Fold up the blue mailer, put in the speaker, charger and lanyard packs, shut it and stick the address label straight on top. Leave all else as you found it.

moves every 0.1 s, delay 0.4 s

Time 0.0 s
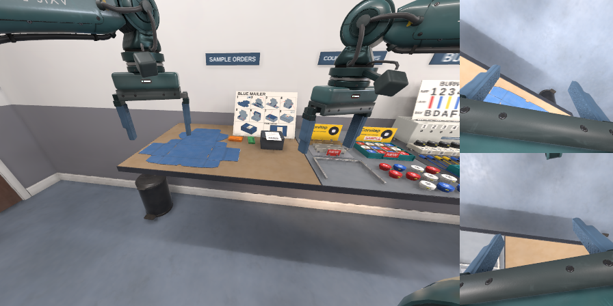C529 R554540330500600500403500477110e605494276 L460533335500600501402500478110e418492274 E487529

hold
R500498500 L500498500
R500492500e500492500 L500492500e500492500
R500483500e500483500 L500483500e500483500
R500477500e500477500 L500476500e500478500
R500473500e499476500 L500473500e501477500
R500474500e499477500 L500475500e501477500
R500476500e500478500 L500477500e501477500
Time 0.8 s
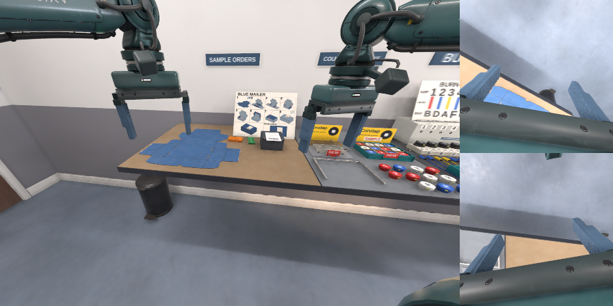C529 R554539330500600500403500477110e605495276 L460533335500600501402500478110e418493274 E487529

R500479500e500478500 L500479500e500478500
R500480500e500478500 L500479500e500479500
R500480500e500479500 L500480500e500479500
R500482500e501480500 L500482500e499480500
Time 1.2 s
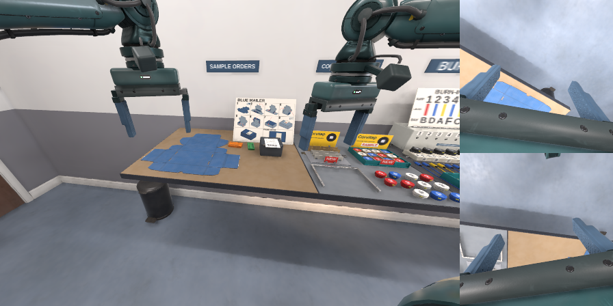C529 R554538330500600500403500477110e604495276 L460531335500600501402500478110e419493274 E487529

R500488500e502483501 L500488500e498483500
hold
hold
hold
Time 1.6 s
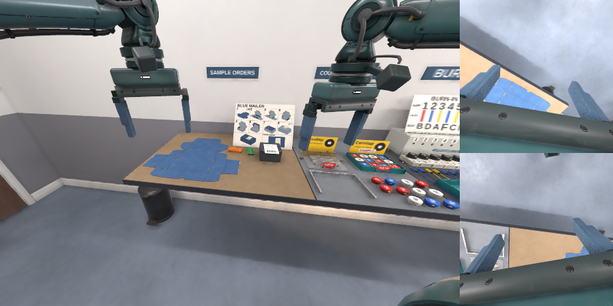C529 R554538330500600500403500477110e604495276 L460532335500600501402500478110e419493274 E487529

hold
hold
R500499500 L500499500 E503504
E517522
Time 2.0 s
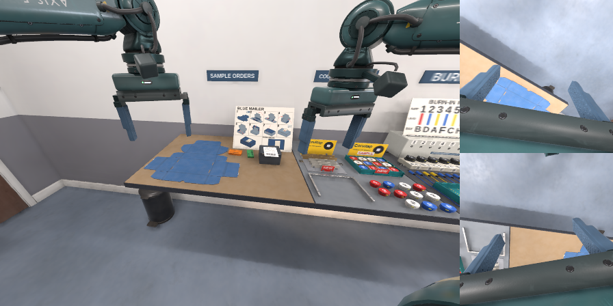C529 R554540330500600500403500477110e605494276 L460534335500600501402500478110e418492274 E487529

E535548
E549566
E547564
E532542
hold
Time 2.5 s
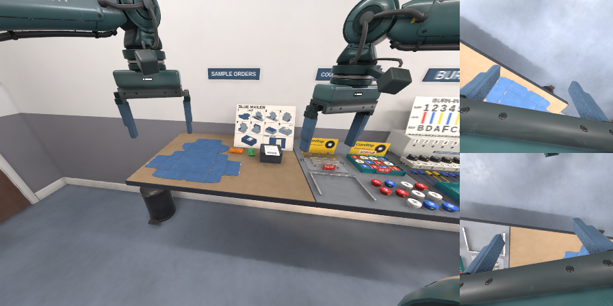C530 R555539329500600500402500479110e605493274 L461533336500600501402500480110e419492275 E488530

hold
hold
hold
hold
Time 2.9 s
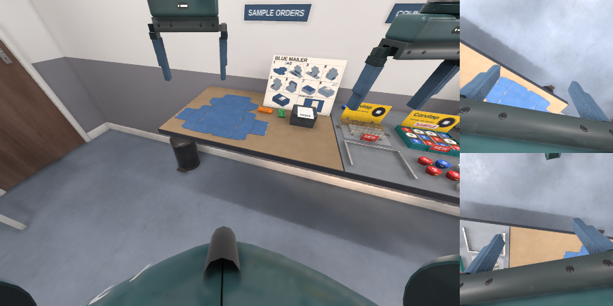C543 R572535320500600500400500496110e611489257 L480528343500600501400500497110e428487290 E498543

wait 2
B505503498
B512507494
B520511491
B526515488
B533518484
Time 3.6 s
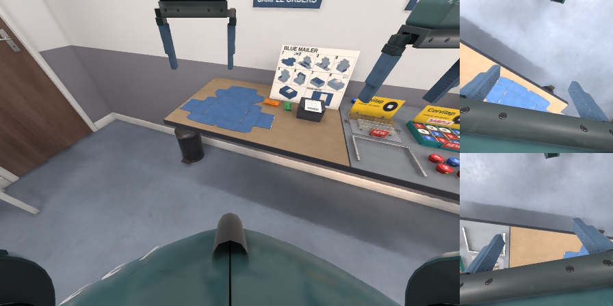C546 R575534318500600500400500500110e612488254 L484527344500600501400500500110e430486293 E500546

B539522481
B545525479
B550528477
B554529474
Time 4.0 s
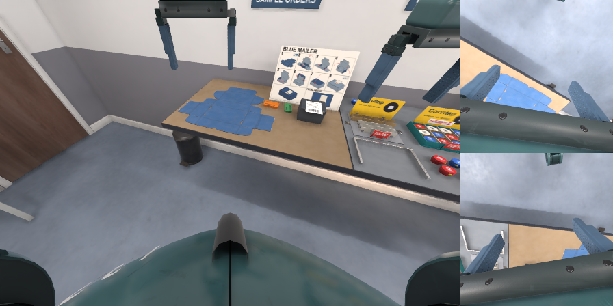C546 R575534318500600500400500500110e612488254 L484527344500600501400500500110e430486293 E500546

B558531472
B561533471
B562534471
B564535470
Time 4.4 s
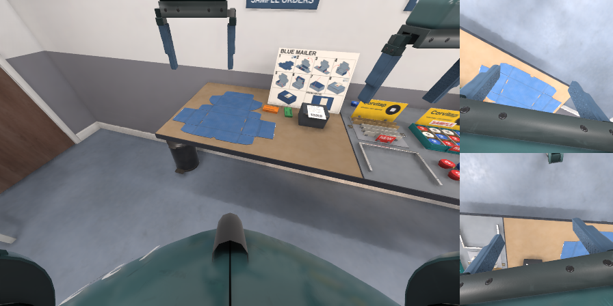C546 R575534318500600500400500500110e611488256 L484527344500600501400500500110e429486297 E500546

B564534470
B563534470
B560533471
B558532472
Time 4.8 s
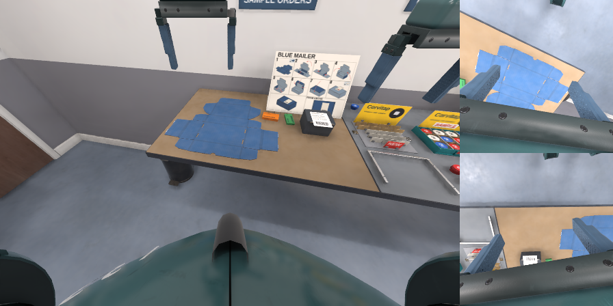C546 R575534318500600500400500500110e611488256 L484527344500600501400500500110e429486297 E500546

B555530474
B550527476
B545525478
B540522481
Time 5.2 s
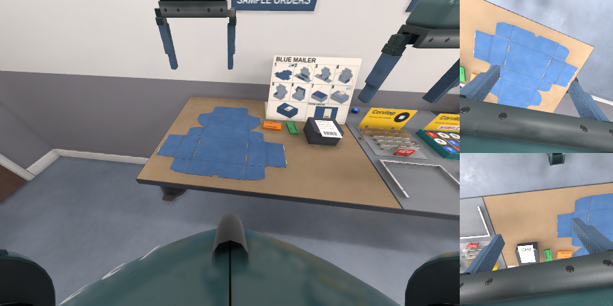C546 R575534318500600500400500500110e611488255 L484527344500600501400500500110e429486297 E500546

B534519484
B526515488
B519511491
B512507494
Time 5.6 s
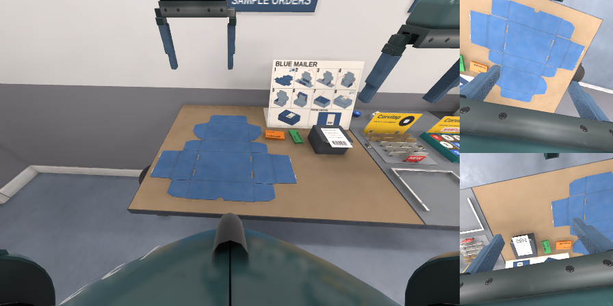C546 R575534318500600500400500500110e611488255 L484527344500600501400500500110e429486296 E500546

hold
hold
hold
R495498497499509502480 L500497498496492494460
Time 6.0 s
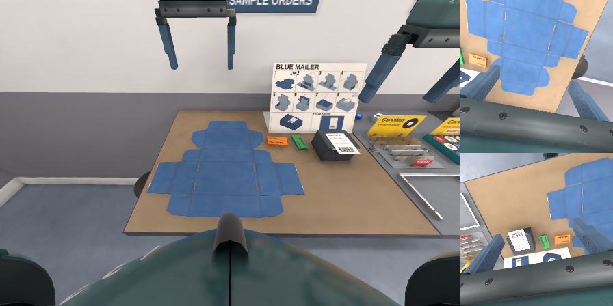C546 R575534318500600500400500500110e612488254 L484527344500600501400500500110e430486293 E500546

R490497496498518504500 L499496497493485487460
R488496496497521505500 L499494497491482484460
R489495496497522506500 L501492497491482484500
R490495497498523507500 L503490499490482484500
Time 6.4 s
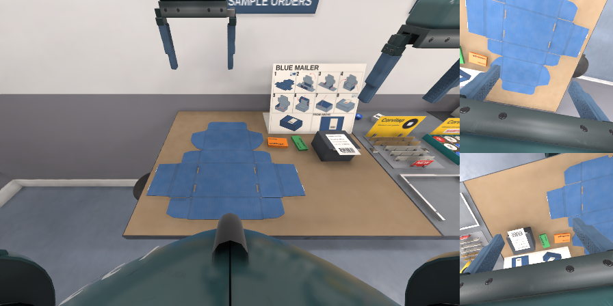C546 R575534318500600500400500500110e612488254 L484527344500600501400500500110e430486293 E500546

R490495499498524508500 L503489500489482483500
R489494500498525509500 L504487502489481482500e482507498
R490493502498526510500 L505485504488480482500e482507498
R491491505499528513500 L506482506487480481500e483508499
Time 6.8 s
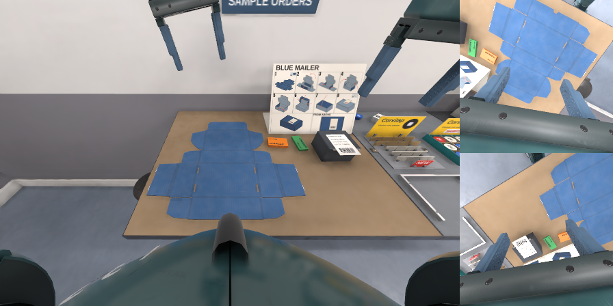C546 R570532316492600498404493528090e611486253 L484525342522597492405519476077e423489294 E500546

R492490508499529515500 L506480508486480480500
R494488510499530517500 L506477512485479479500
R496486513499532519500 L506475515484479478500
R499483517499533523500 L505473519483478477500
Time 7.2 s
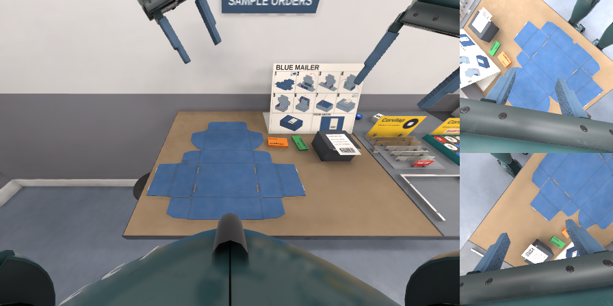C546 R566530316479598500422483561090e611486250 L486519343549586486423535447064e415492293 E500546

R503481520499534526500 L504471523482478476500
R509477524499535529500 L503470528481478475500
R515475527499534532500e515520484 L501470532480478475500e491510500
R524474530499535537500e517526484 L499470537479477474500e493509501
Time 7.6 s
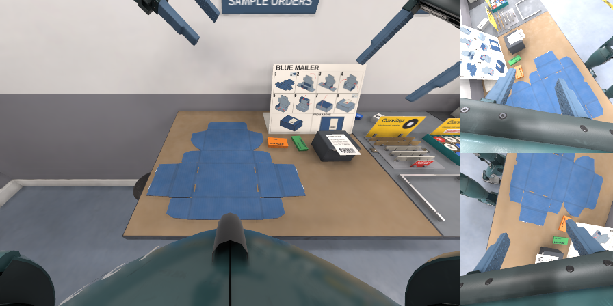C546 R563525320458590513463470588090e614488245 L488510348576564489455539419064e408497293 E500546

R533474532498534541500e519533485 L498472540479477473500e495510503
R541478533498532544500e520539489 L499477543479478474500
R549483535498531547500e518541491 L499482546478479475500
R553493536497529549500 L501489547477479475500
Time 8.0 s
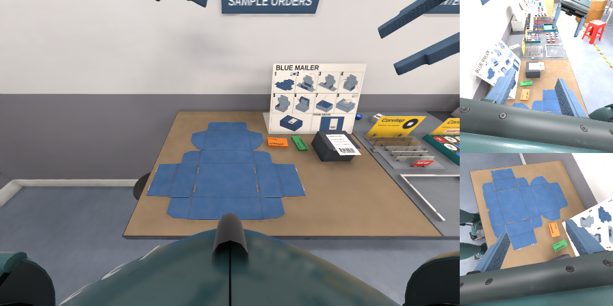C546 R567515330437568538523469592090e621496239 L489497359595531503496522403064e403502294 E500546

R555505538497528550500 L502497548478478476500
R553521542496527550500 L500507550479476478500
R547532544495526547500 L496515550480475480500
R530533535495520534500 L493517538485478486500
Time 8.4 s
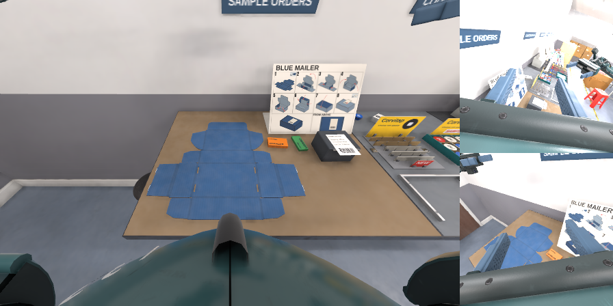C546 R581506342432531566569499572090e629511234 L489487375596502526526490404064e403506296 E500546

R515529524496514521500 L491516525490483492500
R507522516497510513500 L490513516494487495500
R506521516497510512500 L490513515494488495500
R506522517496510512500e499514513 L491515516494488495500e503504502
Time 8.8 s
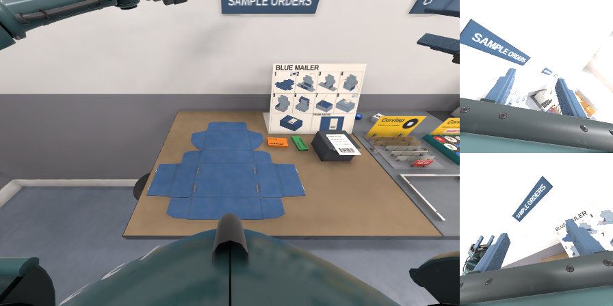C546 R605512362460490591568564537090e633531238 L488488398577484562545444430064e407511301 E500546

R505523516496509513500e498512514 L490514516494488495500e505510506
R496527519495509516500e496518520 L490519516491486493500e506514507
R471548528489508525500 L492537517484482489500e510516509
R443558534486505533500 L498549513480480485500e515519512
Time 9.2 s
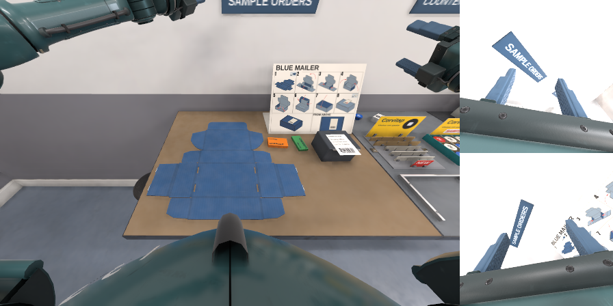C546 R610523371480487597554582522090e633540244 L484494408560486579552431449064e409515303 E500546

R419558531484501535500 L504556506477481483500e518519512
R407549522483498533500 L506557500476483481500e518516510
R404540513482496531500 L503557495477482480500e516515508
R408536506482497528500 L496558493476481480500
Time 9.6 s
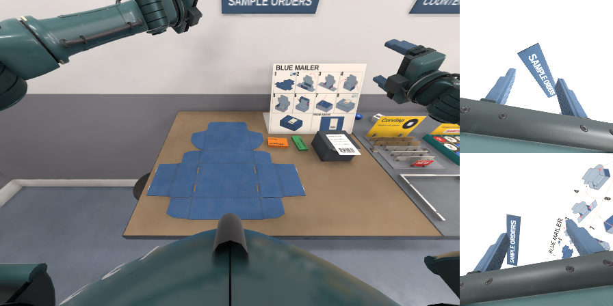C546 R609534378494491599537592510090e631549254 L480501414544491590553422467064e412519306 E500546

R420533501481500525500 L487556492476479480500
R432530497481503522500 L479554490477477480500
R444527494481505519500 L473552487478476480500
R455526492482507517500 L470550486479475480500
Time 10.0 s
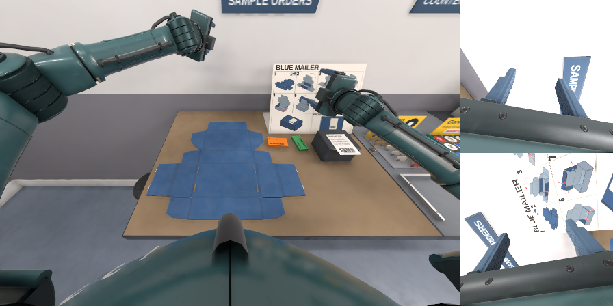C546 R570558390491516598483597483090e617567276 L481528416516519597529405513064e418527311 E500546

R463525490483509516500 L471547484480474480500e499512500
R469524490484511515500 L475544481481475481500
R474521490485512513500 L479539480482476482500
R478519490485513512500 L483537480483476483500
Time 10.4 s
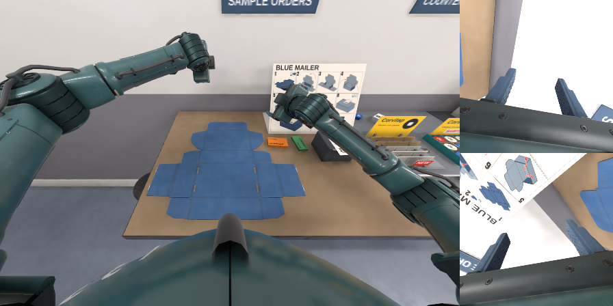C546 R542570390486536592455581462090e599576290 L475549412499545589495411545064e421534312 E500546

R482517491486514512500 L488532480484477484500
R485516492488515512500 L491528480485478484500
R488514492489515511500 L493524481487478485500
R491512493490515511500 L495522483488479486500
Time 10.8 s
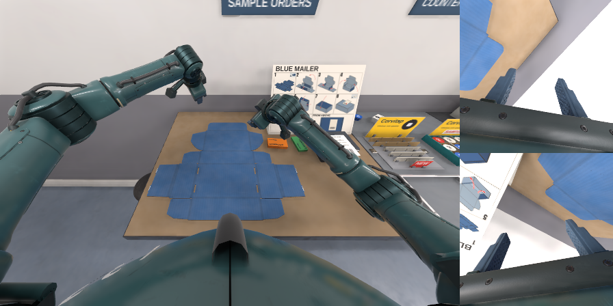C546 R525582385488556582430554453090e585582295 L463572404486574566447438558064e420541312 E500546

R492511494491516511500 L498519484488480486500
R493511494492516510500e485502504 L500517485489480486500
R494509495492516510500e488500505 L501514487490480487500e500505500
R495508496493517510500e487500504 L502512488490481488500
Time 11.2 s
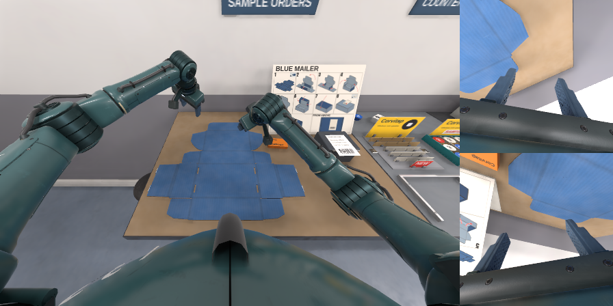C546 R519589382493569572413532462090e573585298 L458584396488589544418466546064e421546312 E500546

R495507496493517511500 L503509490491481488500
R497506497494515509500 L504508492493484489500
R499504499497508505500 L502504496496491494500
hold
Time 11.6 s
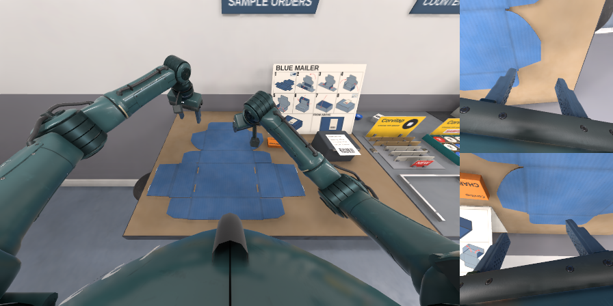C546 R516593379498577564403513481090e567585299 L458591389497597526403491522064e421549312 E500546

R500500500
hold
hold
hold
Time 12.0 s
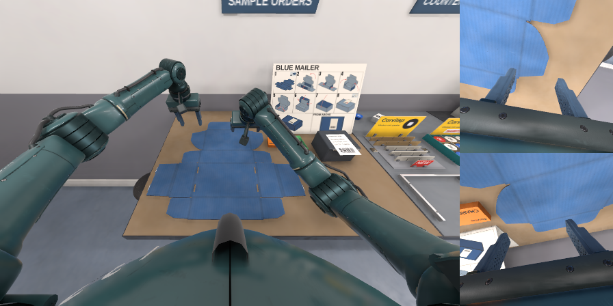C546 R514595378500582557400500500090e561586299 L459594386507598516400506501064e421551311 E500546

L500500501
hold
R500500501
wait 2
R500505501 L501504501
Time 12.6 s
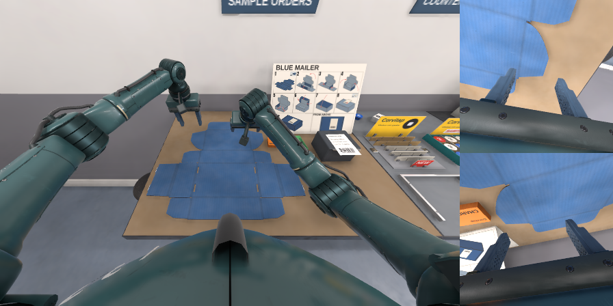C546 R514595378500582558400500500090e561586299 L459594386507599516400507501064e421551311 E500546

R499512502 L501509501
R499522505 L500518502
R499529507 L500524503
R500533507 L500529504
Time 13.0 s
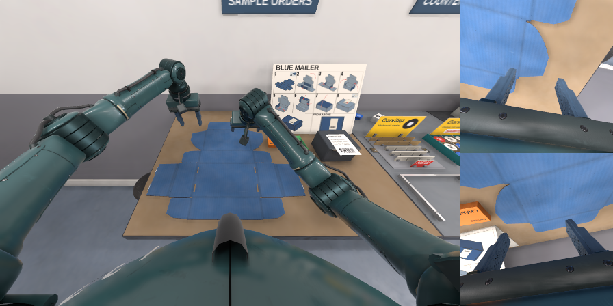C546 R514595378500582558400500500090e561586299 L459594386507599516400507501064e421551311 E500546

R499532506 L501530504
R499526503 L500527503
R500520501 L500523502
R500513501 L500518501
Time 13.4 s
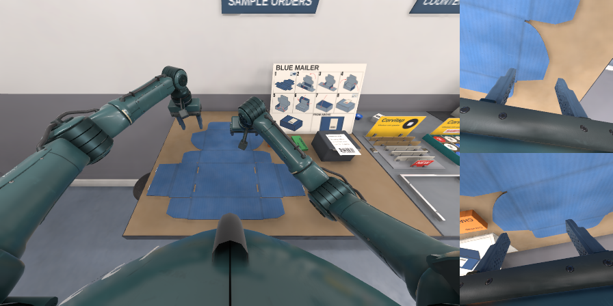C546 R514604380500582557400500500090e561588297 L459601387507599516400507501064e423554311 E500546

R500508500 L500513500
R500508500 L500509501
L500506501
hold
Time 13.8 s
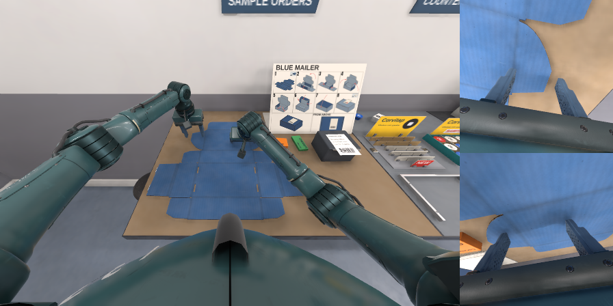C546 R513615382500582558400500500090e560591295 L459612389507599516400507501064e426558311 E500546

L500503501
hold
hold
R500509500
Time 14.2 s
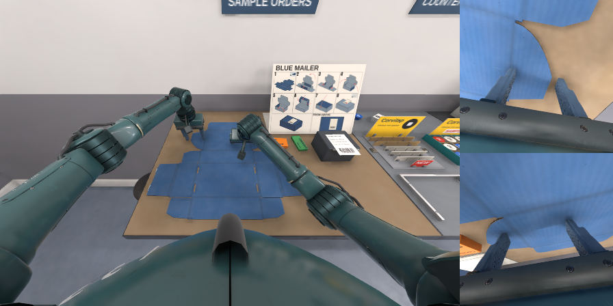C546 R513616382500581559400500500090e560591295 L459616389506598516400506501064e427560311 E500546

R501512500
R501513500
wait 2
R501515500 L506502501
R501516500 L511502501
R501517500 L514501501
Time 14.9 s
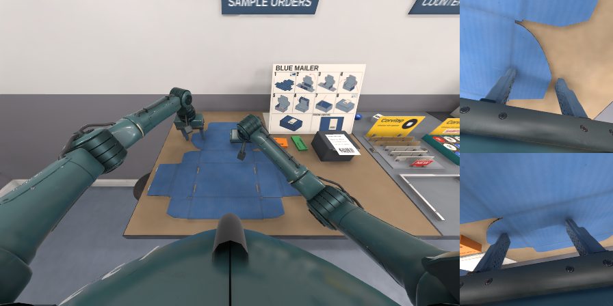C546 R513616382500581559400500500090e561592295 L459616389506598516400506501064e427560311 E500546

R501518500 L511500501
L510496501
L510491501
L511486501
L513483501
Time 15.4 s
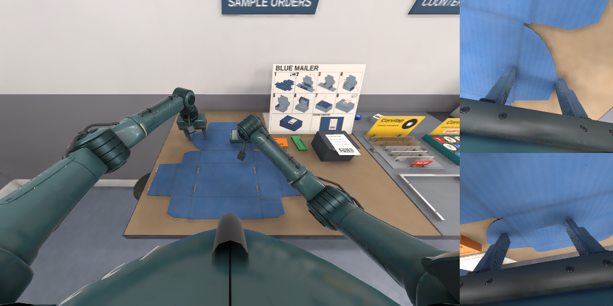C546 R513616383500580560400500500090e561592295 L462616389506599516400506501065e429560312 E500546

L516482501
L519483501e505489503
R500519500 L522485502
L521489502
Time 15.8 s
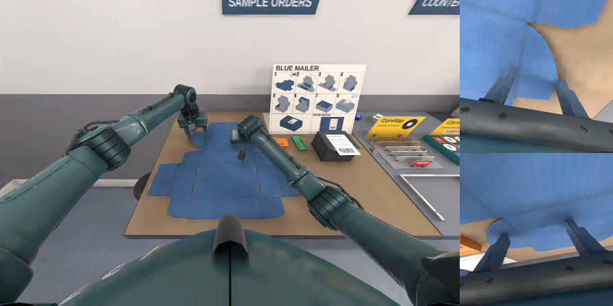C546 R514616383500580560400500500090e561592295 L463613389505599516400505500066e430559312 E500546

L510492502
R501519500 L496497502
L483510502
L478524501
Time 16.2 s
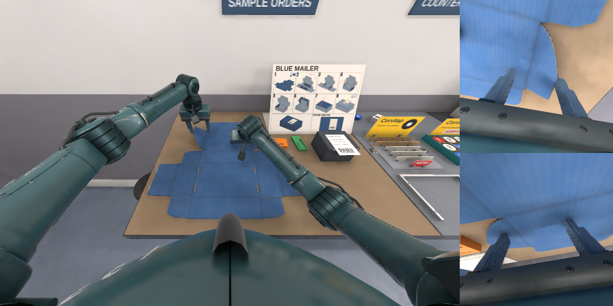C545 R514616383500580560400500500090e561592295 L467604390504599516400504500065e432554314 E500546

L482530501
L489526502
L498515502
L505505502
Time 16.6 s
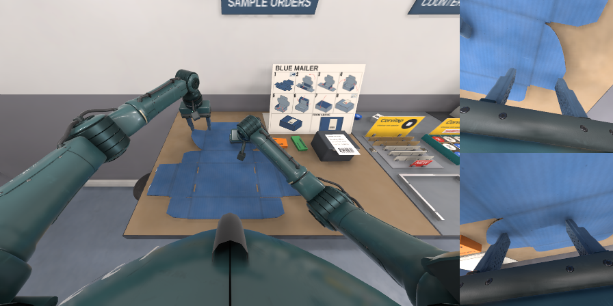C546 R513616383500580560400500500090e561592295 L468602389506598516400506501064e430554314 E500546

L511494502
L513487502
L518483502
L522483502
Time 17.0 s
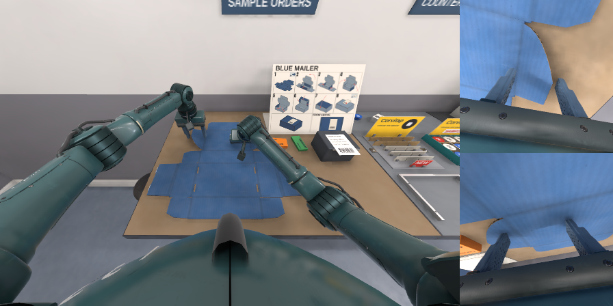C546 R513616383500580560400500500090e561592295 L461612389507598516400507501064e428559312 E500546

L524488502
L522493502
L514498502
hold
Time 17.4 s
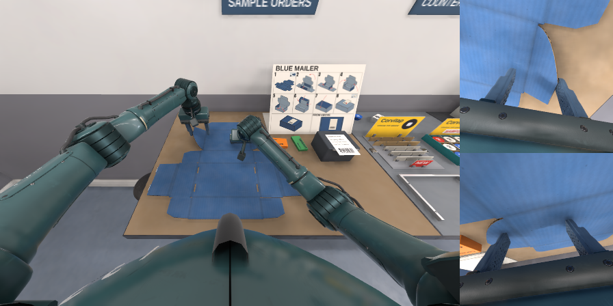C545 R514616383500580560400500500090e561592295 L467607389506599516400506500065e431556313 E500546

hold
L497507506500500503460
L494511509500499506460
L494513506500499505460
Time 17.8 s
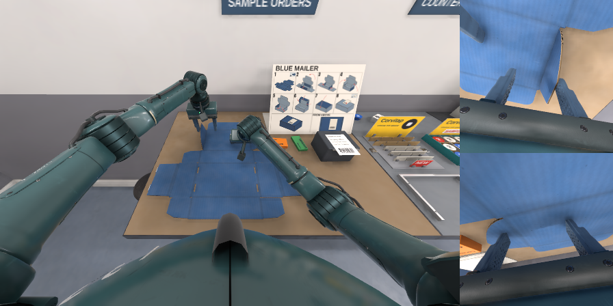C545 R513616383500580560400500500090e561592295 L474603389506599516400506501064e436554314 E500546

L494514500
L494514498
L495512498499500500460
L497508499499500500460
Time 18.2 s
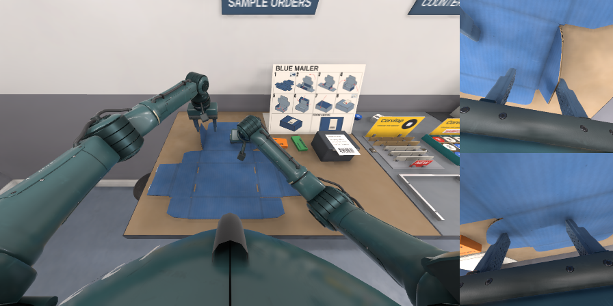C545 R513616383500580560400500500090e561592295 L473604391502599516400502500064e439553315 E500546

L496506500499500500462
hold
R501519500496500500480 L500504501
R501514499
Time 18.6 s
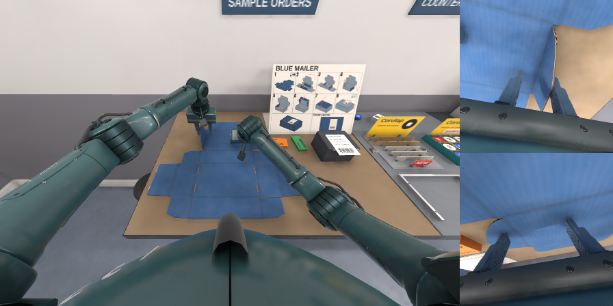C546 R514616383500580560400500500090e561592295 L471609390500599516400500500038e438556314 E500546

R500509496497500500500
R501502488498500500500
R500495477499500500500
R499492462502500500500
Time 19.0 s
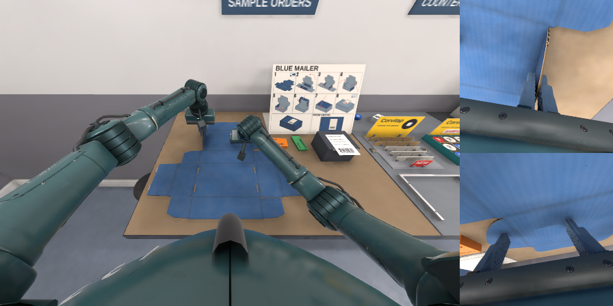C546 R513616383500580560400500500089e561592295 L470610389500599516400500500003e436556314 E500546

R497493450505500500500
R497498442505500500500e518522470
R497500439505500500500e518520468
R497501438506500500500e515518467
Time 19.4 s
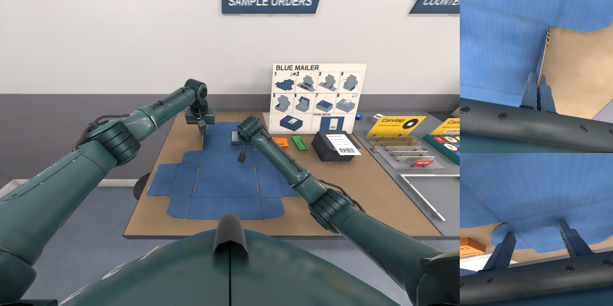C546 R513615379500581559400500500070e562594292 L470609389500599516400500500002e436556313 E500546

R497502440506500500500e513516467
R498505446504501500500e510514470
R499508455503501500500e508510473
R499513469502500500500e508507479
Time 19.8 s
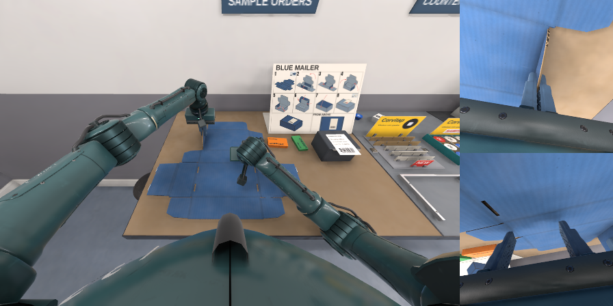C546 R512613354500576565400500499070e569603280 L470609389500599516400500500002e436556313 E500546

R499515483
R500516491
R500519495
R501519498
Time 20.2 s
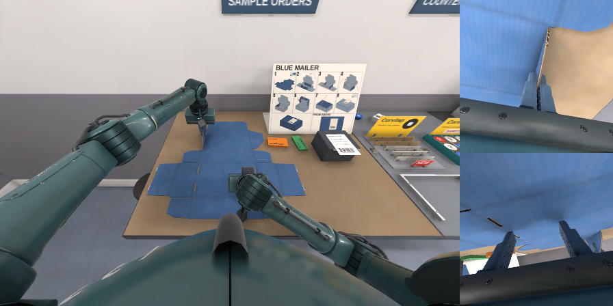C546 R511614333500572570400500500070e574608267 L470609389500599516400500500002e436556313 E500546

hold
hold
hold
hold
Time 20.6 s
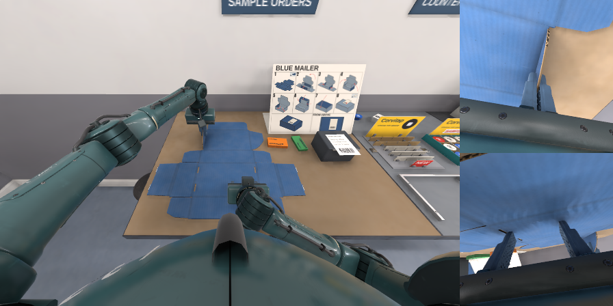C546 R511615327500568574400500500070e576610264 L470610389500599516400500500002e436556314 E500546

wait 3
L500499499501500500507e492497501
L500493497
L500484491503500500500
L500476485504500501500
L500472479505500501500
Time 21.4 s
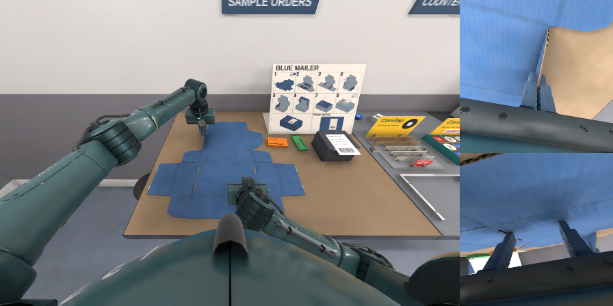C546 R511615327500567574400500500070e576610264 L470609389500599516400500500002e436556314 E500546

L501470474505500500500
L500472469506500500500
L501474466506500500500
L501480463506500500500
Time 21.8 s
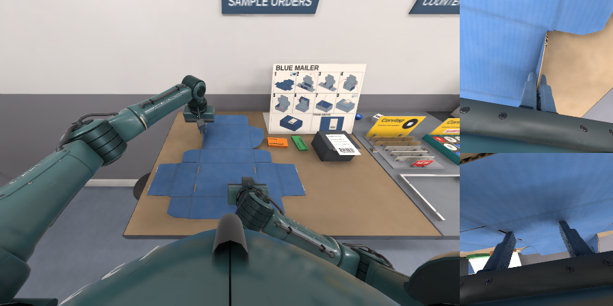C546 R511615327500567574400500500070e576610264 L470603386500597522400500500003e427555312 E500546

L501484460506501500500
L501491458506501500500
L501496457506500500500e478500488
L501501458506500500500e482502489
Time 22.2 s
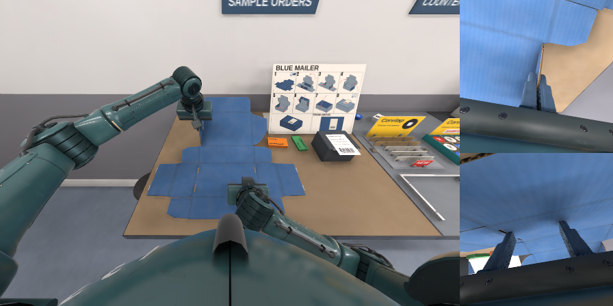C546 R511615327500567574400500500070e576610264 L470592376500594533400500499003e413554309 E500546

L501506459506501501500
L501511461505501500500
L501515463506501500500
L501519465505500500500
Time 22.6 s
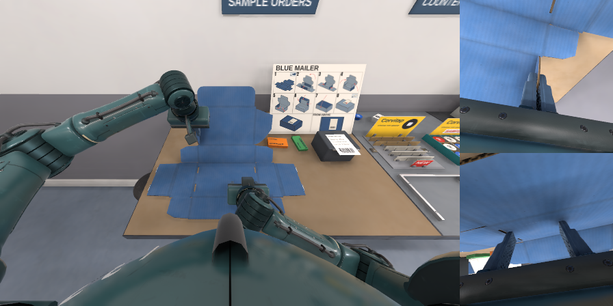C546 R511615327500567574400500500070e576610264 L470585358500589546400500499003e403555303 E500546

L501521468505500500500
L501523472505501501500
L500524475506501500500
L501525479505500500500e499513493
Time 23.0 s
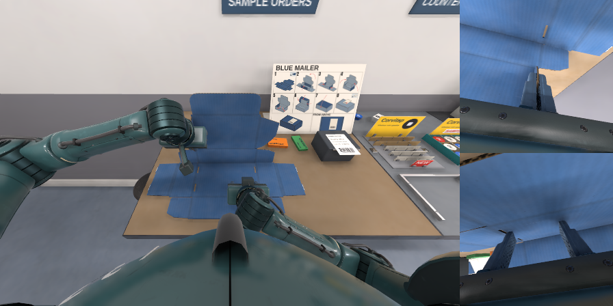C546 R511615327500567574400500500070e576610264 L470587341500582557400500500003e397558299 E500546

L501526481504500500500e500514493
L501523486504500501500
L500521488503500501500
L500514494
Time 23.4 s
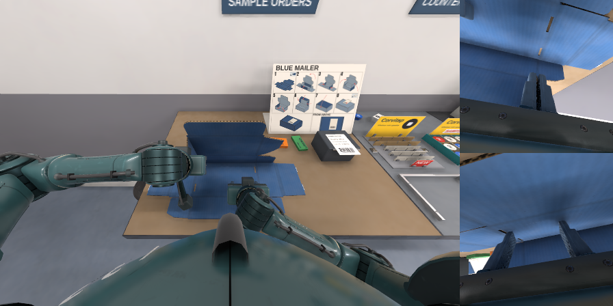C546 R511615327500567574400500500070e576610264 L470593331500576565400500500003e396564295 E500546

L500507499
L500496506496500501500
L500487512494500500500
L501480519492500500500
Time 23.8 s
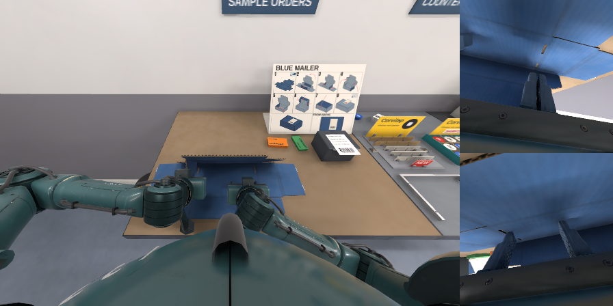C546 R511615327500567574400500500070e576610264 L470602323500569572400500500003e396570292 E500546

L501476524492500501500
L501475527493500500500
L500477529494500500500e504479510
L500481532493500501500
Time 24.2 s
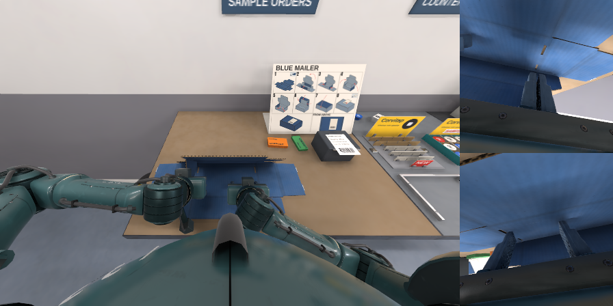C546 R511615327500567574400500500070e576610264 L470601324500572569400500500003e395569293 E500546

L501484533494500500500
L501489532495500500500
L501492529496500500500
L501496518
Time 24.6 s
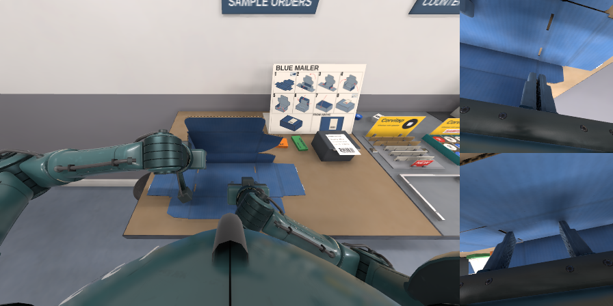C546 R511615327500567574400500500070e576610264 L470593332500580560400501500003e396561297 E500546

L500499507
hold
hold
hold
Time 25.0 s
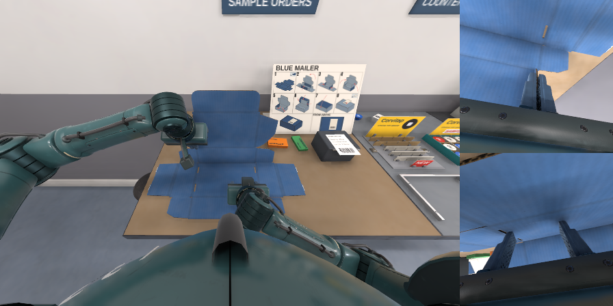C546 R511615327500567574400500500070e576610264 L470586346500587550400500500003e399556301 E500546

L499500503500500500540
L498499504500500500540
L496499499500500501540
L495499493500500501540
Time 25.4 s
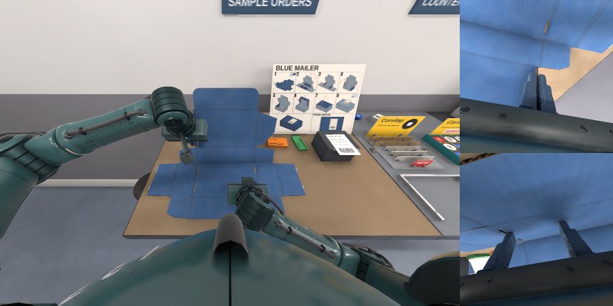C546 R511615327500567574400500500070e576610264 L470585348500587550400500500003e399556301 E500546

L493499484500501501538
R501518500 L491499476499503501500
R501513499 L493503468496509504500
R501505499495500500480 L496508462494516507500
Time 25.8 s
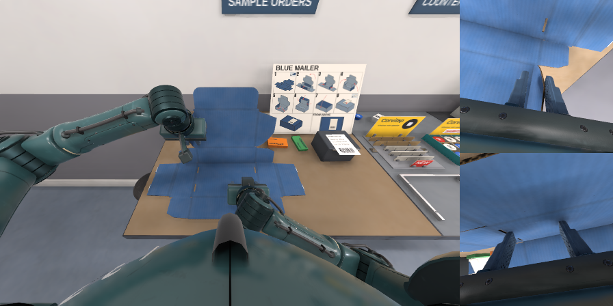C546 R511615327500567574400500500070e576610264 L469584347500586550400500500030e399556300 E500546

R500495501495496499500 L500514457491525510500e491496493
R497484504496491498500 L502518454489531513500
R493481508495482497500 L504519454489535514500
R490488509494474495500 L506519457489535514500
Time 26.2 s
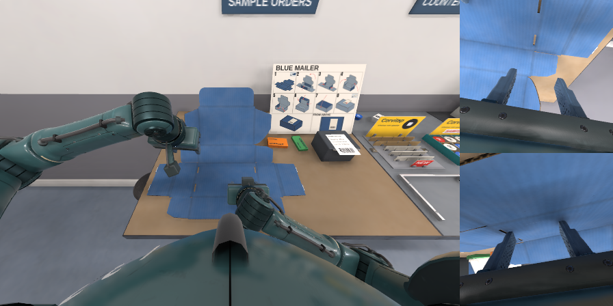C546 R511615327500568573400500500070e576610264 L466584338501587549400497506062e394555297 E500546

R489495511493467493500 L509520465489536512500
R488499511492463493500 L511520474489536510500
R487501512491461493500 L513520482489537509500
R488501511492461493500 L515519488490537507500
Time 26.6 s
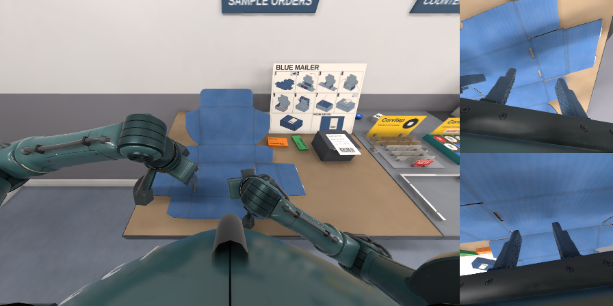C546 R509609328489574567402504481050e576607269 L467592316502594534417483554064e391555295 E500546

R489501510492461492500 L517519491490534505500
R489501509492461492500 L519519492492530505500
R490501509492462493500 L523518494495521503500
R491502509492464494500 L526517495497512502500
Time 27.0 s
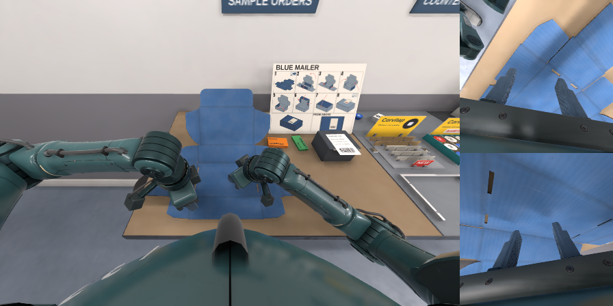C546 R504609333467582546427508433050e582599279 L472600306501598518460484590064e396557297 E500546

R492507509494471495500 L522514497
R493513508496480496500 L515510498500501500500e515503506
R495518506498490498500 L507509499
R497519504500496499500 L503510500
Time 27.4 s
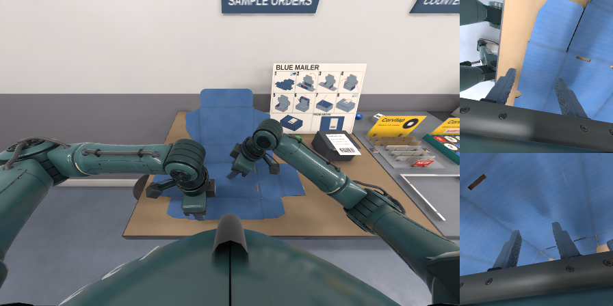C546 R499609337460590515475505403050e582589291 L481608303500600508497492600064e404560302 E500546

R498517502 L500513500
R499512501500500500500 L500514500
L499512501
L500508501
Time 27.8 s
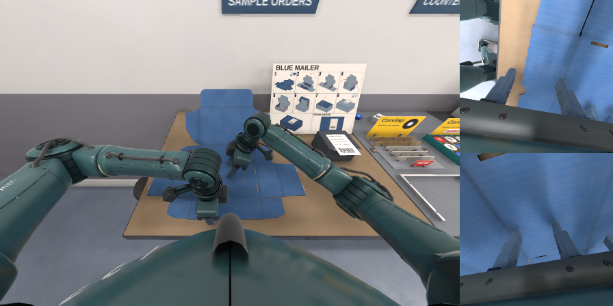C546 R497615340462593500500500400050e576585297 L486613302500600507500493600064e411562305 E500546

hold
R499512500
hold
hold
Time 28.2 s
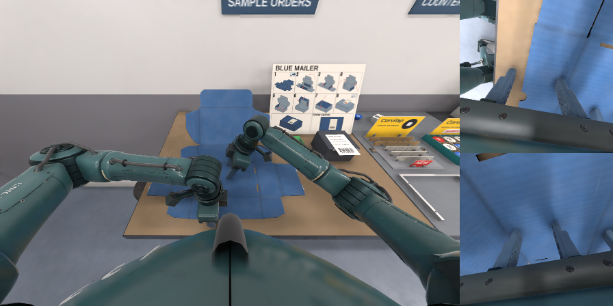C546 R496616341462592500501501400049e575586297 L486617303500600507500493600064e411565305 E500546

R500513500
R501516499
hold
R501517499
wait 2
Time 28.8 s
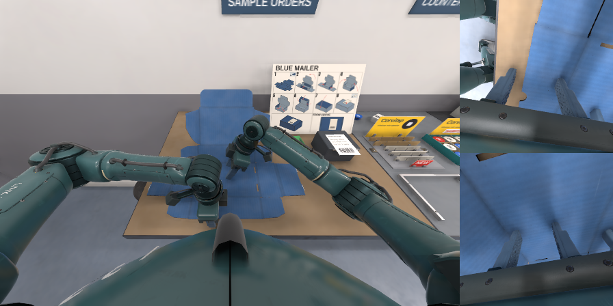C546 R496616341462592500501501400049e575585297 L486617303500600506500494600064e411565305 E500546

L499506508
R501519499 L499506515
L499505518
R501520499 L499504518
L499499514
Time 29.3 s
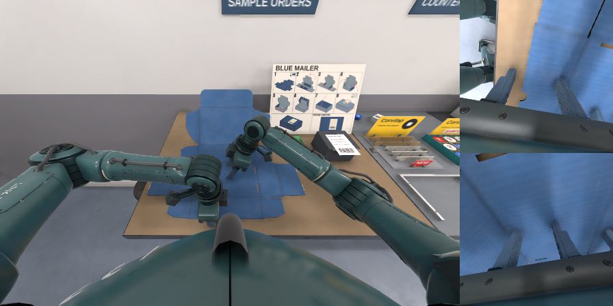C546 R497616341461592501501501400049e576586297 L486617303500600506500494600064e411565305 E500546

L499493511
L499485512
L499480515
L499478519
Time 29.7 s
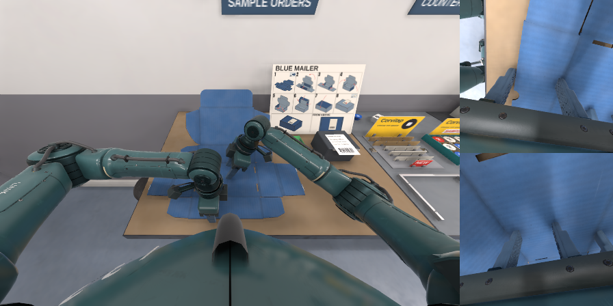C545 R497616341461592501501501400049e576586297 L486617306500600505500495600065e411564305 E500546

L499478523
L499481527503499500507
L499484527
R501521499 L499489516
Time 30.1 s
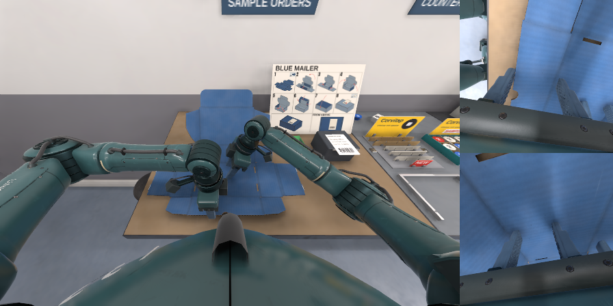C545 R497616342461592501501501400049e576586297 L486612307500600505500495600067e411562306 E500546

L499497501
L499512486
L500526477
L500531481
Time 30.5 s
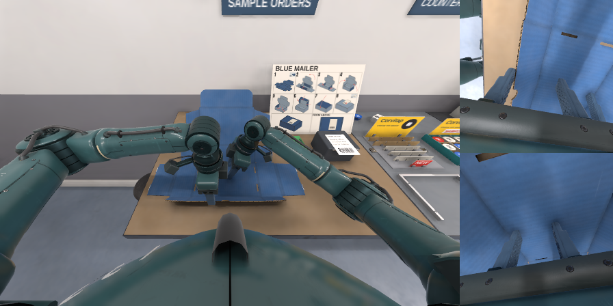C545 R497616342461592501501501400049e576586297 L486602314500600504500496600066e411557308 E500546

L500527489
L500515499
L500503508
L500492514
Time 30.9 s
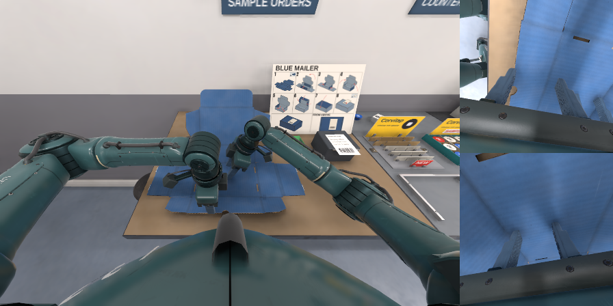C546 R497616341461592501501501400049e576586297 L486608307500600507499493600064e411559307 E500546

L500484516
L500479521500500498500
L500479527500500496500
L499482531502500495500
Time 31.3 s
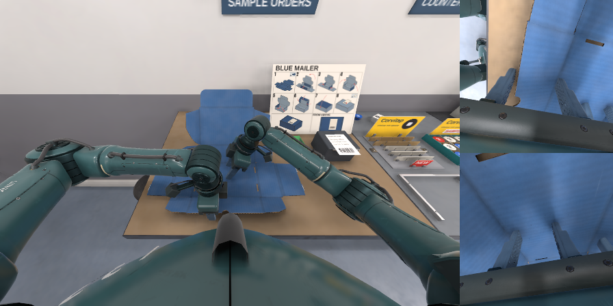C546 R497616341461592501501501400049e576586297 L486613307500600508499492600064e411563305 E500546

L499488529504500496500
L499494521504499497500
hold
L499500505501500500500
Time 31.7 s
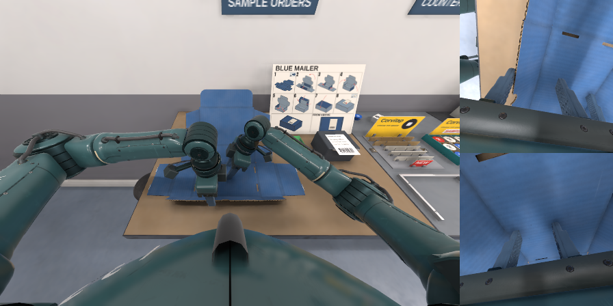C545 R497616341461592501501501400049e576586297 L486604315504600507500493600065e410559307 E500546

L499501503
L499501504
L499500512502500495500
L499500522503500491500e484500492
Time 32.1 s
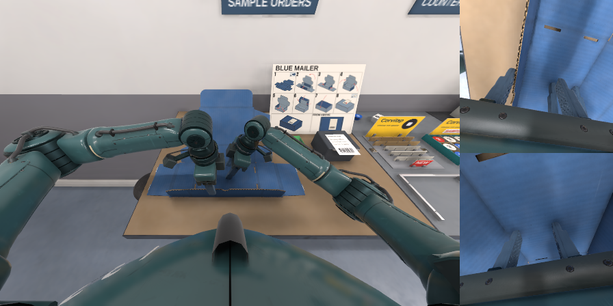C546 R497616341461592501501501400049e576586297 L486601321507599510499490599065e408557306 E500546

L499504527504499489500e483502490
L499508527505499490500
L499512523504499493500
L499513520503499495500
L499513515502499497500
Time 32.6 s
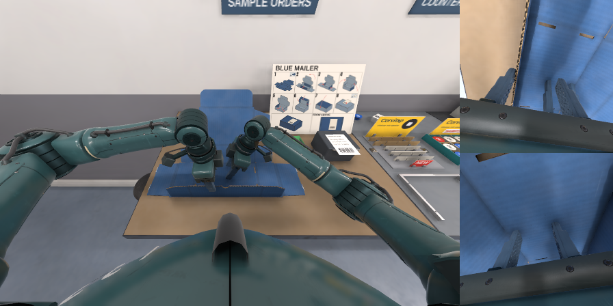C545 R497616341461592501501501400049e576586297 L486601324513598513498487599065e405557305 E500546

L499510510502500499500
L500504502500500500500
L500498495498500500500
L500493485495501499500
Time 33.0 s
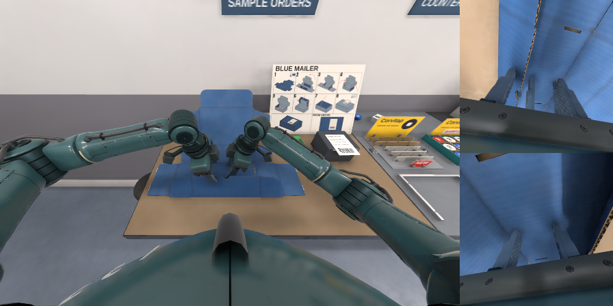C546 R497616341461592501501501400049e576586297 L486604333524595518495483598064e401559301 E500546

L500492477492502498500
L500496471491503498500
L500500470491503498500
L498497478494501498500
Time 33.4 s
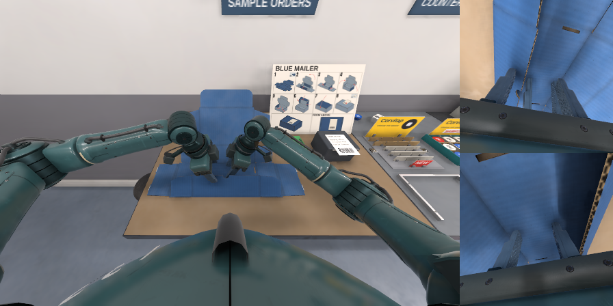C546 R496616341461592501501501400049e576586297 L486604333525595517495483598064e401560301 E500546

L495492488496499498460
L489488491494493497460
L483488489491486496460
L477491488488476495460
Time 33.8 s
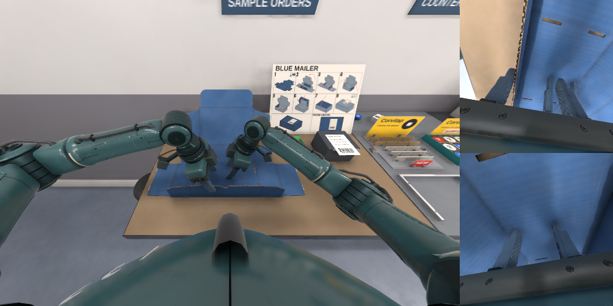C546 R497616341461592501501501400049e576586297 L486602321528596506498495600064e398560299 E500546

L473496489486468494460
L471500489484464493463
L471502490483463493500
L471504490482464492500e470490457
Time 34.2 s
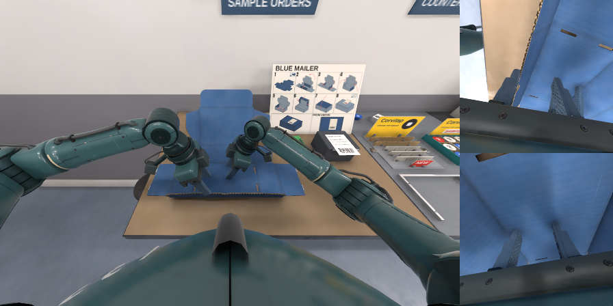C546 R496616341461592501501501400049e576586297 L481597316533595501488503599046e392559295 E500546

L471506490482465492500e471486454
L471507490480466491500e475485452
L472509491480467490500e480482453
L476514493483471490500
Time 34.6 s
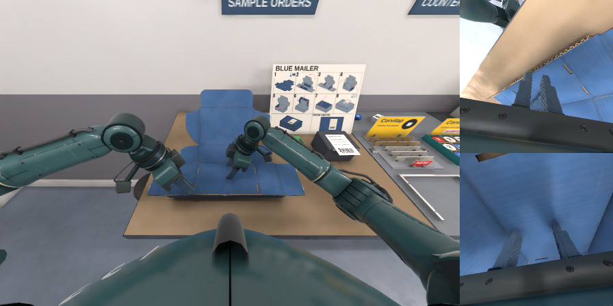C546 R497616341461592501501501400049e576586297 L471596311541591499449524582015e379558280 E500546

L481519495487476491500
L490524500493485492500
L498527507499493493500
L503525517503497496500
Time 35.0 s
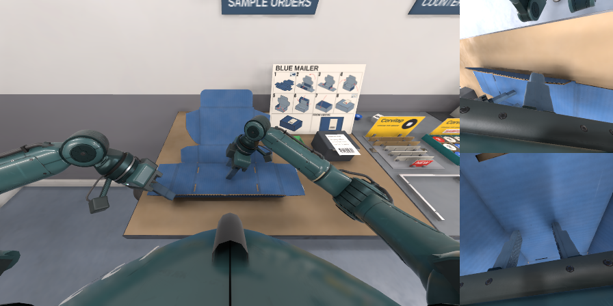C546 R497616341461592501501501400049e576586297 L457598306555583499421553531000e368551260 E500546

L506518526506499498500
L507509533507500501500
L508503535507500503500
R501520499 L515501535505500505500
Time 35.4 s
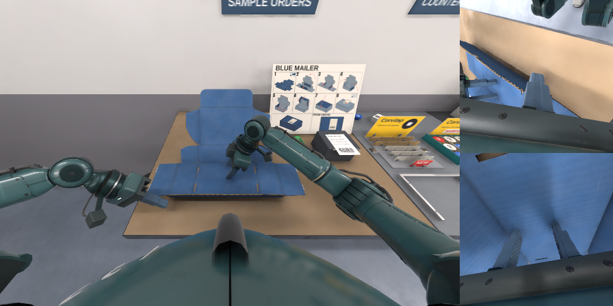C546 R497616341461592501501501400049e576586297 L452606304564577504423564505000e365548251 E500546

L519496531504499506500
L525497523503498506500
L529499515502498505500
L531501506501499504500
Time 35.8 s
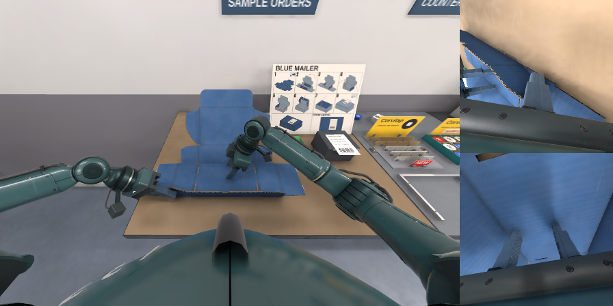C546 R497616341461592501501501400049e576586297 L455612317565575513424564511000e368554258 E500546

L529502500
L523503496500500501500
L515503496
L507503498
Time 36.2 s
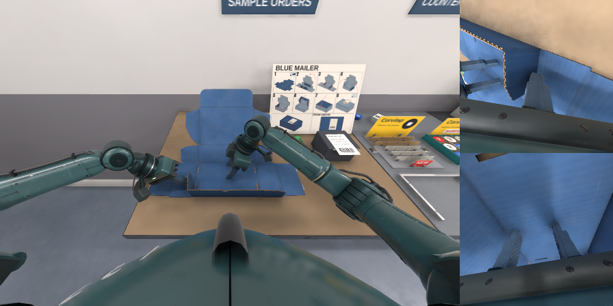C546 R497616341461592501501501400049e576586297 L464610326559579517419558512000e374561271 E500546

L502502500
hold
hold
hold
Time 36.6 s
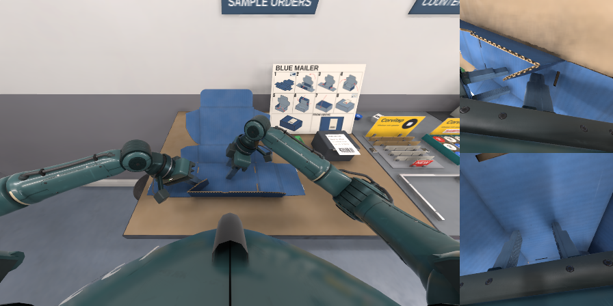C546 R497616341461592501501501400049e576586297 L475611325556581518417555512000e379565277 E500546

hold
L500503502e500498501
L499504503e500496502
Le500498501
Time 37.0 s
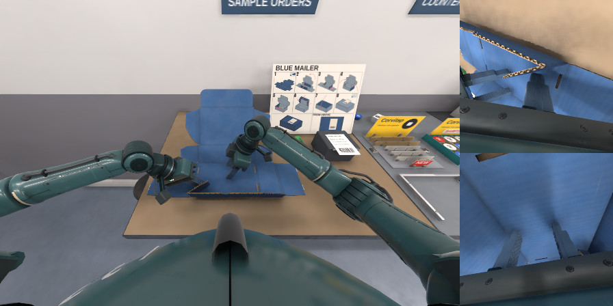C546 R497616341461592501501501400049e576586297 L476611324556581518417555512000e380565277 E500546

hold
hold
L493498502
L485494503499500501500
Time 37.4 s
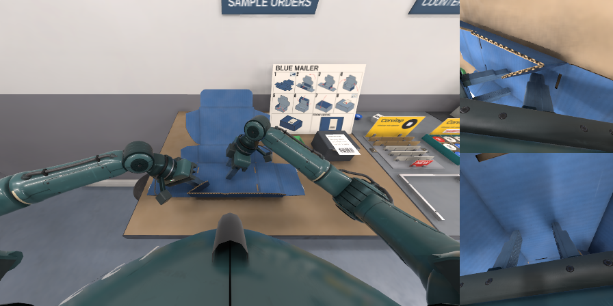C546 R497616341461592501501501400049e576586297 L475611325556581518417555512000e379564278 E500546

L473490508
L464489513499500501500
L462490523497500500500
L465493531495500498500
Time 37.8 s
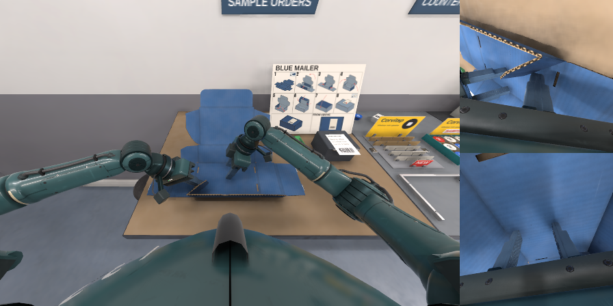C546 R496616341461592501501501400049e576586297 L473610325556581518417555512000e379564277 E500546

L471496540493500496500
L475499545491501494500
L481501549491501494500
L485503549493500495500
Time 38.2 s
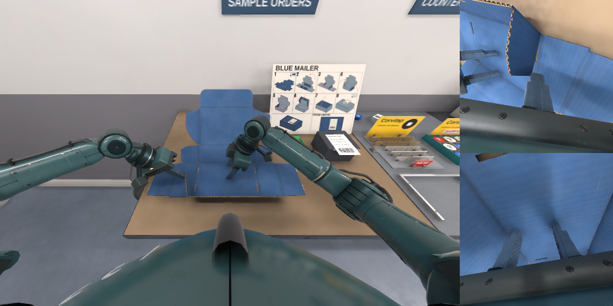C546 R497616341461592501501501400049e576586297 L459606332556582516417555510000e374558272 E500546

L491505548496500497500
L497507544498500498500
L506511531
L513514516e515502514
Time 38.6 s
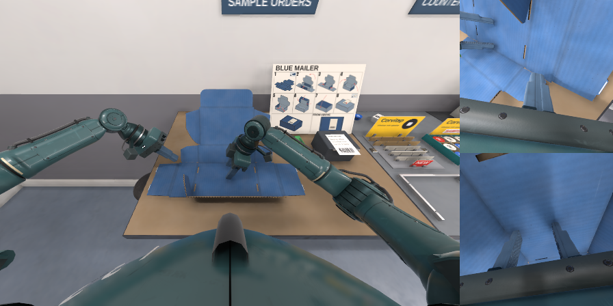C546 R497616341461592501501501400049e576586297 L449604350563578505422562504000e379560279 E500546

L515514497501499501500
L514510483503499501500
L511505473505500501500
L511499469506500502500
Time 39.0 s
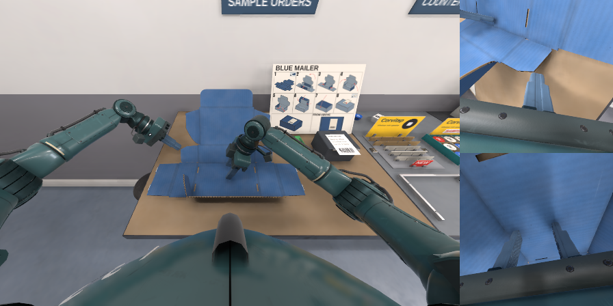C546 R497616341461592501501501400049e576586297 L449607365565576503424565503000e390563291 E500546

L515498468508500503500
L521498472510500504500
L528499479511500505500
L532501486512499506500
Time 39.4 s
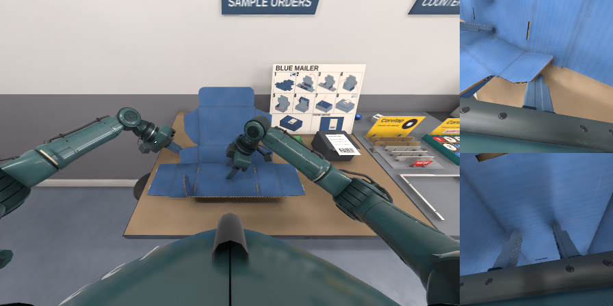C546 R497616341461592501501501400049e576586297 L454609358564576508423564506000e387564288 E500546

L531500494512499505500
L530501500511499504500
L524503504509499502500e509502511
L514503505506500501500e506501507
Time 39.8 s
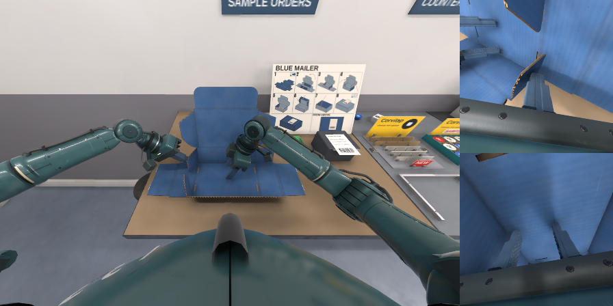C546 R496616341461592501501501400049e576586297 L463607347558578521419557514000e380562280 E500546

L500502502500500501500
L488500497495500500500
L473498492491500501500
L463497488487500502540
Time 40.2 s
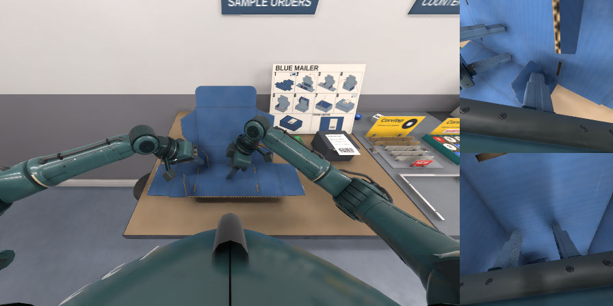C546 R496616341461592501501501400049e576586297 L474607346554577534416550521000e383563283 E500546

L459498487486499506540
L459500489486498511540
L461503491487498517540
L463506493488498521540
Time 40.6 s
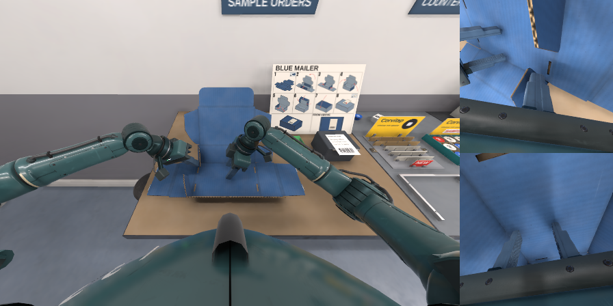C546 R497616341461592501501501400049e576586297 L469607344553580529415550518000e381561281 E500546

L465508495490498523539
L466510496491498522500
L472515497493498517500
L479520498495499511500
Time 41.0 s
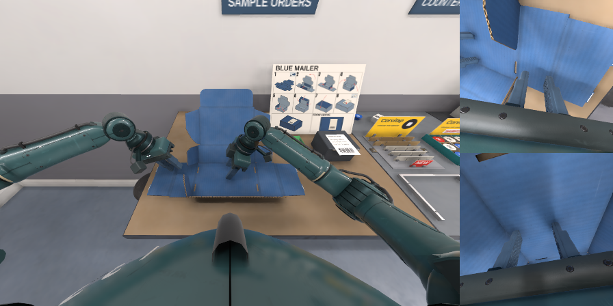C546 R497616341461592501501501400049e576586297 L452606339540591514408539507025e377556278 E500546

L488521500497499506500e502500503
L494520501e501502501
L498514502
L500508501
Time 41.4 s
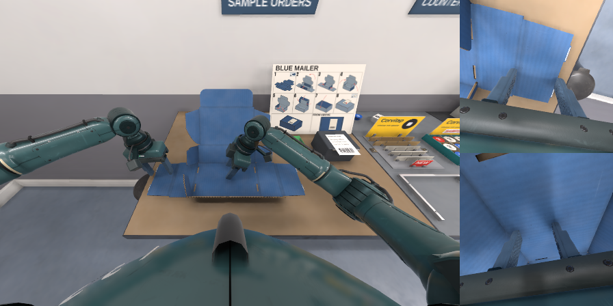C546 R497616341461592501501501400049e576586297 L437611336510599502401510500064e379554281 E500546

L500507501
hold
hold
L506505501
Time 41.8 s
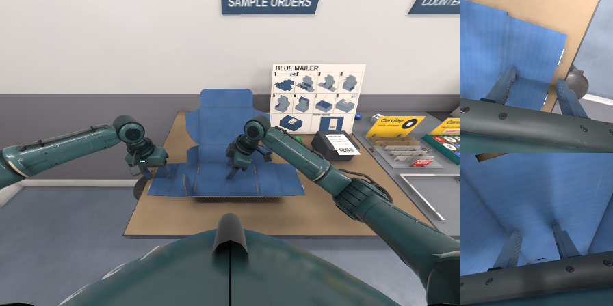C545 R496616341461592501501501400049e576586297 L435616336506600501400506499064e379555282 E500546

L511504501
L514503501
L513501501
L509497501
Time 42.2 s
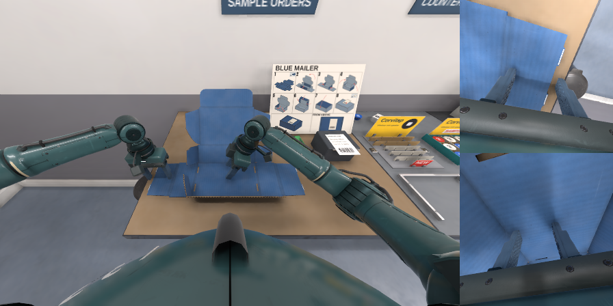C545 R496616341461592501501501400049e575586297 L435617336505600501400505499064e379555282 E500546

L509491501
L511484501
L513480501
L517478501
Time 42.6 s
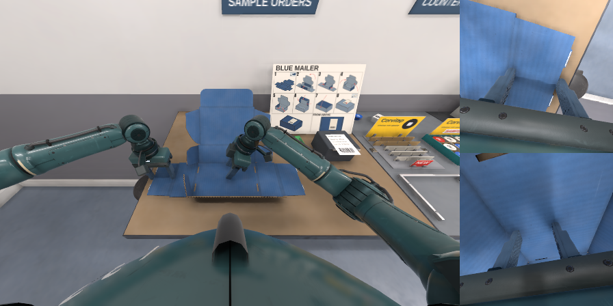C546 R497616341461592501501501400049e576586297 L438616336504600501400504499066e381556284 E500546

L521480501
L524483501
L524486502
L512491502
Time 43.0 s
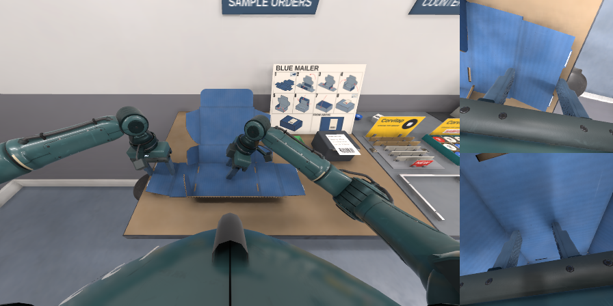C546 R497616341461592501501501400049e576586297 L439609336504600501400504499067e381554285 E500546

L497497502
L482512502
L476527501
L479533501
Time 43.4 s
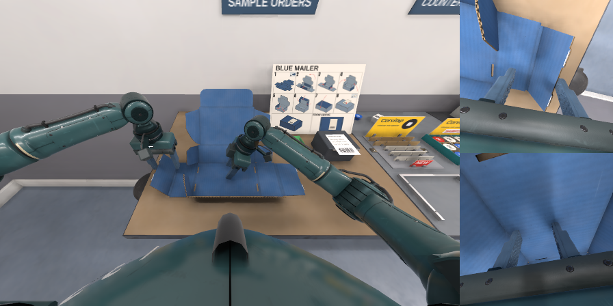C545 R497616341461592501501501400049e576586297 L445601336504600500400504499066e384552289 E500546

L487529501e494504491
L498516501
L507502502
L512491502
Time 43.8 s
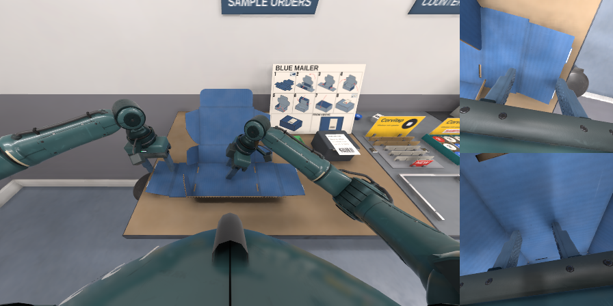C546 R497616341461592501501501400049e576586297 L439607335506600500400506499064e381553285 E500546

L514485502
L521483502500501498500
L526484502500501496500
L530487502500501494500
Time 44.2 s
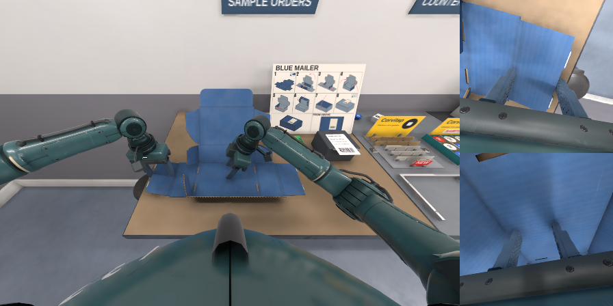C546 R497616341461592501501501400049e576586297 L438612335506600500400506500065e380554284 E500546

L526490502500500493500
L517494501
L507499501499500497500
hold
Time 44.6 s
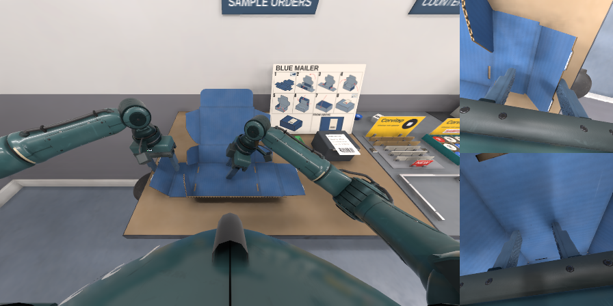C545 R497616341461592501501501400049e576586297 L444605336507600501400507500065e383552287 E500546

hold
L508496502500500496500
L516489502500500492500
L523482502500500490500
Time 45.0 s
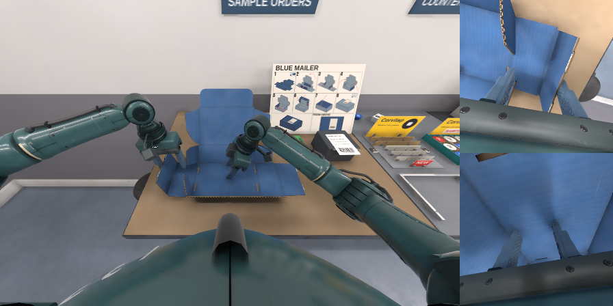C546 R497616341461592501501501400049e576586297 L452601335514599500401514500065e385553290 E500546

L527477502500500489500
L530476502500500488500
L531478502500500487500
L531482502500500487500
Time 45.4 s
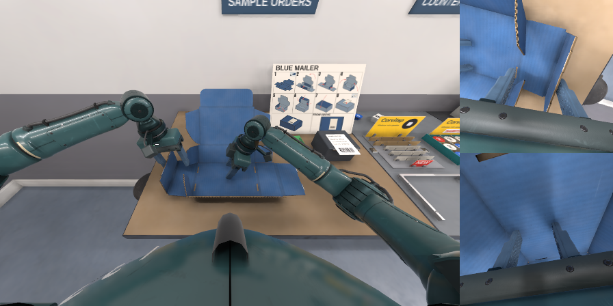C546 R497616341461592501501501400049e576586297 L456598335521598500402521500065e385553290 E500546

L532486502499500488500e509501508
L531493502499500490500e509501508
L530498502500500492500e510504508
L526503502
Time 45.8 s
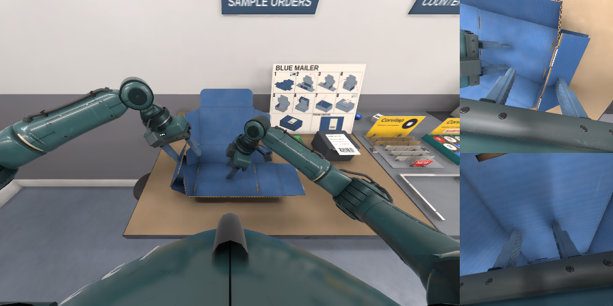C546 R497616341461592501501501400049e576586297 L468587335538593501407538500065e387552292 E500546

L521504502
L508500502500500501500
R502520499499501498471 L495492502500500503500
R503515498 L484484502500500506500
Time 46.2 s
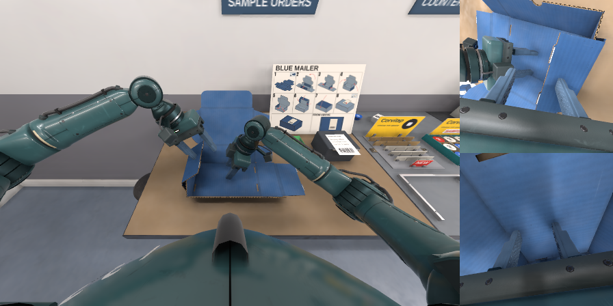C546 R497616341461592501501501400049e576586297 L480584335548587500413548500065e391553296 E500546

R505509498499501498460 L479480503499500509500
R511499498498504499460 L480480502499500510500
R517489497495509500470 L485483501500501509486
R526482498491519502500 L494492500502505505500
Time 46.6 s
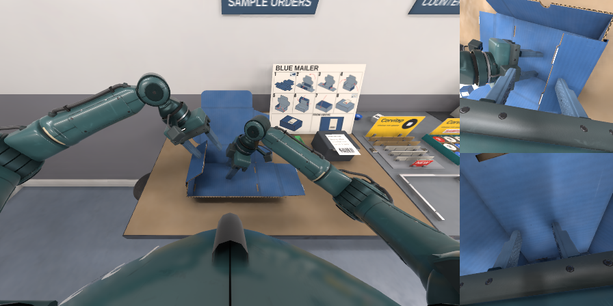C546 R497616341461592501500501400046e576586297 L483582335546589501411546500065e395553298 E500546

R533482500487527503500 L501503501504512502500
R539486501484533504500 L507512502507521501500
R541488502483537505500 L511516502511530500500
R541492505481537506500 L513519502513535499500
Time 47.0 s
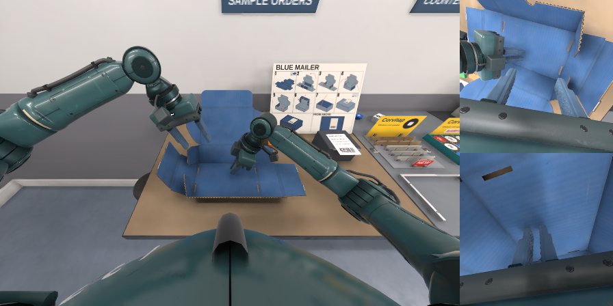C546 R502613340460592500491496400007e579585295 L476574335535594500406535501058e394546299 E500546

R542495510480536507500 L514521502513537499500
R541498516479535509500 L514523503513537499500e508508504
R541499520479534510500 L514525505514538499500
R539500524480532510500 L515528506515539498500
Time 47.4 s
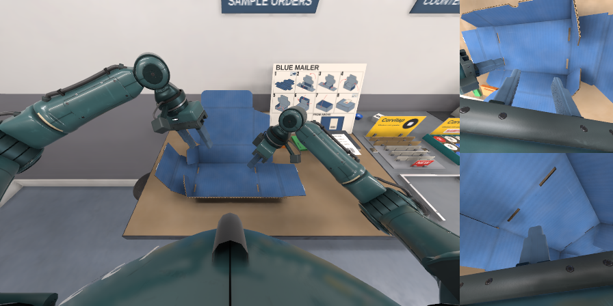C546 R518607340454589500446472420000e589586290 L479579336534594500413531537050e397548300 E500546

R534501528483528509500 L516530506515538498500
R523503534488519506500 L515532506514535498500
R511505538493511503500 L515534506512530498500
R497510532 L514536505508521499500
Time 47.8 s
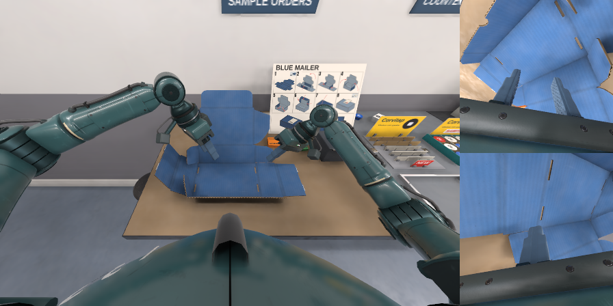C546 R534606346443582499424447462000e597587283 L484587337535594500441522578050e400552302 E500546

R488513522500501501500 L513537504505513500500
R486513510 L510534503
R488511503501500501500 L506529502
R493507499 L503519500
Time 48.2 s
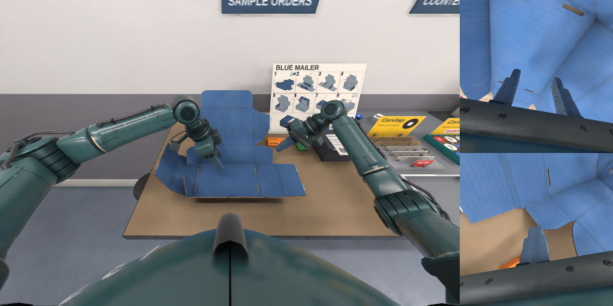C546 R544606360435576502424436497000e595584287 L491601340537593500488504599050e405559303 E500546

R497503499 L501511500
L501512500499500500500
hold
hold
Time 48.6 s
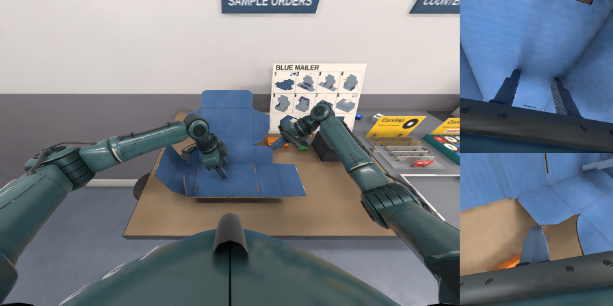C546 R539612366434575503425434498000e589584292 L495615342537593501500500600050e410566303 E500546

hold
hold
R500501502
R501502503
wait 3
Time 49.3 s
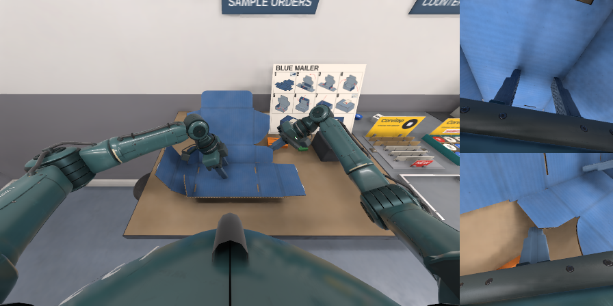C546 R539612366434575503425434497000e589584292 L495615342537593501500499600050e410566304 E500546

L500512499
L499513498
L499514498
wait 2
R499500496
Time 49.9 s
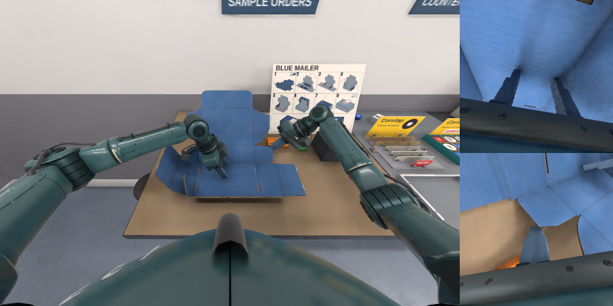C546 R539612366434575503425434497000e589584292 L495615342538593501499499600050e410566303 E500546

R498499490501500499500 L499515498
R497498483502500499500
R496497477503500499500 L499516498
R493496472504500498500
R489495470506500497500
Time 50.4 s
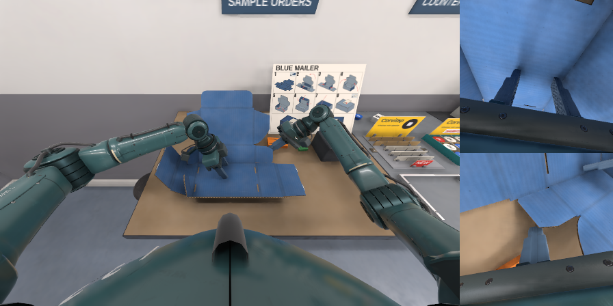C546 R539612365434575503425434497000e589585291 L495615342538592501499499600050e410566303 E500546

R483496472509500497500
R478496477511500496500
R473498483511500495500
R471499490511501495500
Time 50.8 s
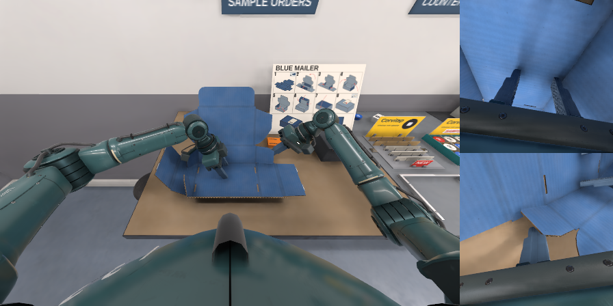C546 R538610358435576507424436495000e595589284 L495615342538592501499499600050e409566303 E500546

R471501496511501496500
R473503501510501497500
R479503504508500498500
R487502504505500499500
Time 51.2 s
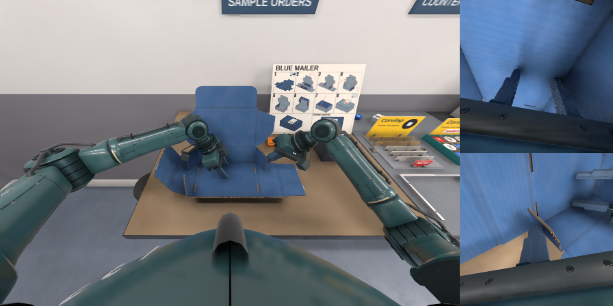C546 R530607346441578520419443486000e598592276 L495615342538592501500499600050e410566303 E500546

R500501501500500499500
R512499496495500500500
R527497491491500500500
R536497484487500500500
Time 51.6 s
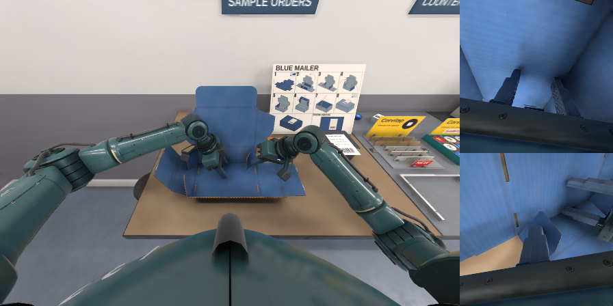C546 R519607345445577532416449480000e594596275 L495615342538592501500499600050e410566303 E500546

R538496476485500502500
R535496468486499504500
R531497459487499505500
R526498453488499506500
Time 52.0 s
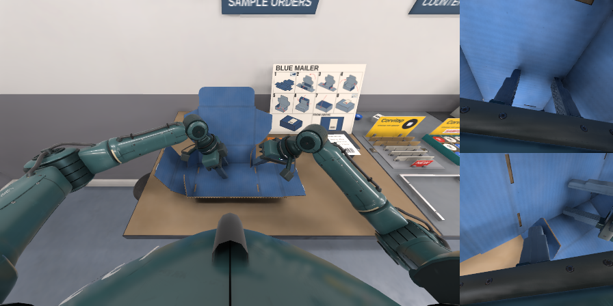C546 R523607343446579529416449482000e597594275 L495615342538592501500499600050e410566303 E500546

R520499452490499506500
R515500453493499506500
R507504456495499504500
R499508464498499502500
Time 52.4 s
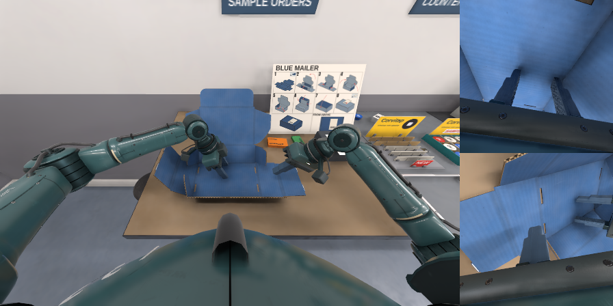C546 R538605330442580513419443492000e608590265 L495615342538592501500499600050e409566303 E500546

R491514479501499501500
R487518496503500501500
R486516514505500502500
R489512526506500501500
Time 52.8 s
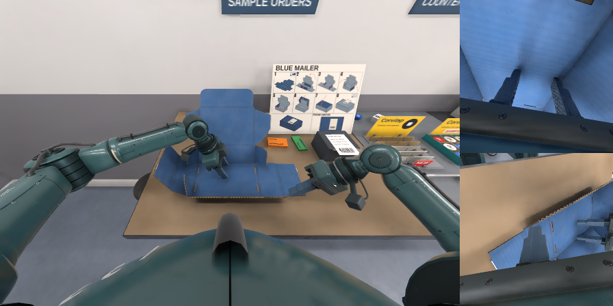C546 R544604312436577505423436497000e618585247 L495615342538592501500499600050e409566303 E500546

R491505533506500499500
R491500536506500497500
R485500533505501496500
R479501530504502495500
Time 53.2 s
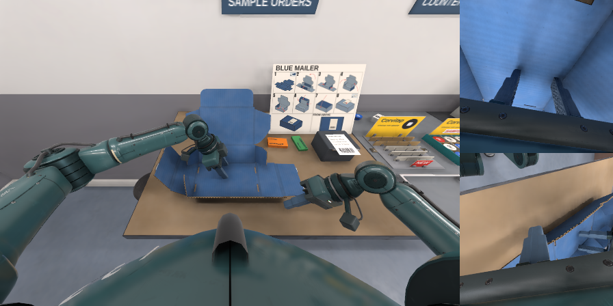C546 R540611306434575507425435494000e617588242 L495615342538592501500499600050e410566303 E500546

R474498522503501494500
R471499514502501495500
R470501505501501496500
R471502499500501498500
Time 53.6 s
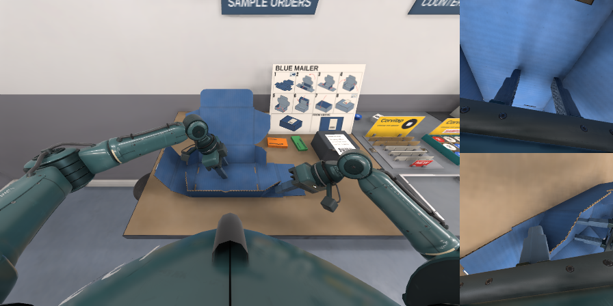C546 R536611318436576513423437488000e611592253 L495615342538592501499499600050e409566303 E500546

R478502497500501499500
R487502497
R500500499
R512497503
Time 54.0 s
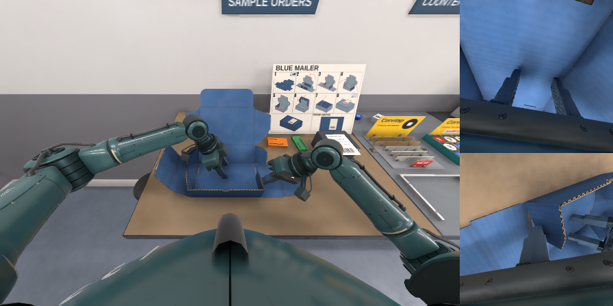C546 R523610325443580517418444487000e601596265 L495615342538592501500499600050e410566303 E500546

R527493508499500498500e512492498
R537491511499500496540
R542492514498501492540
R542495514495502488540
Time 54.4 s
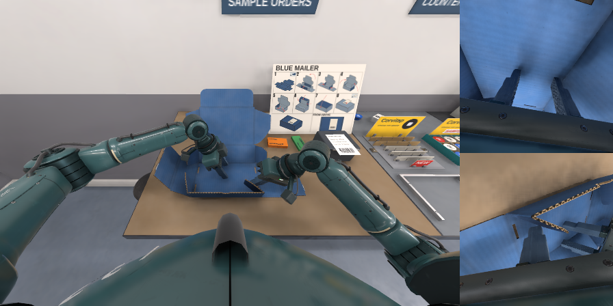C546 R517610324444581518417445488000e598598267 L495615342538592501500499600050e410566303 E500546

R539500514492502483540
R537504513491502479540
R535507512491502477537e503476526
R533509511491502478500e507472523
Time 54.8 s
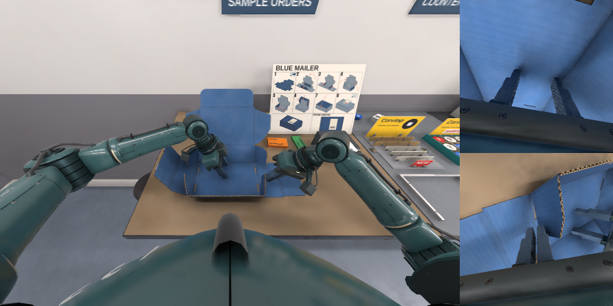C546 R531607328449584517414450489009e604593267 L495615342538592501500499600050e409566303 E500546

R529514509493502483500e507477515
R521519506495502489500e504490505
R513521504
R505519502
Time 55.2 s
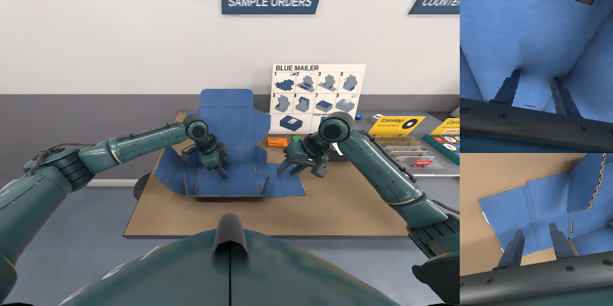C546 R546607332471595509404471496041e607584276 L495615342538592501500499600050e410566303 E500546

R501514501
R500509501
hold
hold
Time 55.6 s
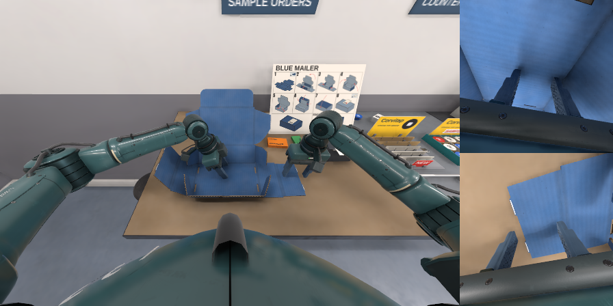C546 R557614335493600500400493500064e608578280 L495615342538592501500499600050e410566303 E500546

R494505502
R488504502
R484504501
R486502501
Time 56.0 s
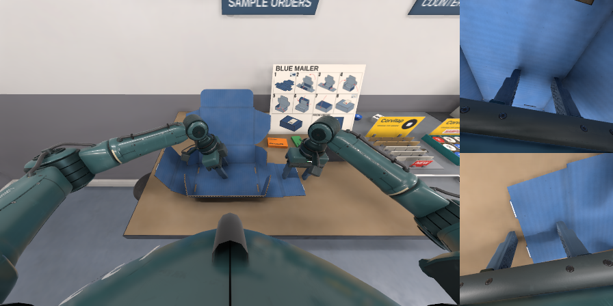C546 R557617335493600501400493500064e609579279 L495616342538592501500499600050e410566303 E500546

R490498501e498498504
R492491501500499502500e502493505
R490484501e503488508
R487480501e503484510
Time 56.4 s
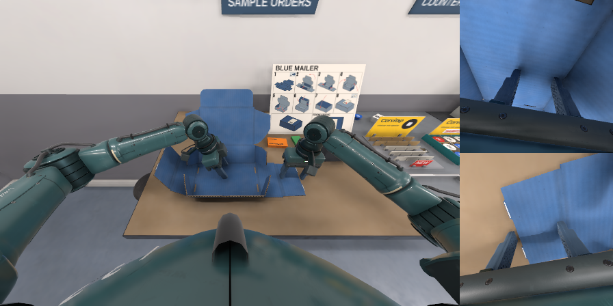C546 R554617335494600501400494501065e606580281 L495615342538592501499499600050e409566303 E500546

R483479501e500483512
R480479501e497484514
R476482501e495486515
R476486501e495486514
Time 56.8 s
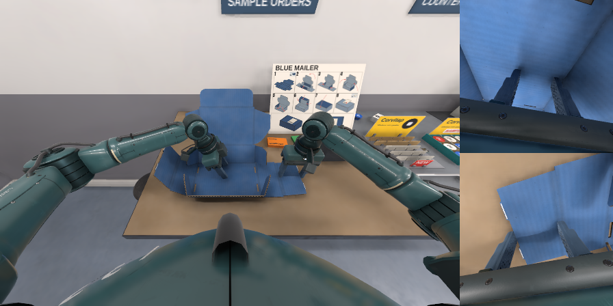C546 R553615335495600500400495501067e607577283 L495615342538592501499499600050e409566303 E500546

R488491501e501486506
R503497501e509491496
R517512501e515498486
R524526501
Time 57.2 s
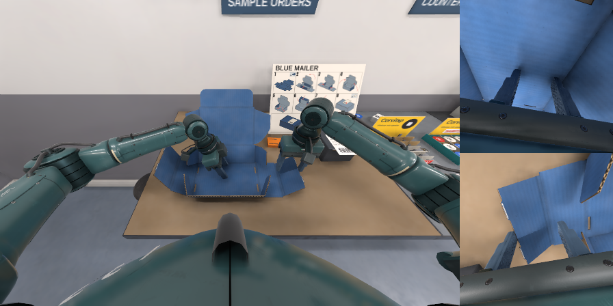C546 R549605335496600501400496501066e606569289 L495615342538592501500499600050e409566303 E500546

R521532501
R513528501
R502516501
R494503501
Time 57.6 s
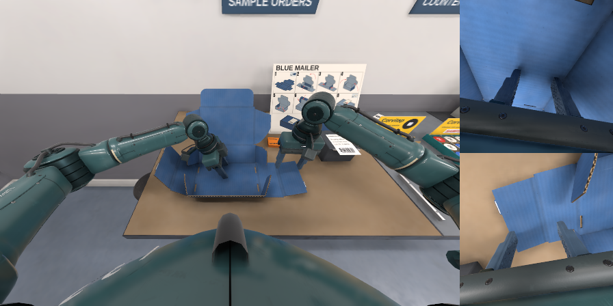C546 R549603335494600501400494500064e609565288 L495615342538592501500499600050e410566303 E500546

R488491502
R485485502
R479482502500500502500
R474483501500499504500
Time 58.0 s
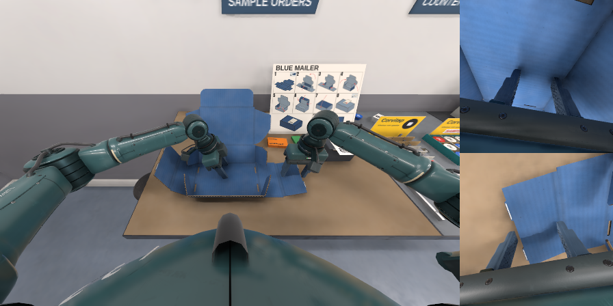C546 R555614335493600501400493500064e612568283 L495615342538592501500499600050e409566303 E500546

R470487501500499506500
R474490501499500507500
R483494501
R493499501500500503500
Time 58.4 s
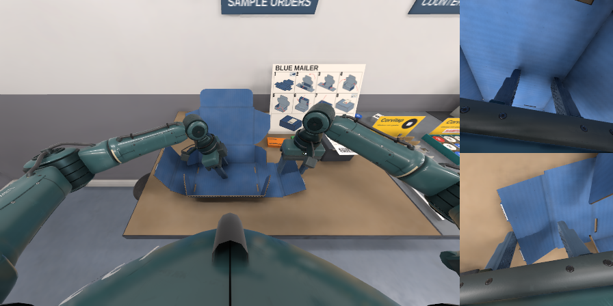C546 R550607335494600501400494501066e609567287 L495615342538593501499499600050e409566303 E500546

hold
hold
R492495502500500504500
R483488502500500508500
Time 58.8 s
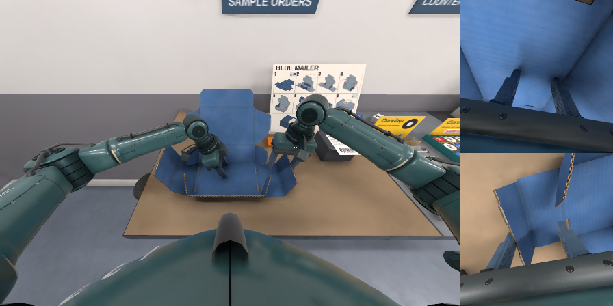C546 R541603335487599500401487500065e605567291 L495615342538592501500499600050e410566303 E500546

R476481502500500511500
R473477502500500512500
R470476502500500512500
R469478502500500512500
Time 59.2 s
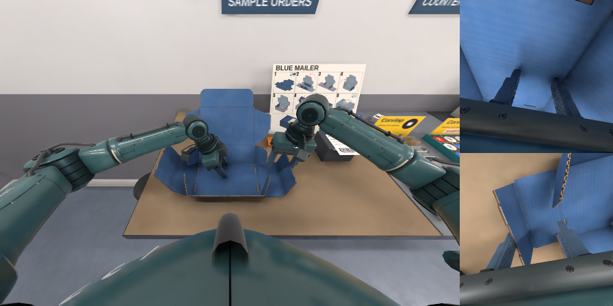C546 R539602335484599501401484500065e605568291 L495615342538592501500499600050e409566303 E500546

R469481502499500512500
R469485501499500512500
R468492501500500510500
R469498501500500508500
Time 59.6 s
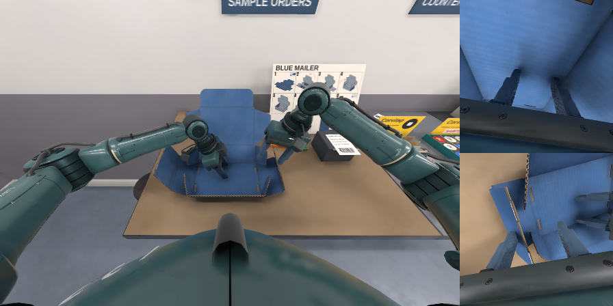C546 R528592335468595501405468500065e602568293 L495615342538592501500499600050e409566303 E500546

R473503502500500505500
R480504502
R493500502500500498500
R505492502500500496500
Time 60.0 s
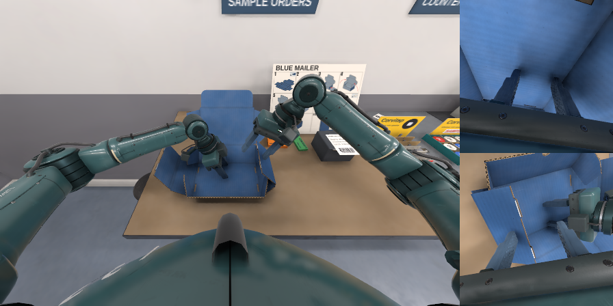C546 R515585335454589500411454500064e597569297 L495615342538592501500499600050e409566303 E500546

R515484501500500494500
R521480501500500492500 L498515498499500501510
R520480502500500491500e506477506 L497510496
R517483502500500491460e505475506 L495504492
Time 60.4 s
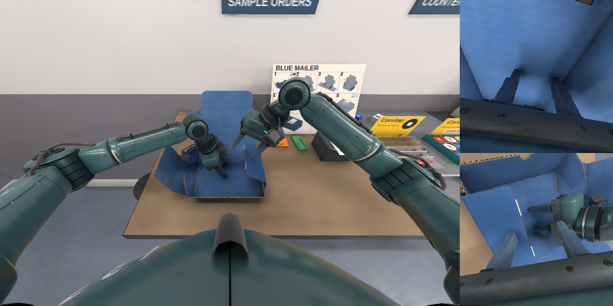C546 R507585335451587500413451500064e591570299 L495615342538592501500499600050e410566303 E500546

R516490501502501493500e509481501 L491492484498501502500
R518498500505502496500e515493493 L488478483499500503540
R528503501509503497500 L486468488500500505540
R540505503513504497500 L485469491500500509540
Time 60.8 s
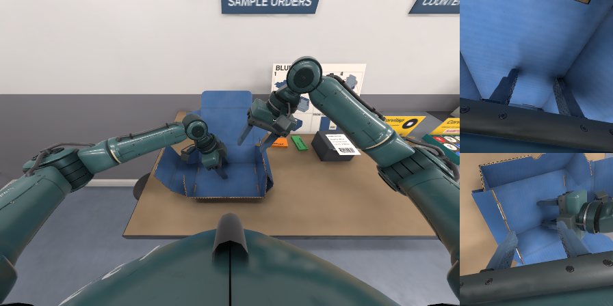C546 R513578335459591501409459500064e593563302 L495615343539592502499498600057e409566303 E500546

R547507503516505497500 L483473494499500514532
R550509503517506498500 L482475497499500517500
R549511503517506500500 L479478498500500518500
R546514502516505502490 L476480499500500516500
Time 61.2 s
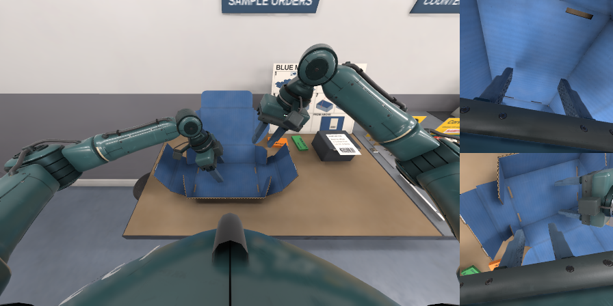C546 R523575335468594508405468500034e599558299 L491607336535594501500499600078e405562302 E500546

R540519502514504502500 L470484499500500513500e494481500
R531522502512504502500 L465490499500500508500e484487493
R518526501509503502500 L463497500499501504500e476494487
R508528500505502502500 L466502500
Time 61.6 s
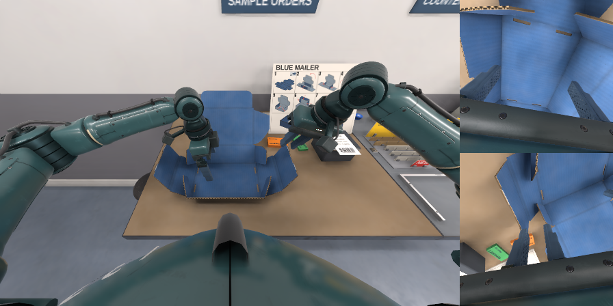C546 R543579336472590534405470500024e617559281 L483597334513599500499500600110e406553305 E500546

R502523500502501502500 L477505500
R500515500501500501500 L488506500
R500508500501500500500 L495504500
hold
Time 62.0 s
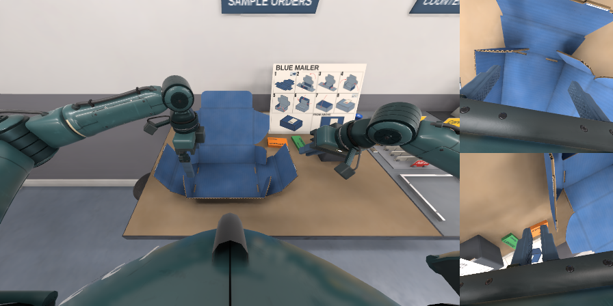C546 R557588337472581551406467500014e628556260 L469592334500600500500500600110e401547303 E500546

hold
hold
hold
hold
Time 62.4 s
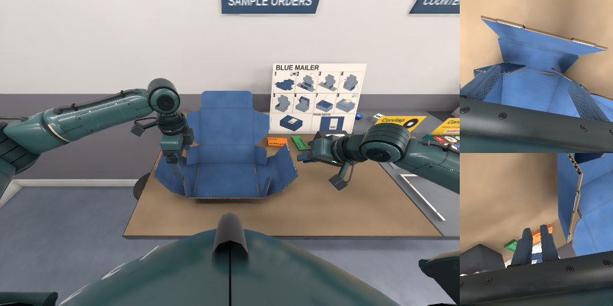C546 R557595337471580553406466500014e629556257 L462594334500600500500500600110e396548299 E500546

R500500499 L501499499
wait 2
R500500500 L500500500
hold
L500500500500499500500
L500504504500496500500
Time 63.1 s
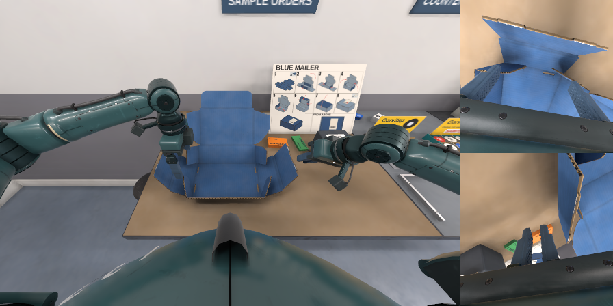C546 R557595337471580553406466500014e629556257 L462593334500600500500500600110e396548300 E500546

L500509507500493500500
L500512506
R499500500500500500514 L500510502500498500489
R496499500500500501500 L502508499
R492498500500500503500 L505508498499501500474
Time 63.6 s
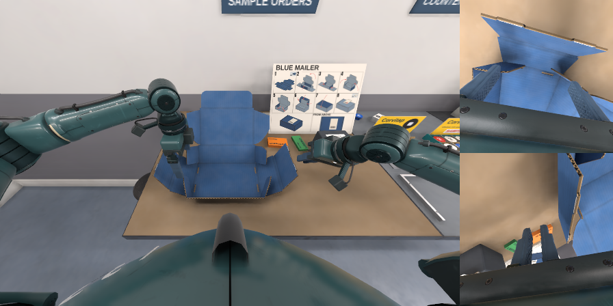C546 R557595337471580553406466500014e629556257 L462594335500600500496500600110e396548300 E500546

R486496500500500505500 L507508497498502500500
R480494499500500507518 L508509496497503499473
R476495499500500511500 L508511496497503499500
R476498500500500514527 L508513497498504499469
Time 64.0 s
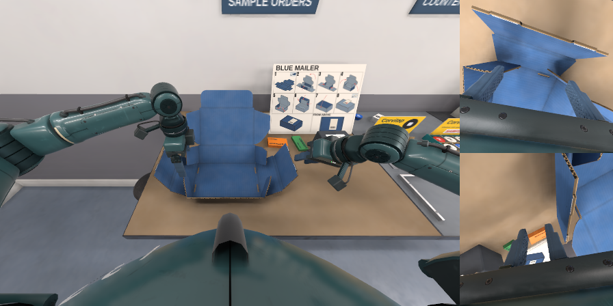C546 R556594337470579553406465500028e629557258 L462596336499600502492498600095e396549300 E500546

R475501500499500516500 L508514497498504499500
R475503501499500517500 L507515498498504499471
R472505501500500516500 L505515498498503500500
R470505500500500512500 L503515498499502500485
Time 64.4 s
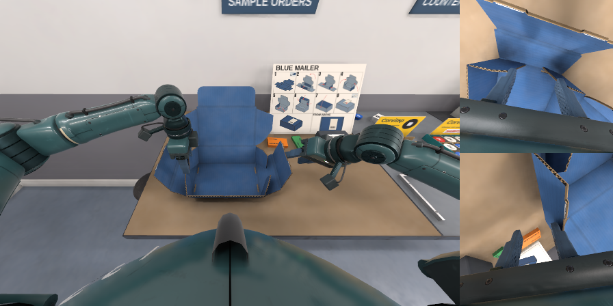C546 R548592336460574553412453500050e628559260 L465597335499600502494498600057e398550301 E500546

R467505500500500508500 L501515498
R466505500e484522518 L500514498
R470509501500499497500e480521522 L500514498
R476511501500499492496
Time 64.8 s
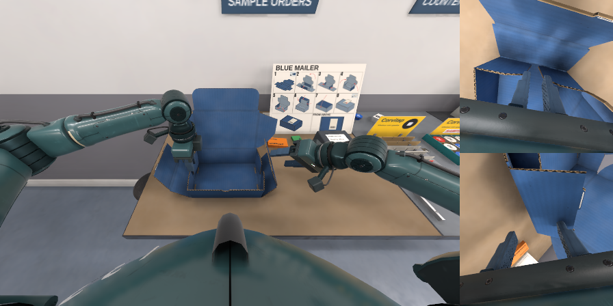C546 R538593336445565553424436500064e626564260 L467600334500600501499499600020e400551302 E500546

R483512501500500488500
R489512501500500484490
R494512501499500482500
R496512501499500482500
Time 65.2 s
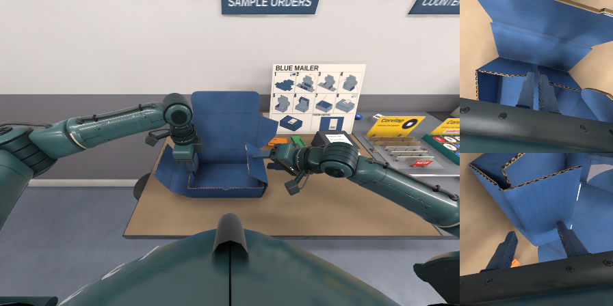C546 R523596336442562553426433499064e619574267 L468602335500600502499498600009e400552302 E500546

R497513501499499481500
R499513501499499481487
R501513501500500482500
R500514501500500483490
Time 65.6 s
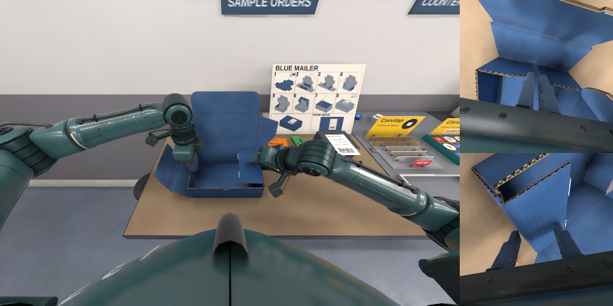C546 R519600336459574554413451500053e610579277 L468602335500600502499498600009e400552302 E500546

R501514502501500484490
R502515503503500487483
R504514504506499490500
R505515505507499493500e501501499
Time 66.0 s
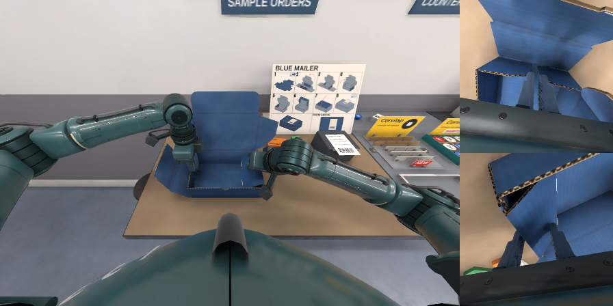C546 R520604336478581554403474500041e601579286 L468602335500600502499498600009e400552302 E500546

R505518506505500496495
R505518506503501498500
R504514504502501499500
R504511502500500499490
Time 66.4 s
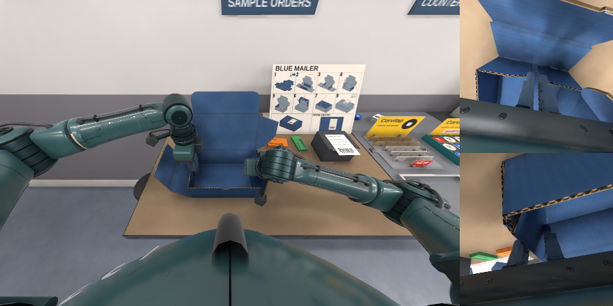C546 R522607337497579561400496499022e596580291 L468602335500600503499497600009e400552302 E500546

R504511502
R503510502500500500500
R502508502
R501507502
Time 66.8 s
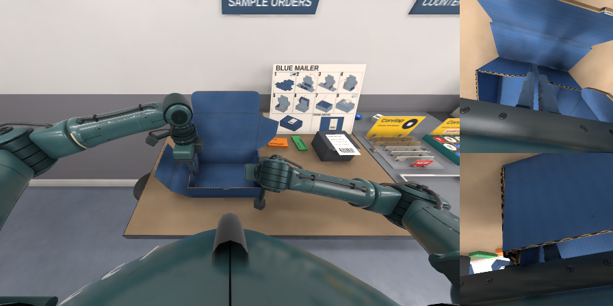C546 R523611338499576565400499500017e596581290 L468601335500600503500497600008e400552302 E500546

R501506502501500500497
R501505502
R501506502
R501507502
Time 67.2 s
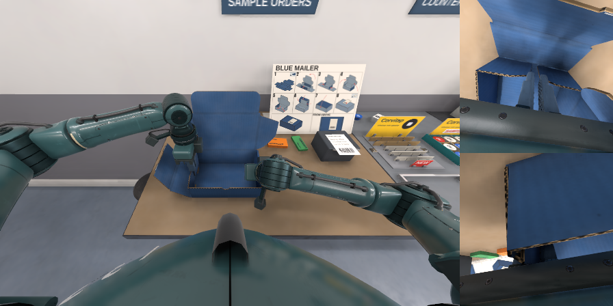C546 R523611338500577564400500500011e596580290 L468601335500600502499498600008e400552302 E500546

R501510502
R501513502
R501516502
R501519502
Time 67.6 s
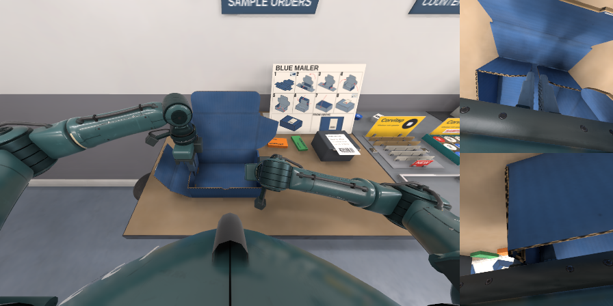C546 R523611338500577564400500500010e596580290 L468601335500600502499498600008e400552302 E500546

R501521502
R500521502500499500500
hold
hold
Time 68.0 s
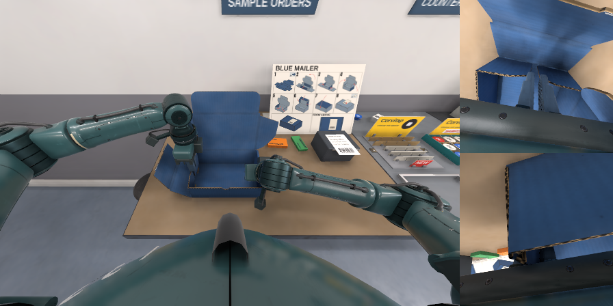C545 R523611338500576565400499500010e597581290 L468601335500600503499497600008e400552302 E500546

hold
hold
R500520502
R500521502
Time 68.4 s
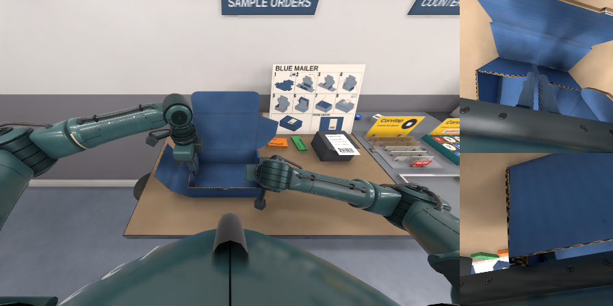C545 R523612338500577564400500500010e597581290 L468601335500600503499497600008e400552303 E500546

R500522502
hold
R500522502
R500522503
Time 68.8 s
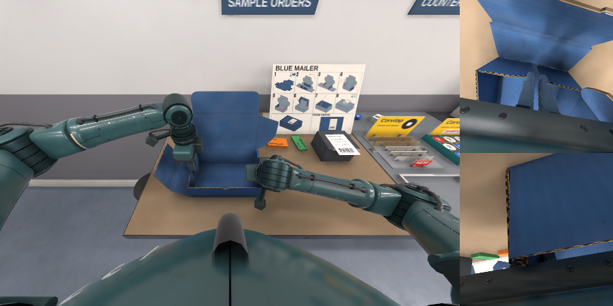C545 R523612338500577564400500500009e597581290 L468601335500600503499497600008e400552302 E500546

hold
hold
hold
R500519503
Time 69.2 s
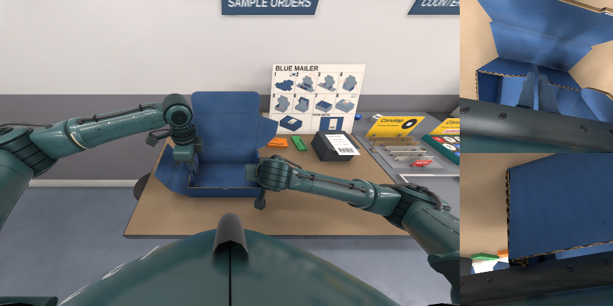C545 R523612338500577563400500500010e596581290 L468601335500600503499497600008e400552303 E500546

R500516503
R500511503
R500507503
R500503503
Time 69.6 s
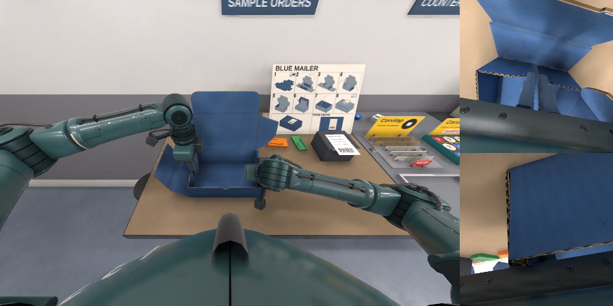C545 R523612338500578563400500500010e596581290 L468601335500600503499497600008e400552303 E500546

R500501503
hold
R500501503503499500505
hold
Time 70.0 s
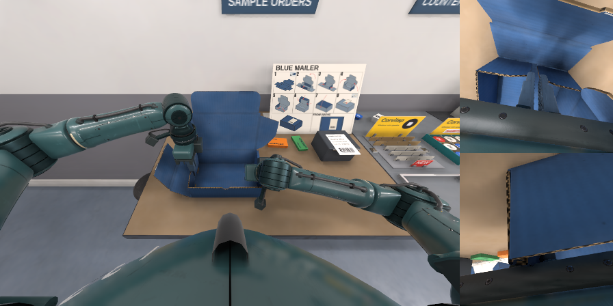C546 R523612338500578562400500500010e596581289 L468601335500600503499497600008e400552302 E500546

R500503503502500500494
hold
hold
hold
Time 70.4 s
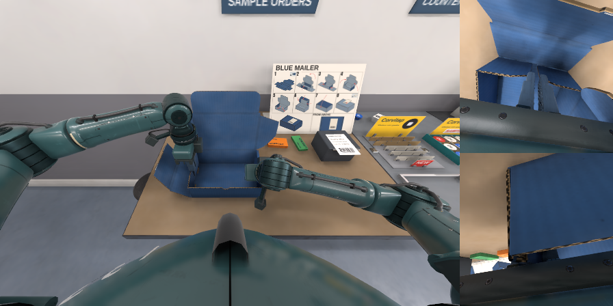C546 R523611338500578563400500500015e596581289 L468601335500600502499498600008e400552302 E500546

R500504502501500500497
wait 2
R500505502
R500506502
R500508502
R500511502
R500514502
R500518502
R500521502e503503496
R500523502
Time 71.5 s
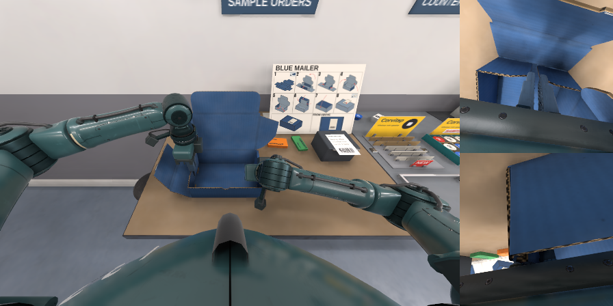C546 R523611338500577564400500500009e596581289 L468601335500600503499497600008e400552302 E500546

R500524502
R501525502500500500507
hold
hold
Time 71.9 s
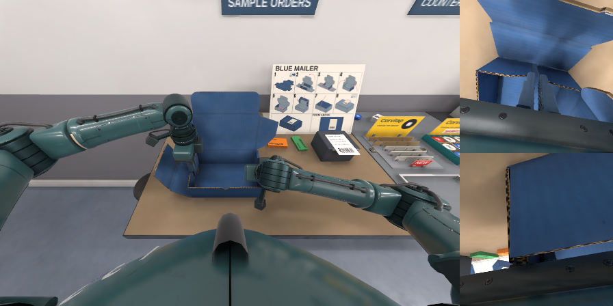C545 R523612338500576565400500500010e597581290 L468602335500600503499497600008e400552303 E500546

hold
R500521503 L499505496497500500506
R500518503 L498496493
R500515503 L496484490498496498500
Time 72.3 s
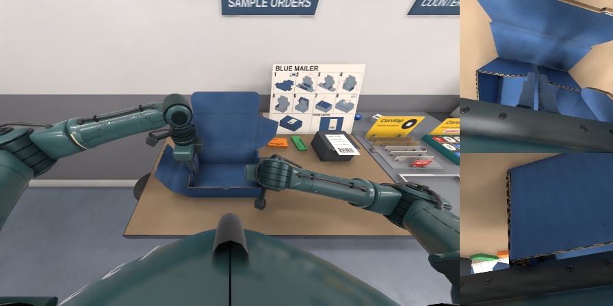C545 R523612338500578563400500500010e597581290 L468602335500600503499497600008e400552303 E500546

R501511503 L494473491500490496500
R501509503 L490471496502480492500e479488486
R500508503 L487477498504471489500e474491480
R500507503 L484482500505465486500e468496472
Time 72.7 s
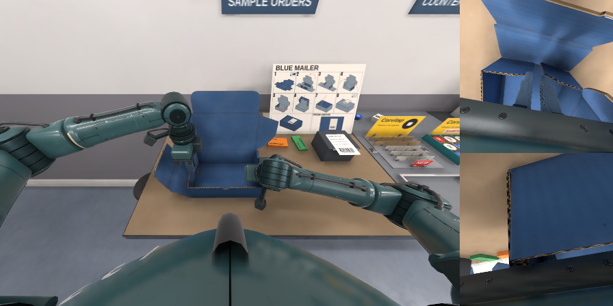C546 R523612338500578562400500500010e597580289 L467600333500600501499499600014e399552302 E500546

L483486502506462485500e468499468
L481488504506461485500
L480490504506461484500
L478493506505463484500
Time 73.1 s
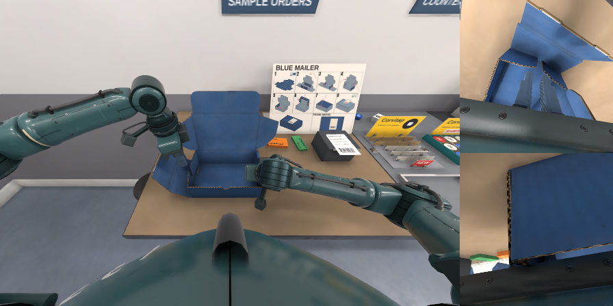C546 R523612337500578562400500500010e597580289 L463588330512599508466496594014e391547296 E500546

L475497507504465484500
L471501509504466483500
L470503510503468484500
L473508509503472485500
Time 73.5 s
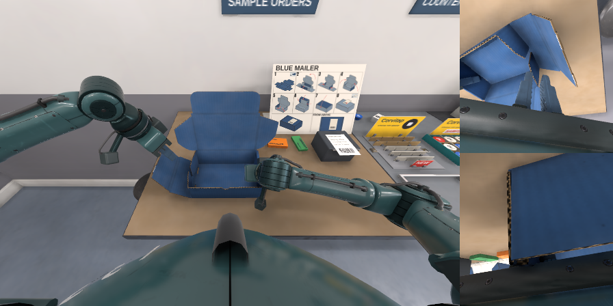C546 R523612337500578562400500499009e597580289 L455583331524594525424501565014e378548281 E500546

L479513508503477487514
L489519506501485490500
L500520505500492492532
L511515503500497490500
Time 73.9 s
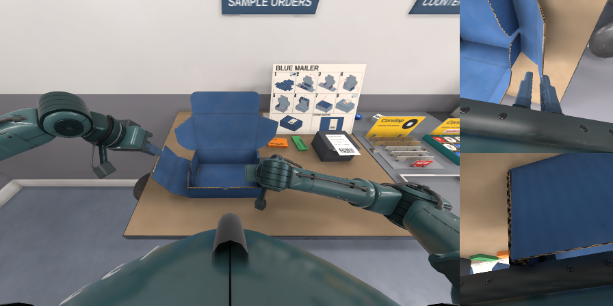C546 R523612337500578562400500499009e597580289 L442583335528584546404523517014e369547265 E500546

L519508501500499487528
L523504501500500484500
L525503501500500483514
L526504501500500483500
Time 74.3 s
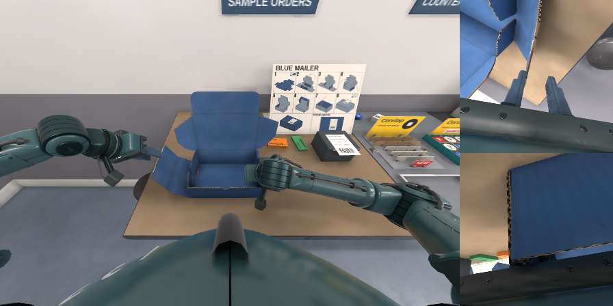C546 R523612337500578562400500499009e597580289 L439590337531579553407537499037e367547257 E500546

L528505501500500485500
L528504501500500488500
L529504500500500491500e506510514
L527504501500500495500
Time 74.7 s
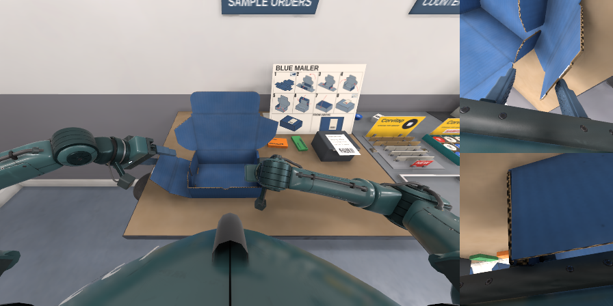C546 R523612337500578562400500499009e597580289 L449592337549569553418558499064e367549257 E500546

L526504501500501498497
L521507502500500501500
L519512501499500503500
L515518501498500505500
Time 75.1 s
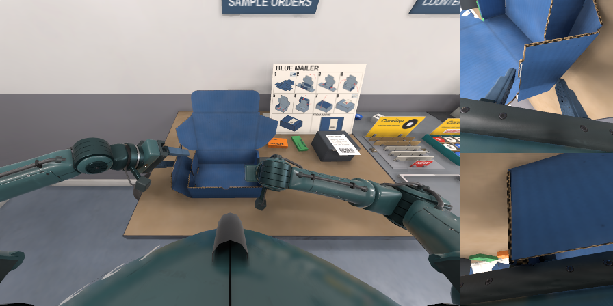C546 R523612338500578562400500499010e597580289 L460593337559561554428570499064e369553261 E500546

L513518502498501506500
L508520503498500510500
L506523503498500513493
L503524504499500516500
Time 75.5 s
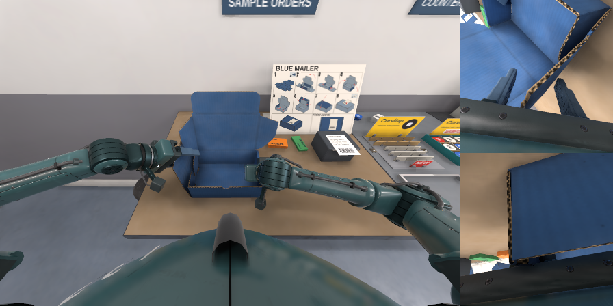C545 R523612338500578562400500499009e597580290 L467592337558561555427569500062e372557268 E500546

L501520505500499519500
L501524505499499520500
L501526505499499520490
L500528505499499519490e523507524
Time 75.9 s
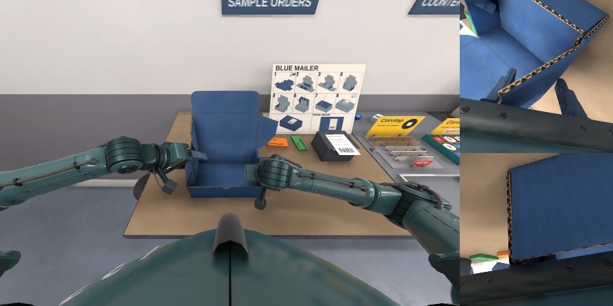C546 R523612338500578562400500499009e597580290 L472595337548570553417556501062e377561275 E500546

L500531505500500518490
L499532505501500516490
L497533506503500513490
L495535507506501509500
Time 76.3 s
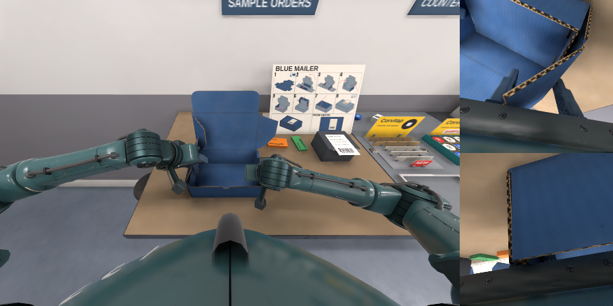C545 R523612338500578562400500500009e597581290 L472598337525580554405530500056e385562286 E500546

L496535508508502504500
L500534508508504500490
R500502503499500500500 L502500503498500499490
L504492502496500497490
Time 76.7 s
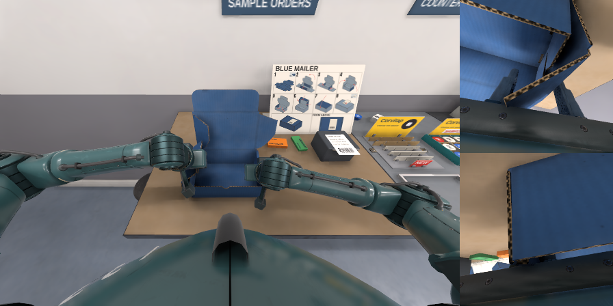C545 R523612338500578563400500500010e597581290 L470600338504583556400506497057e394562295 E500546

L502494504501500497490
L500503500502501498490
L500503500501501499490
L500503500501501499490
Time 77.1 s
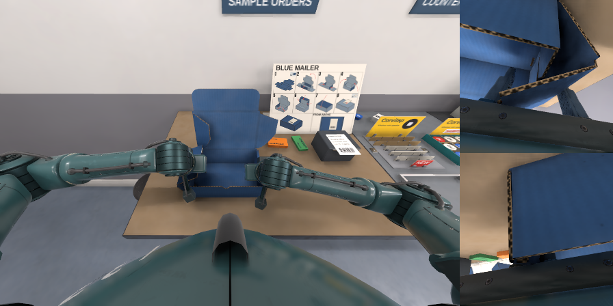C546 R523612338500579562400500499010e597580289 L467602337495583556400497495061e395563295 E500546

L501503500501501498515
L501502500500501496500
L502500500499502492500
L502497499499503488500
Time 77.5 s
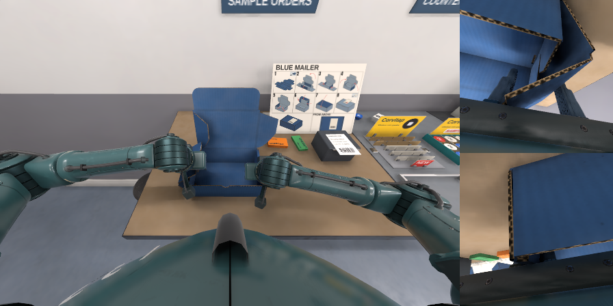C546 R523612338500579562400500500009e596580289 L467602338497582557400499495059e395563295 E500546

L503494499499503485516
L503493499499503483500e479495480
L502493499499502482500
L502493498500501482500
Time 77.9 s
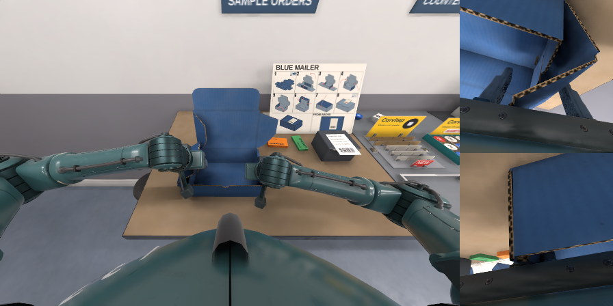C546 R523612338500579561400500500009e596580289 L468602337502583556400505497074e393563293 E500546

L502493498500500482500
L502493498500500482500
L500493499500500482500
L499494499500500481500
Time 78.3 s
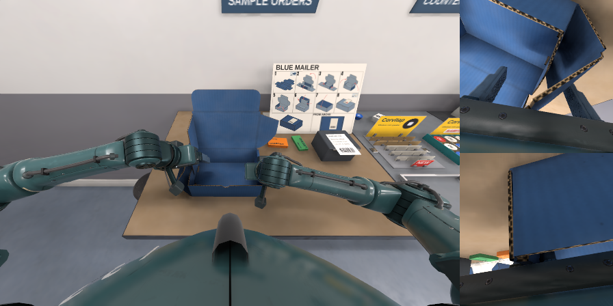C546 R523612338500579561400500500009e596580289 L469598337527580554405532501090e384561285 E500546

L498494499500500481500
L497494499500500482500
L497494500500500482500
L497494500500500483500
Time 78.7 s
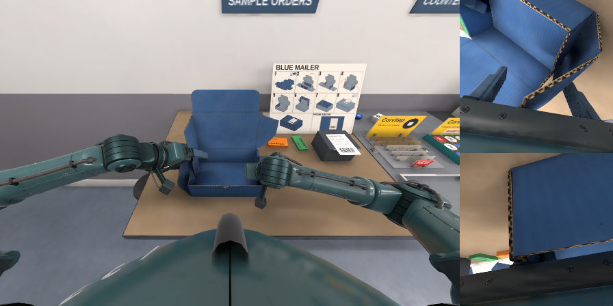C546 R523612338500579561400500499009e596580289 L470595336548570554417556501090e377560275 E500546

L497495500500500486500
L498496499500500490500
L499498500500500494500
hold
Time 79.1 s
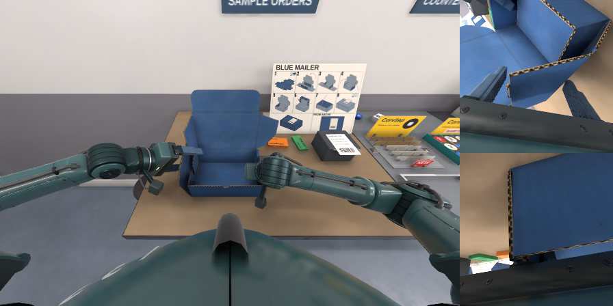C546 R523612338500579562400500499009e597580289 L468592336564555553435576501090e371558264 E500546

hold
hold
L500499500500500497508
L500498500500500494500
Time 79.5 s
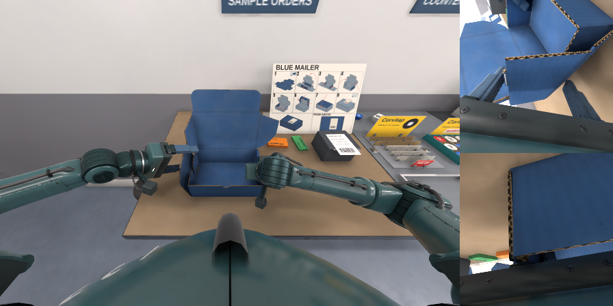C546 R523612338499579562400500499009e597580289 L467591336571546553445584501090e369557260 E500546

L499498499500501490500
L499498499500501487500
L499497500500500487500
L499498501500500489500
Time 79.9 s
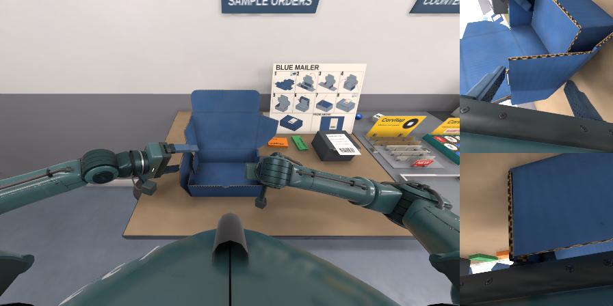C546 R523612338500579561400500499009e597580289 L467590336572544554447585501098e369556260 E500546

L499499500500500491500
L499499500500500491500
L500498500500500490500e504523487
L499498500500501487500
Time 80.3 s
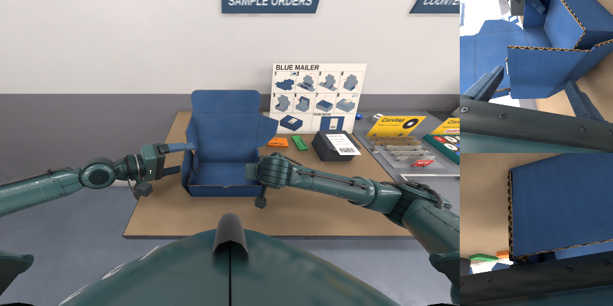C546 R523612338500579561400500499009e596580289 L466589335579531553462593501099e368555258 E500546

L498498500500501485500
L497499500500500487500
L498499500500500492460e510523487
L500501500
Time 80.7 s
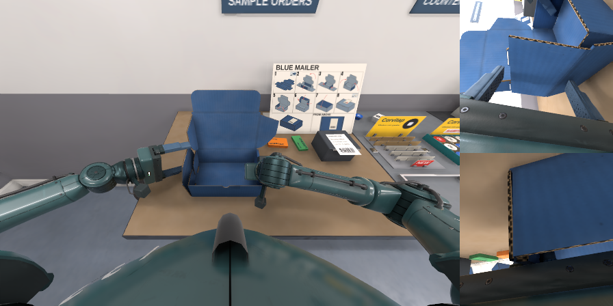C546 R523612338500579561400500500009e596580289 L465589336582520553475597501099e369563253 E500546

L501503500
L501506500e505510497
L502509501500500501500e506510498
L503510501500500502500
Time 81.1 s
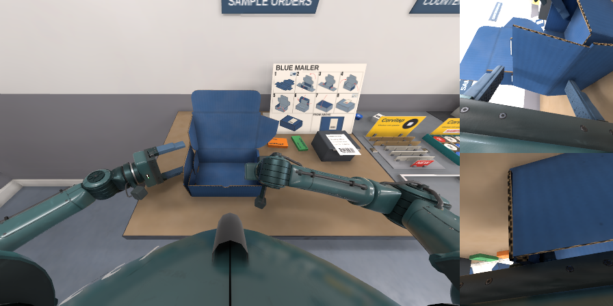C546 R523612338500579561400500500009e596580289 L464589336584508553489599501099e374576246 E500546

L504509502500500505473
L507507502500501509500
L509504502500501512492
L508504501499500512500
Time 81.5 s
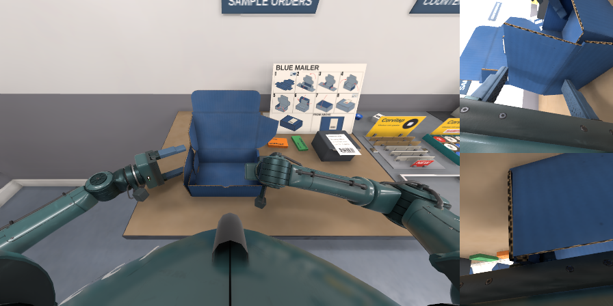C546 R524612338500579561400500500009e596580289 L464592336584509553489599501082e376580244 E500546

L506504501499500512500e491469522
L505504501499500512500e493470521
L504503501500500511500e496474519
L503502501500500510500e498484513
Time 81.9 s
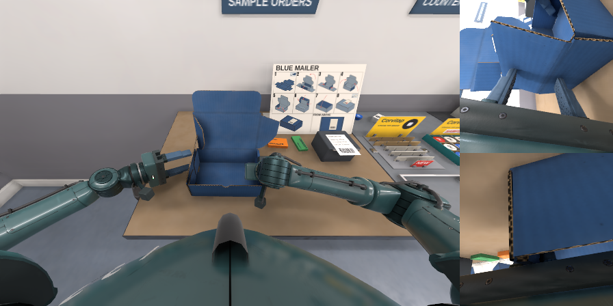C546 R524612338501579561400501501009e596580290 L466594337583519553476597502061e373574250 E500546

L503502501500500510500
L503502501500500511500
L504503502500500513503
L505504502500500516500
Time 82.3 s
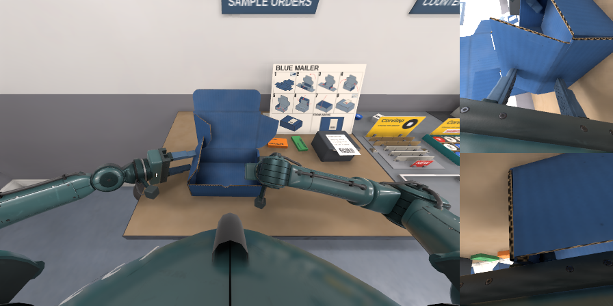C546 R524612338501579561400501501009e596580289 L468594337578532553461592502061e370561258 E500546

L505505502500500519496
L504506501500499519500
L504507501500499520500
L504507501500500520500e514505525
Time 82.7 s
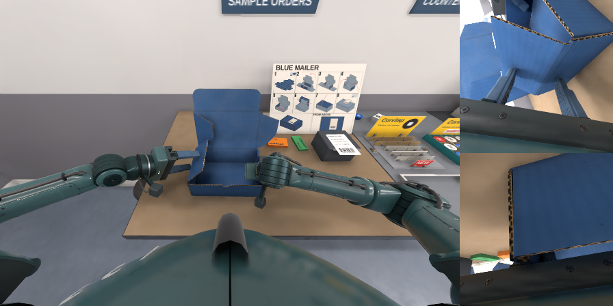C546 R524612338501579561400501500009e596580290 L470595337572545553446584502064e371561261 E500546

L503508501499500520493
L503508500499500520500
L503509500500501519500
L503510500500501518500
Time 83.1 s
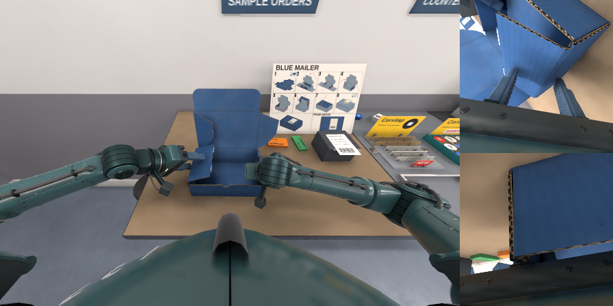C546 R524612338501579561400501500009e596580290 L471597337556563554425566501059e375565268 E500546

L501509500500500515500
L500506500499500511500
L500505500499500506500
hold
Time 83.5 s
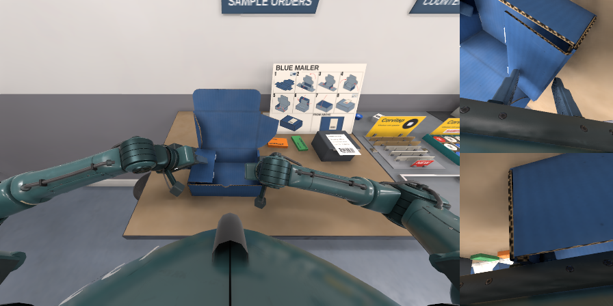C546 R524612338501579561400501500009e596580290 L472600338536576554409542501052e382567279 E500546

hold
hold
hold
L499502500500500503487
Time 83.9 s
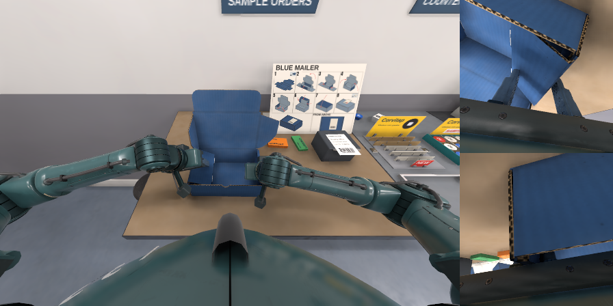C546 R524612338501579561400501500009e596580289 L473602337525580554404529500052e388568285 E500546

L499504500500500506500
L499507501500500509500
L499509501501501511490
L497511502503500512490
L497512503505500510490
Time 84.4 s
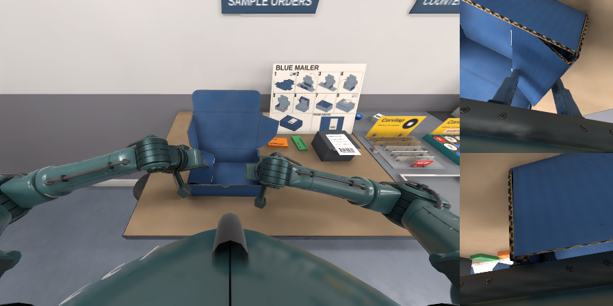C546 R524612338501579561400501500009e596580290 L472602337523581554404528500049e388568286 E500546

L495512504507500508490
L495512504507500506494e501504499
L495514504505500504500e500503498
L495515504503500502500e498504496
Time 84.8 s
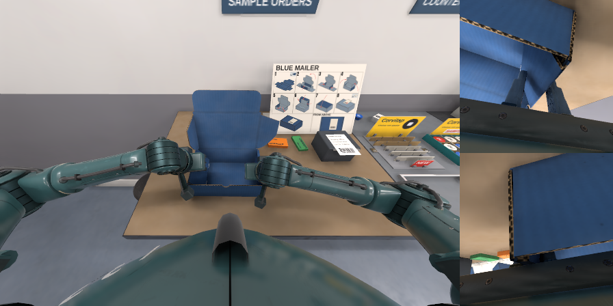C546 R524612338501579561400501500009e596580290 L471605338510582556401512500031e392569290 E500546

L495512502502500501500e499504496
L495510501501499501490e499503497
hold
L497508501500500501500
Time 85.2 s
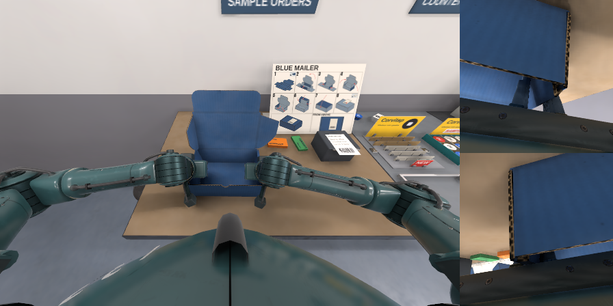C546 R523612338500579561400500500009e596580290 L469608339503577563400503500019e394570290 E500546

L498507501
L498505501
L498504501500500500496
hold
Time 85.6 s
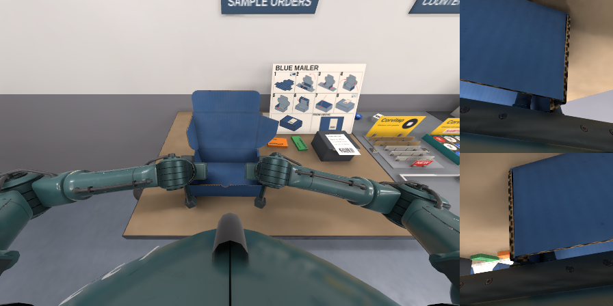C546 R523612338500579561400500500009e596580290 L468610339501576565400502500013e394571290 E500546

L498504501501500500497
L498506501
L499509501
L499512501
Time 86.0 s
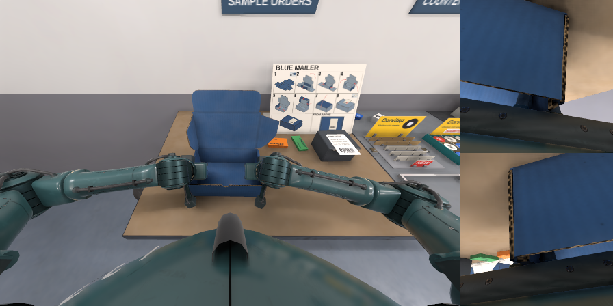C546 R524612338501579561400500500009e596580290 L468610339501576565400501500011e394571290 E500546

L499515501
L499518500
L499519500
L500520500
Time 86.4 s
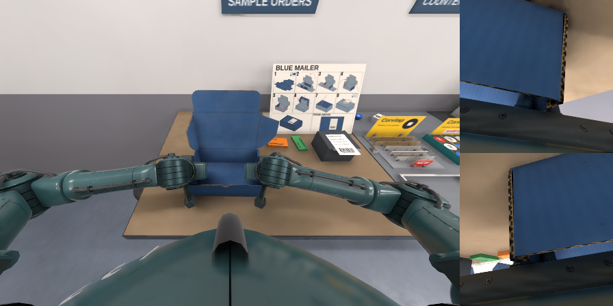C546 R524612338501579561400500500009e596580290 L468610339501576565400501500010e393571290 E500546

hold
hold
hold
hold
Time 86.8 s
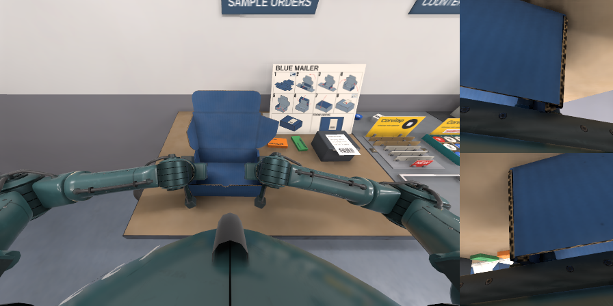C546 R524612338501579561400500500009e596580290 L468611340501576565400501500010e394571290 E500546

hold
R499501500502499500500 L500513501
R499499500503499500517 L500510501
R500495498504499501500 L499505501
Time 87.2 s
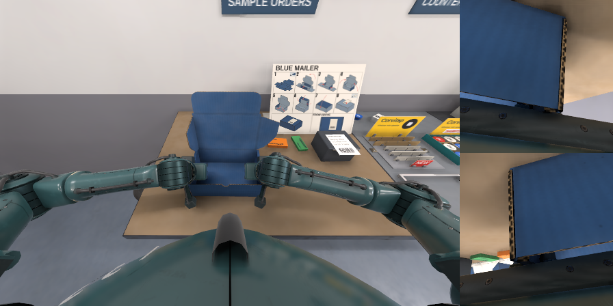C546 R524612338501579561400500500009e596580290 L468611340501577564400501500010e394572290 E500546

R500491495 L499499500502500500516
R501484489501499500500 L499493498502500500500
R501476482499500500500 L500486495501500500500
R501470476496500500500 L500478487500500500500e498491503
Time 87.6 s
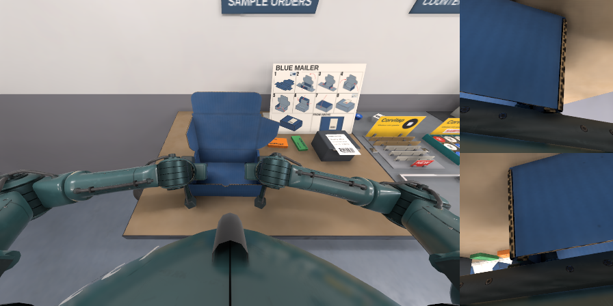C546 R523611338500578562400500500017e596580290 L468611339501577564400501500010e394571290 E500546

R501468475494500500500e496488511 L500472479498500500500e498489505
R504467479491500501500e501478514 L498467475495500499500e498486505
R507470484488500502500e507468514 L497466474492500499500e498484506
R510472490485500503500e513462511 L494467480489500498500
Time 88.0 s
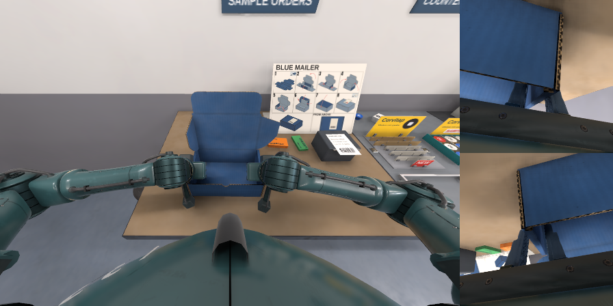C546 R524603332499578562400500499026e597579290 L468607337501577564400501500026e393571290 E500546

R512473493483499503500e517460506 L491469486486500498500
R518472492484499503500e521459498 L488470491483501497500
R525471488486500502500e527458490 L484470492482501497500e487473496
R534471481488500500500e534455480 L476469487484501498500e480468488
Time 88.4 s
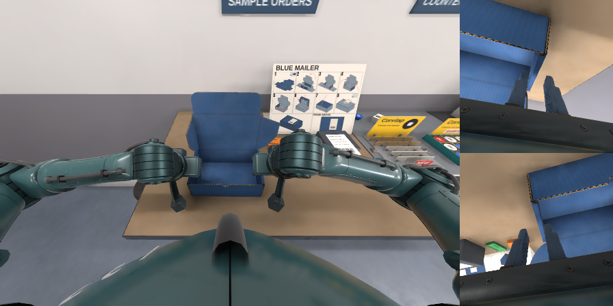C546 R526590323497586551400498499026e597571295 L467594327502582557400502500026e392565291 E500546

R541471477491500498500e536460470 L468467481487500500500e474465480
R544471474493500498500e534472463 L461467475490500502500e471467471
R546471474493500497500 L456466471491501503500
R544473475493500497500 L456468471492501503500
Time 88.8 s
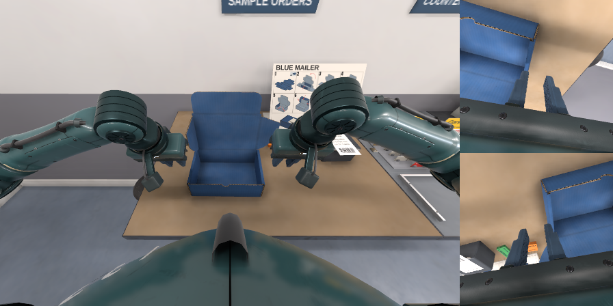C546 R535578319494595531400494499026e607553294 L461580322506593536400507500026e388556291 E500546

R540476477494500497500e522483458 L459470473493500503500
R531482483496500498500 L469477479495500503500
R521488489497500498500 L479485486496500502500e491488478
R510495495 L489494494
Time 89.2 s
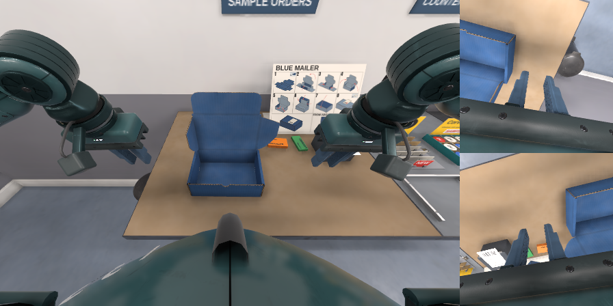C546 R551567310497597522400497499026e621541280 L446568313505597524400505501026e376542280 E500546

hold
hold
hold
hold
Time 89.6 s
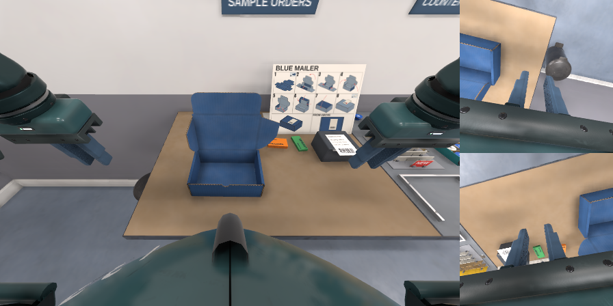C546 R565559302500599516400500499026e628536266 L432558303502599516400502501026e370536267 E500546

B500499501
B500497501
B500494502
B500492503
B499489504
B499487504
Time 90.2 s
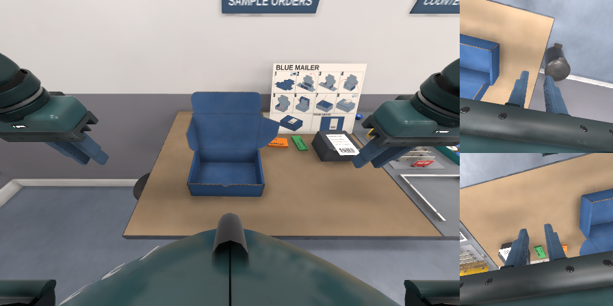C546 R565558301500599516400500499026e628536266 L432557303502599516400501501026e370536266 E500546

B500484505
B500482506
B499480507
B499479507
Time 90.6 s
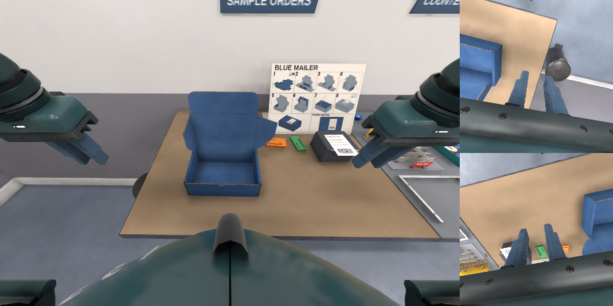C546 R565558301500599516400500499026e628536266 L432557303502599516400502501026e369536267 E500546

B499477508
B500474509
B500472510
B499470510
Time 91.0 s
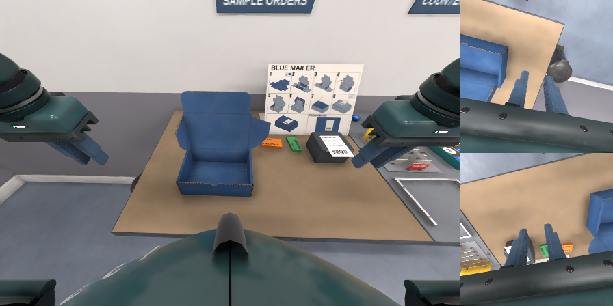C546 R565558301500599516400500499026e627536266 L432557303502599516400501501026e369536267 E500546

B499469510
B499467511
B499466512
B499465512
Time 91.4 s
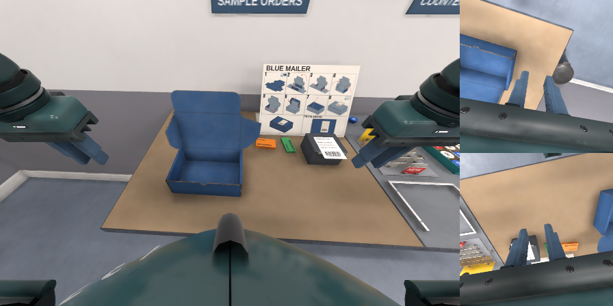C546 R565558301500599516400500499026e627536266 L432557303502599516400501501026e368536267 E500546

B499463512
B499462513
B499461513
B500461513
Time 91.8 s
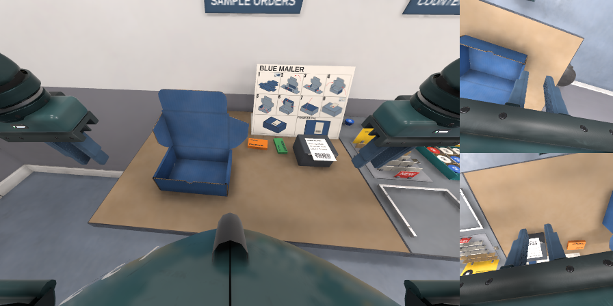C546 R565558301500599516400500499026e626536266 L432557303502599516400501501026e368536267 E500546

B500460513
B499459514
B499459514
B499460514
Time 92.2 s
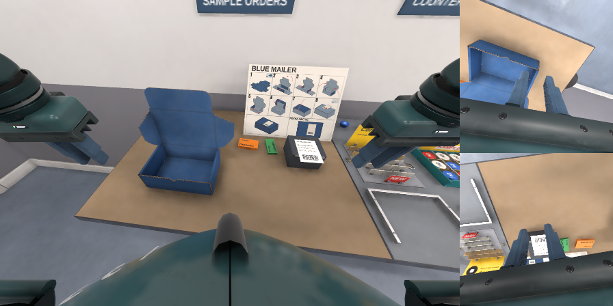C546 R565558302500599516400500499026e626536266 L432557303502599516400501501026e368536267 E500546

B499459514
B499459514
B499459514
B499459514
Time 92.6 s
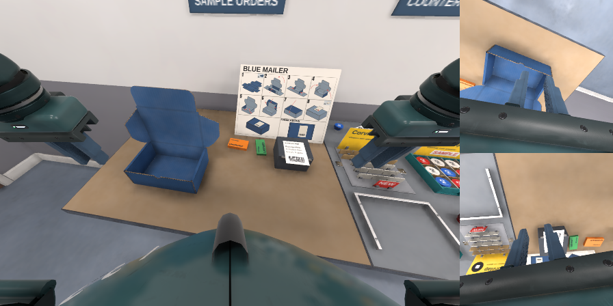C546 R565558302500599516400500499026e626536266 L432557303502599516400501501026e367536267 E500546

B499459514
B499461513
B499461513
B499462513
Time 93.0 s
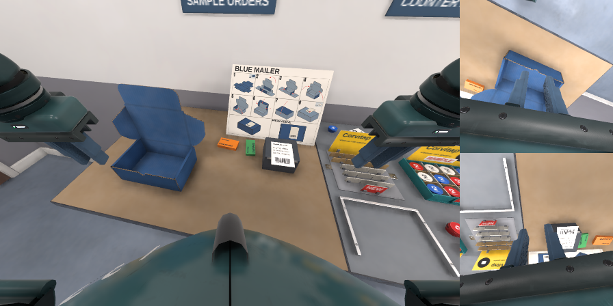C546 R565558301500599516400500499026e626536266 L432557303502599516400501501026e368536267 E500546

B500463513
B500464512
B499466511
B499467511
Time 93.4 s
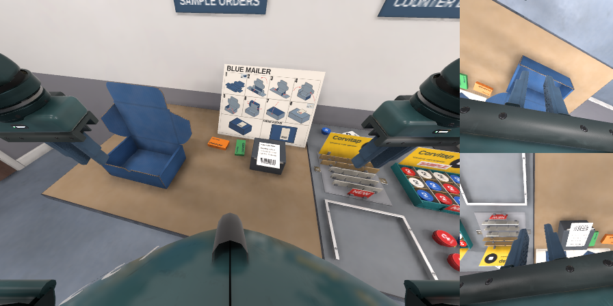C546 R565558301500599516400500499026e626536266 L432557303502599516400501501026e368536267 E500546

B499469511
B499470510
B499473509
B499475509
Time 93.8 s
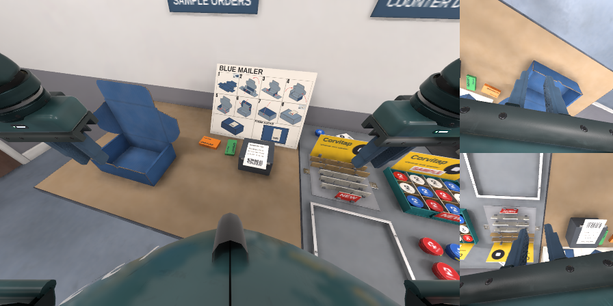C546 R565558301500599516400500499026e626536266 L432557303501599516400501501026e368536267 E500546

B500477508
B500478507
B500480507
B499482506
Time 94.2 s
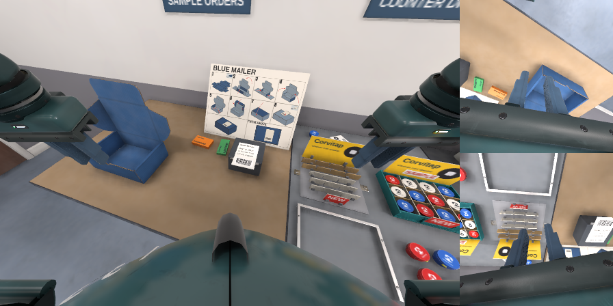C546 R565558302500599516400500499026e627536266 L432557303501599516400501501026e368536267 E500546

B499485505
B499487504
B500490504
B500492503
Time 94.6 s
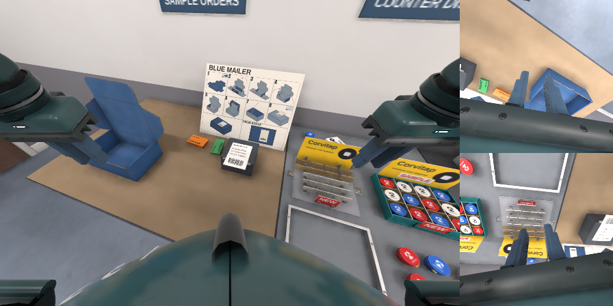C546 R565558301500599516400500499026e627536266 L432557303501599516400501501026e369536267 E500546

B500494502
R500500500
hold
hold
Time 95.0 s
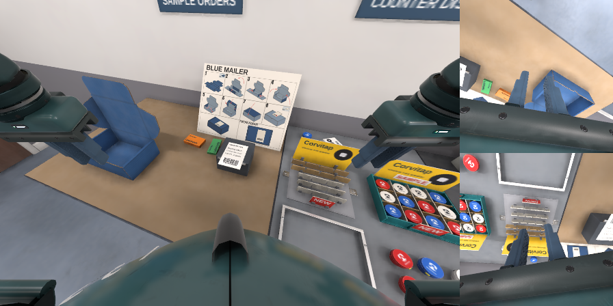C546 R565558302500599516400500499026e628536266 L432557303501599516400501501026e369536266 E500546

hold
hold
R503501505500499500540 L503501504500500500538
R507501511500499500540 L507503510500501500500
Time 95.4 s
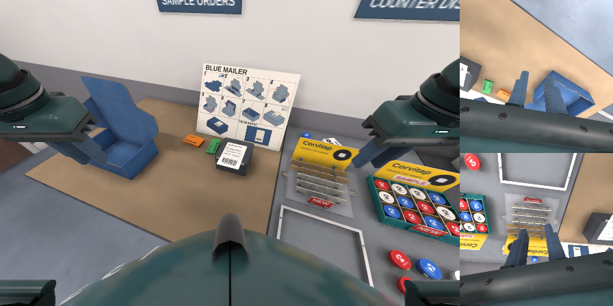C546 R565558302500599516400500499026e628536266 L432557303501599516400501501026e369536266 E500546

R513503520499498500540 L512506518500502500500
R518504529498497500540 L516508525499503499500e511499522
R523505538498496500540 L522510533499503499500e515497528
R528505546499496500533 L526512540500504499500e521500534
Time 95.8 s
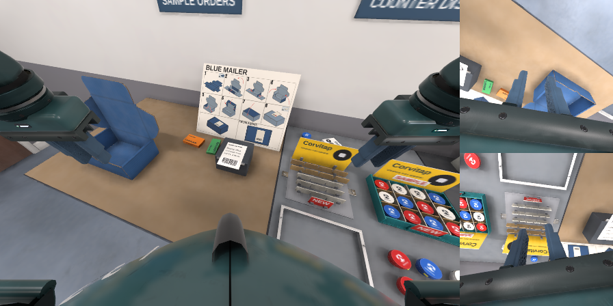C546 R566559303500599516400500499032e628536266 L433558304502599516400501501034e370536267 E500546

R531506551499495500500 L530514545500504499500e527503538
R533507553498495499500 L532515548499505499500
R533507554498495499500 L533515549499505499500
R534507555499495499500 L533516549500505499500
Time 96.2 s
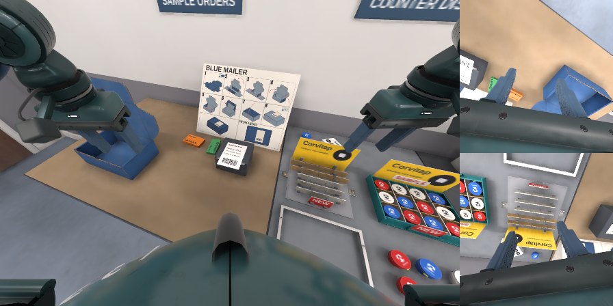C546 R574560316499599513400500494068e628538266 L441561316503599514400502505064e375536277 E500546

R533507554499494500500 L533516549500505499500
R532509552499495500500 L532515549500505498500
R529513549499496499500 L532516549500504498500
R526518543500496499500e481497525 L531517547500504499500
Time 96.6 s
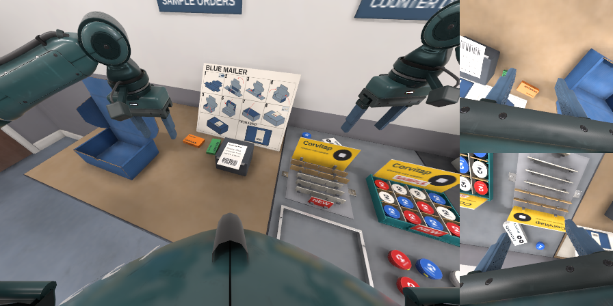C546 R588563339498600509401500487088e625540273 L454567336505599512401504512064e387538293 E500546

R522524537e482498522 L529520544501504499500
R519527530501498499500 L527523539501503499500
R513527523 L523525534501502499500
R509524517 L519526529
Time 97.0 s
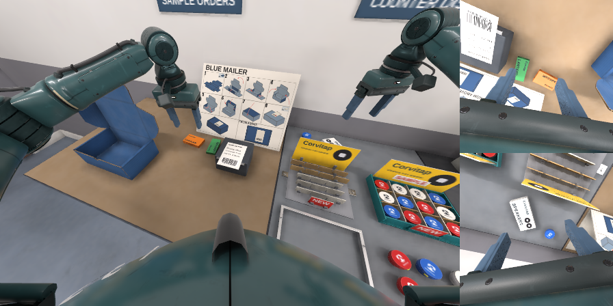C546 R601568360498600506402499480088e617540285 L468574357508599510402506518064e404540305 E500546

R506518511 L514525522501501499500
R504512507 L510521516
R501506503 L507515510
L504510507500500500500
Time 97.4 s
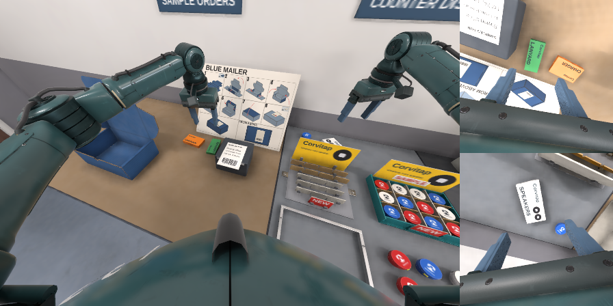C546 R608578370498600506403499477088e609540293 L477583371509599510403506522064e421542312 E500546

L502505503
L501502501
hold
hold
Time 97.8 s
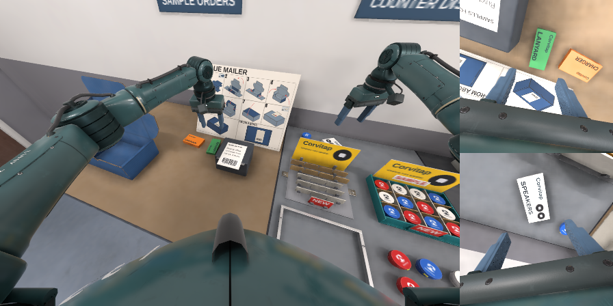C546 R610584374498600507403500477088e607542296 L482592378510599510403507523064e431546314 E500546

hold
hold
L500499499
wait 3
R500506501500500500494 L500506501500500500494
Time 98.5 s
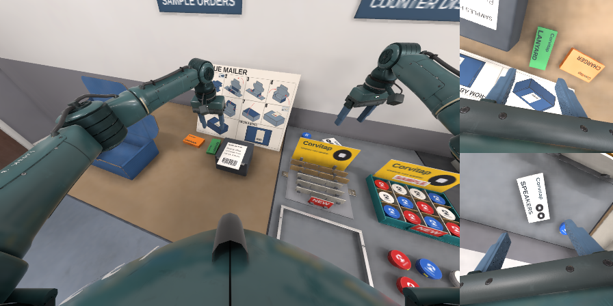C546 R610584374498600507403500477088e607542296 L483593379509599510403507523064e432546314 E500546

R500514500 L500513501
R499526500500501500500 L501523501
R499535500 L501531501
R499539500 L501533502
R499538500 L500532501
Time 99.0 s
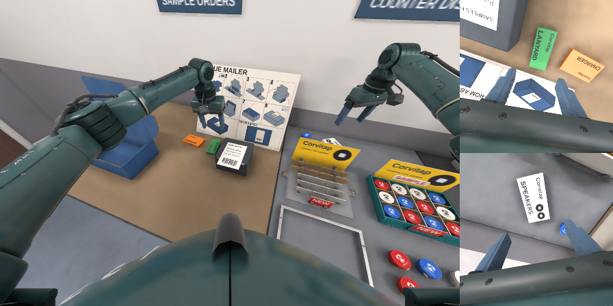C546 R610585374498600507403500478082e607543296 L483593379509599510403507523061e432547314 E500546

R499534500500501500500 L501527500
R499530500 L500522500
R500526500500500500500 L500515500
R500522500 L500509500500500500474
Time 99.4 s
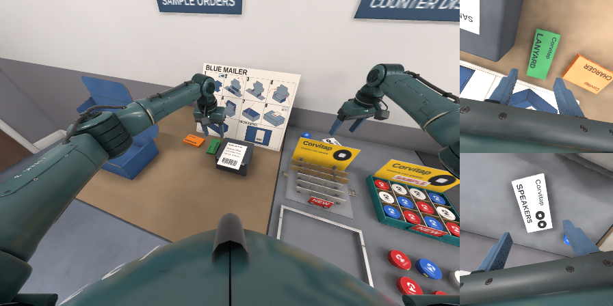C546 R609598374499600507402500478082e607549295 L483605380509599510403507523058e434552313 E500546

R500516500 L500505500
R500510500500500500468
R500505500
hold
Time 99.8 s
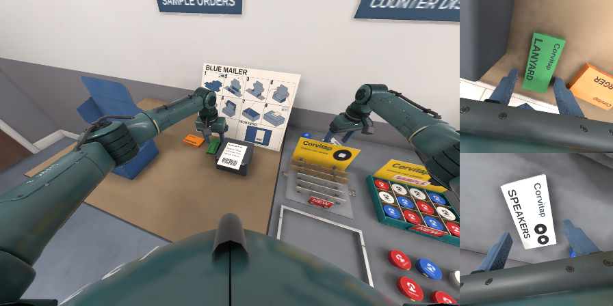C546 R609610374499600507402500479082e606554295 L483614380509599510403507523058e435557313 E500546

hold
L500500500500500500492
hold
L500499500
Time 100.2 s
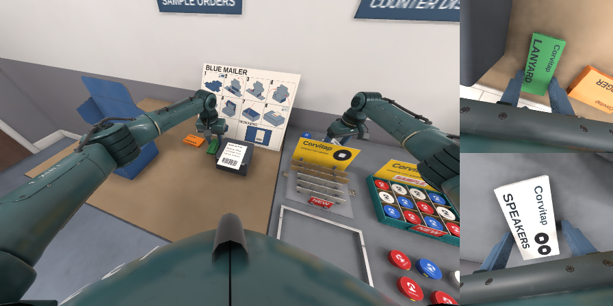C546 R609616374498600507402500479073e605556295 L483616380509599510403507523039e436557313 E500546

R500499500500500500493 L500495500
L500490500
R500495500 L500481500
R500490499 L500473500
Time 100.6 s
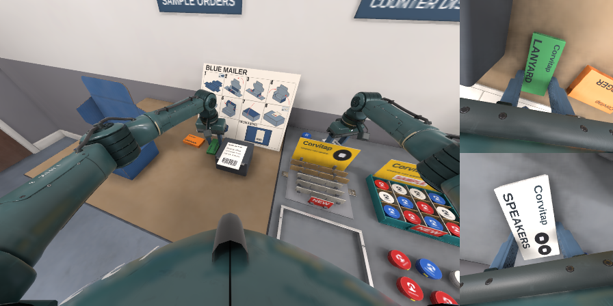C546 R609616374499600507402500479056e605556295 L483616380509599510403507523039e436557313 E500546

R500480499e505489499 L499464500500499500500e494480503
R500470500e505485499 L498459500500497500500
R500458501e504481500 L493462501500491501500
R500450500 L489470500500485501500
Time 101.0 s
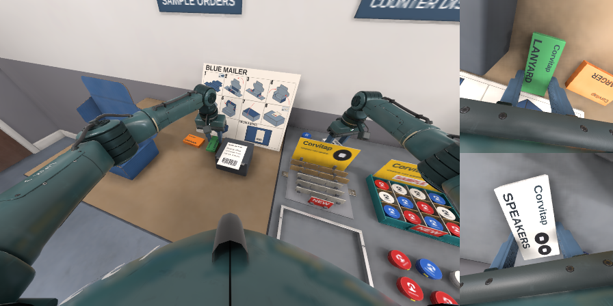C546 R609615374498600507402500479056e605556295 L483610380509599510403507523039e435556313 E500546

R500443499 L484482500499478501500
R498441498 L481493499499473501500
R494446491500501500500 L478500500499469502500
R488454482500502500500 L476503499500467502500
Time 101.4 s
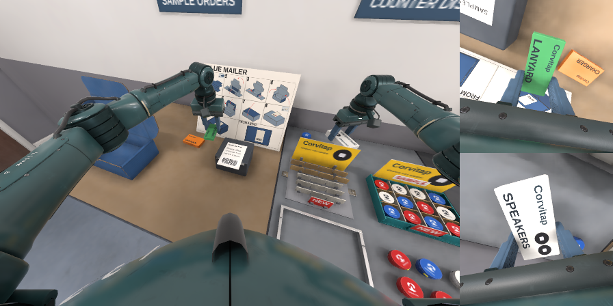C546 R609603374498600507402500479056e607550295 L482596380508599511402506517039e432547314 E500546

R481466470500503500500 L476503499500466502500
R475477460499503500500e524497475 L476503498499467502500
R470485452499504500500 L476504498499467503500
R467489447499504501500 L477504498499467503500e494499498
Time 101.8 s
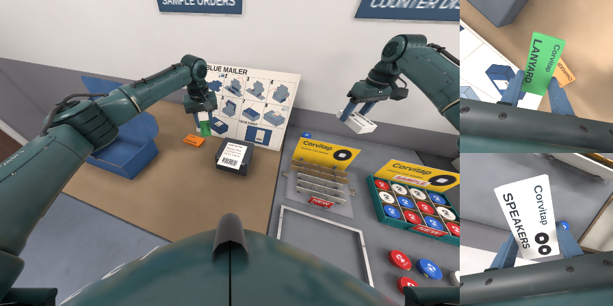C546 R607577371499600507402500480056e608541295 L473591380501599511404504473039e428546313 E500546

R466490445499504501500e520497471 L480504498500471502500e495499500
R466490445499505501500e516493473 L483502499500475501500e495499499
R465491445499505501500e512494478 L488502499500482501500
R465491445499505501500 L492501499500489501500
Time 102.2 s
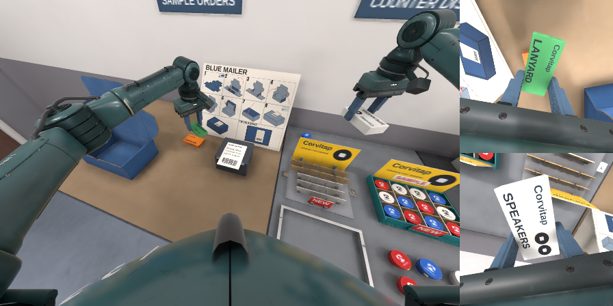C546 R596567354500600508401501485056e618540284 L462593379493599509428501431039e424547313 E500546

R466491445498505501500 L496501500500495501500
R467490448498504501500 L499500500500498500500
R470492453499504500500
R474493459499504500500
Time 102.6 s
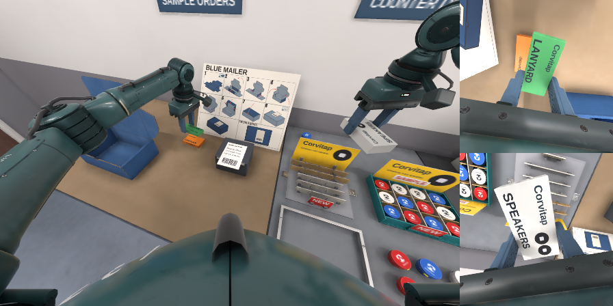C546 R582563331500600508400501492056e625538273 L456594379489599506454500411039e422546312 E500546

R480495470
R487497481499501501500
R493499491
hold
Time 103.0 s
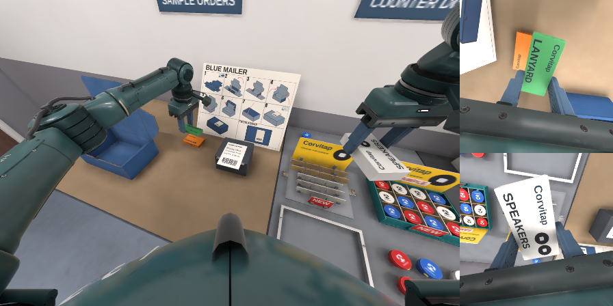C546 R569559310501600508400501498056e627536269 L455594379489599505457500410039e422547312 E500546

hold
R500500500
hold
hold
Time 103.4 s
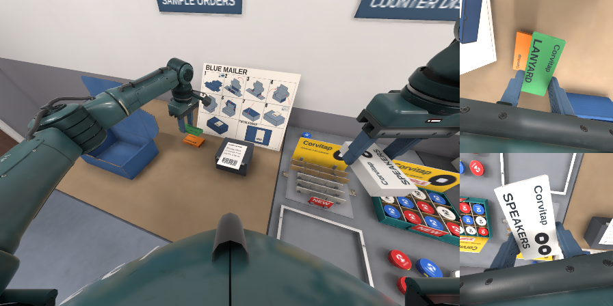C546 R564558303500600507400500500056e626535270 L455594379489599505457500410039e422547312 E500546

hold
R500500499
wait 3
L499504504
L498509509
L497516514
L497522516
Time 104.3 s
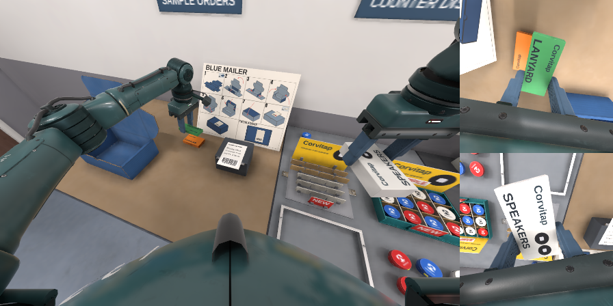C546 R564558302500600507400500500056e626535270 L455594379489599505457500410039e422547312 E500546

L498526513
L498527509
L499524505
L500520501
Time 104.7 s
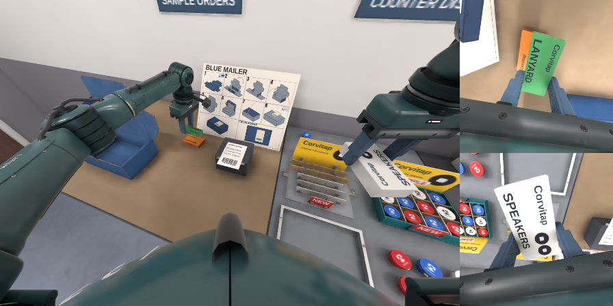C546 R564558302500600507400500500056e626535270 L454599383489599505457500410039e426547313 E500546

L500512500
L499507500500500500533
L500503500
hold
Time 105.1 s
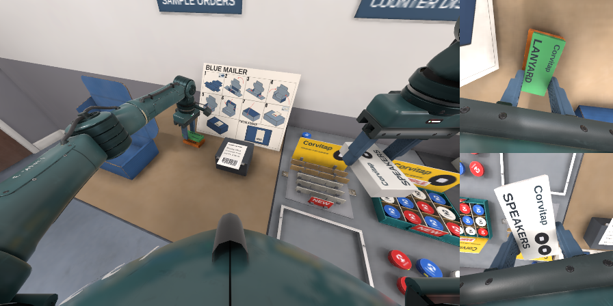C546 R564558302500600507400500500056e626535270 L454609386489599505457500410039e433551313 E500546

hold
hold
hold
hold
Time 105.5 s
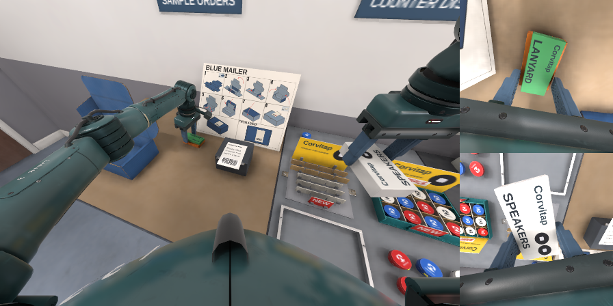C546 R564558302500600507400500500056e626535270 L454612386489599505457500410051e433553313 E500546

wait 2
L504503498
L509507496
L512509494
L511508494500500500472
L507505496
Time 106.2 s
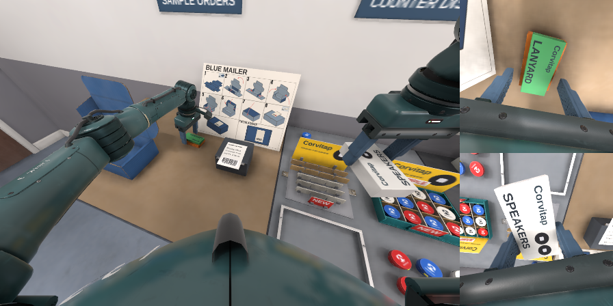C546 R564558302500600507400500500056e626535270 L454612386489599505457500410072e433553313 E500546

hold
hold
hold
hold
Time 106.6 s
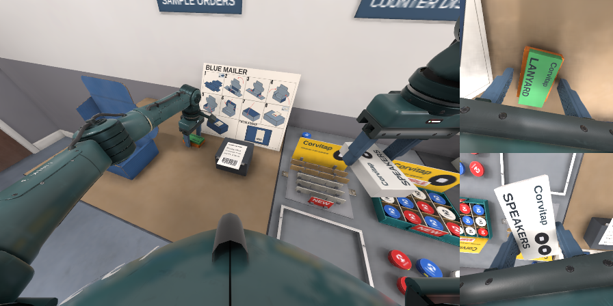C546 R564558302500600507400500500056e626535270 L458615384489599505457500410072e434555313 E500546

L500500500500500500492
hold
hold
L500497500
L500493500
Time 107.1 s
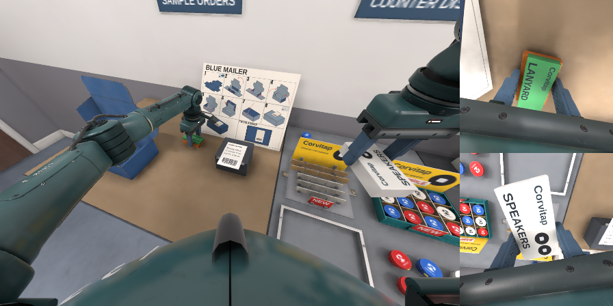C546 R564558302500600507400500500056e626535270 L459616384489599505457500410050e434556313 E500546

L500486501
L500480501
L500472500e494484502
L500465499500501500500
L501459495500503500500
L503457489499507500500
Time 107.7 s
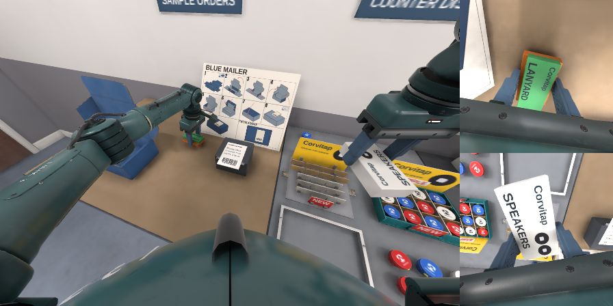C546 R564558302500600507400500500056e626535270 L459613384489599505457500410050e433555313 E500546

L505456482499512500500
L507457474500516499500
L507459465500521499500e469485493
L506463459499525500500e469484491
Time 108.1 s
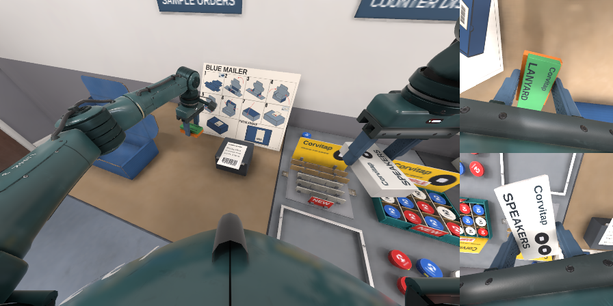C546 R564558302500600507400500500056e626535270 L459599383489599506455500411050e430548314 E500546

Re500499500 L502468454499526500500e468480488
L497473451499525500500e464477484
L488477449498523500500e460474478
L481481449498520500500e459480474
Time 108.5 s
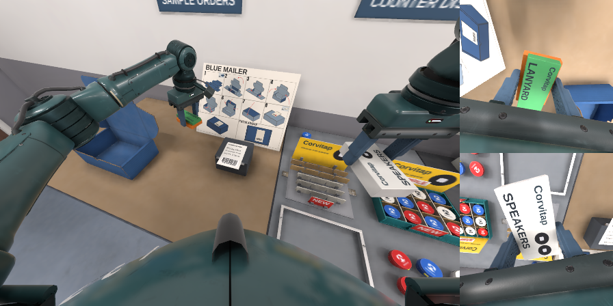C546 R564558302500600507400500500056e626535270 L462580372491599509436501423050e419541311 E500546

L475485448498518499500e458489470
L471488448499516499500
L468489448499515500500
L467489448499515500500
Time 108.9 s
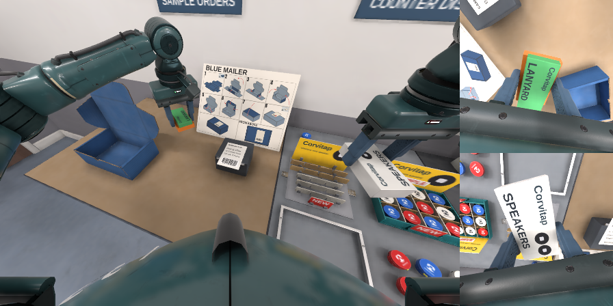C546 R564558302500600507400500500056e626535270 L460568352494599512413500451050e403532305 E500546

L469490450498514500500
L471491453498513500500
L475492460499512500500
L480493468499509500500
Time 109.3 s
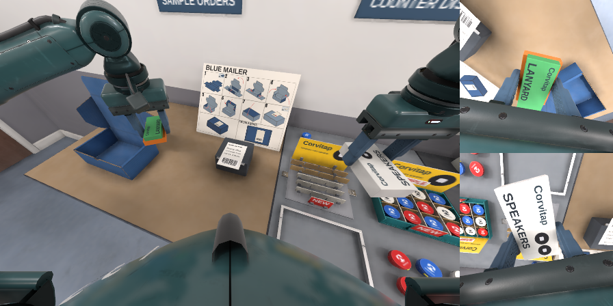C546 R564558302500600507400500500056e626534270 L448563330497599513403500474050e386530290 E500546

L486495478499506500500
L491497486499504500500
L496498493
L499499498500501500500
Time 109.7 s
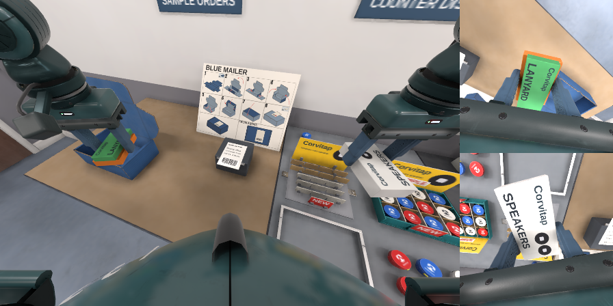C546 R564558302500600507400500500056e626535270 L436559311499599513400500493050e373531273 E500546

hold
hold
hold
B500501500
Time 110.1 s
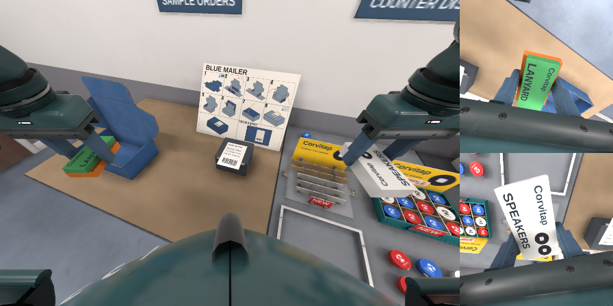C546 R564558302500600507400500500056e626534270 L432557304500599512400500500050e370532266 E500546

B500503499
B499506498
B499508497
B499511497
B498513496
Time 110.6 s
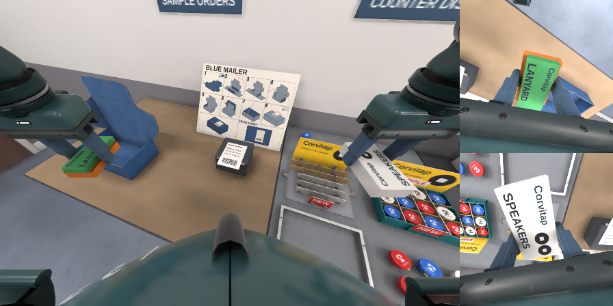C546 R564558302500600507400500500056e626534270 L432557304500599512400500500050e370532266 E500546

B498515495
B498517494
B498519494
B497521493
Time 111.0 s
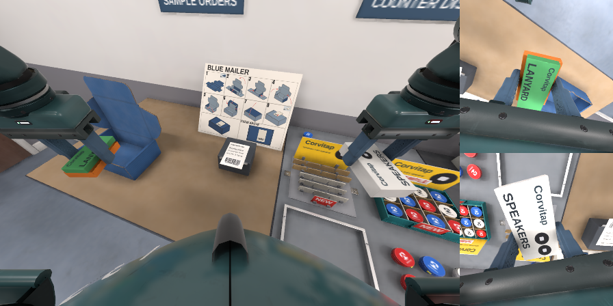C546 R564558302500600507400500500056e627534270 L432557304500599512400500500050e370532266 E500546

B497523493
B497525492
B497527491
B497528490
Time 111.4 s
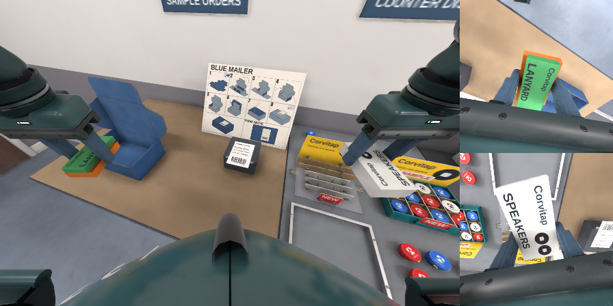C546 R564558302500600507400500500056e627534270 L432557304500599512400500500050e371532266 E500546

B497530490
B496532490
R499499500 B496534489
B496535489
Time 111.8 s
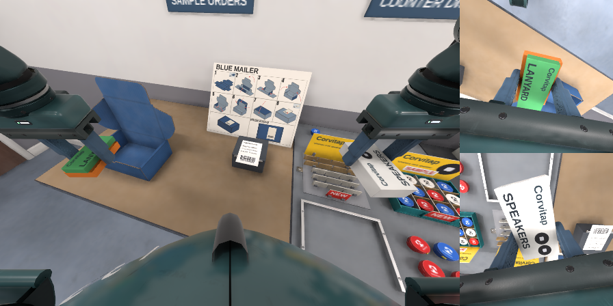C546 R564558302500600507400500500056e628534270 L432557304500599512400500500050e371532266 E500546

B496536488
B496537488
B496538487
B495539488
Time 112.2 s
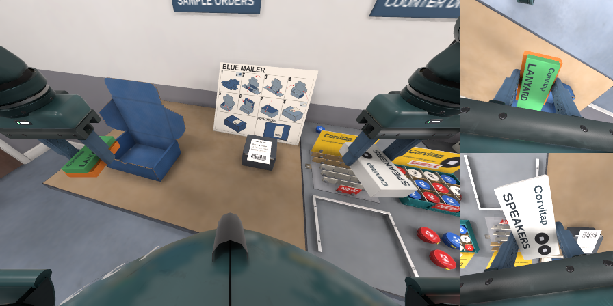C546 R564558302500600507400500500056e628534271 L432557304500599512400500500050e371532266 E500546

B495540487
B495540487
B496540487
B496541487
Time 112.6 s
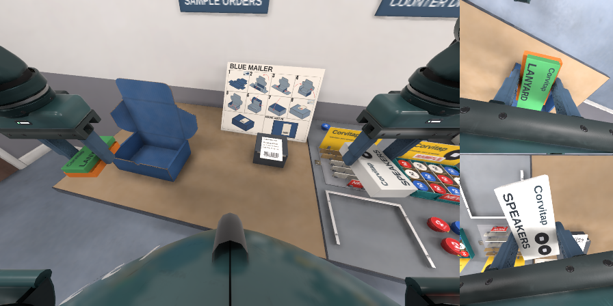C546 R564558302500600507400500500056e626534270 L432557304500599512400500500050e370532266 E500546

B495541486
B495542486
B495541487
B496541487
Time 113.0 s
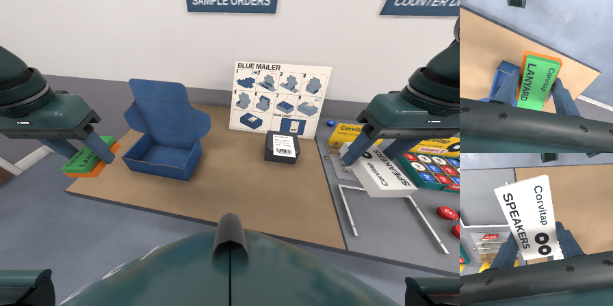C546 R564558302500600507400500500056e628534271 L432557304500599512400500500050e372532266 E500546

B496540487
B495541486
B495540487
B495539487
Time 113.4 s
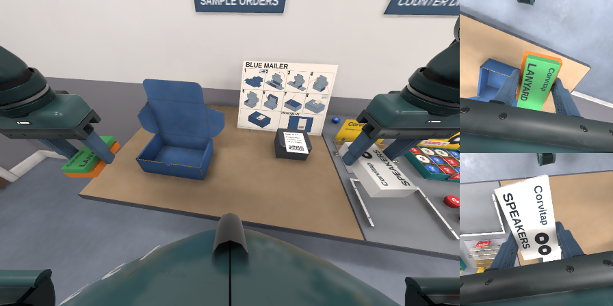C546 R564558302500600507400500500056e626534270 L432557304500599512400500500050e370532266 E500546

B496538488
B496537488
B496536488
B496534489
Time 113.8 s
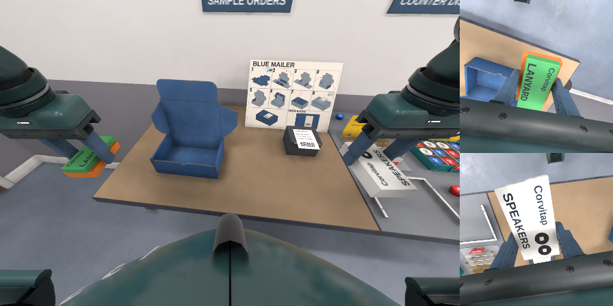C546 R564558302500600507400500500056e628534271 L432557304500599512400500500050e372532266 E500546

B496533489
B496532490
B496531490
R500500500 B497529491
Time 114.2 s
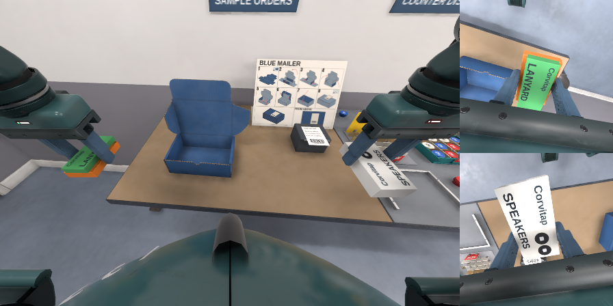C546 R564558302500600507400500500056e628534271 L432557304500599512400500500050e371532266 E500546

B497527491
B497525492
B497523492
B498521493
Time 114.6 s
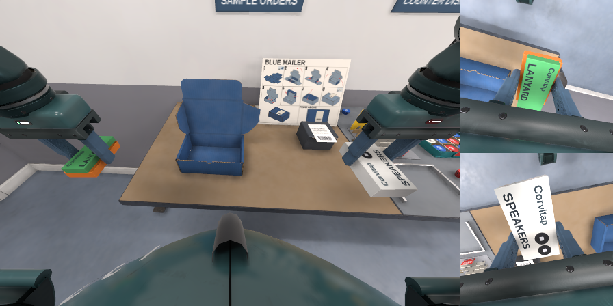C546 R564558302500600507400500500056e628534271 L432557304500599512400500500050e371532266 E500546

B498519494
B498517495
B498515495
B498513495
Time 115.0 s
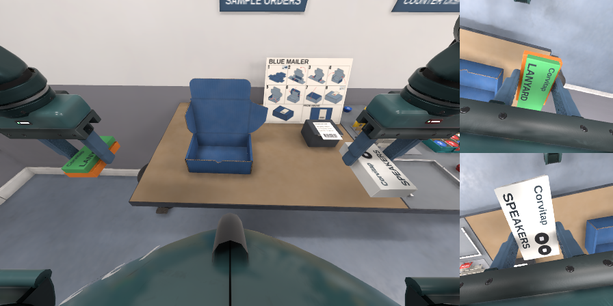C546 R564558302500600507400500500056e627534270 L432557304500599512400500500050e371532266 E500546

B499511496
B499508498
B499505499
B499503499
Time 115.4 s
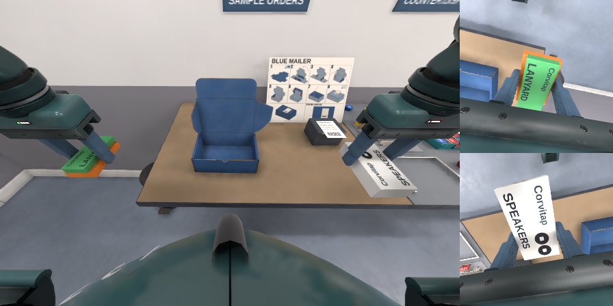C546 R564558302500600507400500500056e627534270 L432557304500599512400500500050e370532266 E500546

hold
hold
hold
hold
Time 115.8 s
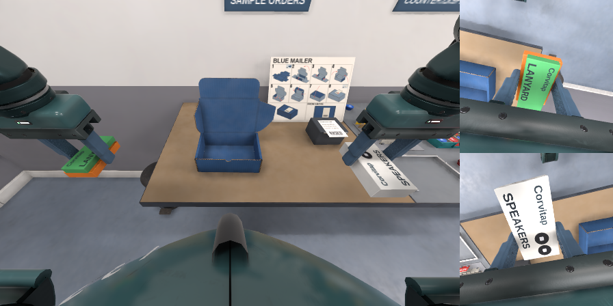C546 R564558302500600507400500500056e627534270 L432557304500599512400500500050e370532266 E500546

hold
R496502505e499497503
R491506510e495495509
R484511518e491498518
R478515526e485501527
R472519534e480497532
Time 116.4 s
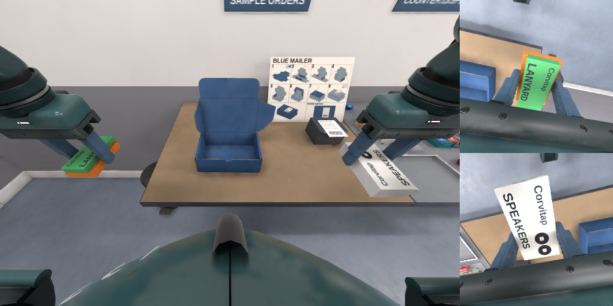C546 R564558302500600507400500500056e626534270 L432557304500599512400500500050e370532266 E500546

R467521539e476499535
R465523542e469502538
R463525544
R464524544
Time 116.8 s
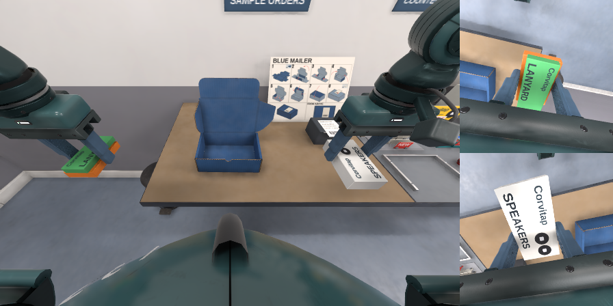C546 R558562310500600507400500500056e622533277 L432557304500599512400500500050e370532266 E500546

R464524543
R464524543
R464523542
R464521540
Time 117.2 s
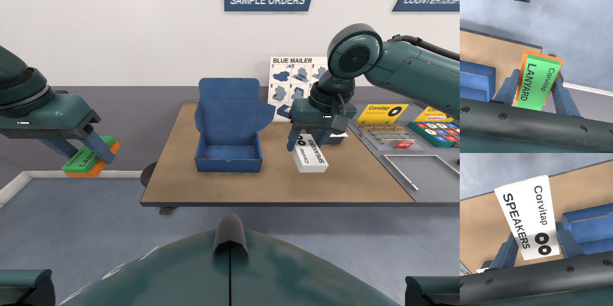C546 R546570325501600506400501500056e610534293 L432557304500599512400500500050e370532266 E500546

R466520537
R468519534e459504516
R471520530501501501500
R477523523
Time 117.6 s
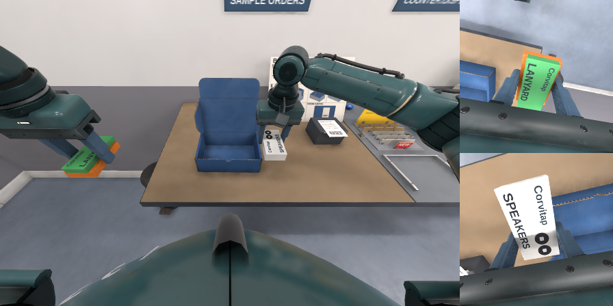C546 R528582345500600506400500500056e593538305 L432557304500599512400500500050e370532266 E500546

R484528517
R491533511
R495536505
R499534501
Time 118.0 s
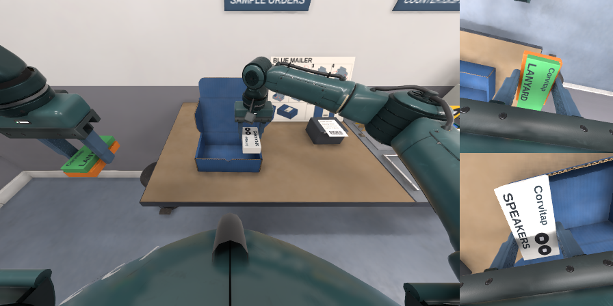C546 R515590359500600507400500501056e576541312 L432557304500599512400500500050e370532266 E500546

R500530500
R500523500
R500516500
R500508500
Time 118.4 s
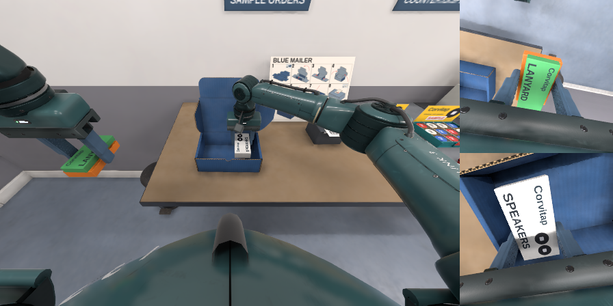C546 R510604364500600507400500501056e568548313 L432557304500599512400500500050e370532266 E500546

R500505500500500500510
R500502500500500500509
R500501500
hold
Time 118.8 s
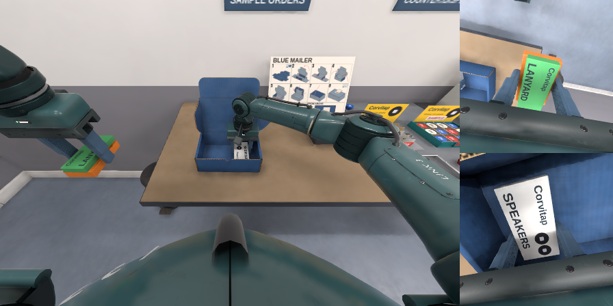C546 R510614365500600507400500501056e568553313 L432557304500599512400500500050e370532266 E500546

hold
hold
hold
R500496500
R500491500
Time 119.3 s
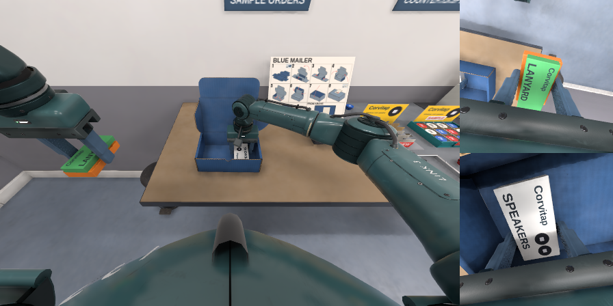C546 R510615365500600507400500501065e567554313 L432557304500599512400500500050e370532266 E500546

R500482500
R500473499
R502463498
R506457495
R512458488
R519463482500499500479
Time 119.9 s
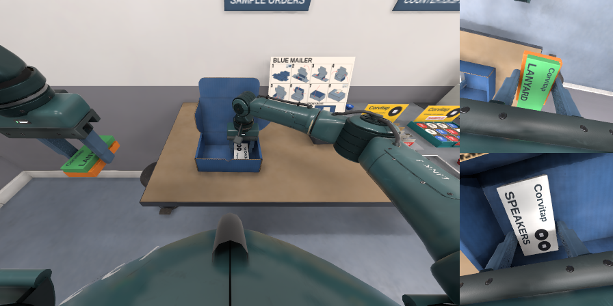C546 R510612365500600507400500501065e568552313 L432557304500599512400500500050e370532266 E500546

R527470480501496501500e537485490
R531478482502491502500
R532483489503484504500
R529486499505478507500
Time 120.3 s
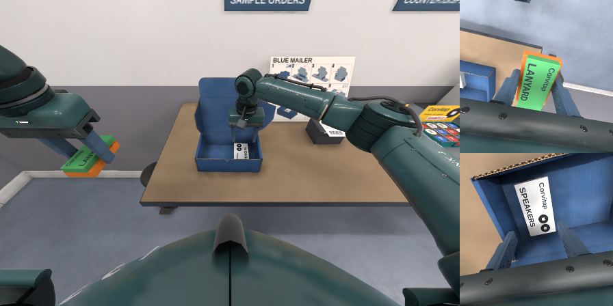C546 R511597363500600507400500501065e573545313 L432557304500599512400500500050e370532266 E500546

R527486510507473509500
R525487517508468510500
R524487520508467510500
R524486520509466510500 L500500501
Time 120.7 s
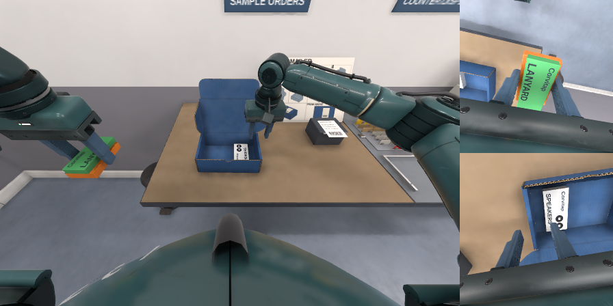C546 R524585355495599511401497487044e589541308 L432558304500599512400500500050e370532266 E500546

R524486519509466511500 L502503506
R524486518509466511500 L504507514
R525486518510466511500 L507512525
R524486517510466510500 L510517535
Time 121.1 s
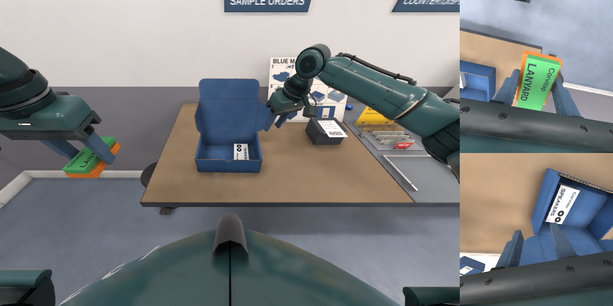C546 R534580360478596515414488451044e601543301 L432558304500599512400500500050e370532266 E500546

R521488515509470509500 L513520543
R518489512507475507500 L514522547
R513492508505482505500 L514523548
R508494505504488504500 L514524549
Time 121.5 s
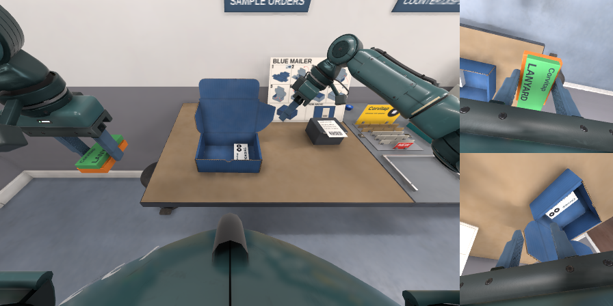C546 R546573369454588510456487411044e604545298 L433561310500599512400500500050e371533270 E500546

R504498503502494502500 L513522545
L512518540501501500500e519503521
Re501496500 L509513530
R500500499500500499500 L506508519
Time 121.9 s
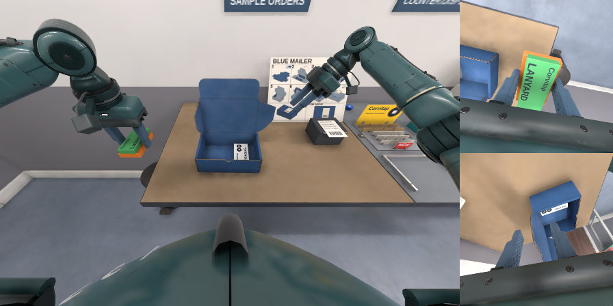C546 R554568374442582499492494400044e598543303 L439570329500599511400500500050e379536283 E500546

L502504509
L500501503
hold
hold
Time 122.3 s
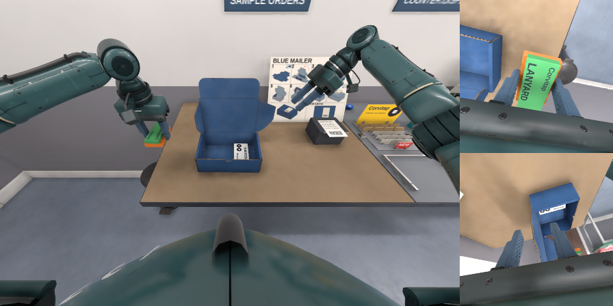C546 R555567375441581498498496400044e596542303 L444577344500599511400500501050e387538292 E500546

L507501500
L515503499
L526506499
R501500500501500500500 L535508499
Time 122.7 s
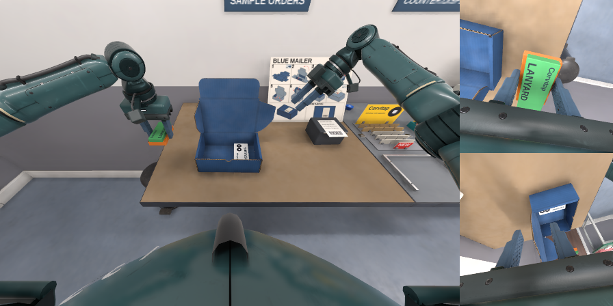C546 R555567374441581498498496400044e597541303 L445578348500599512400500501050e388538294 E500546

L545511500
L551513502
L551514507
L547514512e540504520
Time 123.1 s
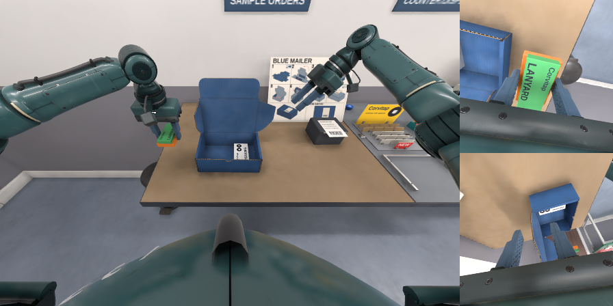C546 R555567375441581498498496400044e597541303 L453580348500599512400500501050e391539297 E500546

L539516517e537503516
L532518520
L524523519
R499499500 L517528515
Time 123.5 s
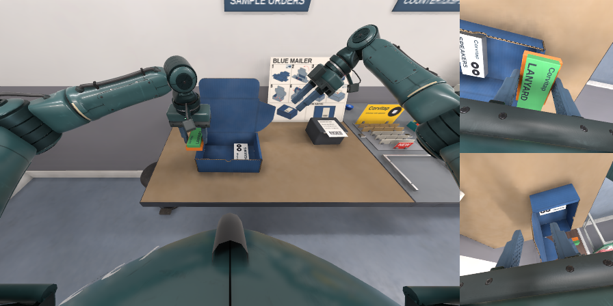C546 R555567374441581498498497400044e597541303 L471585349500599512400500501050e406541306 E500546

L510534510
L504536505
L501534501
L500530500
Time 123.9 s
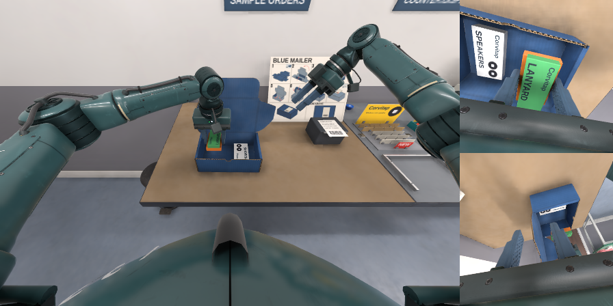C546 R555567374441581498498497400044e597541303 L486594357500599511400500501050e421544312 E500546

L500523500
L499515500e500504499
L500509500
L500505500500500500510
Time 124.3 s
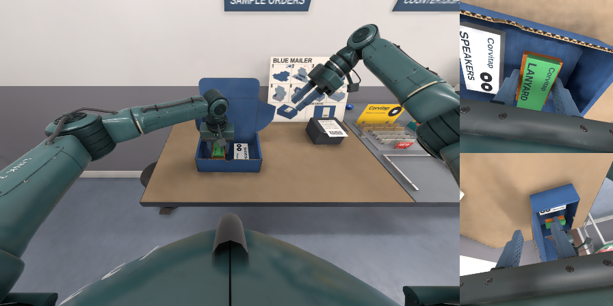C546 R555567374441581498498497400044e597541303 L488609359500599512400500501050e425551312 E500546

L500503500500500500509
hold
hold
hold
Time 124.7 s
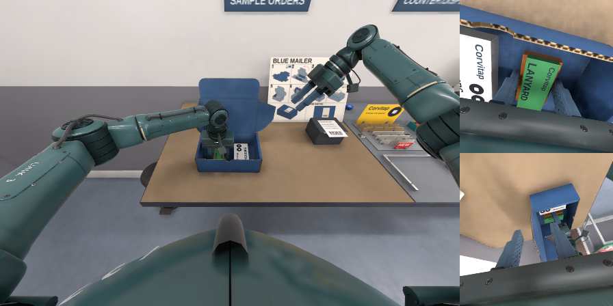C546 R555567374441581498498497400044e597542303 L488615359500599512400500501050e425554312 E500546

hold
L500499500
L500496500
L500490500
L500481500
L500472500
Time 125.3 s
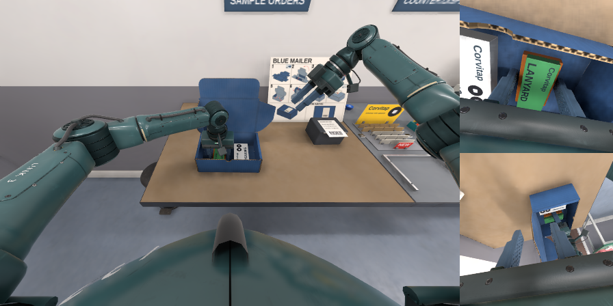C546 R555567374441581498498497400044e597542303 L488616359500599512400500501059e425555312 E500546

L498463498
L494457495
L487458489e483478498
L479461484500500500485
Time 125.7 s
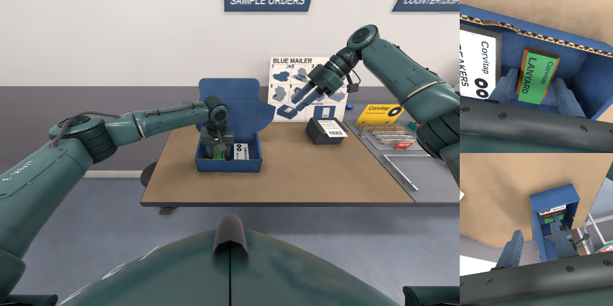C546 R555567374441581498498497400044e597542303 L488610359500599512400500501059e425553312 E500546

L473466482502501500500
R498500501 L469468485504503499500
R489502504 L470466495506505499500
R478505507 L474461506508507499500
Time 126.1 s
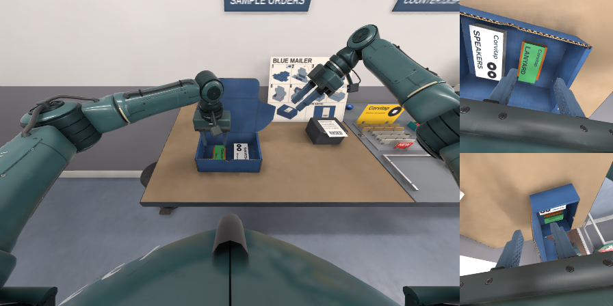C546 R555567374441581498498497400044e597541303 L485595357500599512400500501059e421545312 E500546

R473506508 L481462515510507499500
R474506508 L486464521511507499500
R484503505 L494473521509506499500e495487496
L500482518506505499500
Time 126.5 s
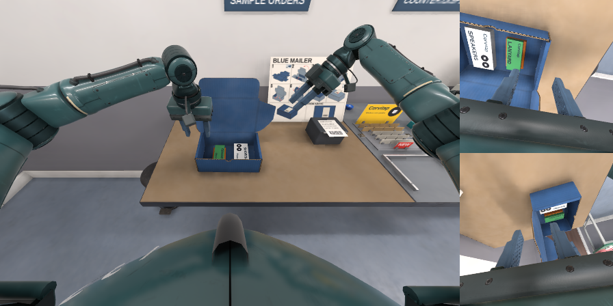C546 R552567376441581498498497400044e596541304 L472577352502598520400501506050e407539307 E500546

L505493512503503500500
L507499507
R500500501 L504502504501500500500
hold
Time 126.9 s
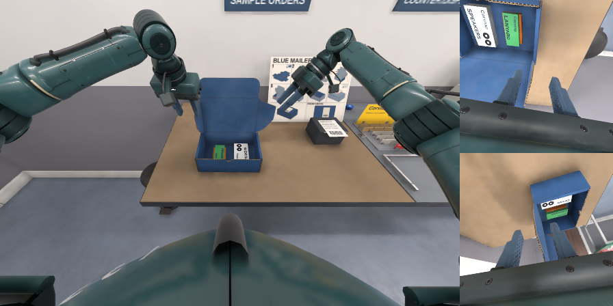C546 R543569378441581498498496400044e590542307 L467564360507594533401501516044e402533304 E500546

hold
hold
R496506501 L501506502
R492512502499499500476 L501514505500500500476
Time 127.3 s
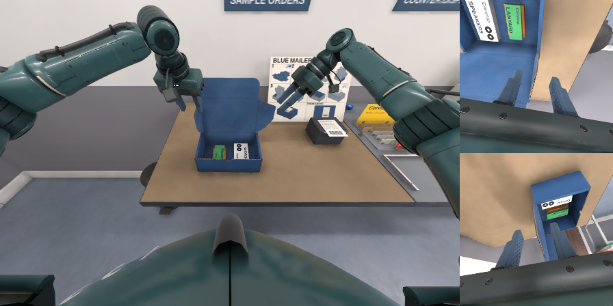C546 R543569378441581498498497400044e590542307 L469563362507593535402501518044e404532305 E500546

R488518502499498500500 L501521507
R486521502 L501524508499501500500
R487519501 L502521507
R491513500 L502515505500500500474
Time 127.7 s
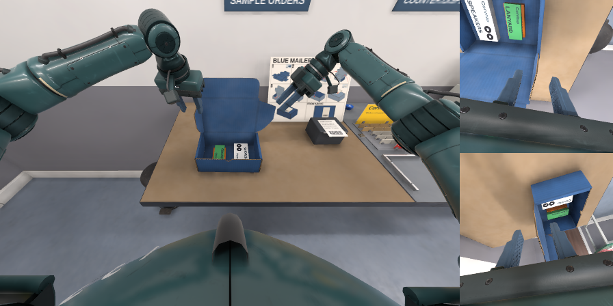C546 R543570379441581498498497400044e589542307 L469564363507593535402501518044e404532305 E500546

R496506500 L500507503
R499501500500500500460
hold
R500500500
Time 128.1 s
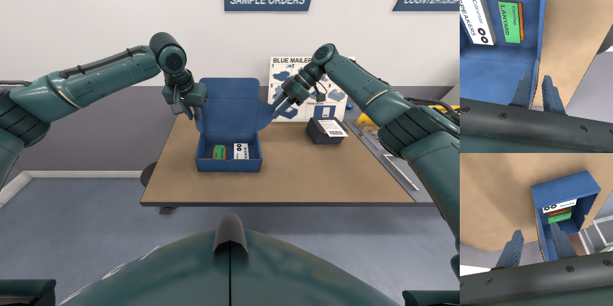C546 R537578379441581497500496400044e586546309 L470574366507594534402501519016e405537306 E500546

hold
hold
hold
hold
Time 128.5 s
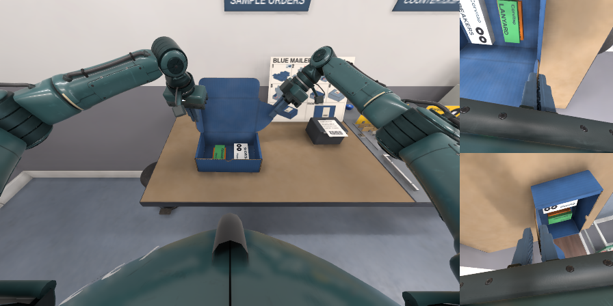C546 R536579379441581497500496400009e586547309 L470575367507594534402501518002e405538306 E500546

hold
R500500500500502500500
R500500496500510500500 L501500500501499500500
R499500492500520499500e533506483 L502500500501497500500
R498500489499524499500 L503500500500496500500
R497500488499525499500 L502500500500496500500
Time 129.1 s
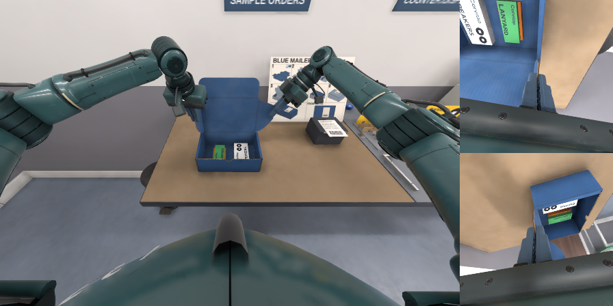C546 R536579379442581497500496400002e586547309 L470575367507594534402501518002e405538306 E500546

R496500489499525499500 L502500500500496501500
R495500489499525499500 L502500500500496501500
R494500490499525499500 L502500500500496500500
R493500491499525499500 L502500499500496500500
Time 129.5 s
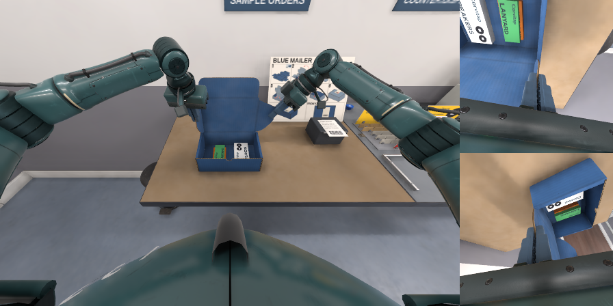C546 R536579377443581509480497402002e597549303 L470575366506594535401501515002e406538306 E500546

R492501492499525499500 L502500499500496500500
R492501493499525499500 L502500500500496501500
R491501493500525499500e495493505 L502500499501496501500
R490501493501525499500 L502501498502496500500
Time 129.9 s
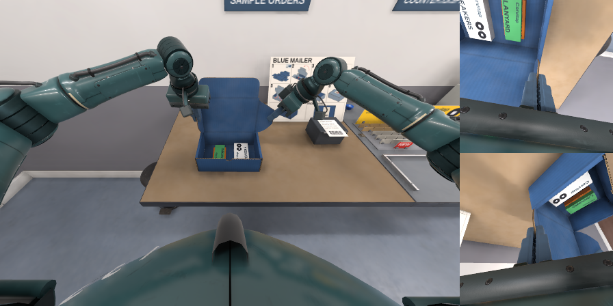C546 R534579372452582531442497418002e605550296 L471575366503594535400501508002e407537307 E500546

R490502493502525499500 L502501497503496500500
R490502493503525500500 L502501497504496500500
R490502494503525500500 L502502497504496500500
R489503495503525500500 L502502497504496500500
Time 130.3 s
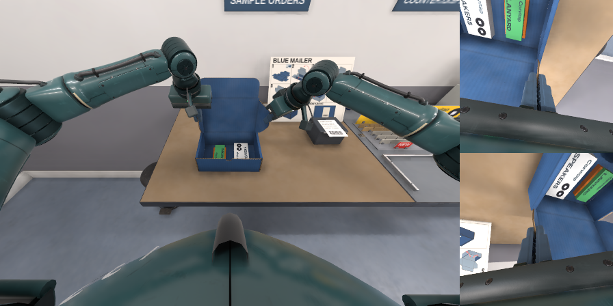C546 R531579369466582545419498441002e606548296 L472575366501594535400500502002e408537308 E500546

R489503496504525501500 L502502497504496500500
R490503497505523501500 L501502496505497500500
R494507494509514501500e488505506 L500506493510498501500
R498510491515505500500 L500509489516499501500
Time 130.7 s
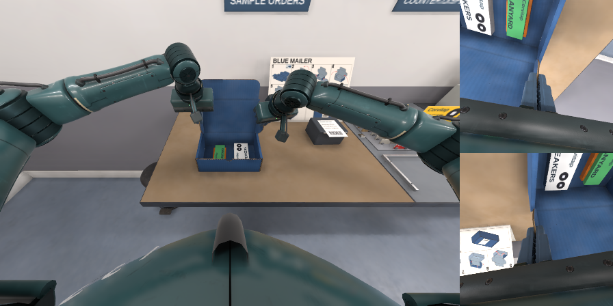C546 R527580366485580558403500475002e600548301 L473576365499592540400501496002e408538307 E500546

R500512489518501500500e504507496 L500512487518500500500e486507493
R500513490518500500500e505515494 L500512488518500500500
R500514491518500499500 L500513488518500500500
R501514491517500499500 L500514488518500500500
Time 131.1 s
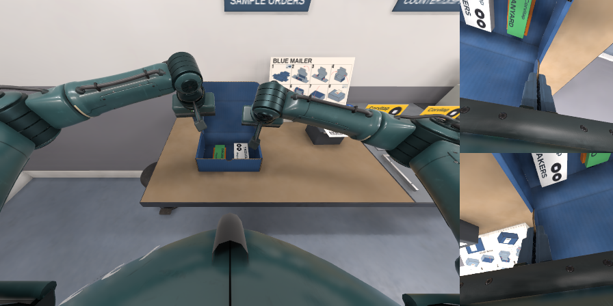C546 R522581364506575566400499509002e591550306 L473577363497588547400501491002e407539307 E500546

R501514492516500499500 L500514490517501500500
R501514493515501499500 L500513492516501500500
R501513495514501499500 L500512493515500500500
R501512496513500499500e497512497 L500511494514500500500
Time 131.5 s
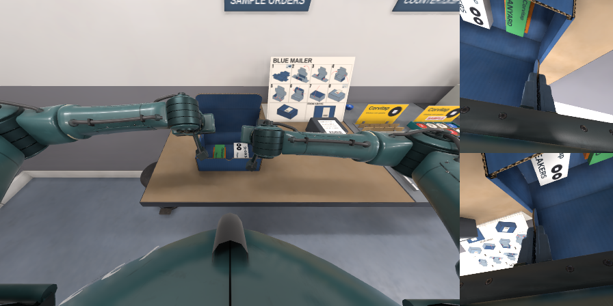C546 R522585360506551586401496510002e593556303 L473582358496570572401504491002e402543304 E500546

R503510497509497496500e502504497 L499508496510504503500
R504507498505495494500e506498497 L497505497505507505500
R503504499502496495500 L497502498502505504500
hold
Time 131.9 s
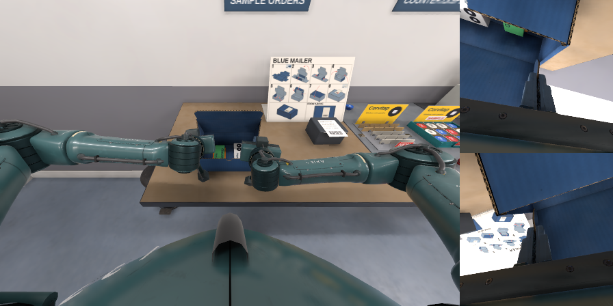C546 R522591357506529595401493509002e593564301 L473588354496550586400506492002e401551302 E500546

hold
L501500500500501500522
hold
hold
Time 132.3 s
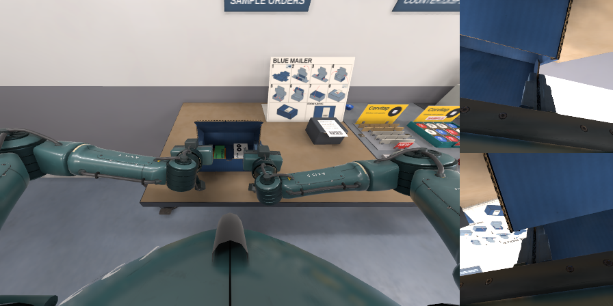C546 R523593356501519598400498502002e595564300 L472591353500541591400501499002e399553301 E500546

L499500500
hold
hold
hold
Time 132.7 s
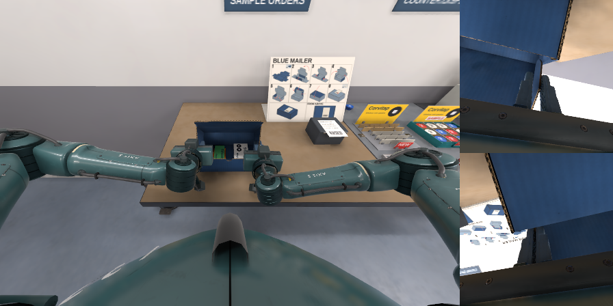C546 R523593356501518598400498502002e595564300 L473591353500540592400501500017e399553301 E500546

L500498496
L499495490e499496500
L496491483498500499500e494494497
L491489481495501498500e484491491
L481488485489503495500e468484478
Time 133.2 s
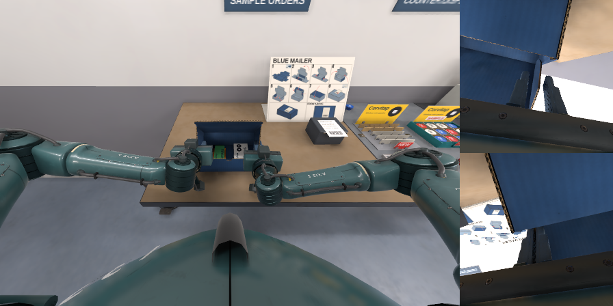C546 R523593356501518598400498502002e595564300 L472591353500540591400501500024e399553301 E500546

L472487493483505492476e455473464
L470484501478507490500
L475480506476508489500
L486475509476508488500
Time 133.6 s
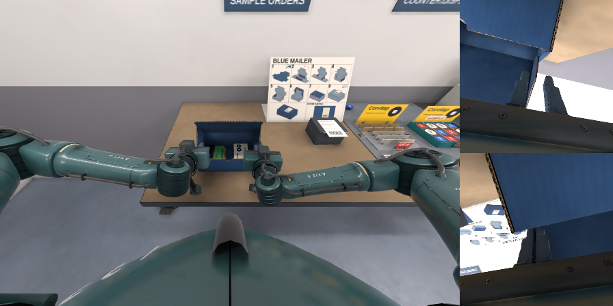C546 R523593356501518598400498502002e595564300 L470588347502543590400503500024e396551299 E500546

L498470511475508487500
L507466512474508487500e505490507
L515464512474509487500
L524466508474509487500
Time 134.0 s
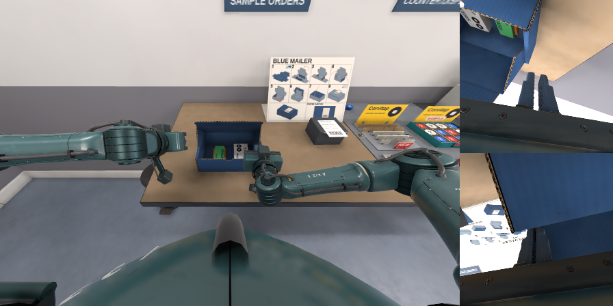C546 R523593356501518598400498502002e595564300 L459581346516566573402517507004e379539283 E500546

L536472504477508488500
L545483499481507490500
L550491496485505493500
L553496494489503495500e535495527
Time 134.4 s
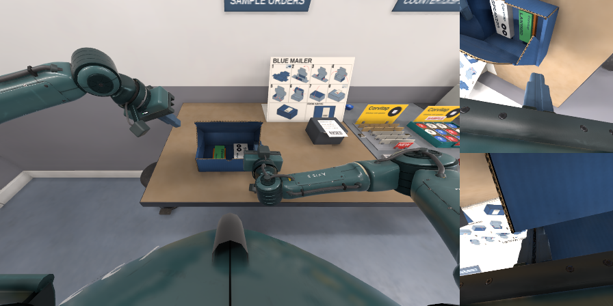C546 R523593356501518598400498502002e595564300 L460566351538582542408538508000e380533284 E500546

L554501494494502497500
L552505494
L547508492499500499500
L537510490500500499500
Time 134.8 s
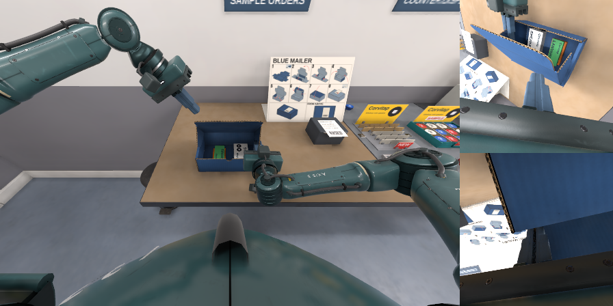C546 R523593356501518598400498502002e595564300 L478557351553584513415553504000e393531298 E500546

L526514487502500500500
L516518485505500500500e502500501
L508522486507500500500
L503526489510500501500
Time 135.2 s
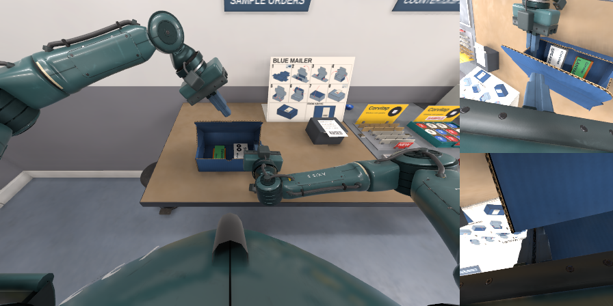C546 R523593356501518598400498502002e595564300 L498558349555583507417555503000e407530306 E500546

L501530493512500502500
L501530499514500502500
L500529505515500502500
L500527510515499502500
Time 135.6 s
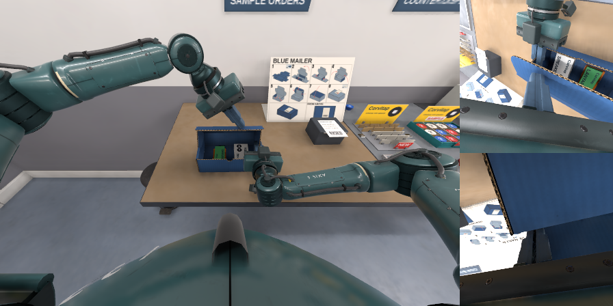C546 R523594356501518598400498502002e595564299 L508565343555582512417555506000e409531307 E500546

L500525515514499503500
L500521516512499504500
L499515513509499503500
Le503499501
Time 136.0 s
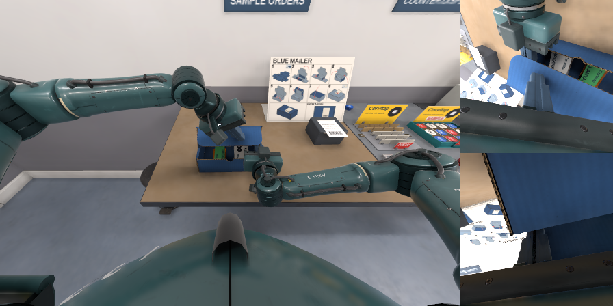C546 R523594356501518598400498502002e595564299 L508575342554580527416551515000e407534307 E500546

L498501499497500500500
L498492492491501499500
L499480485486501498500
L498471484484503496500
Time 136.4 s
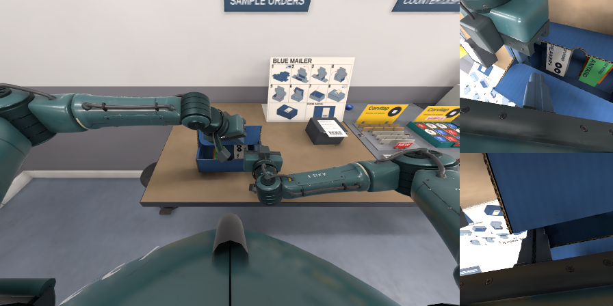C546 R523593356501519598400498502002e595564300 L509583348550574545413544525000e408537307 E500546

L495467489486508495500
L490469499491516494500
L486474508499525491500
L482482517505531489500
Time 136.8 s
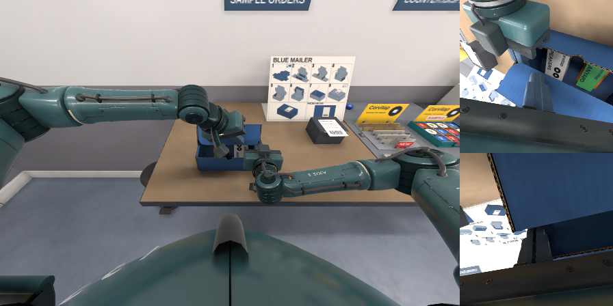C546 R523593356502519598400499502002e595563300 L509580344552578536414548520000e407533307 E500546

L480493525508532488500
L480502531509532488500
L480510535510530488500
L482513535510527490500
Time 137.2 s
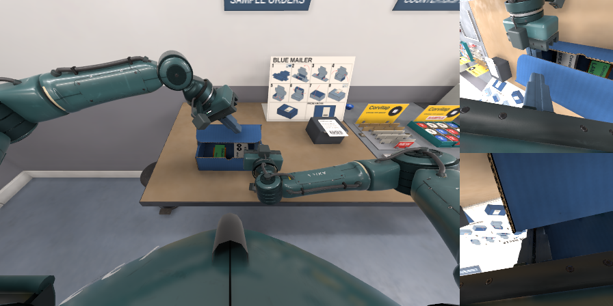C546 R523593356502519598400499502002e595564300 L506568342561577516422556527000e402535304 E500546

L485513530508523492500
L488512524506519493500
L490511521506516494500
L492512517505514495500
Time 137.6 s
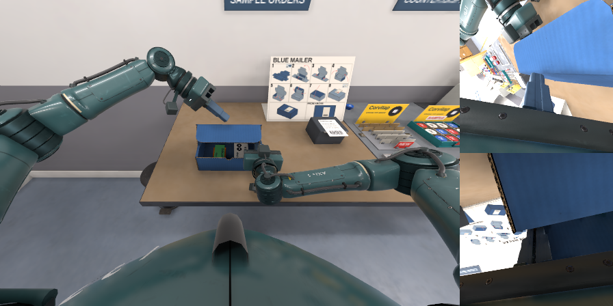C546 R523593356502519598400499502002e595564300 L497566354575565492454562564000e406547306 E500546

L496515510505511497500
L501517500503507499500
L505516493502503500500
L505512491e485508496
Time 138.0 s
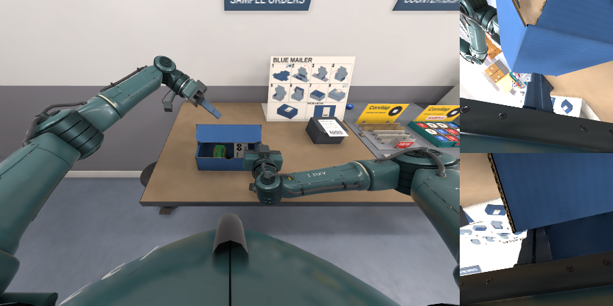C546 R523593356502519598400499502002e595564300 L490572366577557472487558581000e422549312 E500546

L503508493
L502504496
hold
hold
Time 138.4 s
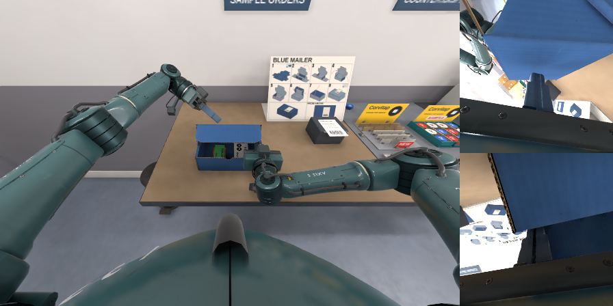C546 R523593356502519598400499502002e595564300 L490578367576555465499554584000e430550313 E500546

R500500500499500500522
hold
hold
hold
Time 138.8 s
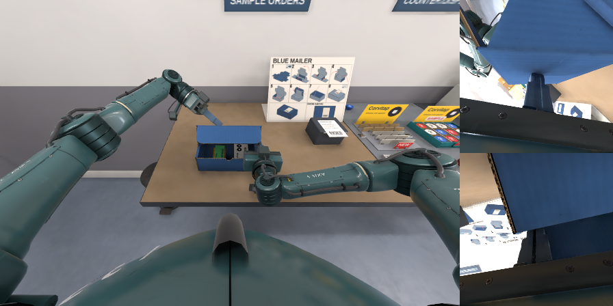C546 R523594356502518598400499502002e595564300 L491581365576555466499554584000e427552313 E500546

hold
hold
hold
hold
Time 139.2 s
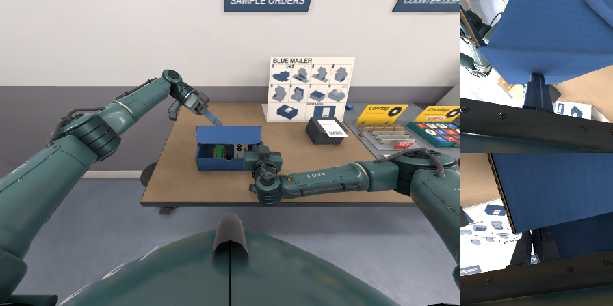C546 R523594356502519598400499502021e595564300 L491581365576555466499554584000e427552313 E500546

hold
R500499493
R500497485500500500526
R497496475494500499500
R493496468486501498500
R488496467477503498500e485497510
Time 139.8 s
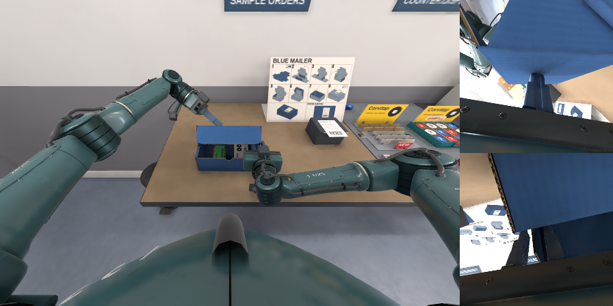C546 R523593356502519598400499502024e595564300 L491581365576555466499554584000e427552313 E500546

R485497468470504498540e477495515
R483496469465504498540e473496516
R482496472463502498537e473493515
R480496478463500500500e478481515
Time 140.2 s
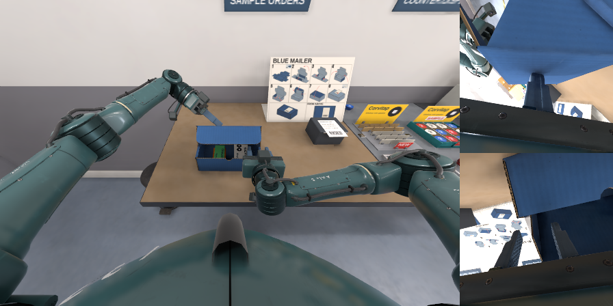C546 R522592346503528596400500503047e595565300 L491581365576555466499554584000e427552313 E500546

R479496483462499503500e485470514
R479496486462499504500e490467512 L501502499502501500500
R478494487462498505500e489467510 L501504499504502500500
R478495495462499505500e486475508 L501506498506501500500
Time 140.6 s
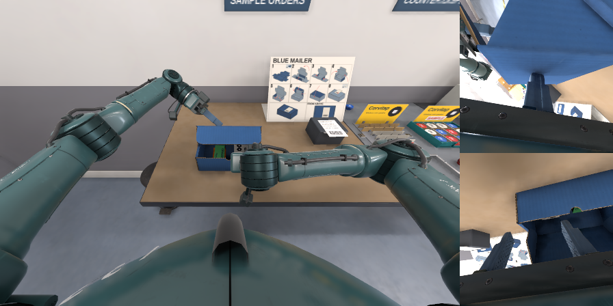C546 R514590332508574567400506505081e585563306 L491581365576555465499554584000e427552313 E500546

R480497504463500503500e477485508 L501506497506500500500
R483499510469500502500e475490507 L500505497505500500500
R488500510478500501500e478494505 L500504497503500500500
R494502512489500501500 L500503498
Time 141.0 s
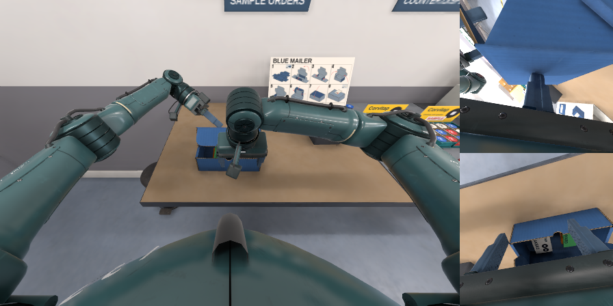C546 R505588326502598519400502500096e579550311 L491582365575557466500551586000e426552312 E500546

R498506514498500500500
R500507514505500500500 L500502499
R501508513510500500500
R501509513514500500500 L500504497500501501500
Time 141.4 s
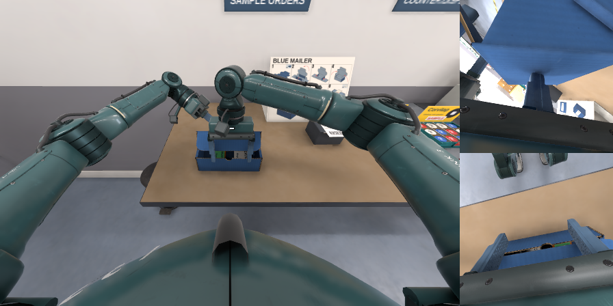C546 R499588330500598481400500500096e569545314 L492583364575558470500545589000e421554311 E500546

R501509515517500500500
R501510517519500500500 L500505497
R501511517519500500500 L500505497501500501500
R500508514519500500500 L500508495503500501500
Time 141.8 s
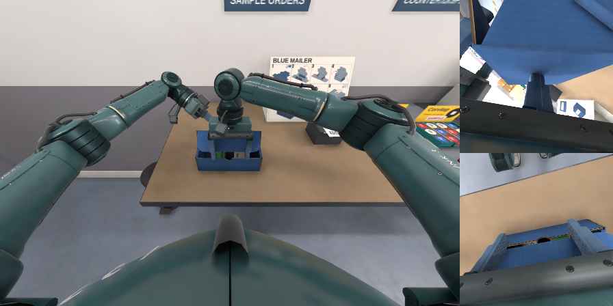C546 R499591335500599484400500500096e568545314 L492583364576558471500545589000e421554311 E500546

R500503509518500500500 L500510493506501501500
R500500505517500500500 L500512493508501501500
R500499503516500500500e506495499 L500514492508501501500
R500498502515500500500 L500515492508500501500
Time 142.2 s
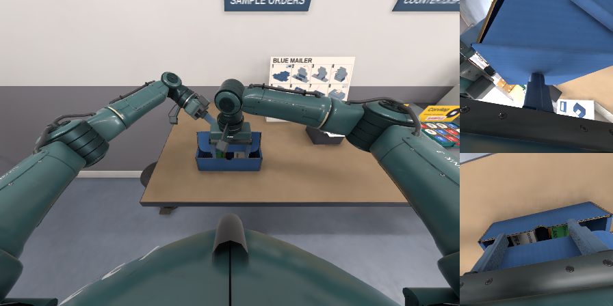C546 R499596341500599512400500500096e571545313 L492583363576559472500543590000e420554310 E500546

R500500499513500500500 L500512494509500500500
R501498491510501500500 L500511495510501500500
R501495482507500500460 L500512496511501500500
R505493484504498498460 L499514496511500501500
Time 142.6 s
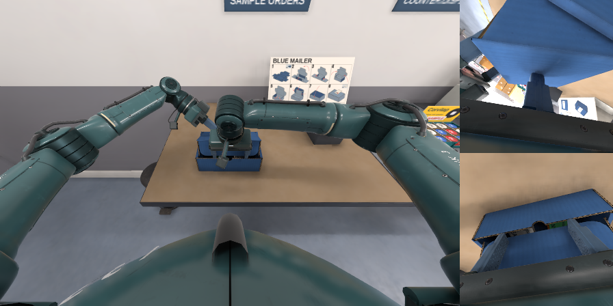C546 R499597343500594535400500500096e573545313 L492587361575562479500532595000e414557308 E500546

R510494492502495496460 L499514497511500500500
R519491498501490493460 L499515497511500500500
R528487499501486490460 L500515498510500500500
R534483499501483488460e529479490 L500512499507500501500e496506496
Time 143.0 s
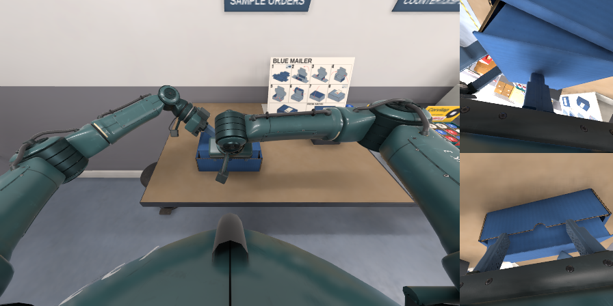C546 R499596338500588547400500499086e574545313 L492592359575565488500518598000e408560304 E500546

R538482499502480486467e532477487 L500509500504500501500e496500498
R539482499502479485500e535478483
R538482499502480485500 L498509500500500501500
R536483500501481486500 L498505500
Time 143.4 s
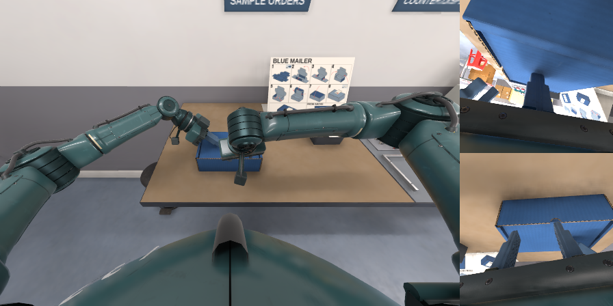C546 R508591337502587549402512483050e581541311 L492597358576565498500502600000e403564300 E500546

R534484500501482487500 L496499500
R527488500501486490500 L491487501500499504500
R517491499501491493500 L484474502502498506500
R509495499501495496500 L473466501505496511500
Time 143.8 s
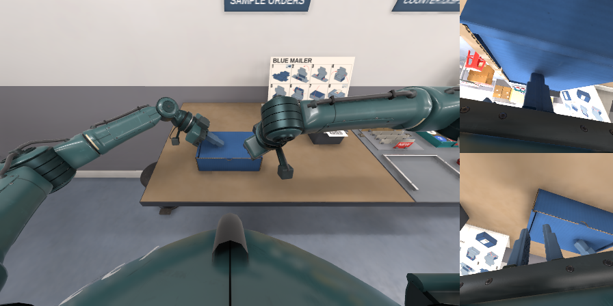C546 R522583336505585553414530459022e595531304 L492596358576565500500499600000e402563300 E500546

L463466501507495516500
R500500501500500500500 L460468501508494519500e480463492
L459470501509493520500
L467477500507495516500
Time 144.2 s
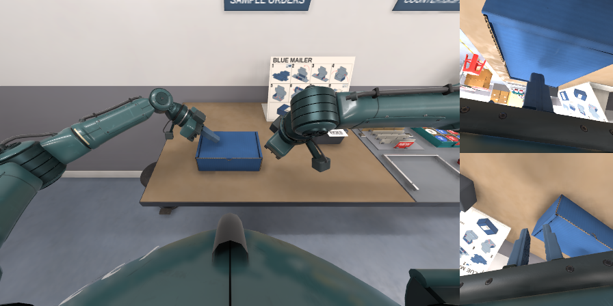C546 R534577336506583556430544443022e605528296 L487589358571570503498498600000e399559299 E500546

L477485500504497511500
L488492500502498506500
L496497500
hold
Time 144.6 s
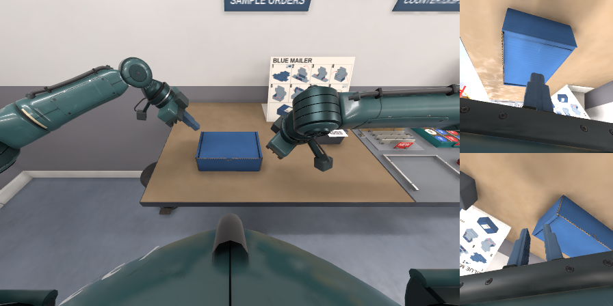C546 R535577336506583556431544443022e606528296 L470576358550585519491484598000e391545296 E500546

hold
hold
hold
hold
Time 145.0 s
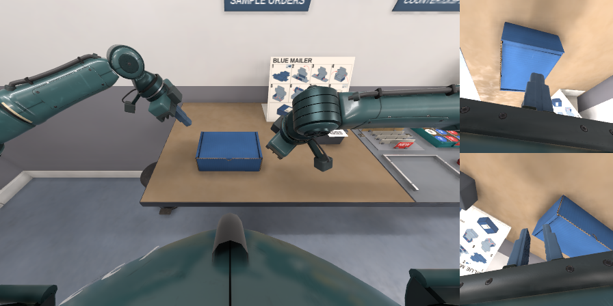C546 R535577336506583556431544443022e606528296 L466573358543588522490480598000e389541295 E500546

L501501500
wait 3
R507501502501499499500 L500501504502500504500
R515502505503497497500 L500503510504499509500
R526504509506495494500 L500504516506498515500
R536505513509493492500 L500505520507498519500
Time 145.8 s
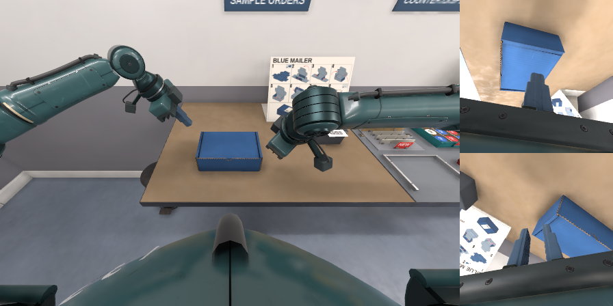C546 R535578336506583556431544443022e606528296 L466573358543588522490481598000e389541295 E500546

R545507517512491490500e533510464 L500504518506498517500
R552507519513489488500e535511455 L500502513505499512500
R555507520514488487500e532512450 L499501507503499507500
R555507519514489487500
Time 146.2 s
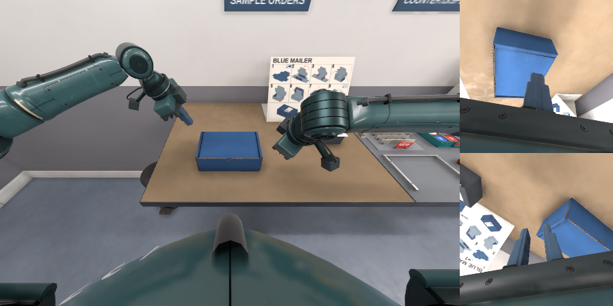C546 R539578337507581559434548442022e611529292 L466574361535590525491476597000e393539298 E500546

R555507520515489487500 L500500501
R556507520515489487500
R555506520515489487500
R554506520514489487500
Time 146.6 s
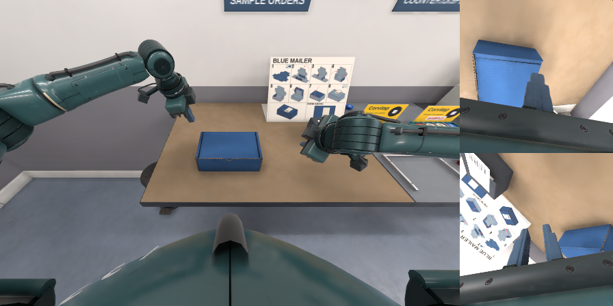C546 R559581345509568573451567444022e624534274 L466576367514593533495467594000e400536303 E500546

R549508519513489488500
R544511517512491489500
R533512514509493492500
R522512511506495495500
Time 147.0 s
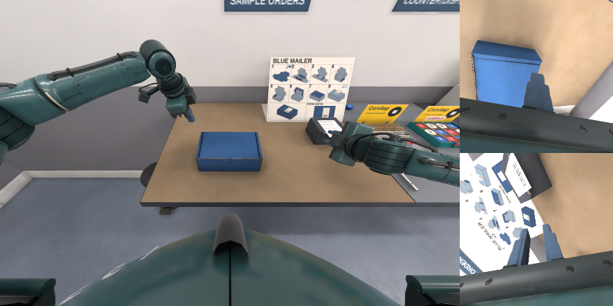C546 R585584355507546589478587456022e632540253 L466576368513593534495467594000e400536303 E500546

R511510508504497497500
R504508505
R501505503
hold
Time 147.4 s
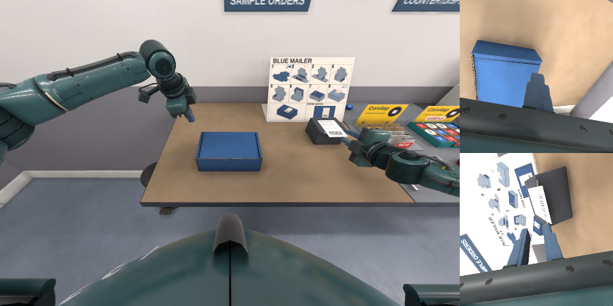C546 R602588361501532595496595469022e633541247 L466576368513593534495467594000e400536303 E500546

hold
hold
R500503502
R501507505
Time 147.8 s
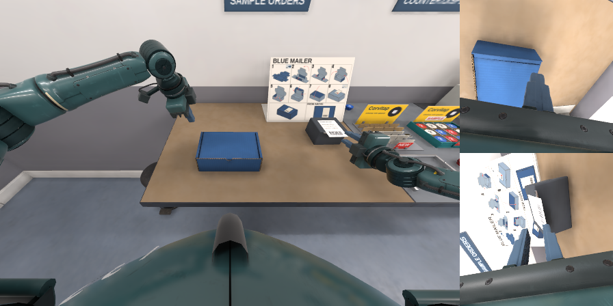C546 R607593364498527596501596473022e633542249 L466576368513593534495467594000e400536303 E500546

R501511510
R501512514
R501510517
R501505517e496500517
R500502514
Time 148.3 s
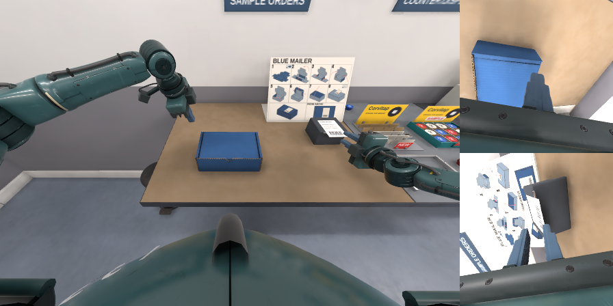C546 R607594365499527596501596473022e632543251 L466576368513593534495467594000e400536303 E500546

R500500509500500500478
R500501504
hold
hold
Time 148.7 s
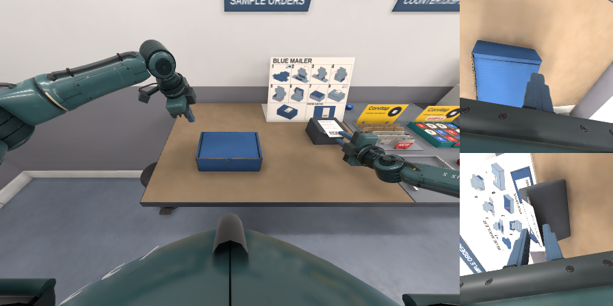C546 R607598372498527596500596473022e631544258 L466576368513593534495467594000e400536303 E500546

hold
hold
hold
hold
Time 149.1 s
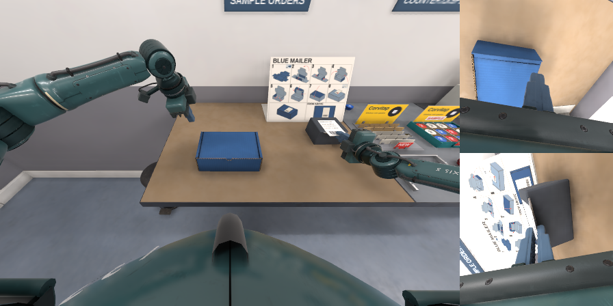C546 R607598374498527596500596473002e630544261 L466576368513593534495467594000e400536303 E500546

R500503499
R500501498
R500499496
R500494492
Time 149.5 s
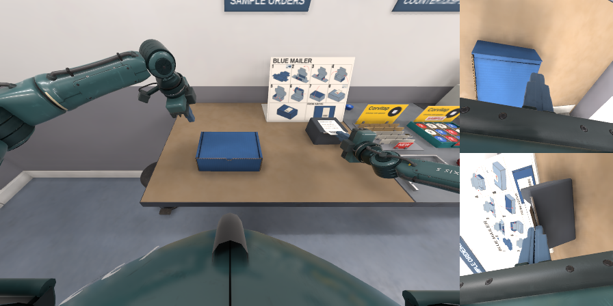C546 R607597374499526596501596474000e630544261 L466576368513593534495467594000e400536303 E500546

R500487489
R500480489
R500476488
R497474488
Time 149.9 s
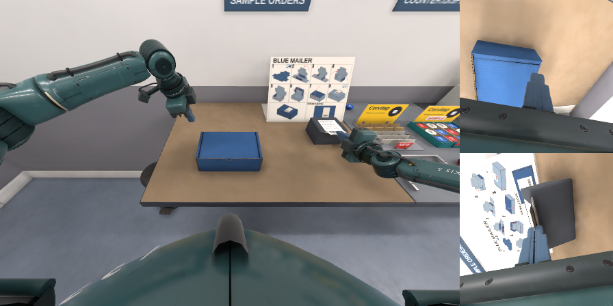C546 R607597374498527596501596473000e630544260 L466576368513593534495467594000e400536303 E500546

R492473487
R481477488
R470483490
R457491492
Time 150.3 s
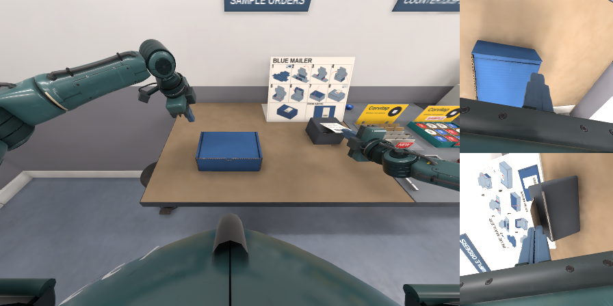C546 R607589369499527596500596473000e632542253 L466576368513593534495467594000e400536303 E500546

R448496493
R442499493e493496535
R442501493500501500500e490496541
R440501493e485497548
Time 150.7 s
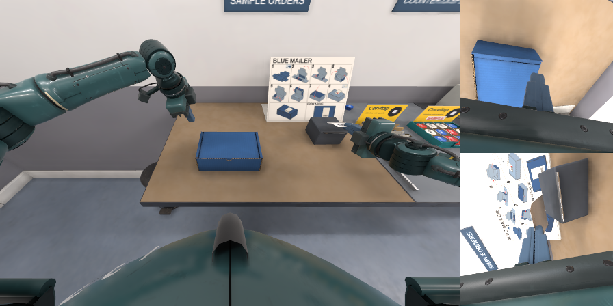C546 R600580364498527596500596473000e633540248 L466576368513593534495467594000e400536303 E500546

R441502492e479500550
R440500493e473501553
R442501493e466504553
R441501493e460504553
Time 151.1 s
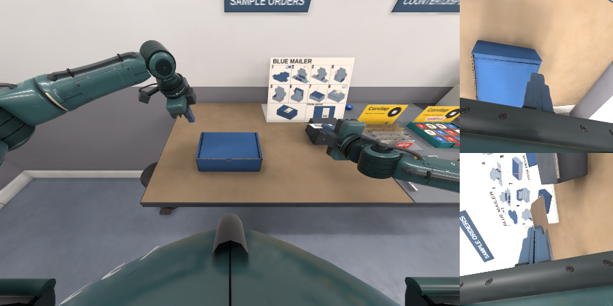C546 R576579361499527596500596473000e630540261 L466576368513593534495467594000e400536303 E500546

R440501493e454505551
R440500493e448507547
R442501493
R441501493
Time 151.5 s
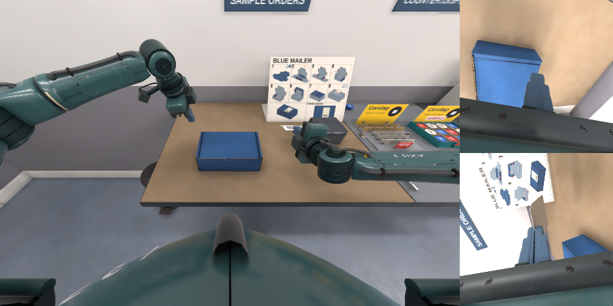C546 R551579358499527596500596473000e619540283 L466576368513593534495467594000e400536303 E500546

R442501493e441512528
R448500493e445508521
R456500494500500500500e453508514
R468501496e466507508
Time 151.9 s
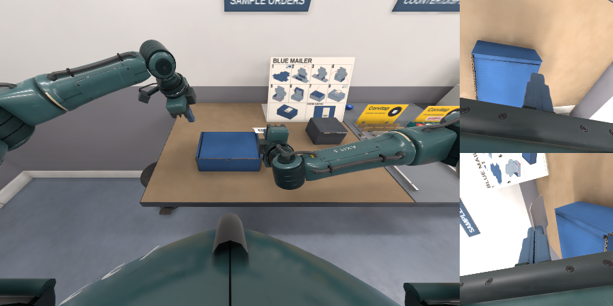C546 R529580355499527596500596473000e598543302 L466576368513593534495467594000e400536303 E500546

R480500498e477503504
R490500499500500500500
hold
hold
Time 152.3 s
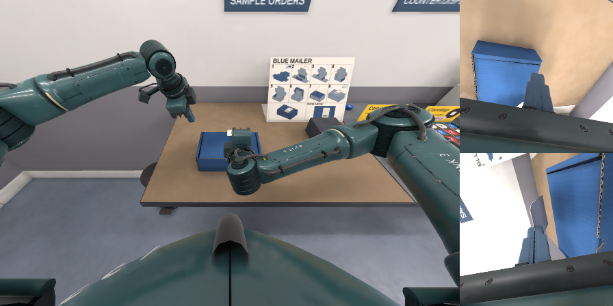C546 R503580351500527596500596473000e576547312 L466576368513593534495467594000e400536303 E500546

hold
hold
R500504501
R500508503 L501501500
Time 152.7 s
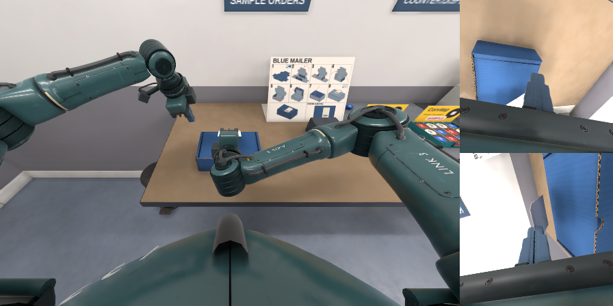C546 R498580351500527596500596473000e569548313 L466576368513593534495467594000e400536303 E500546

R499515504 L507503501
R499520504 L514506502
R499523500 L525510504
R500522497501500500500 L535513505
R500520495502500500500 L541516506e532503515
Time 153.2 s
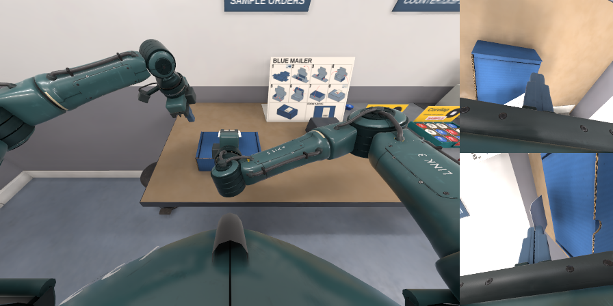C546 R498582351500527596500596473000e570549313 L466576368513593534495467594000e400536303 E500546

R500516495502500500500 L543519506e534504514
R500512496 L539519505
R500507498501500500500 L533519503
L525518502
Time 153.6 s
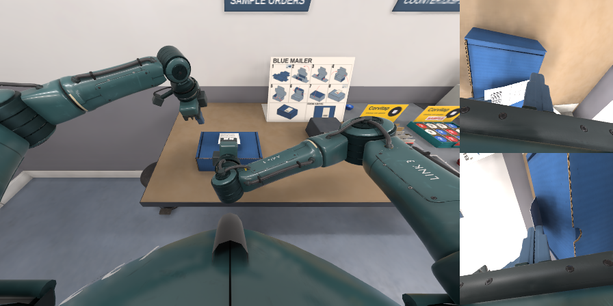C546 R498591352500527596500596473000e568554312 L476580369513593534495467594000e408538307 E500546

L518517501
L511512500
L508509499
L504511500
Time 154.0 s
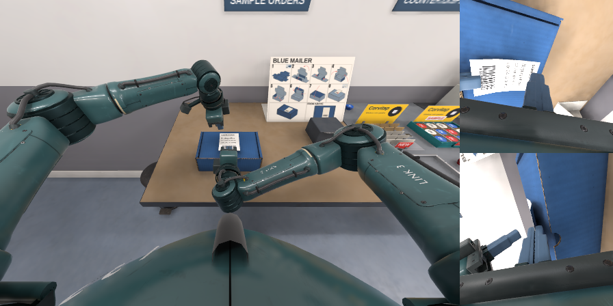C546 R497596350500525597500597475000e567558312 L492588371513593533495467594000e422540312 E500546

L501514500
L499514500
L500513500
L500515500
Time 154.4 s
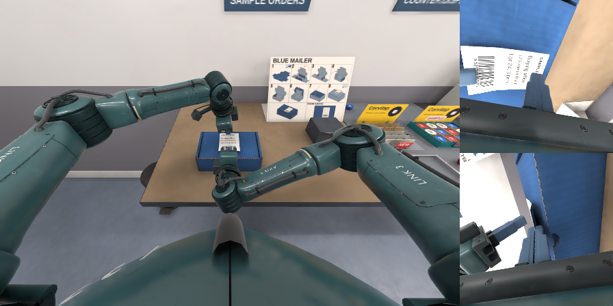C546 R497596350500524597500597476000e567558312 L498593371513593534495467594000e427543313 E500546

L500516500
L499517500
R500501499500500500512
hold
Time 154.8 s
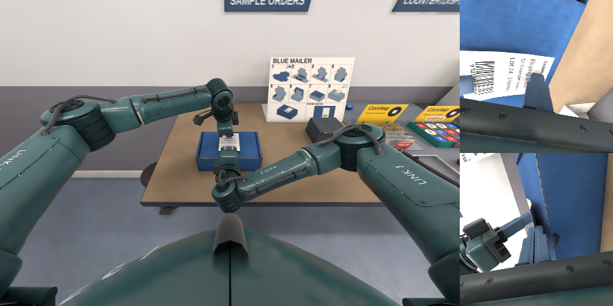C546 R498596351500524597500597476000e567558312 L499597372513593534495466594000e427546314 E500546

R500500499
R500498499
R500498498
R500498494e498497501
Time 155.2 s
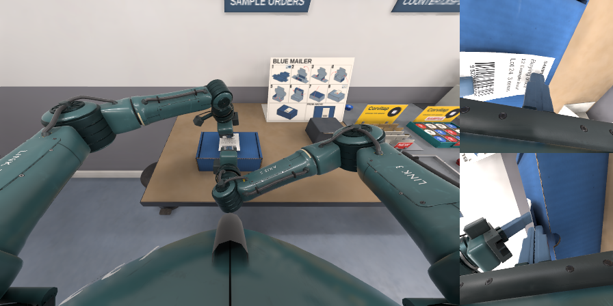C546 R498596351500524597500597476000e567558312 L499597372513593535495465594000e427546314 E500546

R500498487e497498501 L500515499
R500498479e495502500 L500506498
R501498475e495504500 L500496495
R504497481498500500500 L500492482
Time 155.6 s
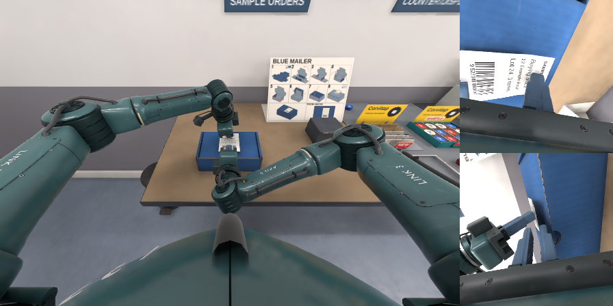C546 R497595350500524597500597476012e567558313 L499597372513593535495465594000e427546314 E500546

R509497490495500500500 L500493472e485492497
R517497494490501501500 L499503478e490497498
R524496494486501502508 L500514489
R526495494485503504500 L500518495
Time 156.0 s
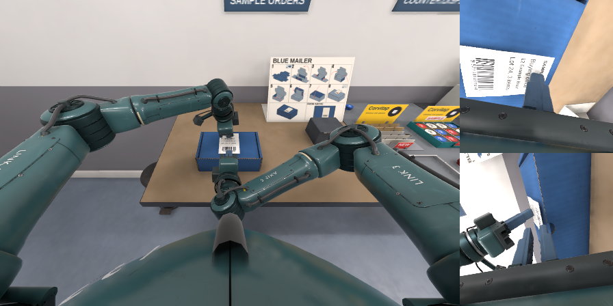C546 R498594341500524597500597476012e565558312 L498596371513593534495466594000e427545313 E500546

R525494495485506508500 L500516498
R523494498485510513500 L500516498
R522494502486512516500
R520494504486513517500
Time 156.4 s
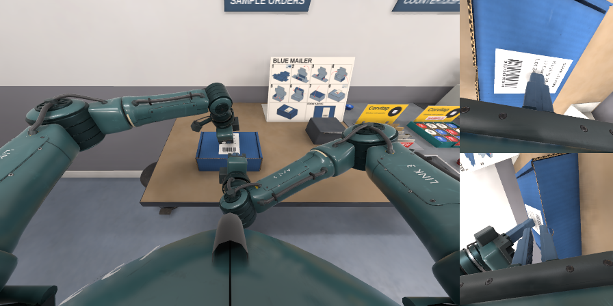C546 R504592337500537593499593463017e573556311 L498597363513593534495466594000e423545313 E500546

R519494504487514517500
R519494503487515518500e523500488
R519493503487514518500 L500514497
R518492503486514518500 L500505496
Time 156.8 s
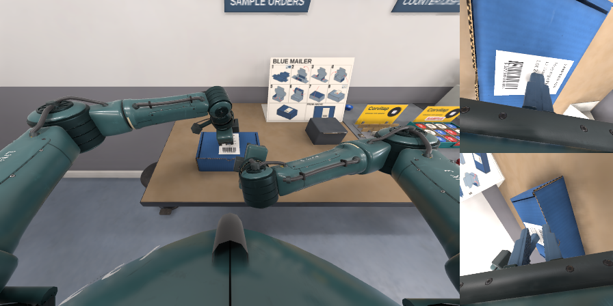C546 R514590336503556583478581446020e586556307 L498598363513592536495465593000e423545313 E500546

R518493503486514517500 L500495493
R518492502487514517500 L500490481498501500500
R517491501488514517500 L500490473
R516492501488514516500 L500502479500500500500
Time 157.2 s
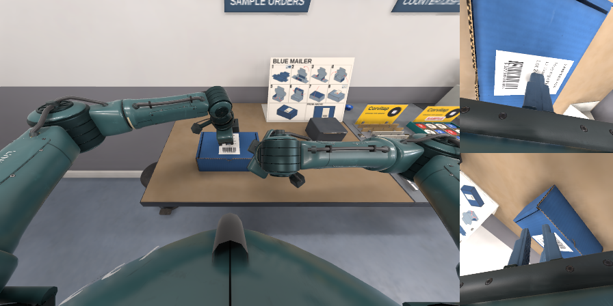C546 R522586337502572569447560439020e596557302 L498598363513592536495465593000e423545313 E500546

R514493502489512515500 L500515489
R510495502491509512500 L500520496
R507497501494506507500 L500516499
R504499501497503503500 L500516499
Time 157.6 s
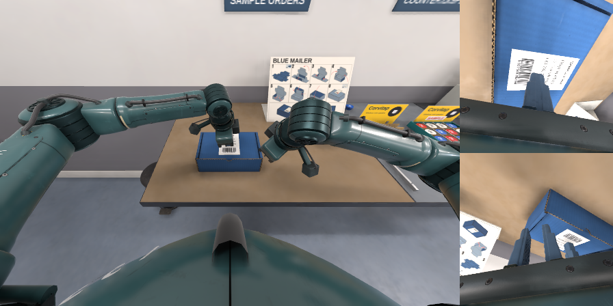C546 R530583337494584554423531444020e605556295 L498595356513593534496466594000e420544312 E500546

hold
R500501502
hold
hold
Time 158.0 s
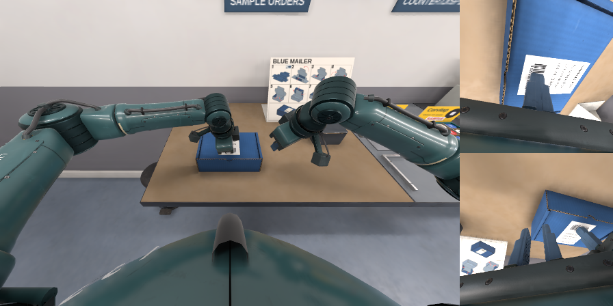C546 R535580338486589544412509453020e610557291 L498598354514592535495465593000e419546312 E500546

hold
hold
hold
hold
R500502503
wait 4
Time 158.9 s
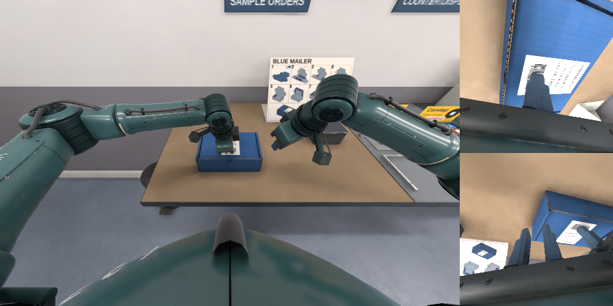C546 R535580338486589543412509453020e610556291 L498598354513592536495465593000e419546312 E500546

L500515499
L500510499
L499502499
L496490499e495492499
R500500500 L490478499499500500520e491486498
L478470500e480484494
L468472500e471485490
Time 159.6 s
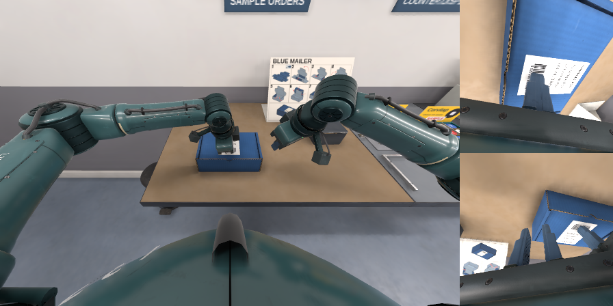C546 R535580338486589543412509453020e610557291 L498598353513593535495465594000e419546312 E500546

L459476501
L454478500
L453479500
L454480500
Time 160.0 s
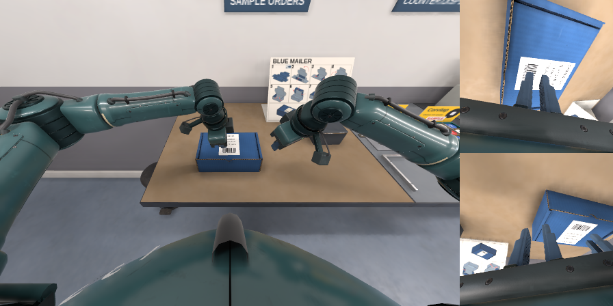C546 R535581338485589543412508453020e610557290 L492589353513593534495466594016e415542310 E500546

L455481501
L459483500
L469487500
L480492500
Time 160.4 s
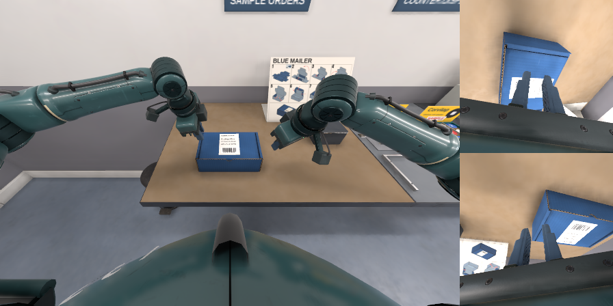C546 R535580338485589543412508453020e610556290 L473579353513593534495466594020e400537303 E500546

L491497500
L497499500
hold
hold
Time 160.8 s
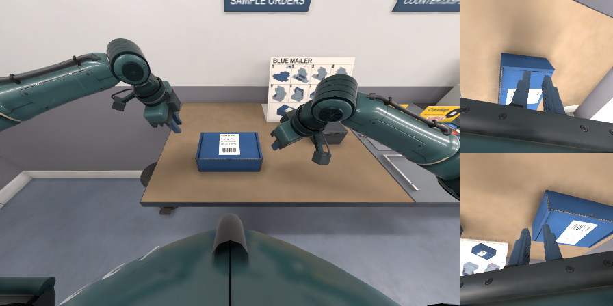C546 R535580338486589543412508453020e610556291 L457573353513593534496466594020e388535294 E500546

hold
hold
R500500499
R500499499
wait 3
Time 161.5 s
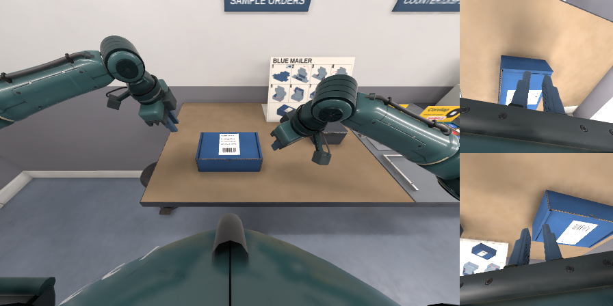C546 R535580338486589543412508453020e610556290 L456572352513593534496466594020e387535293 E500546

hold
hold
hold
hold
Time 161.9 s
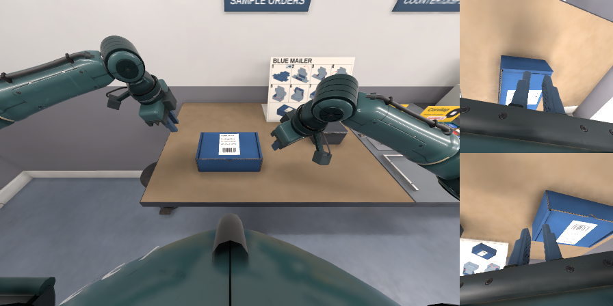C546 R535580338486589543412508453020e610556290 L456572353513593534495466594020e387535293 E500546

hold
hold
hold
hold
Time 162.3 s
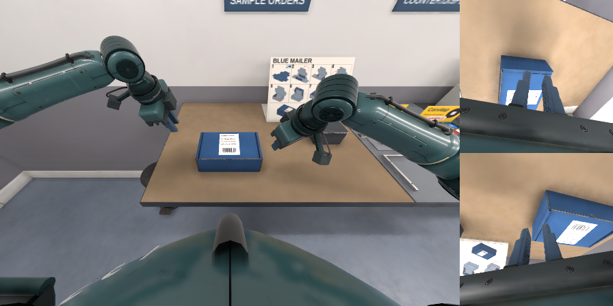C546 R535580338486589543412508453020e610556290 L456572353513593534496466594020e387535293 E500546

hold
hold
hold
hold
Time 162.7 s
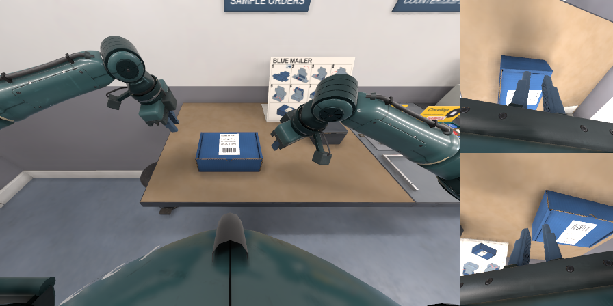C546 R535580338486589543412508453020e610556290 L456572353513593534496466594020e387535293 E500546

done
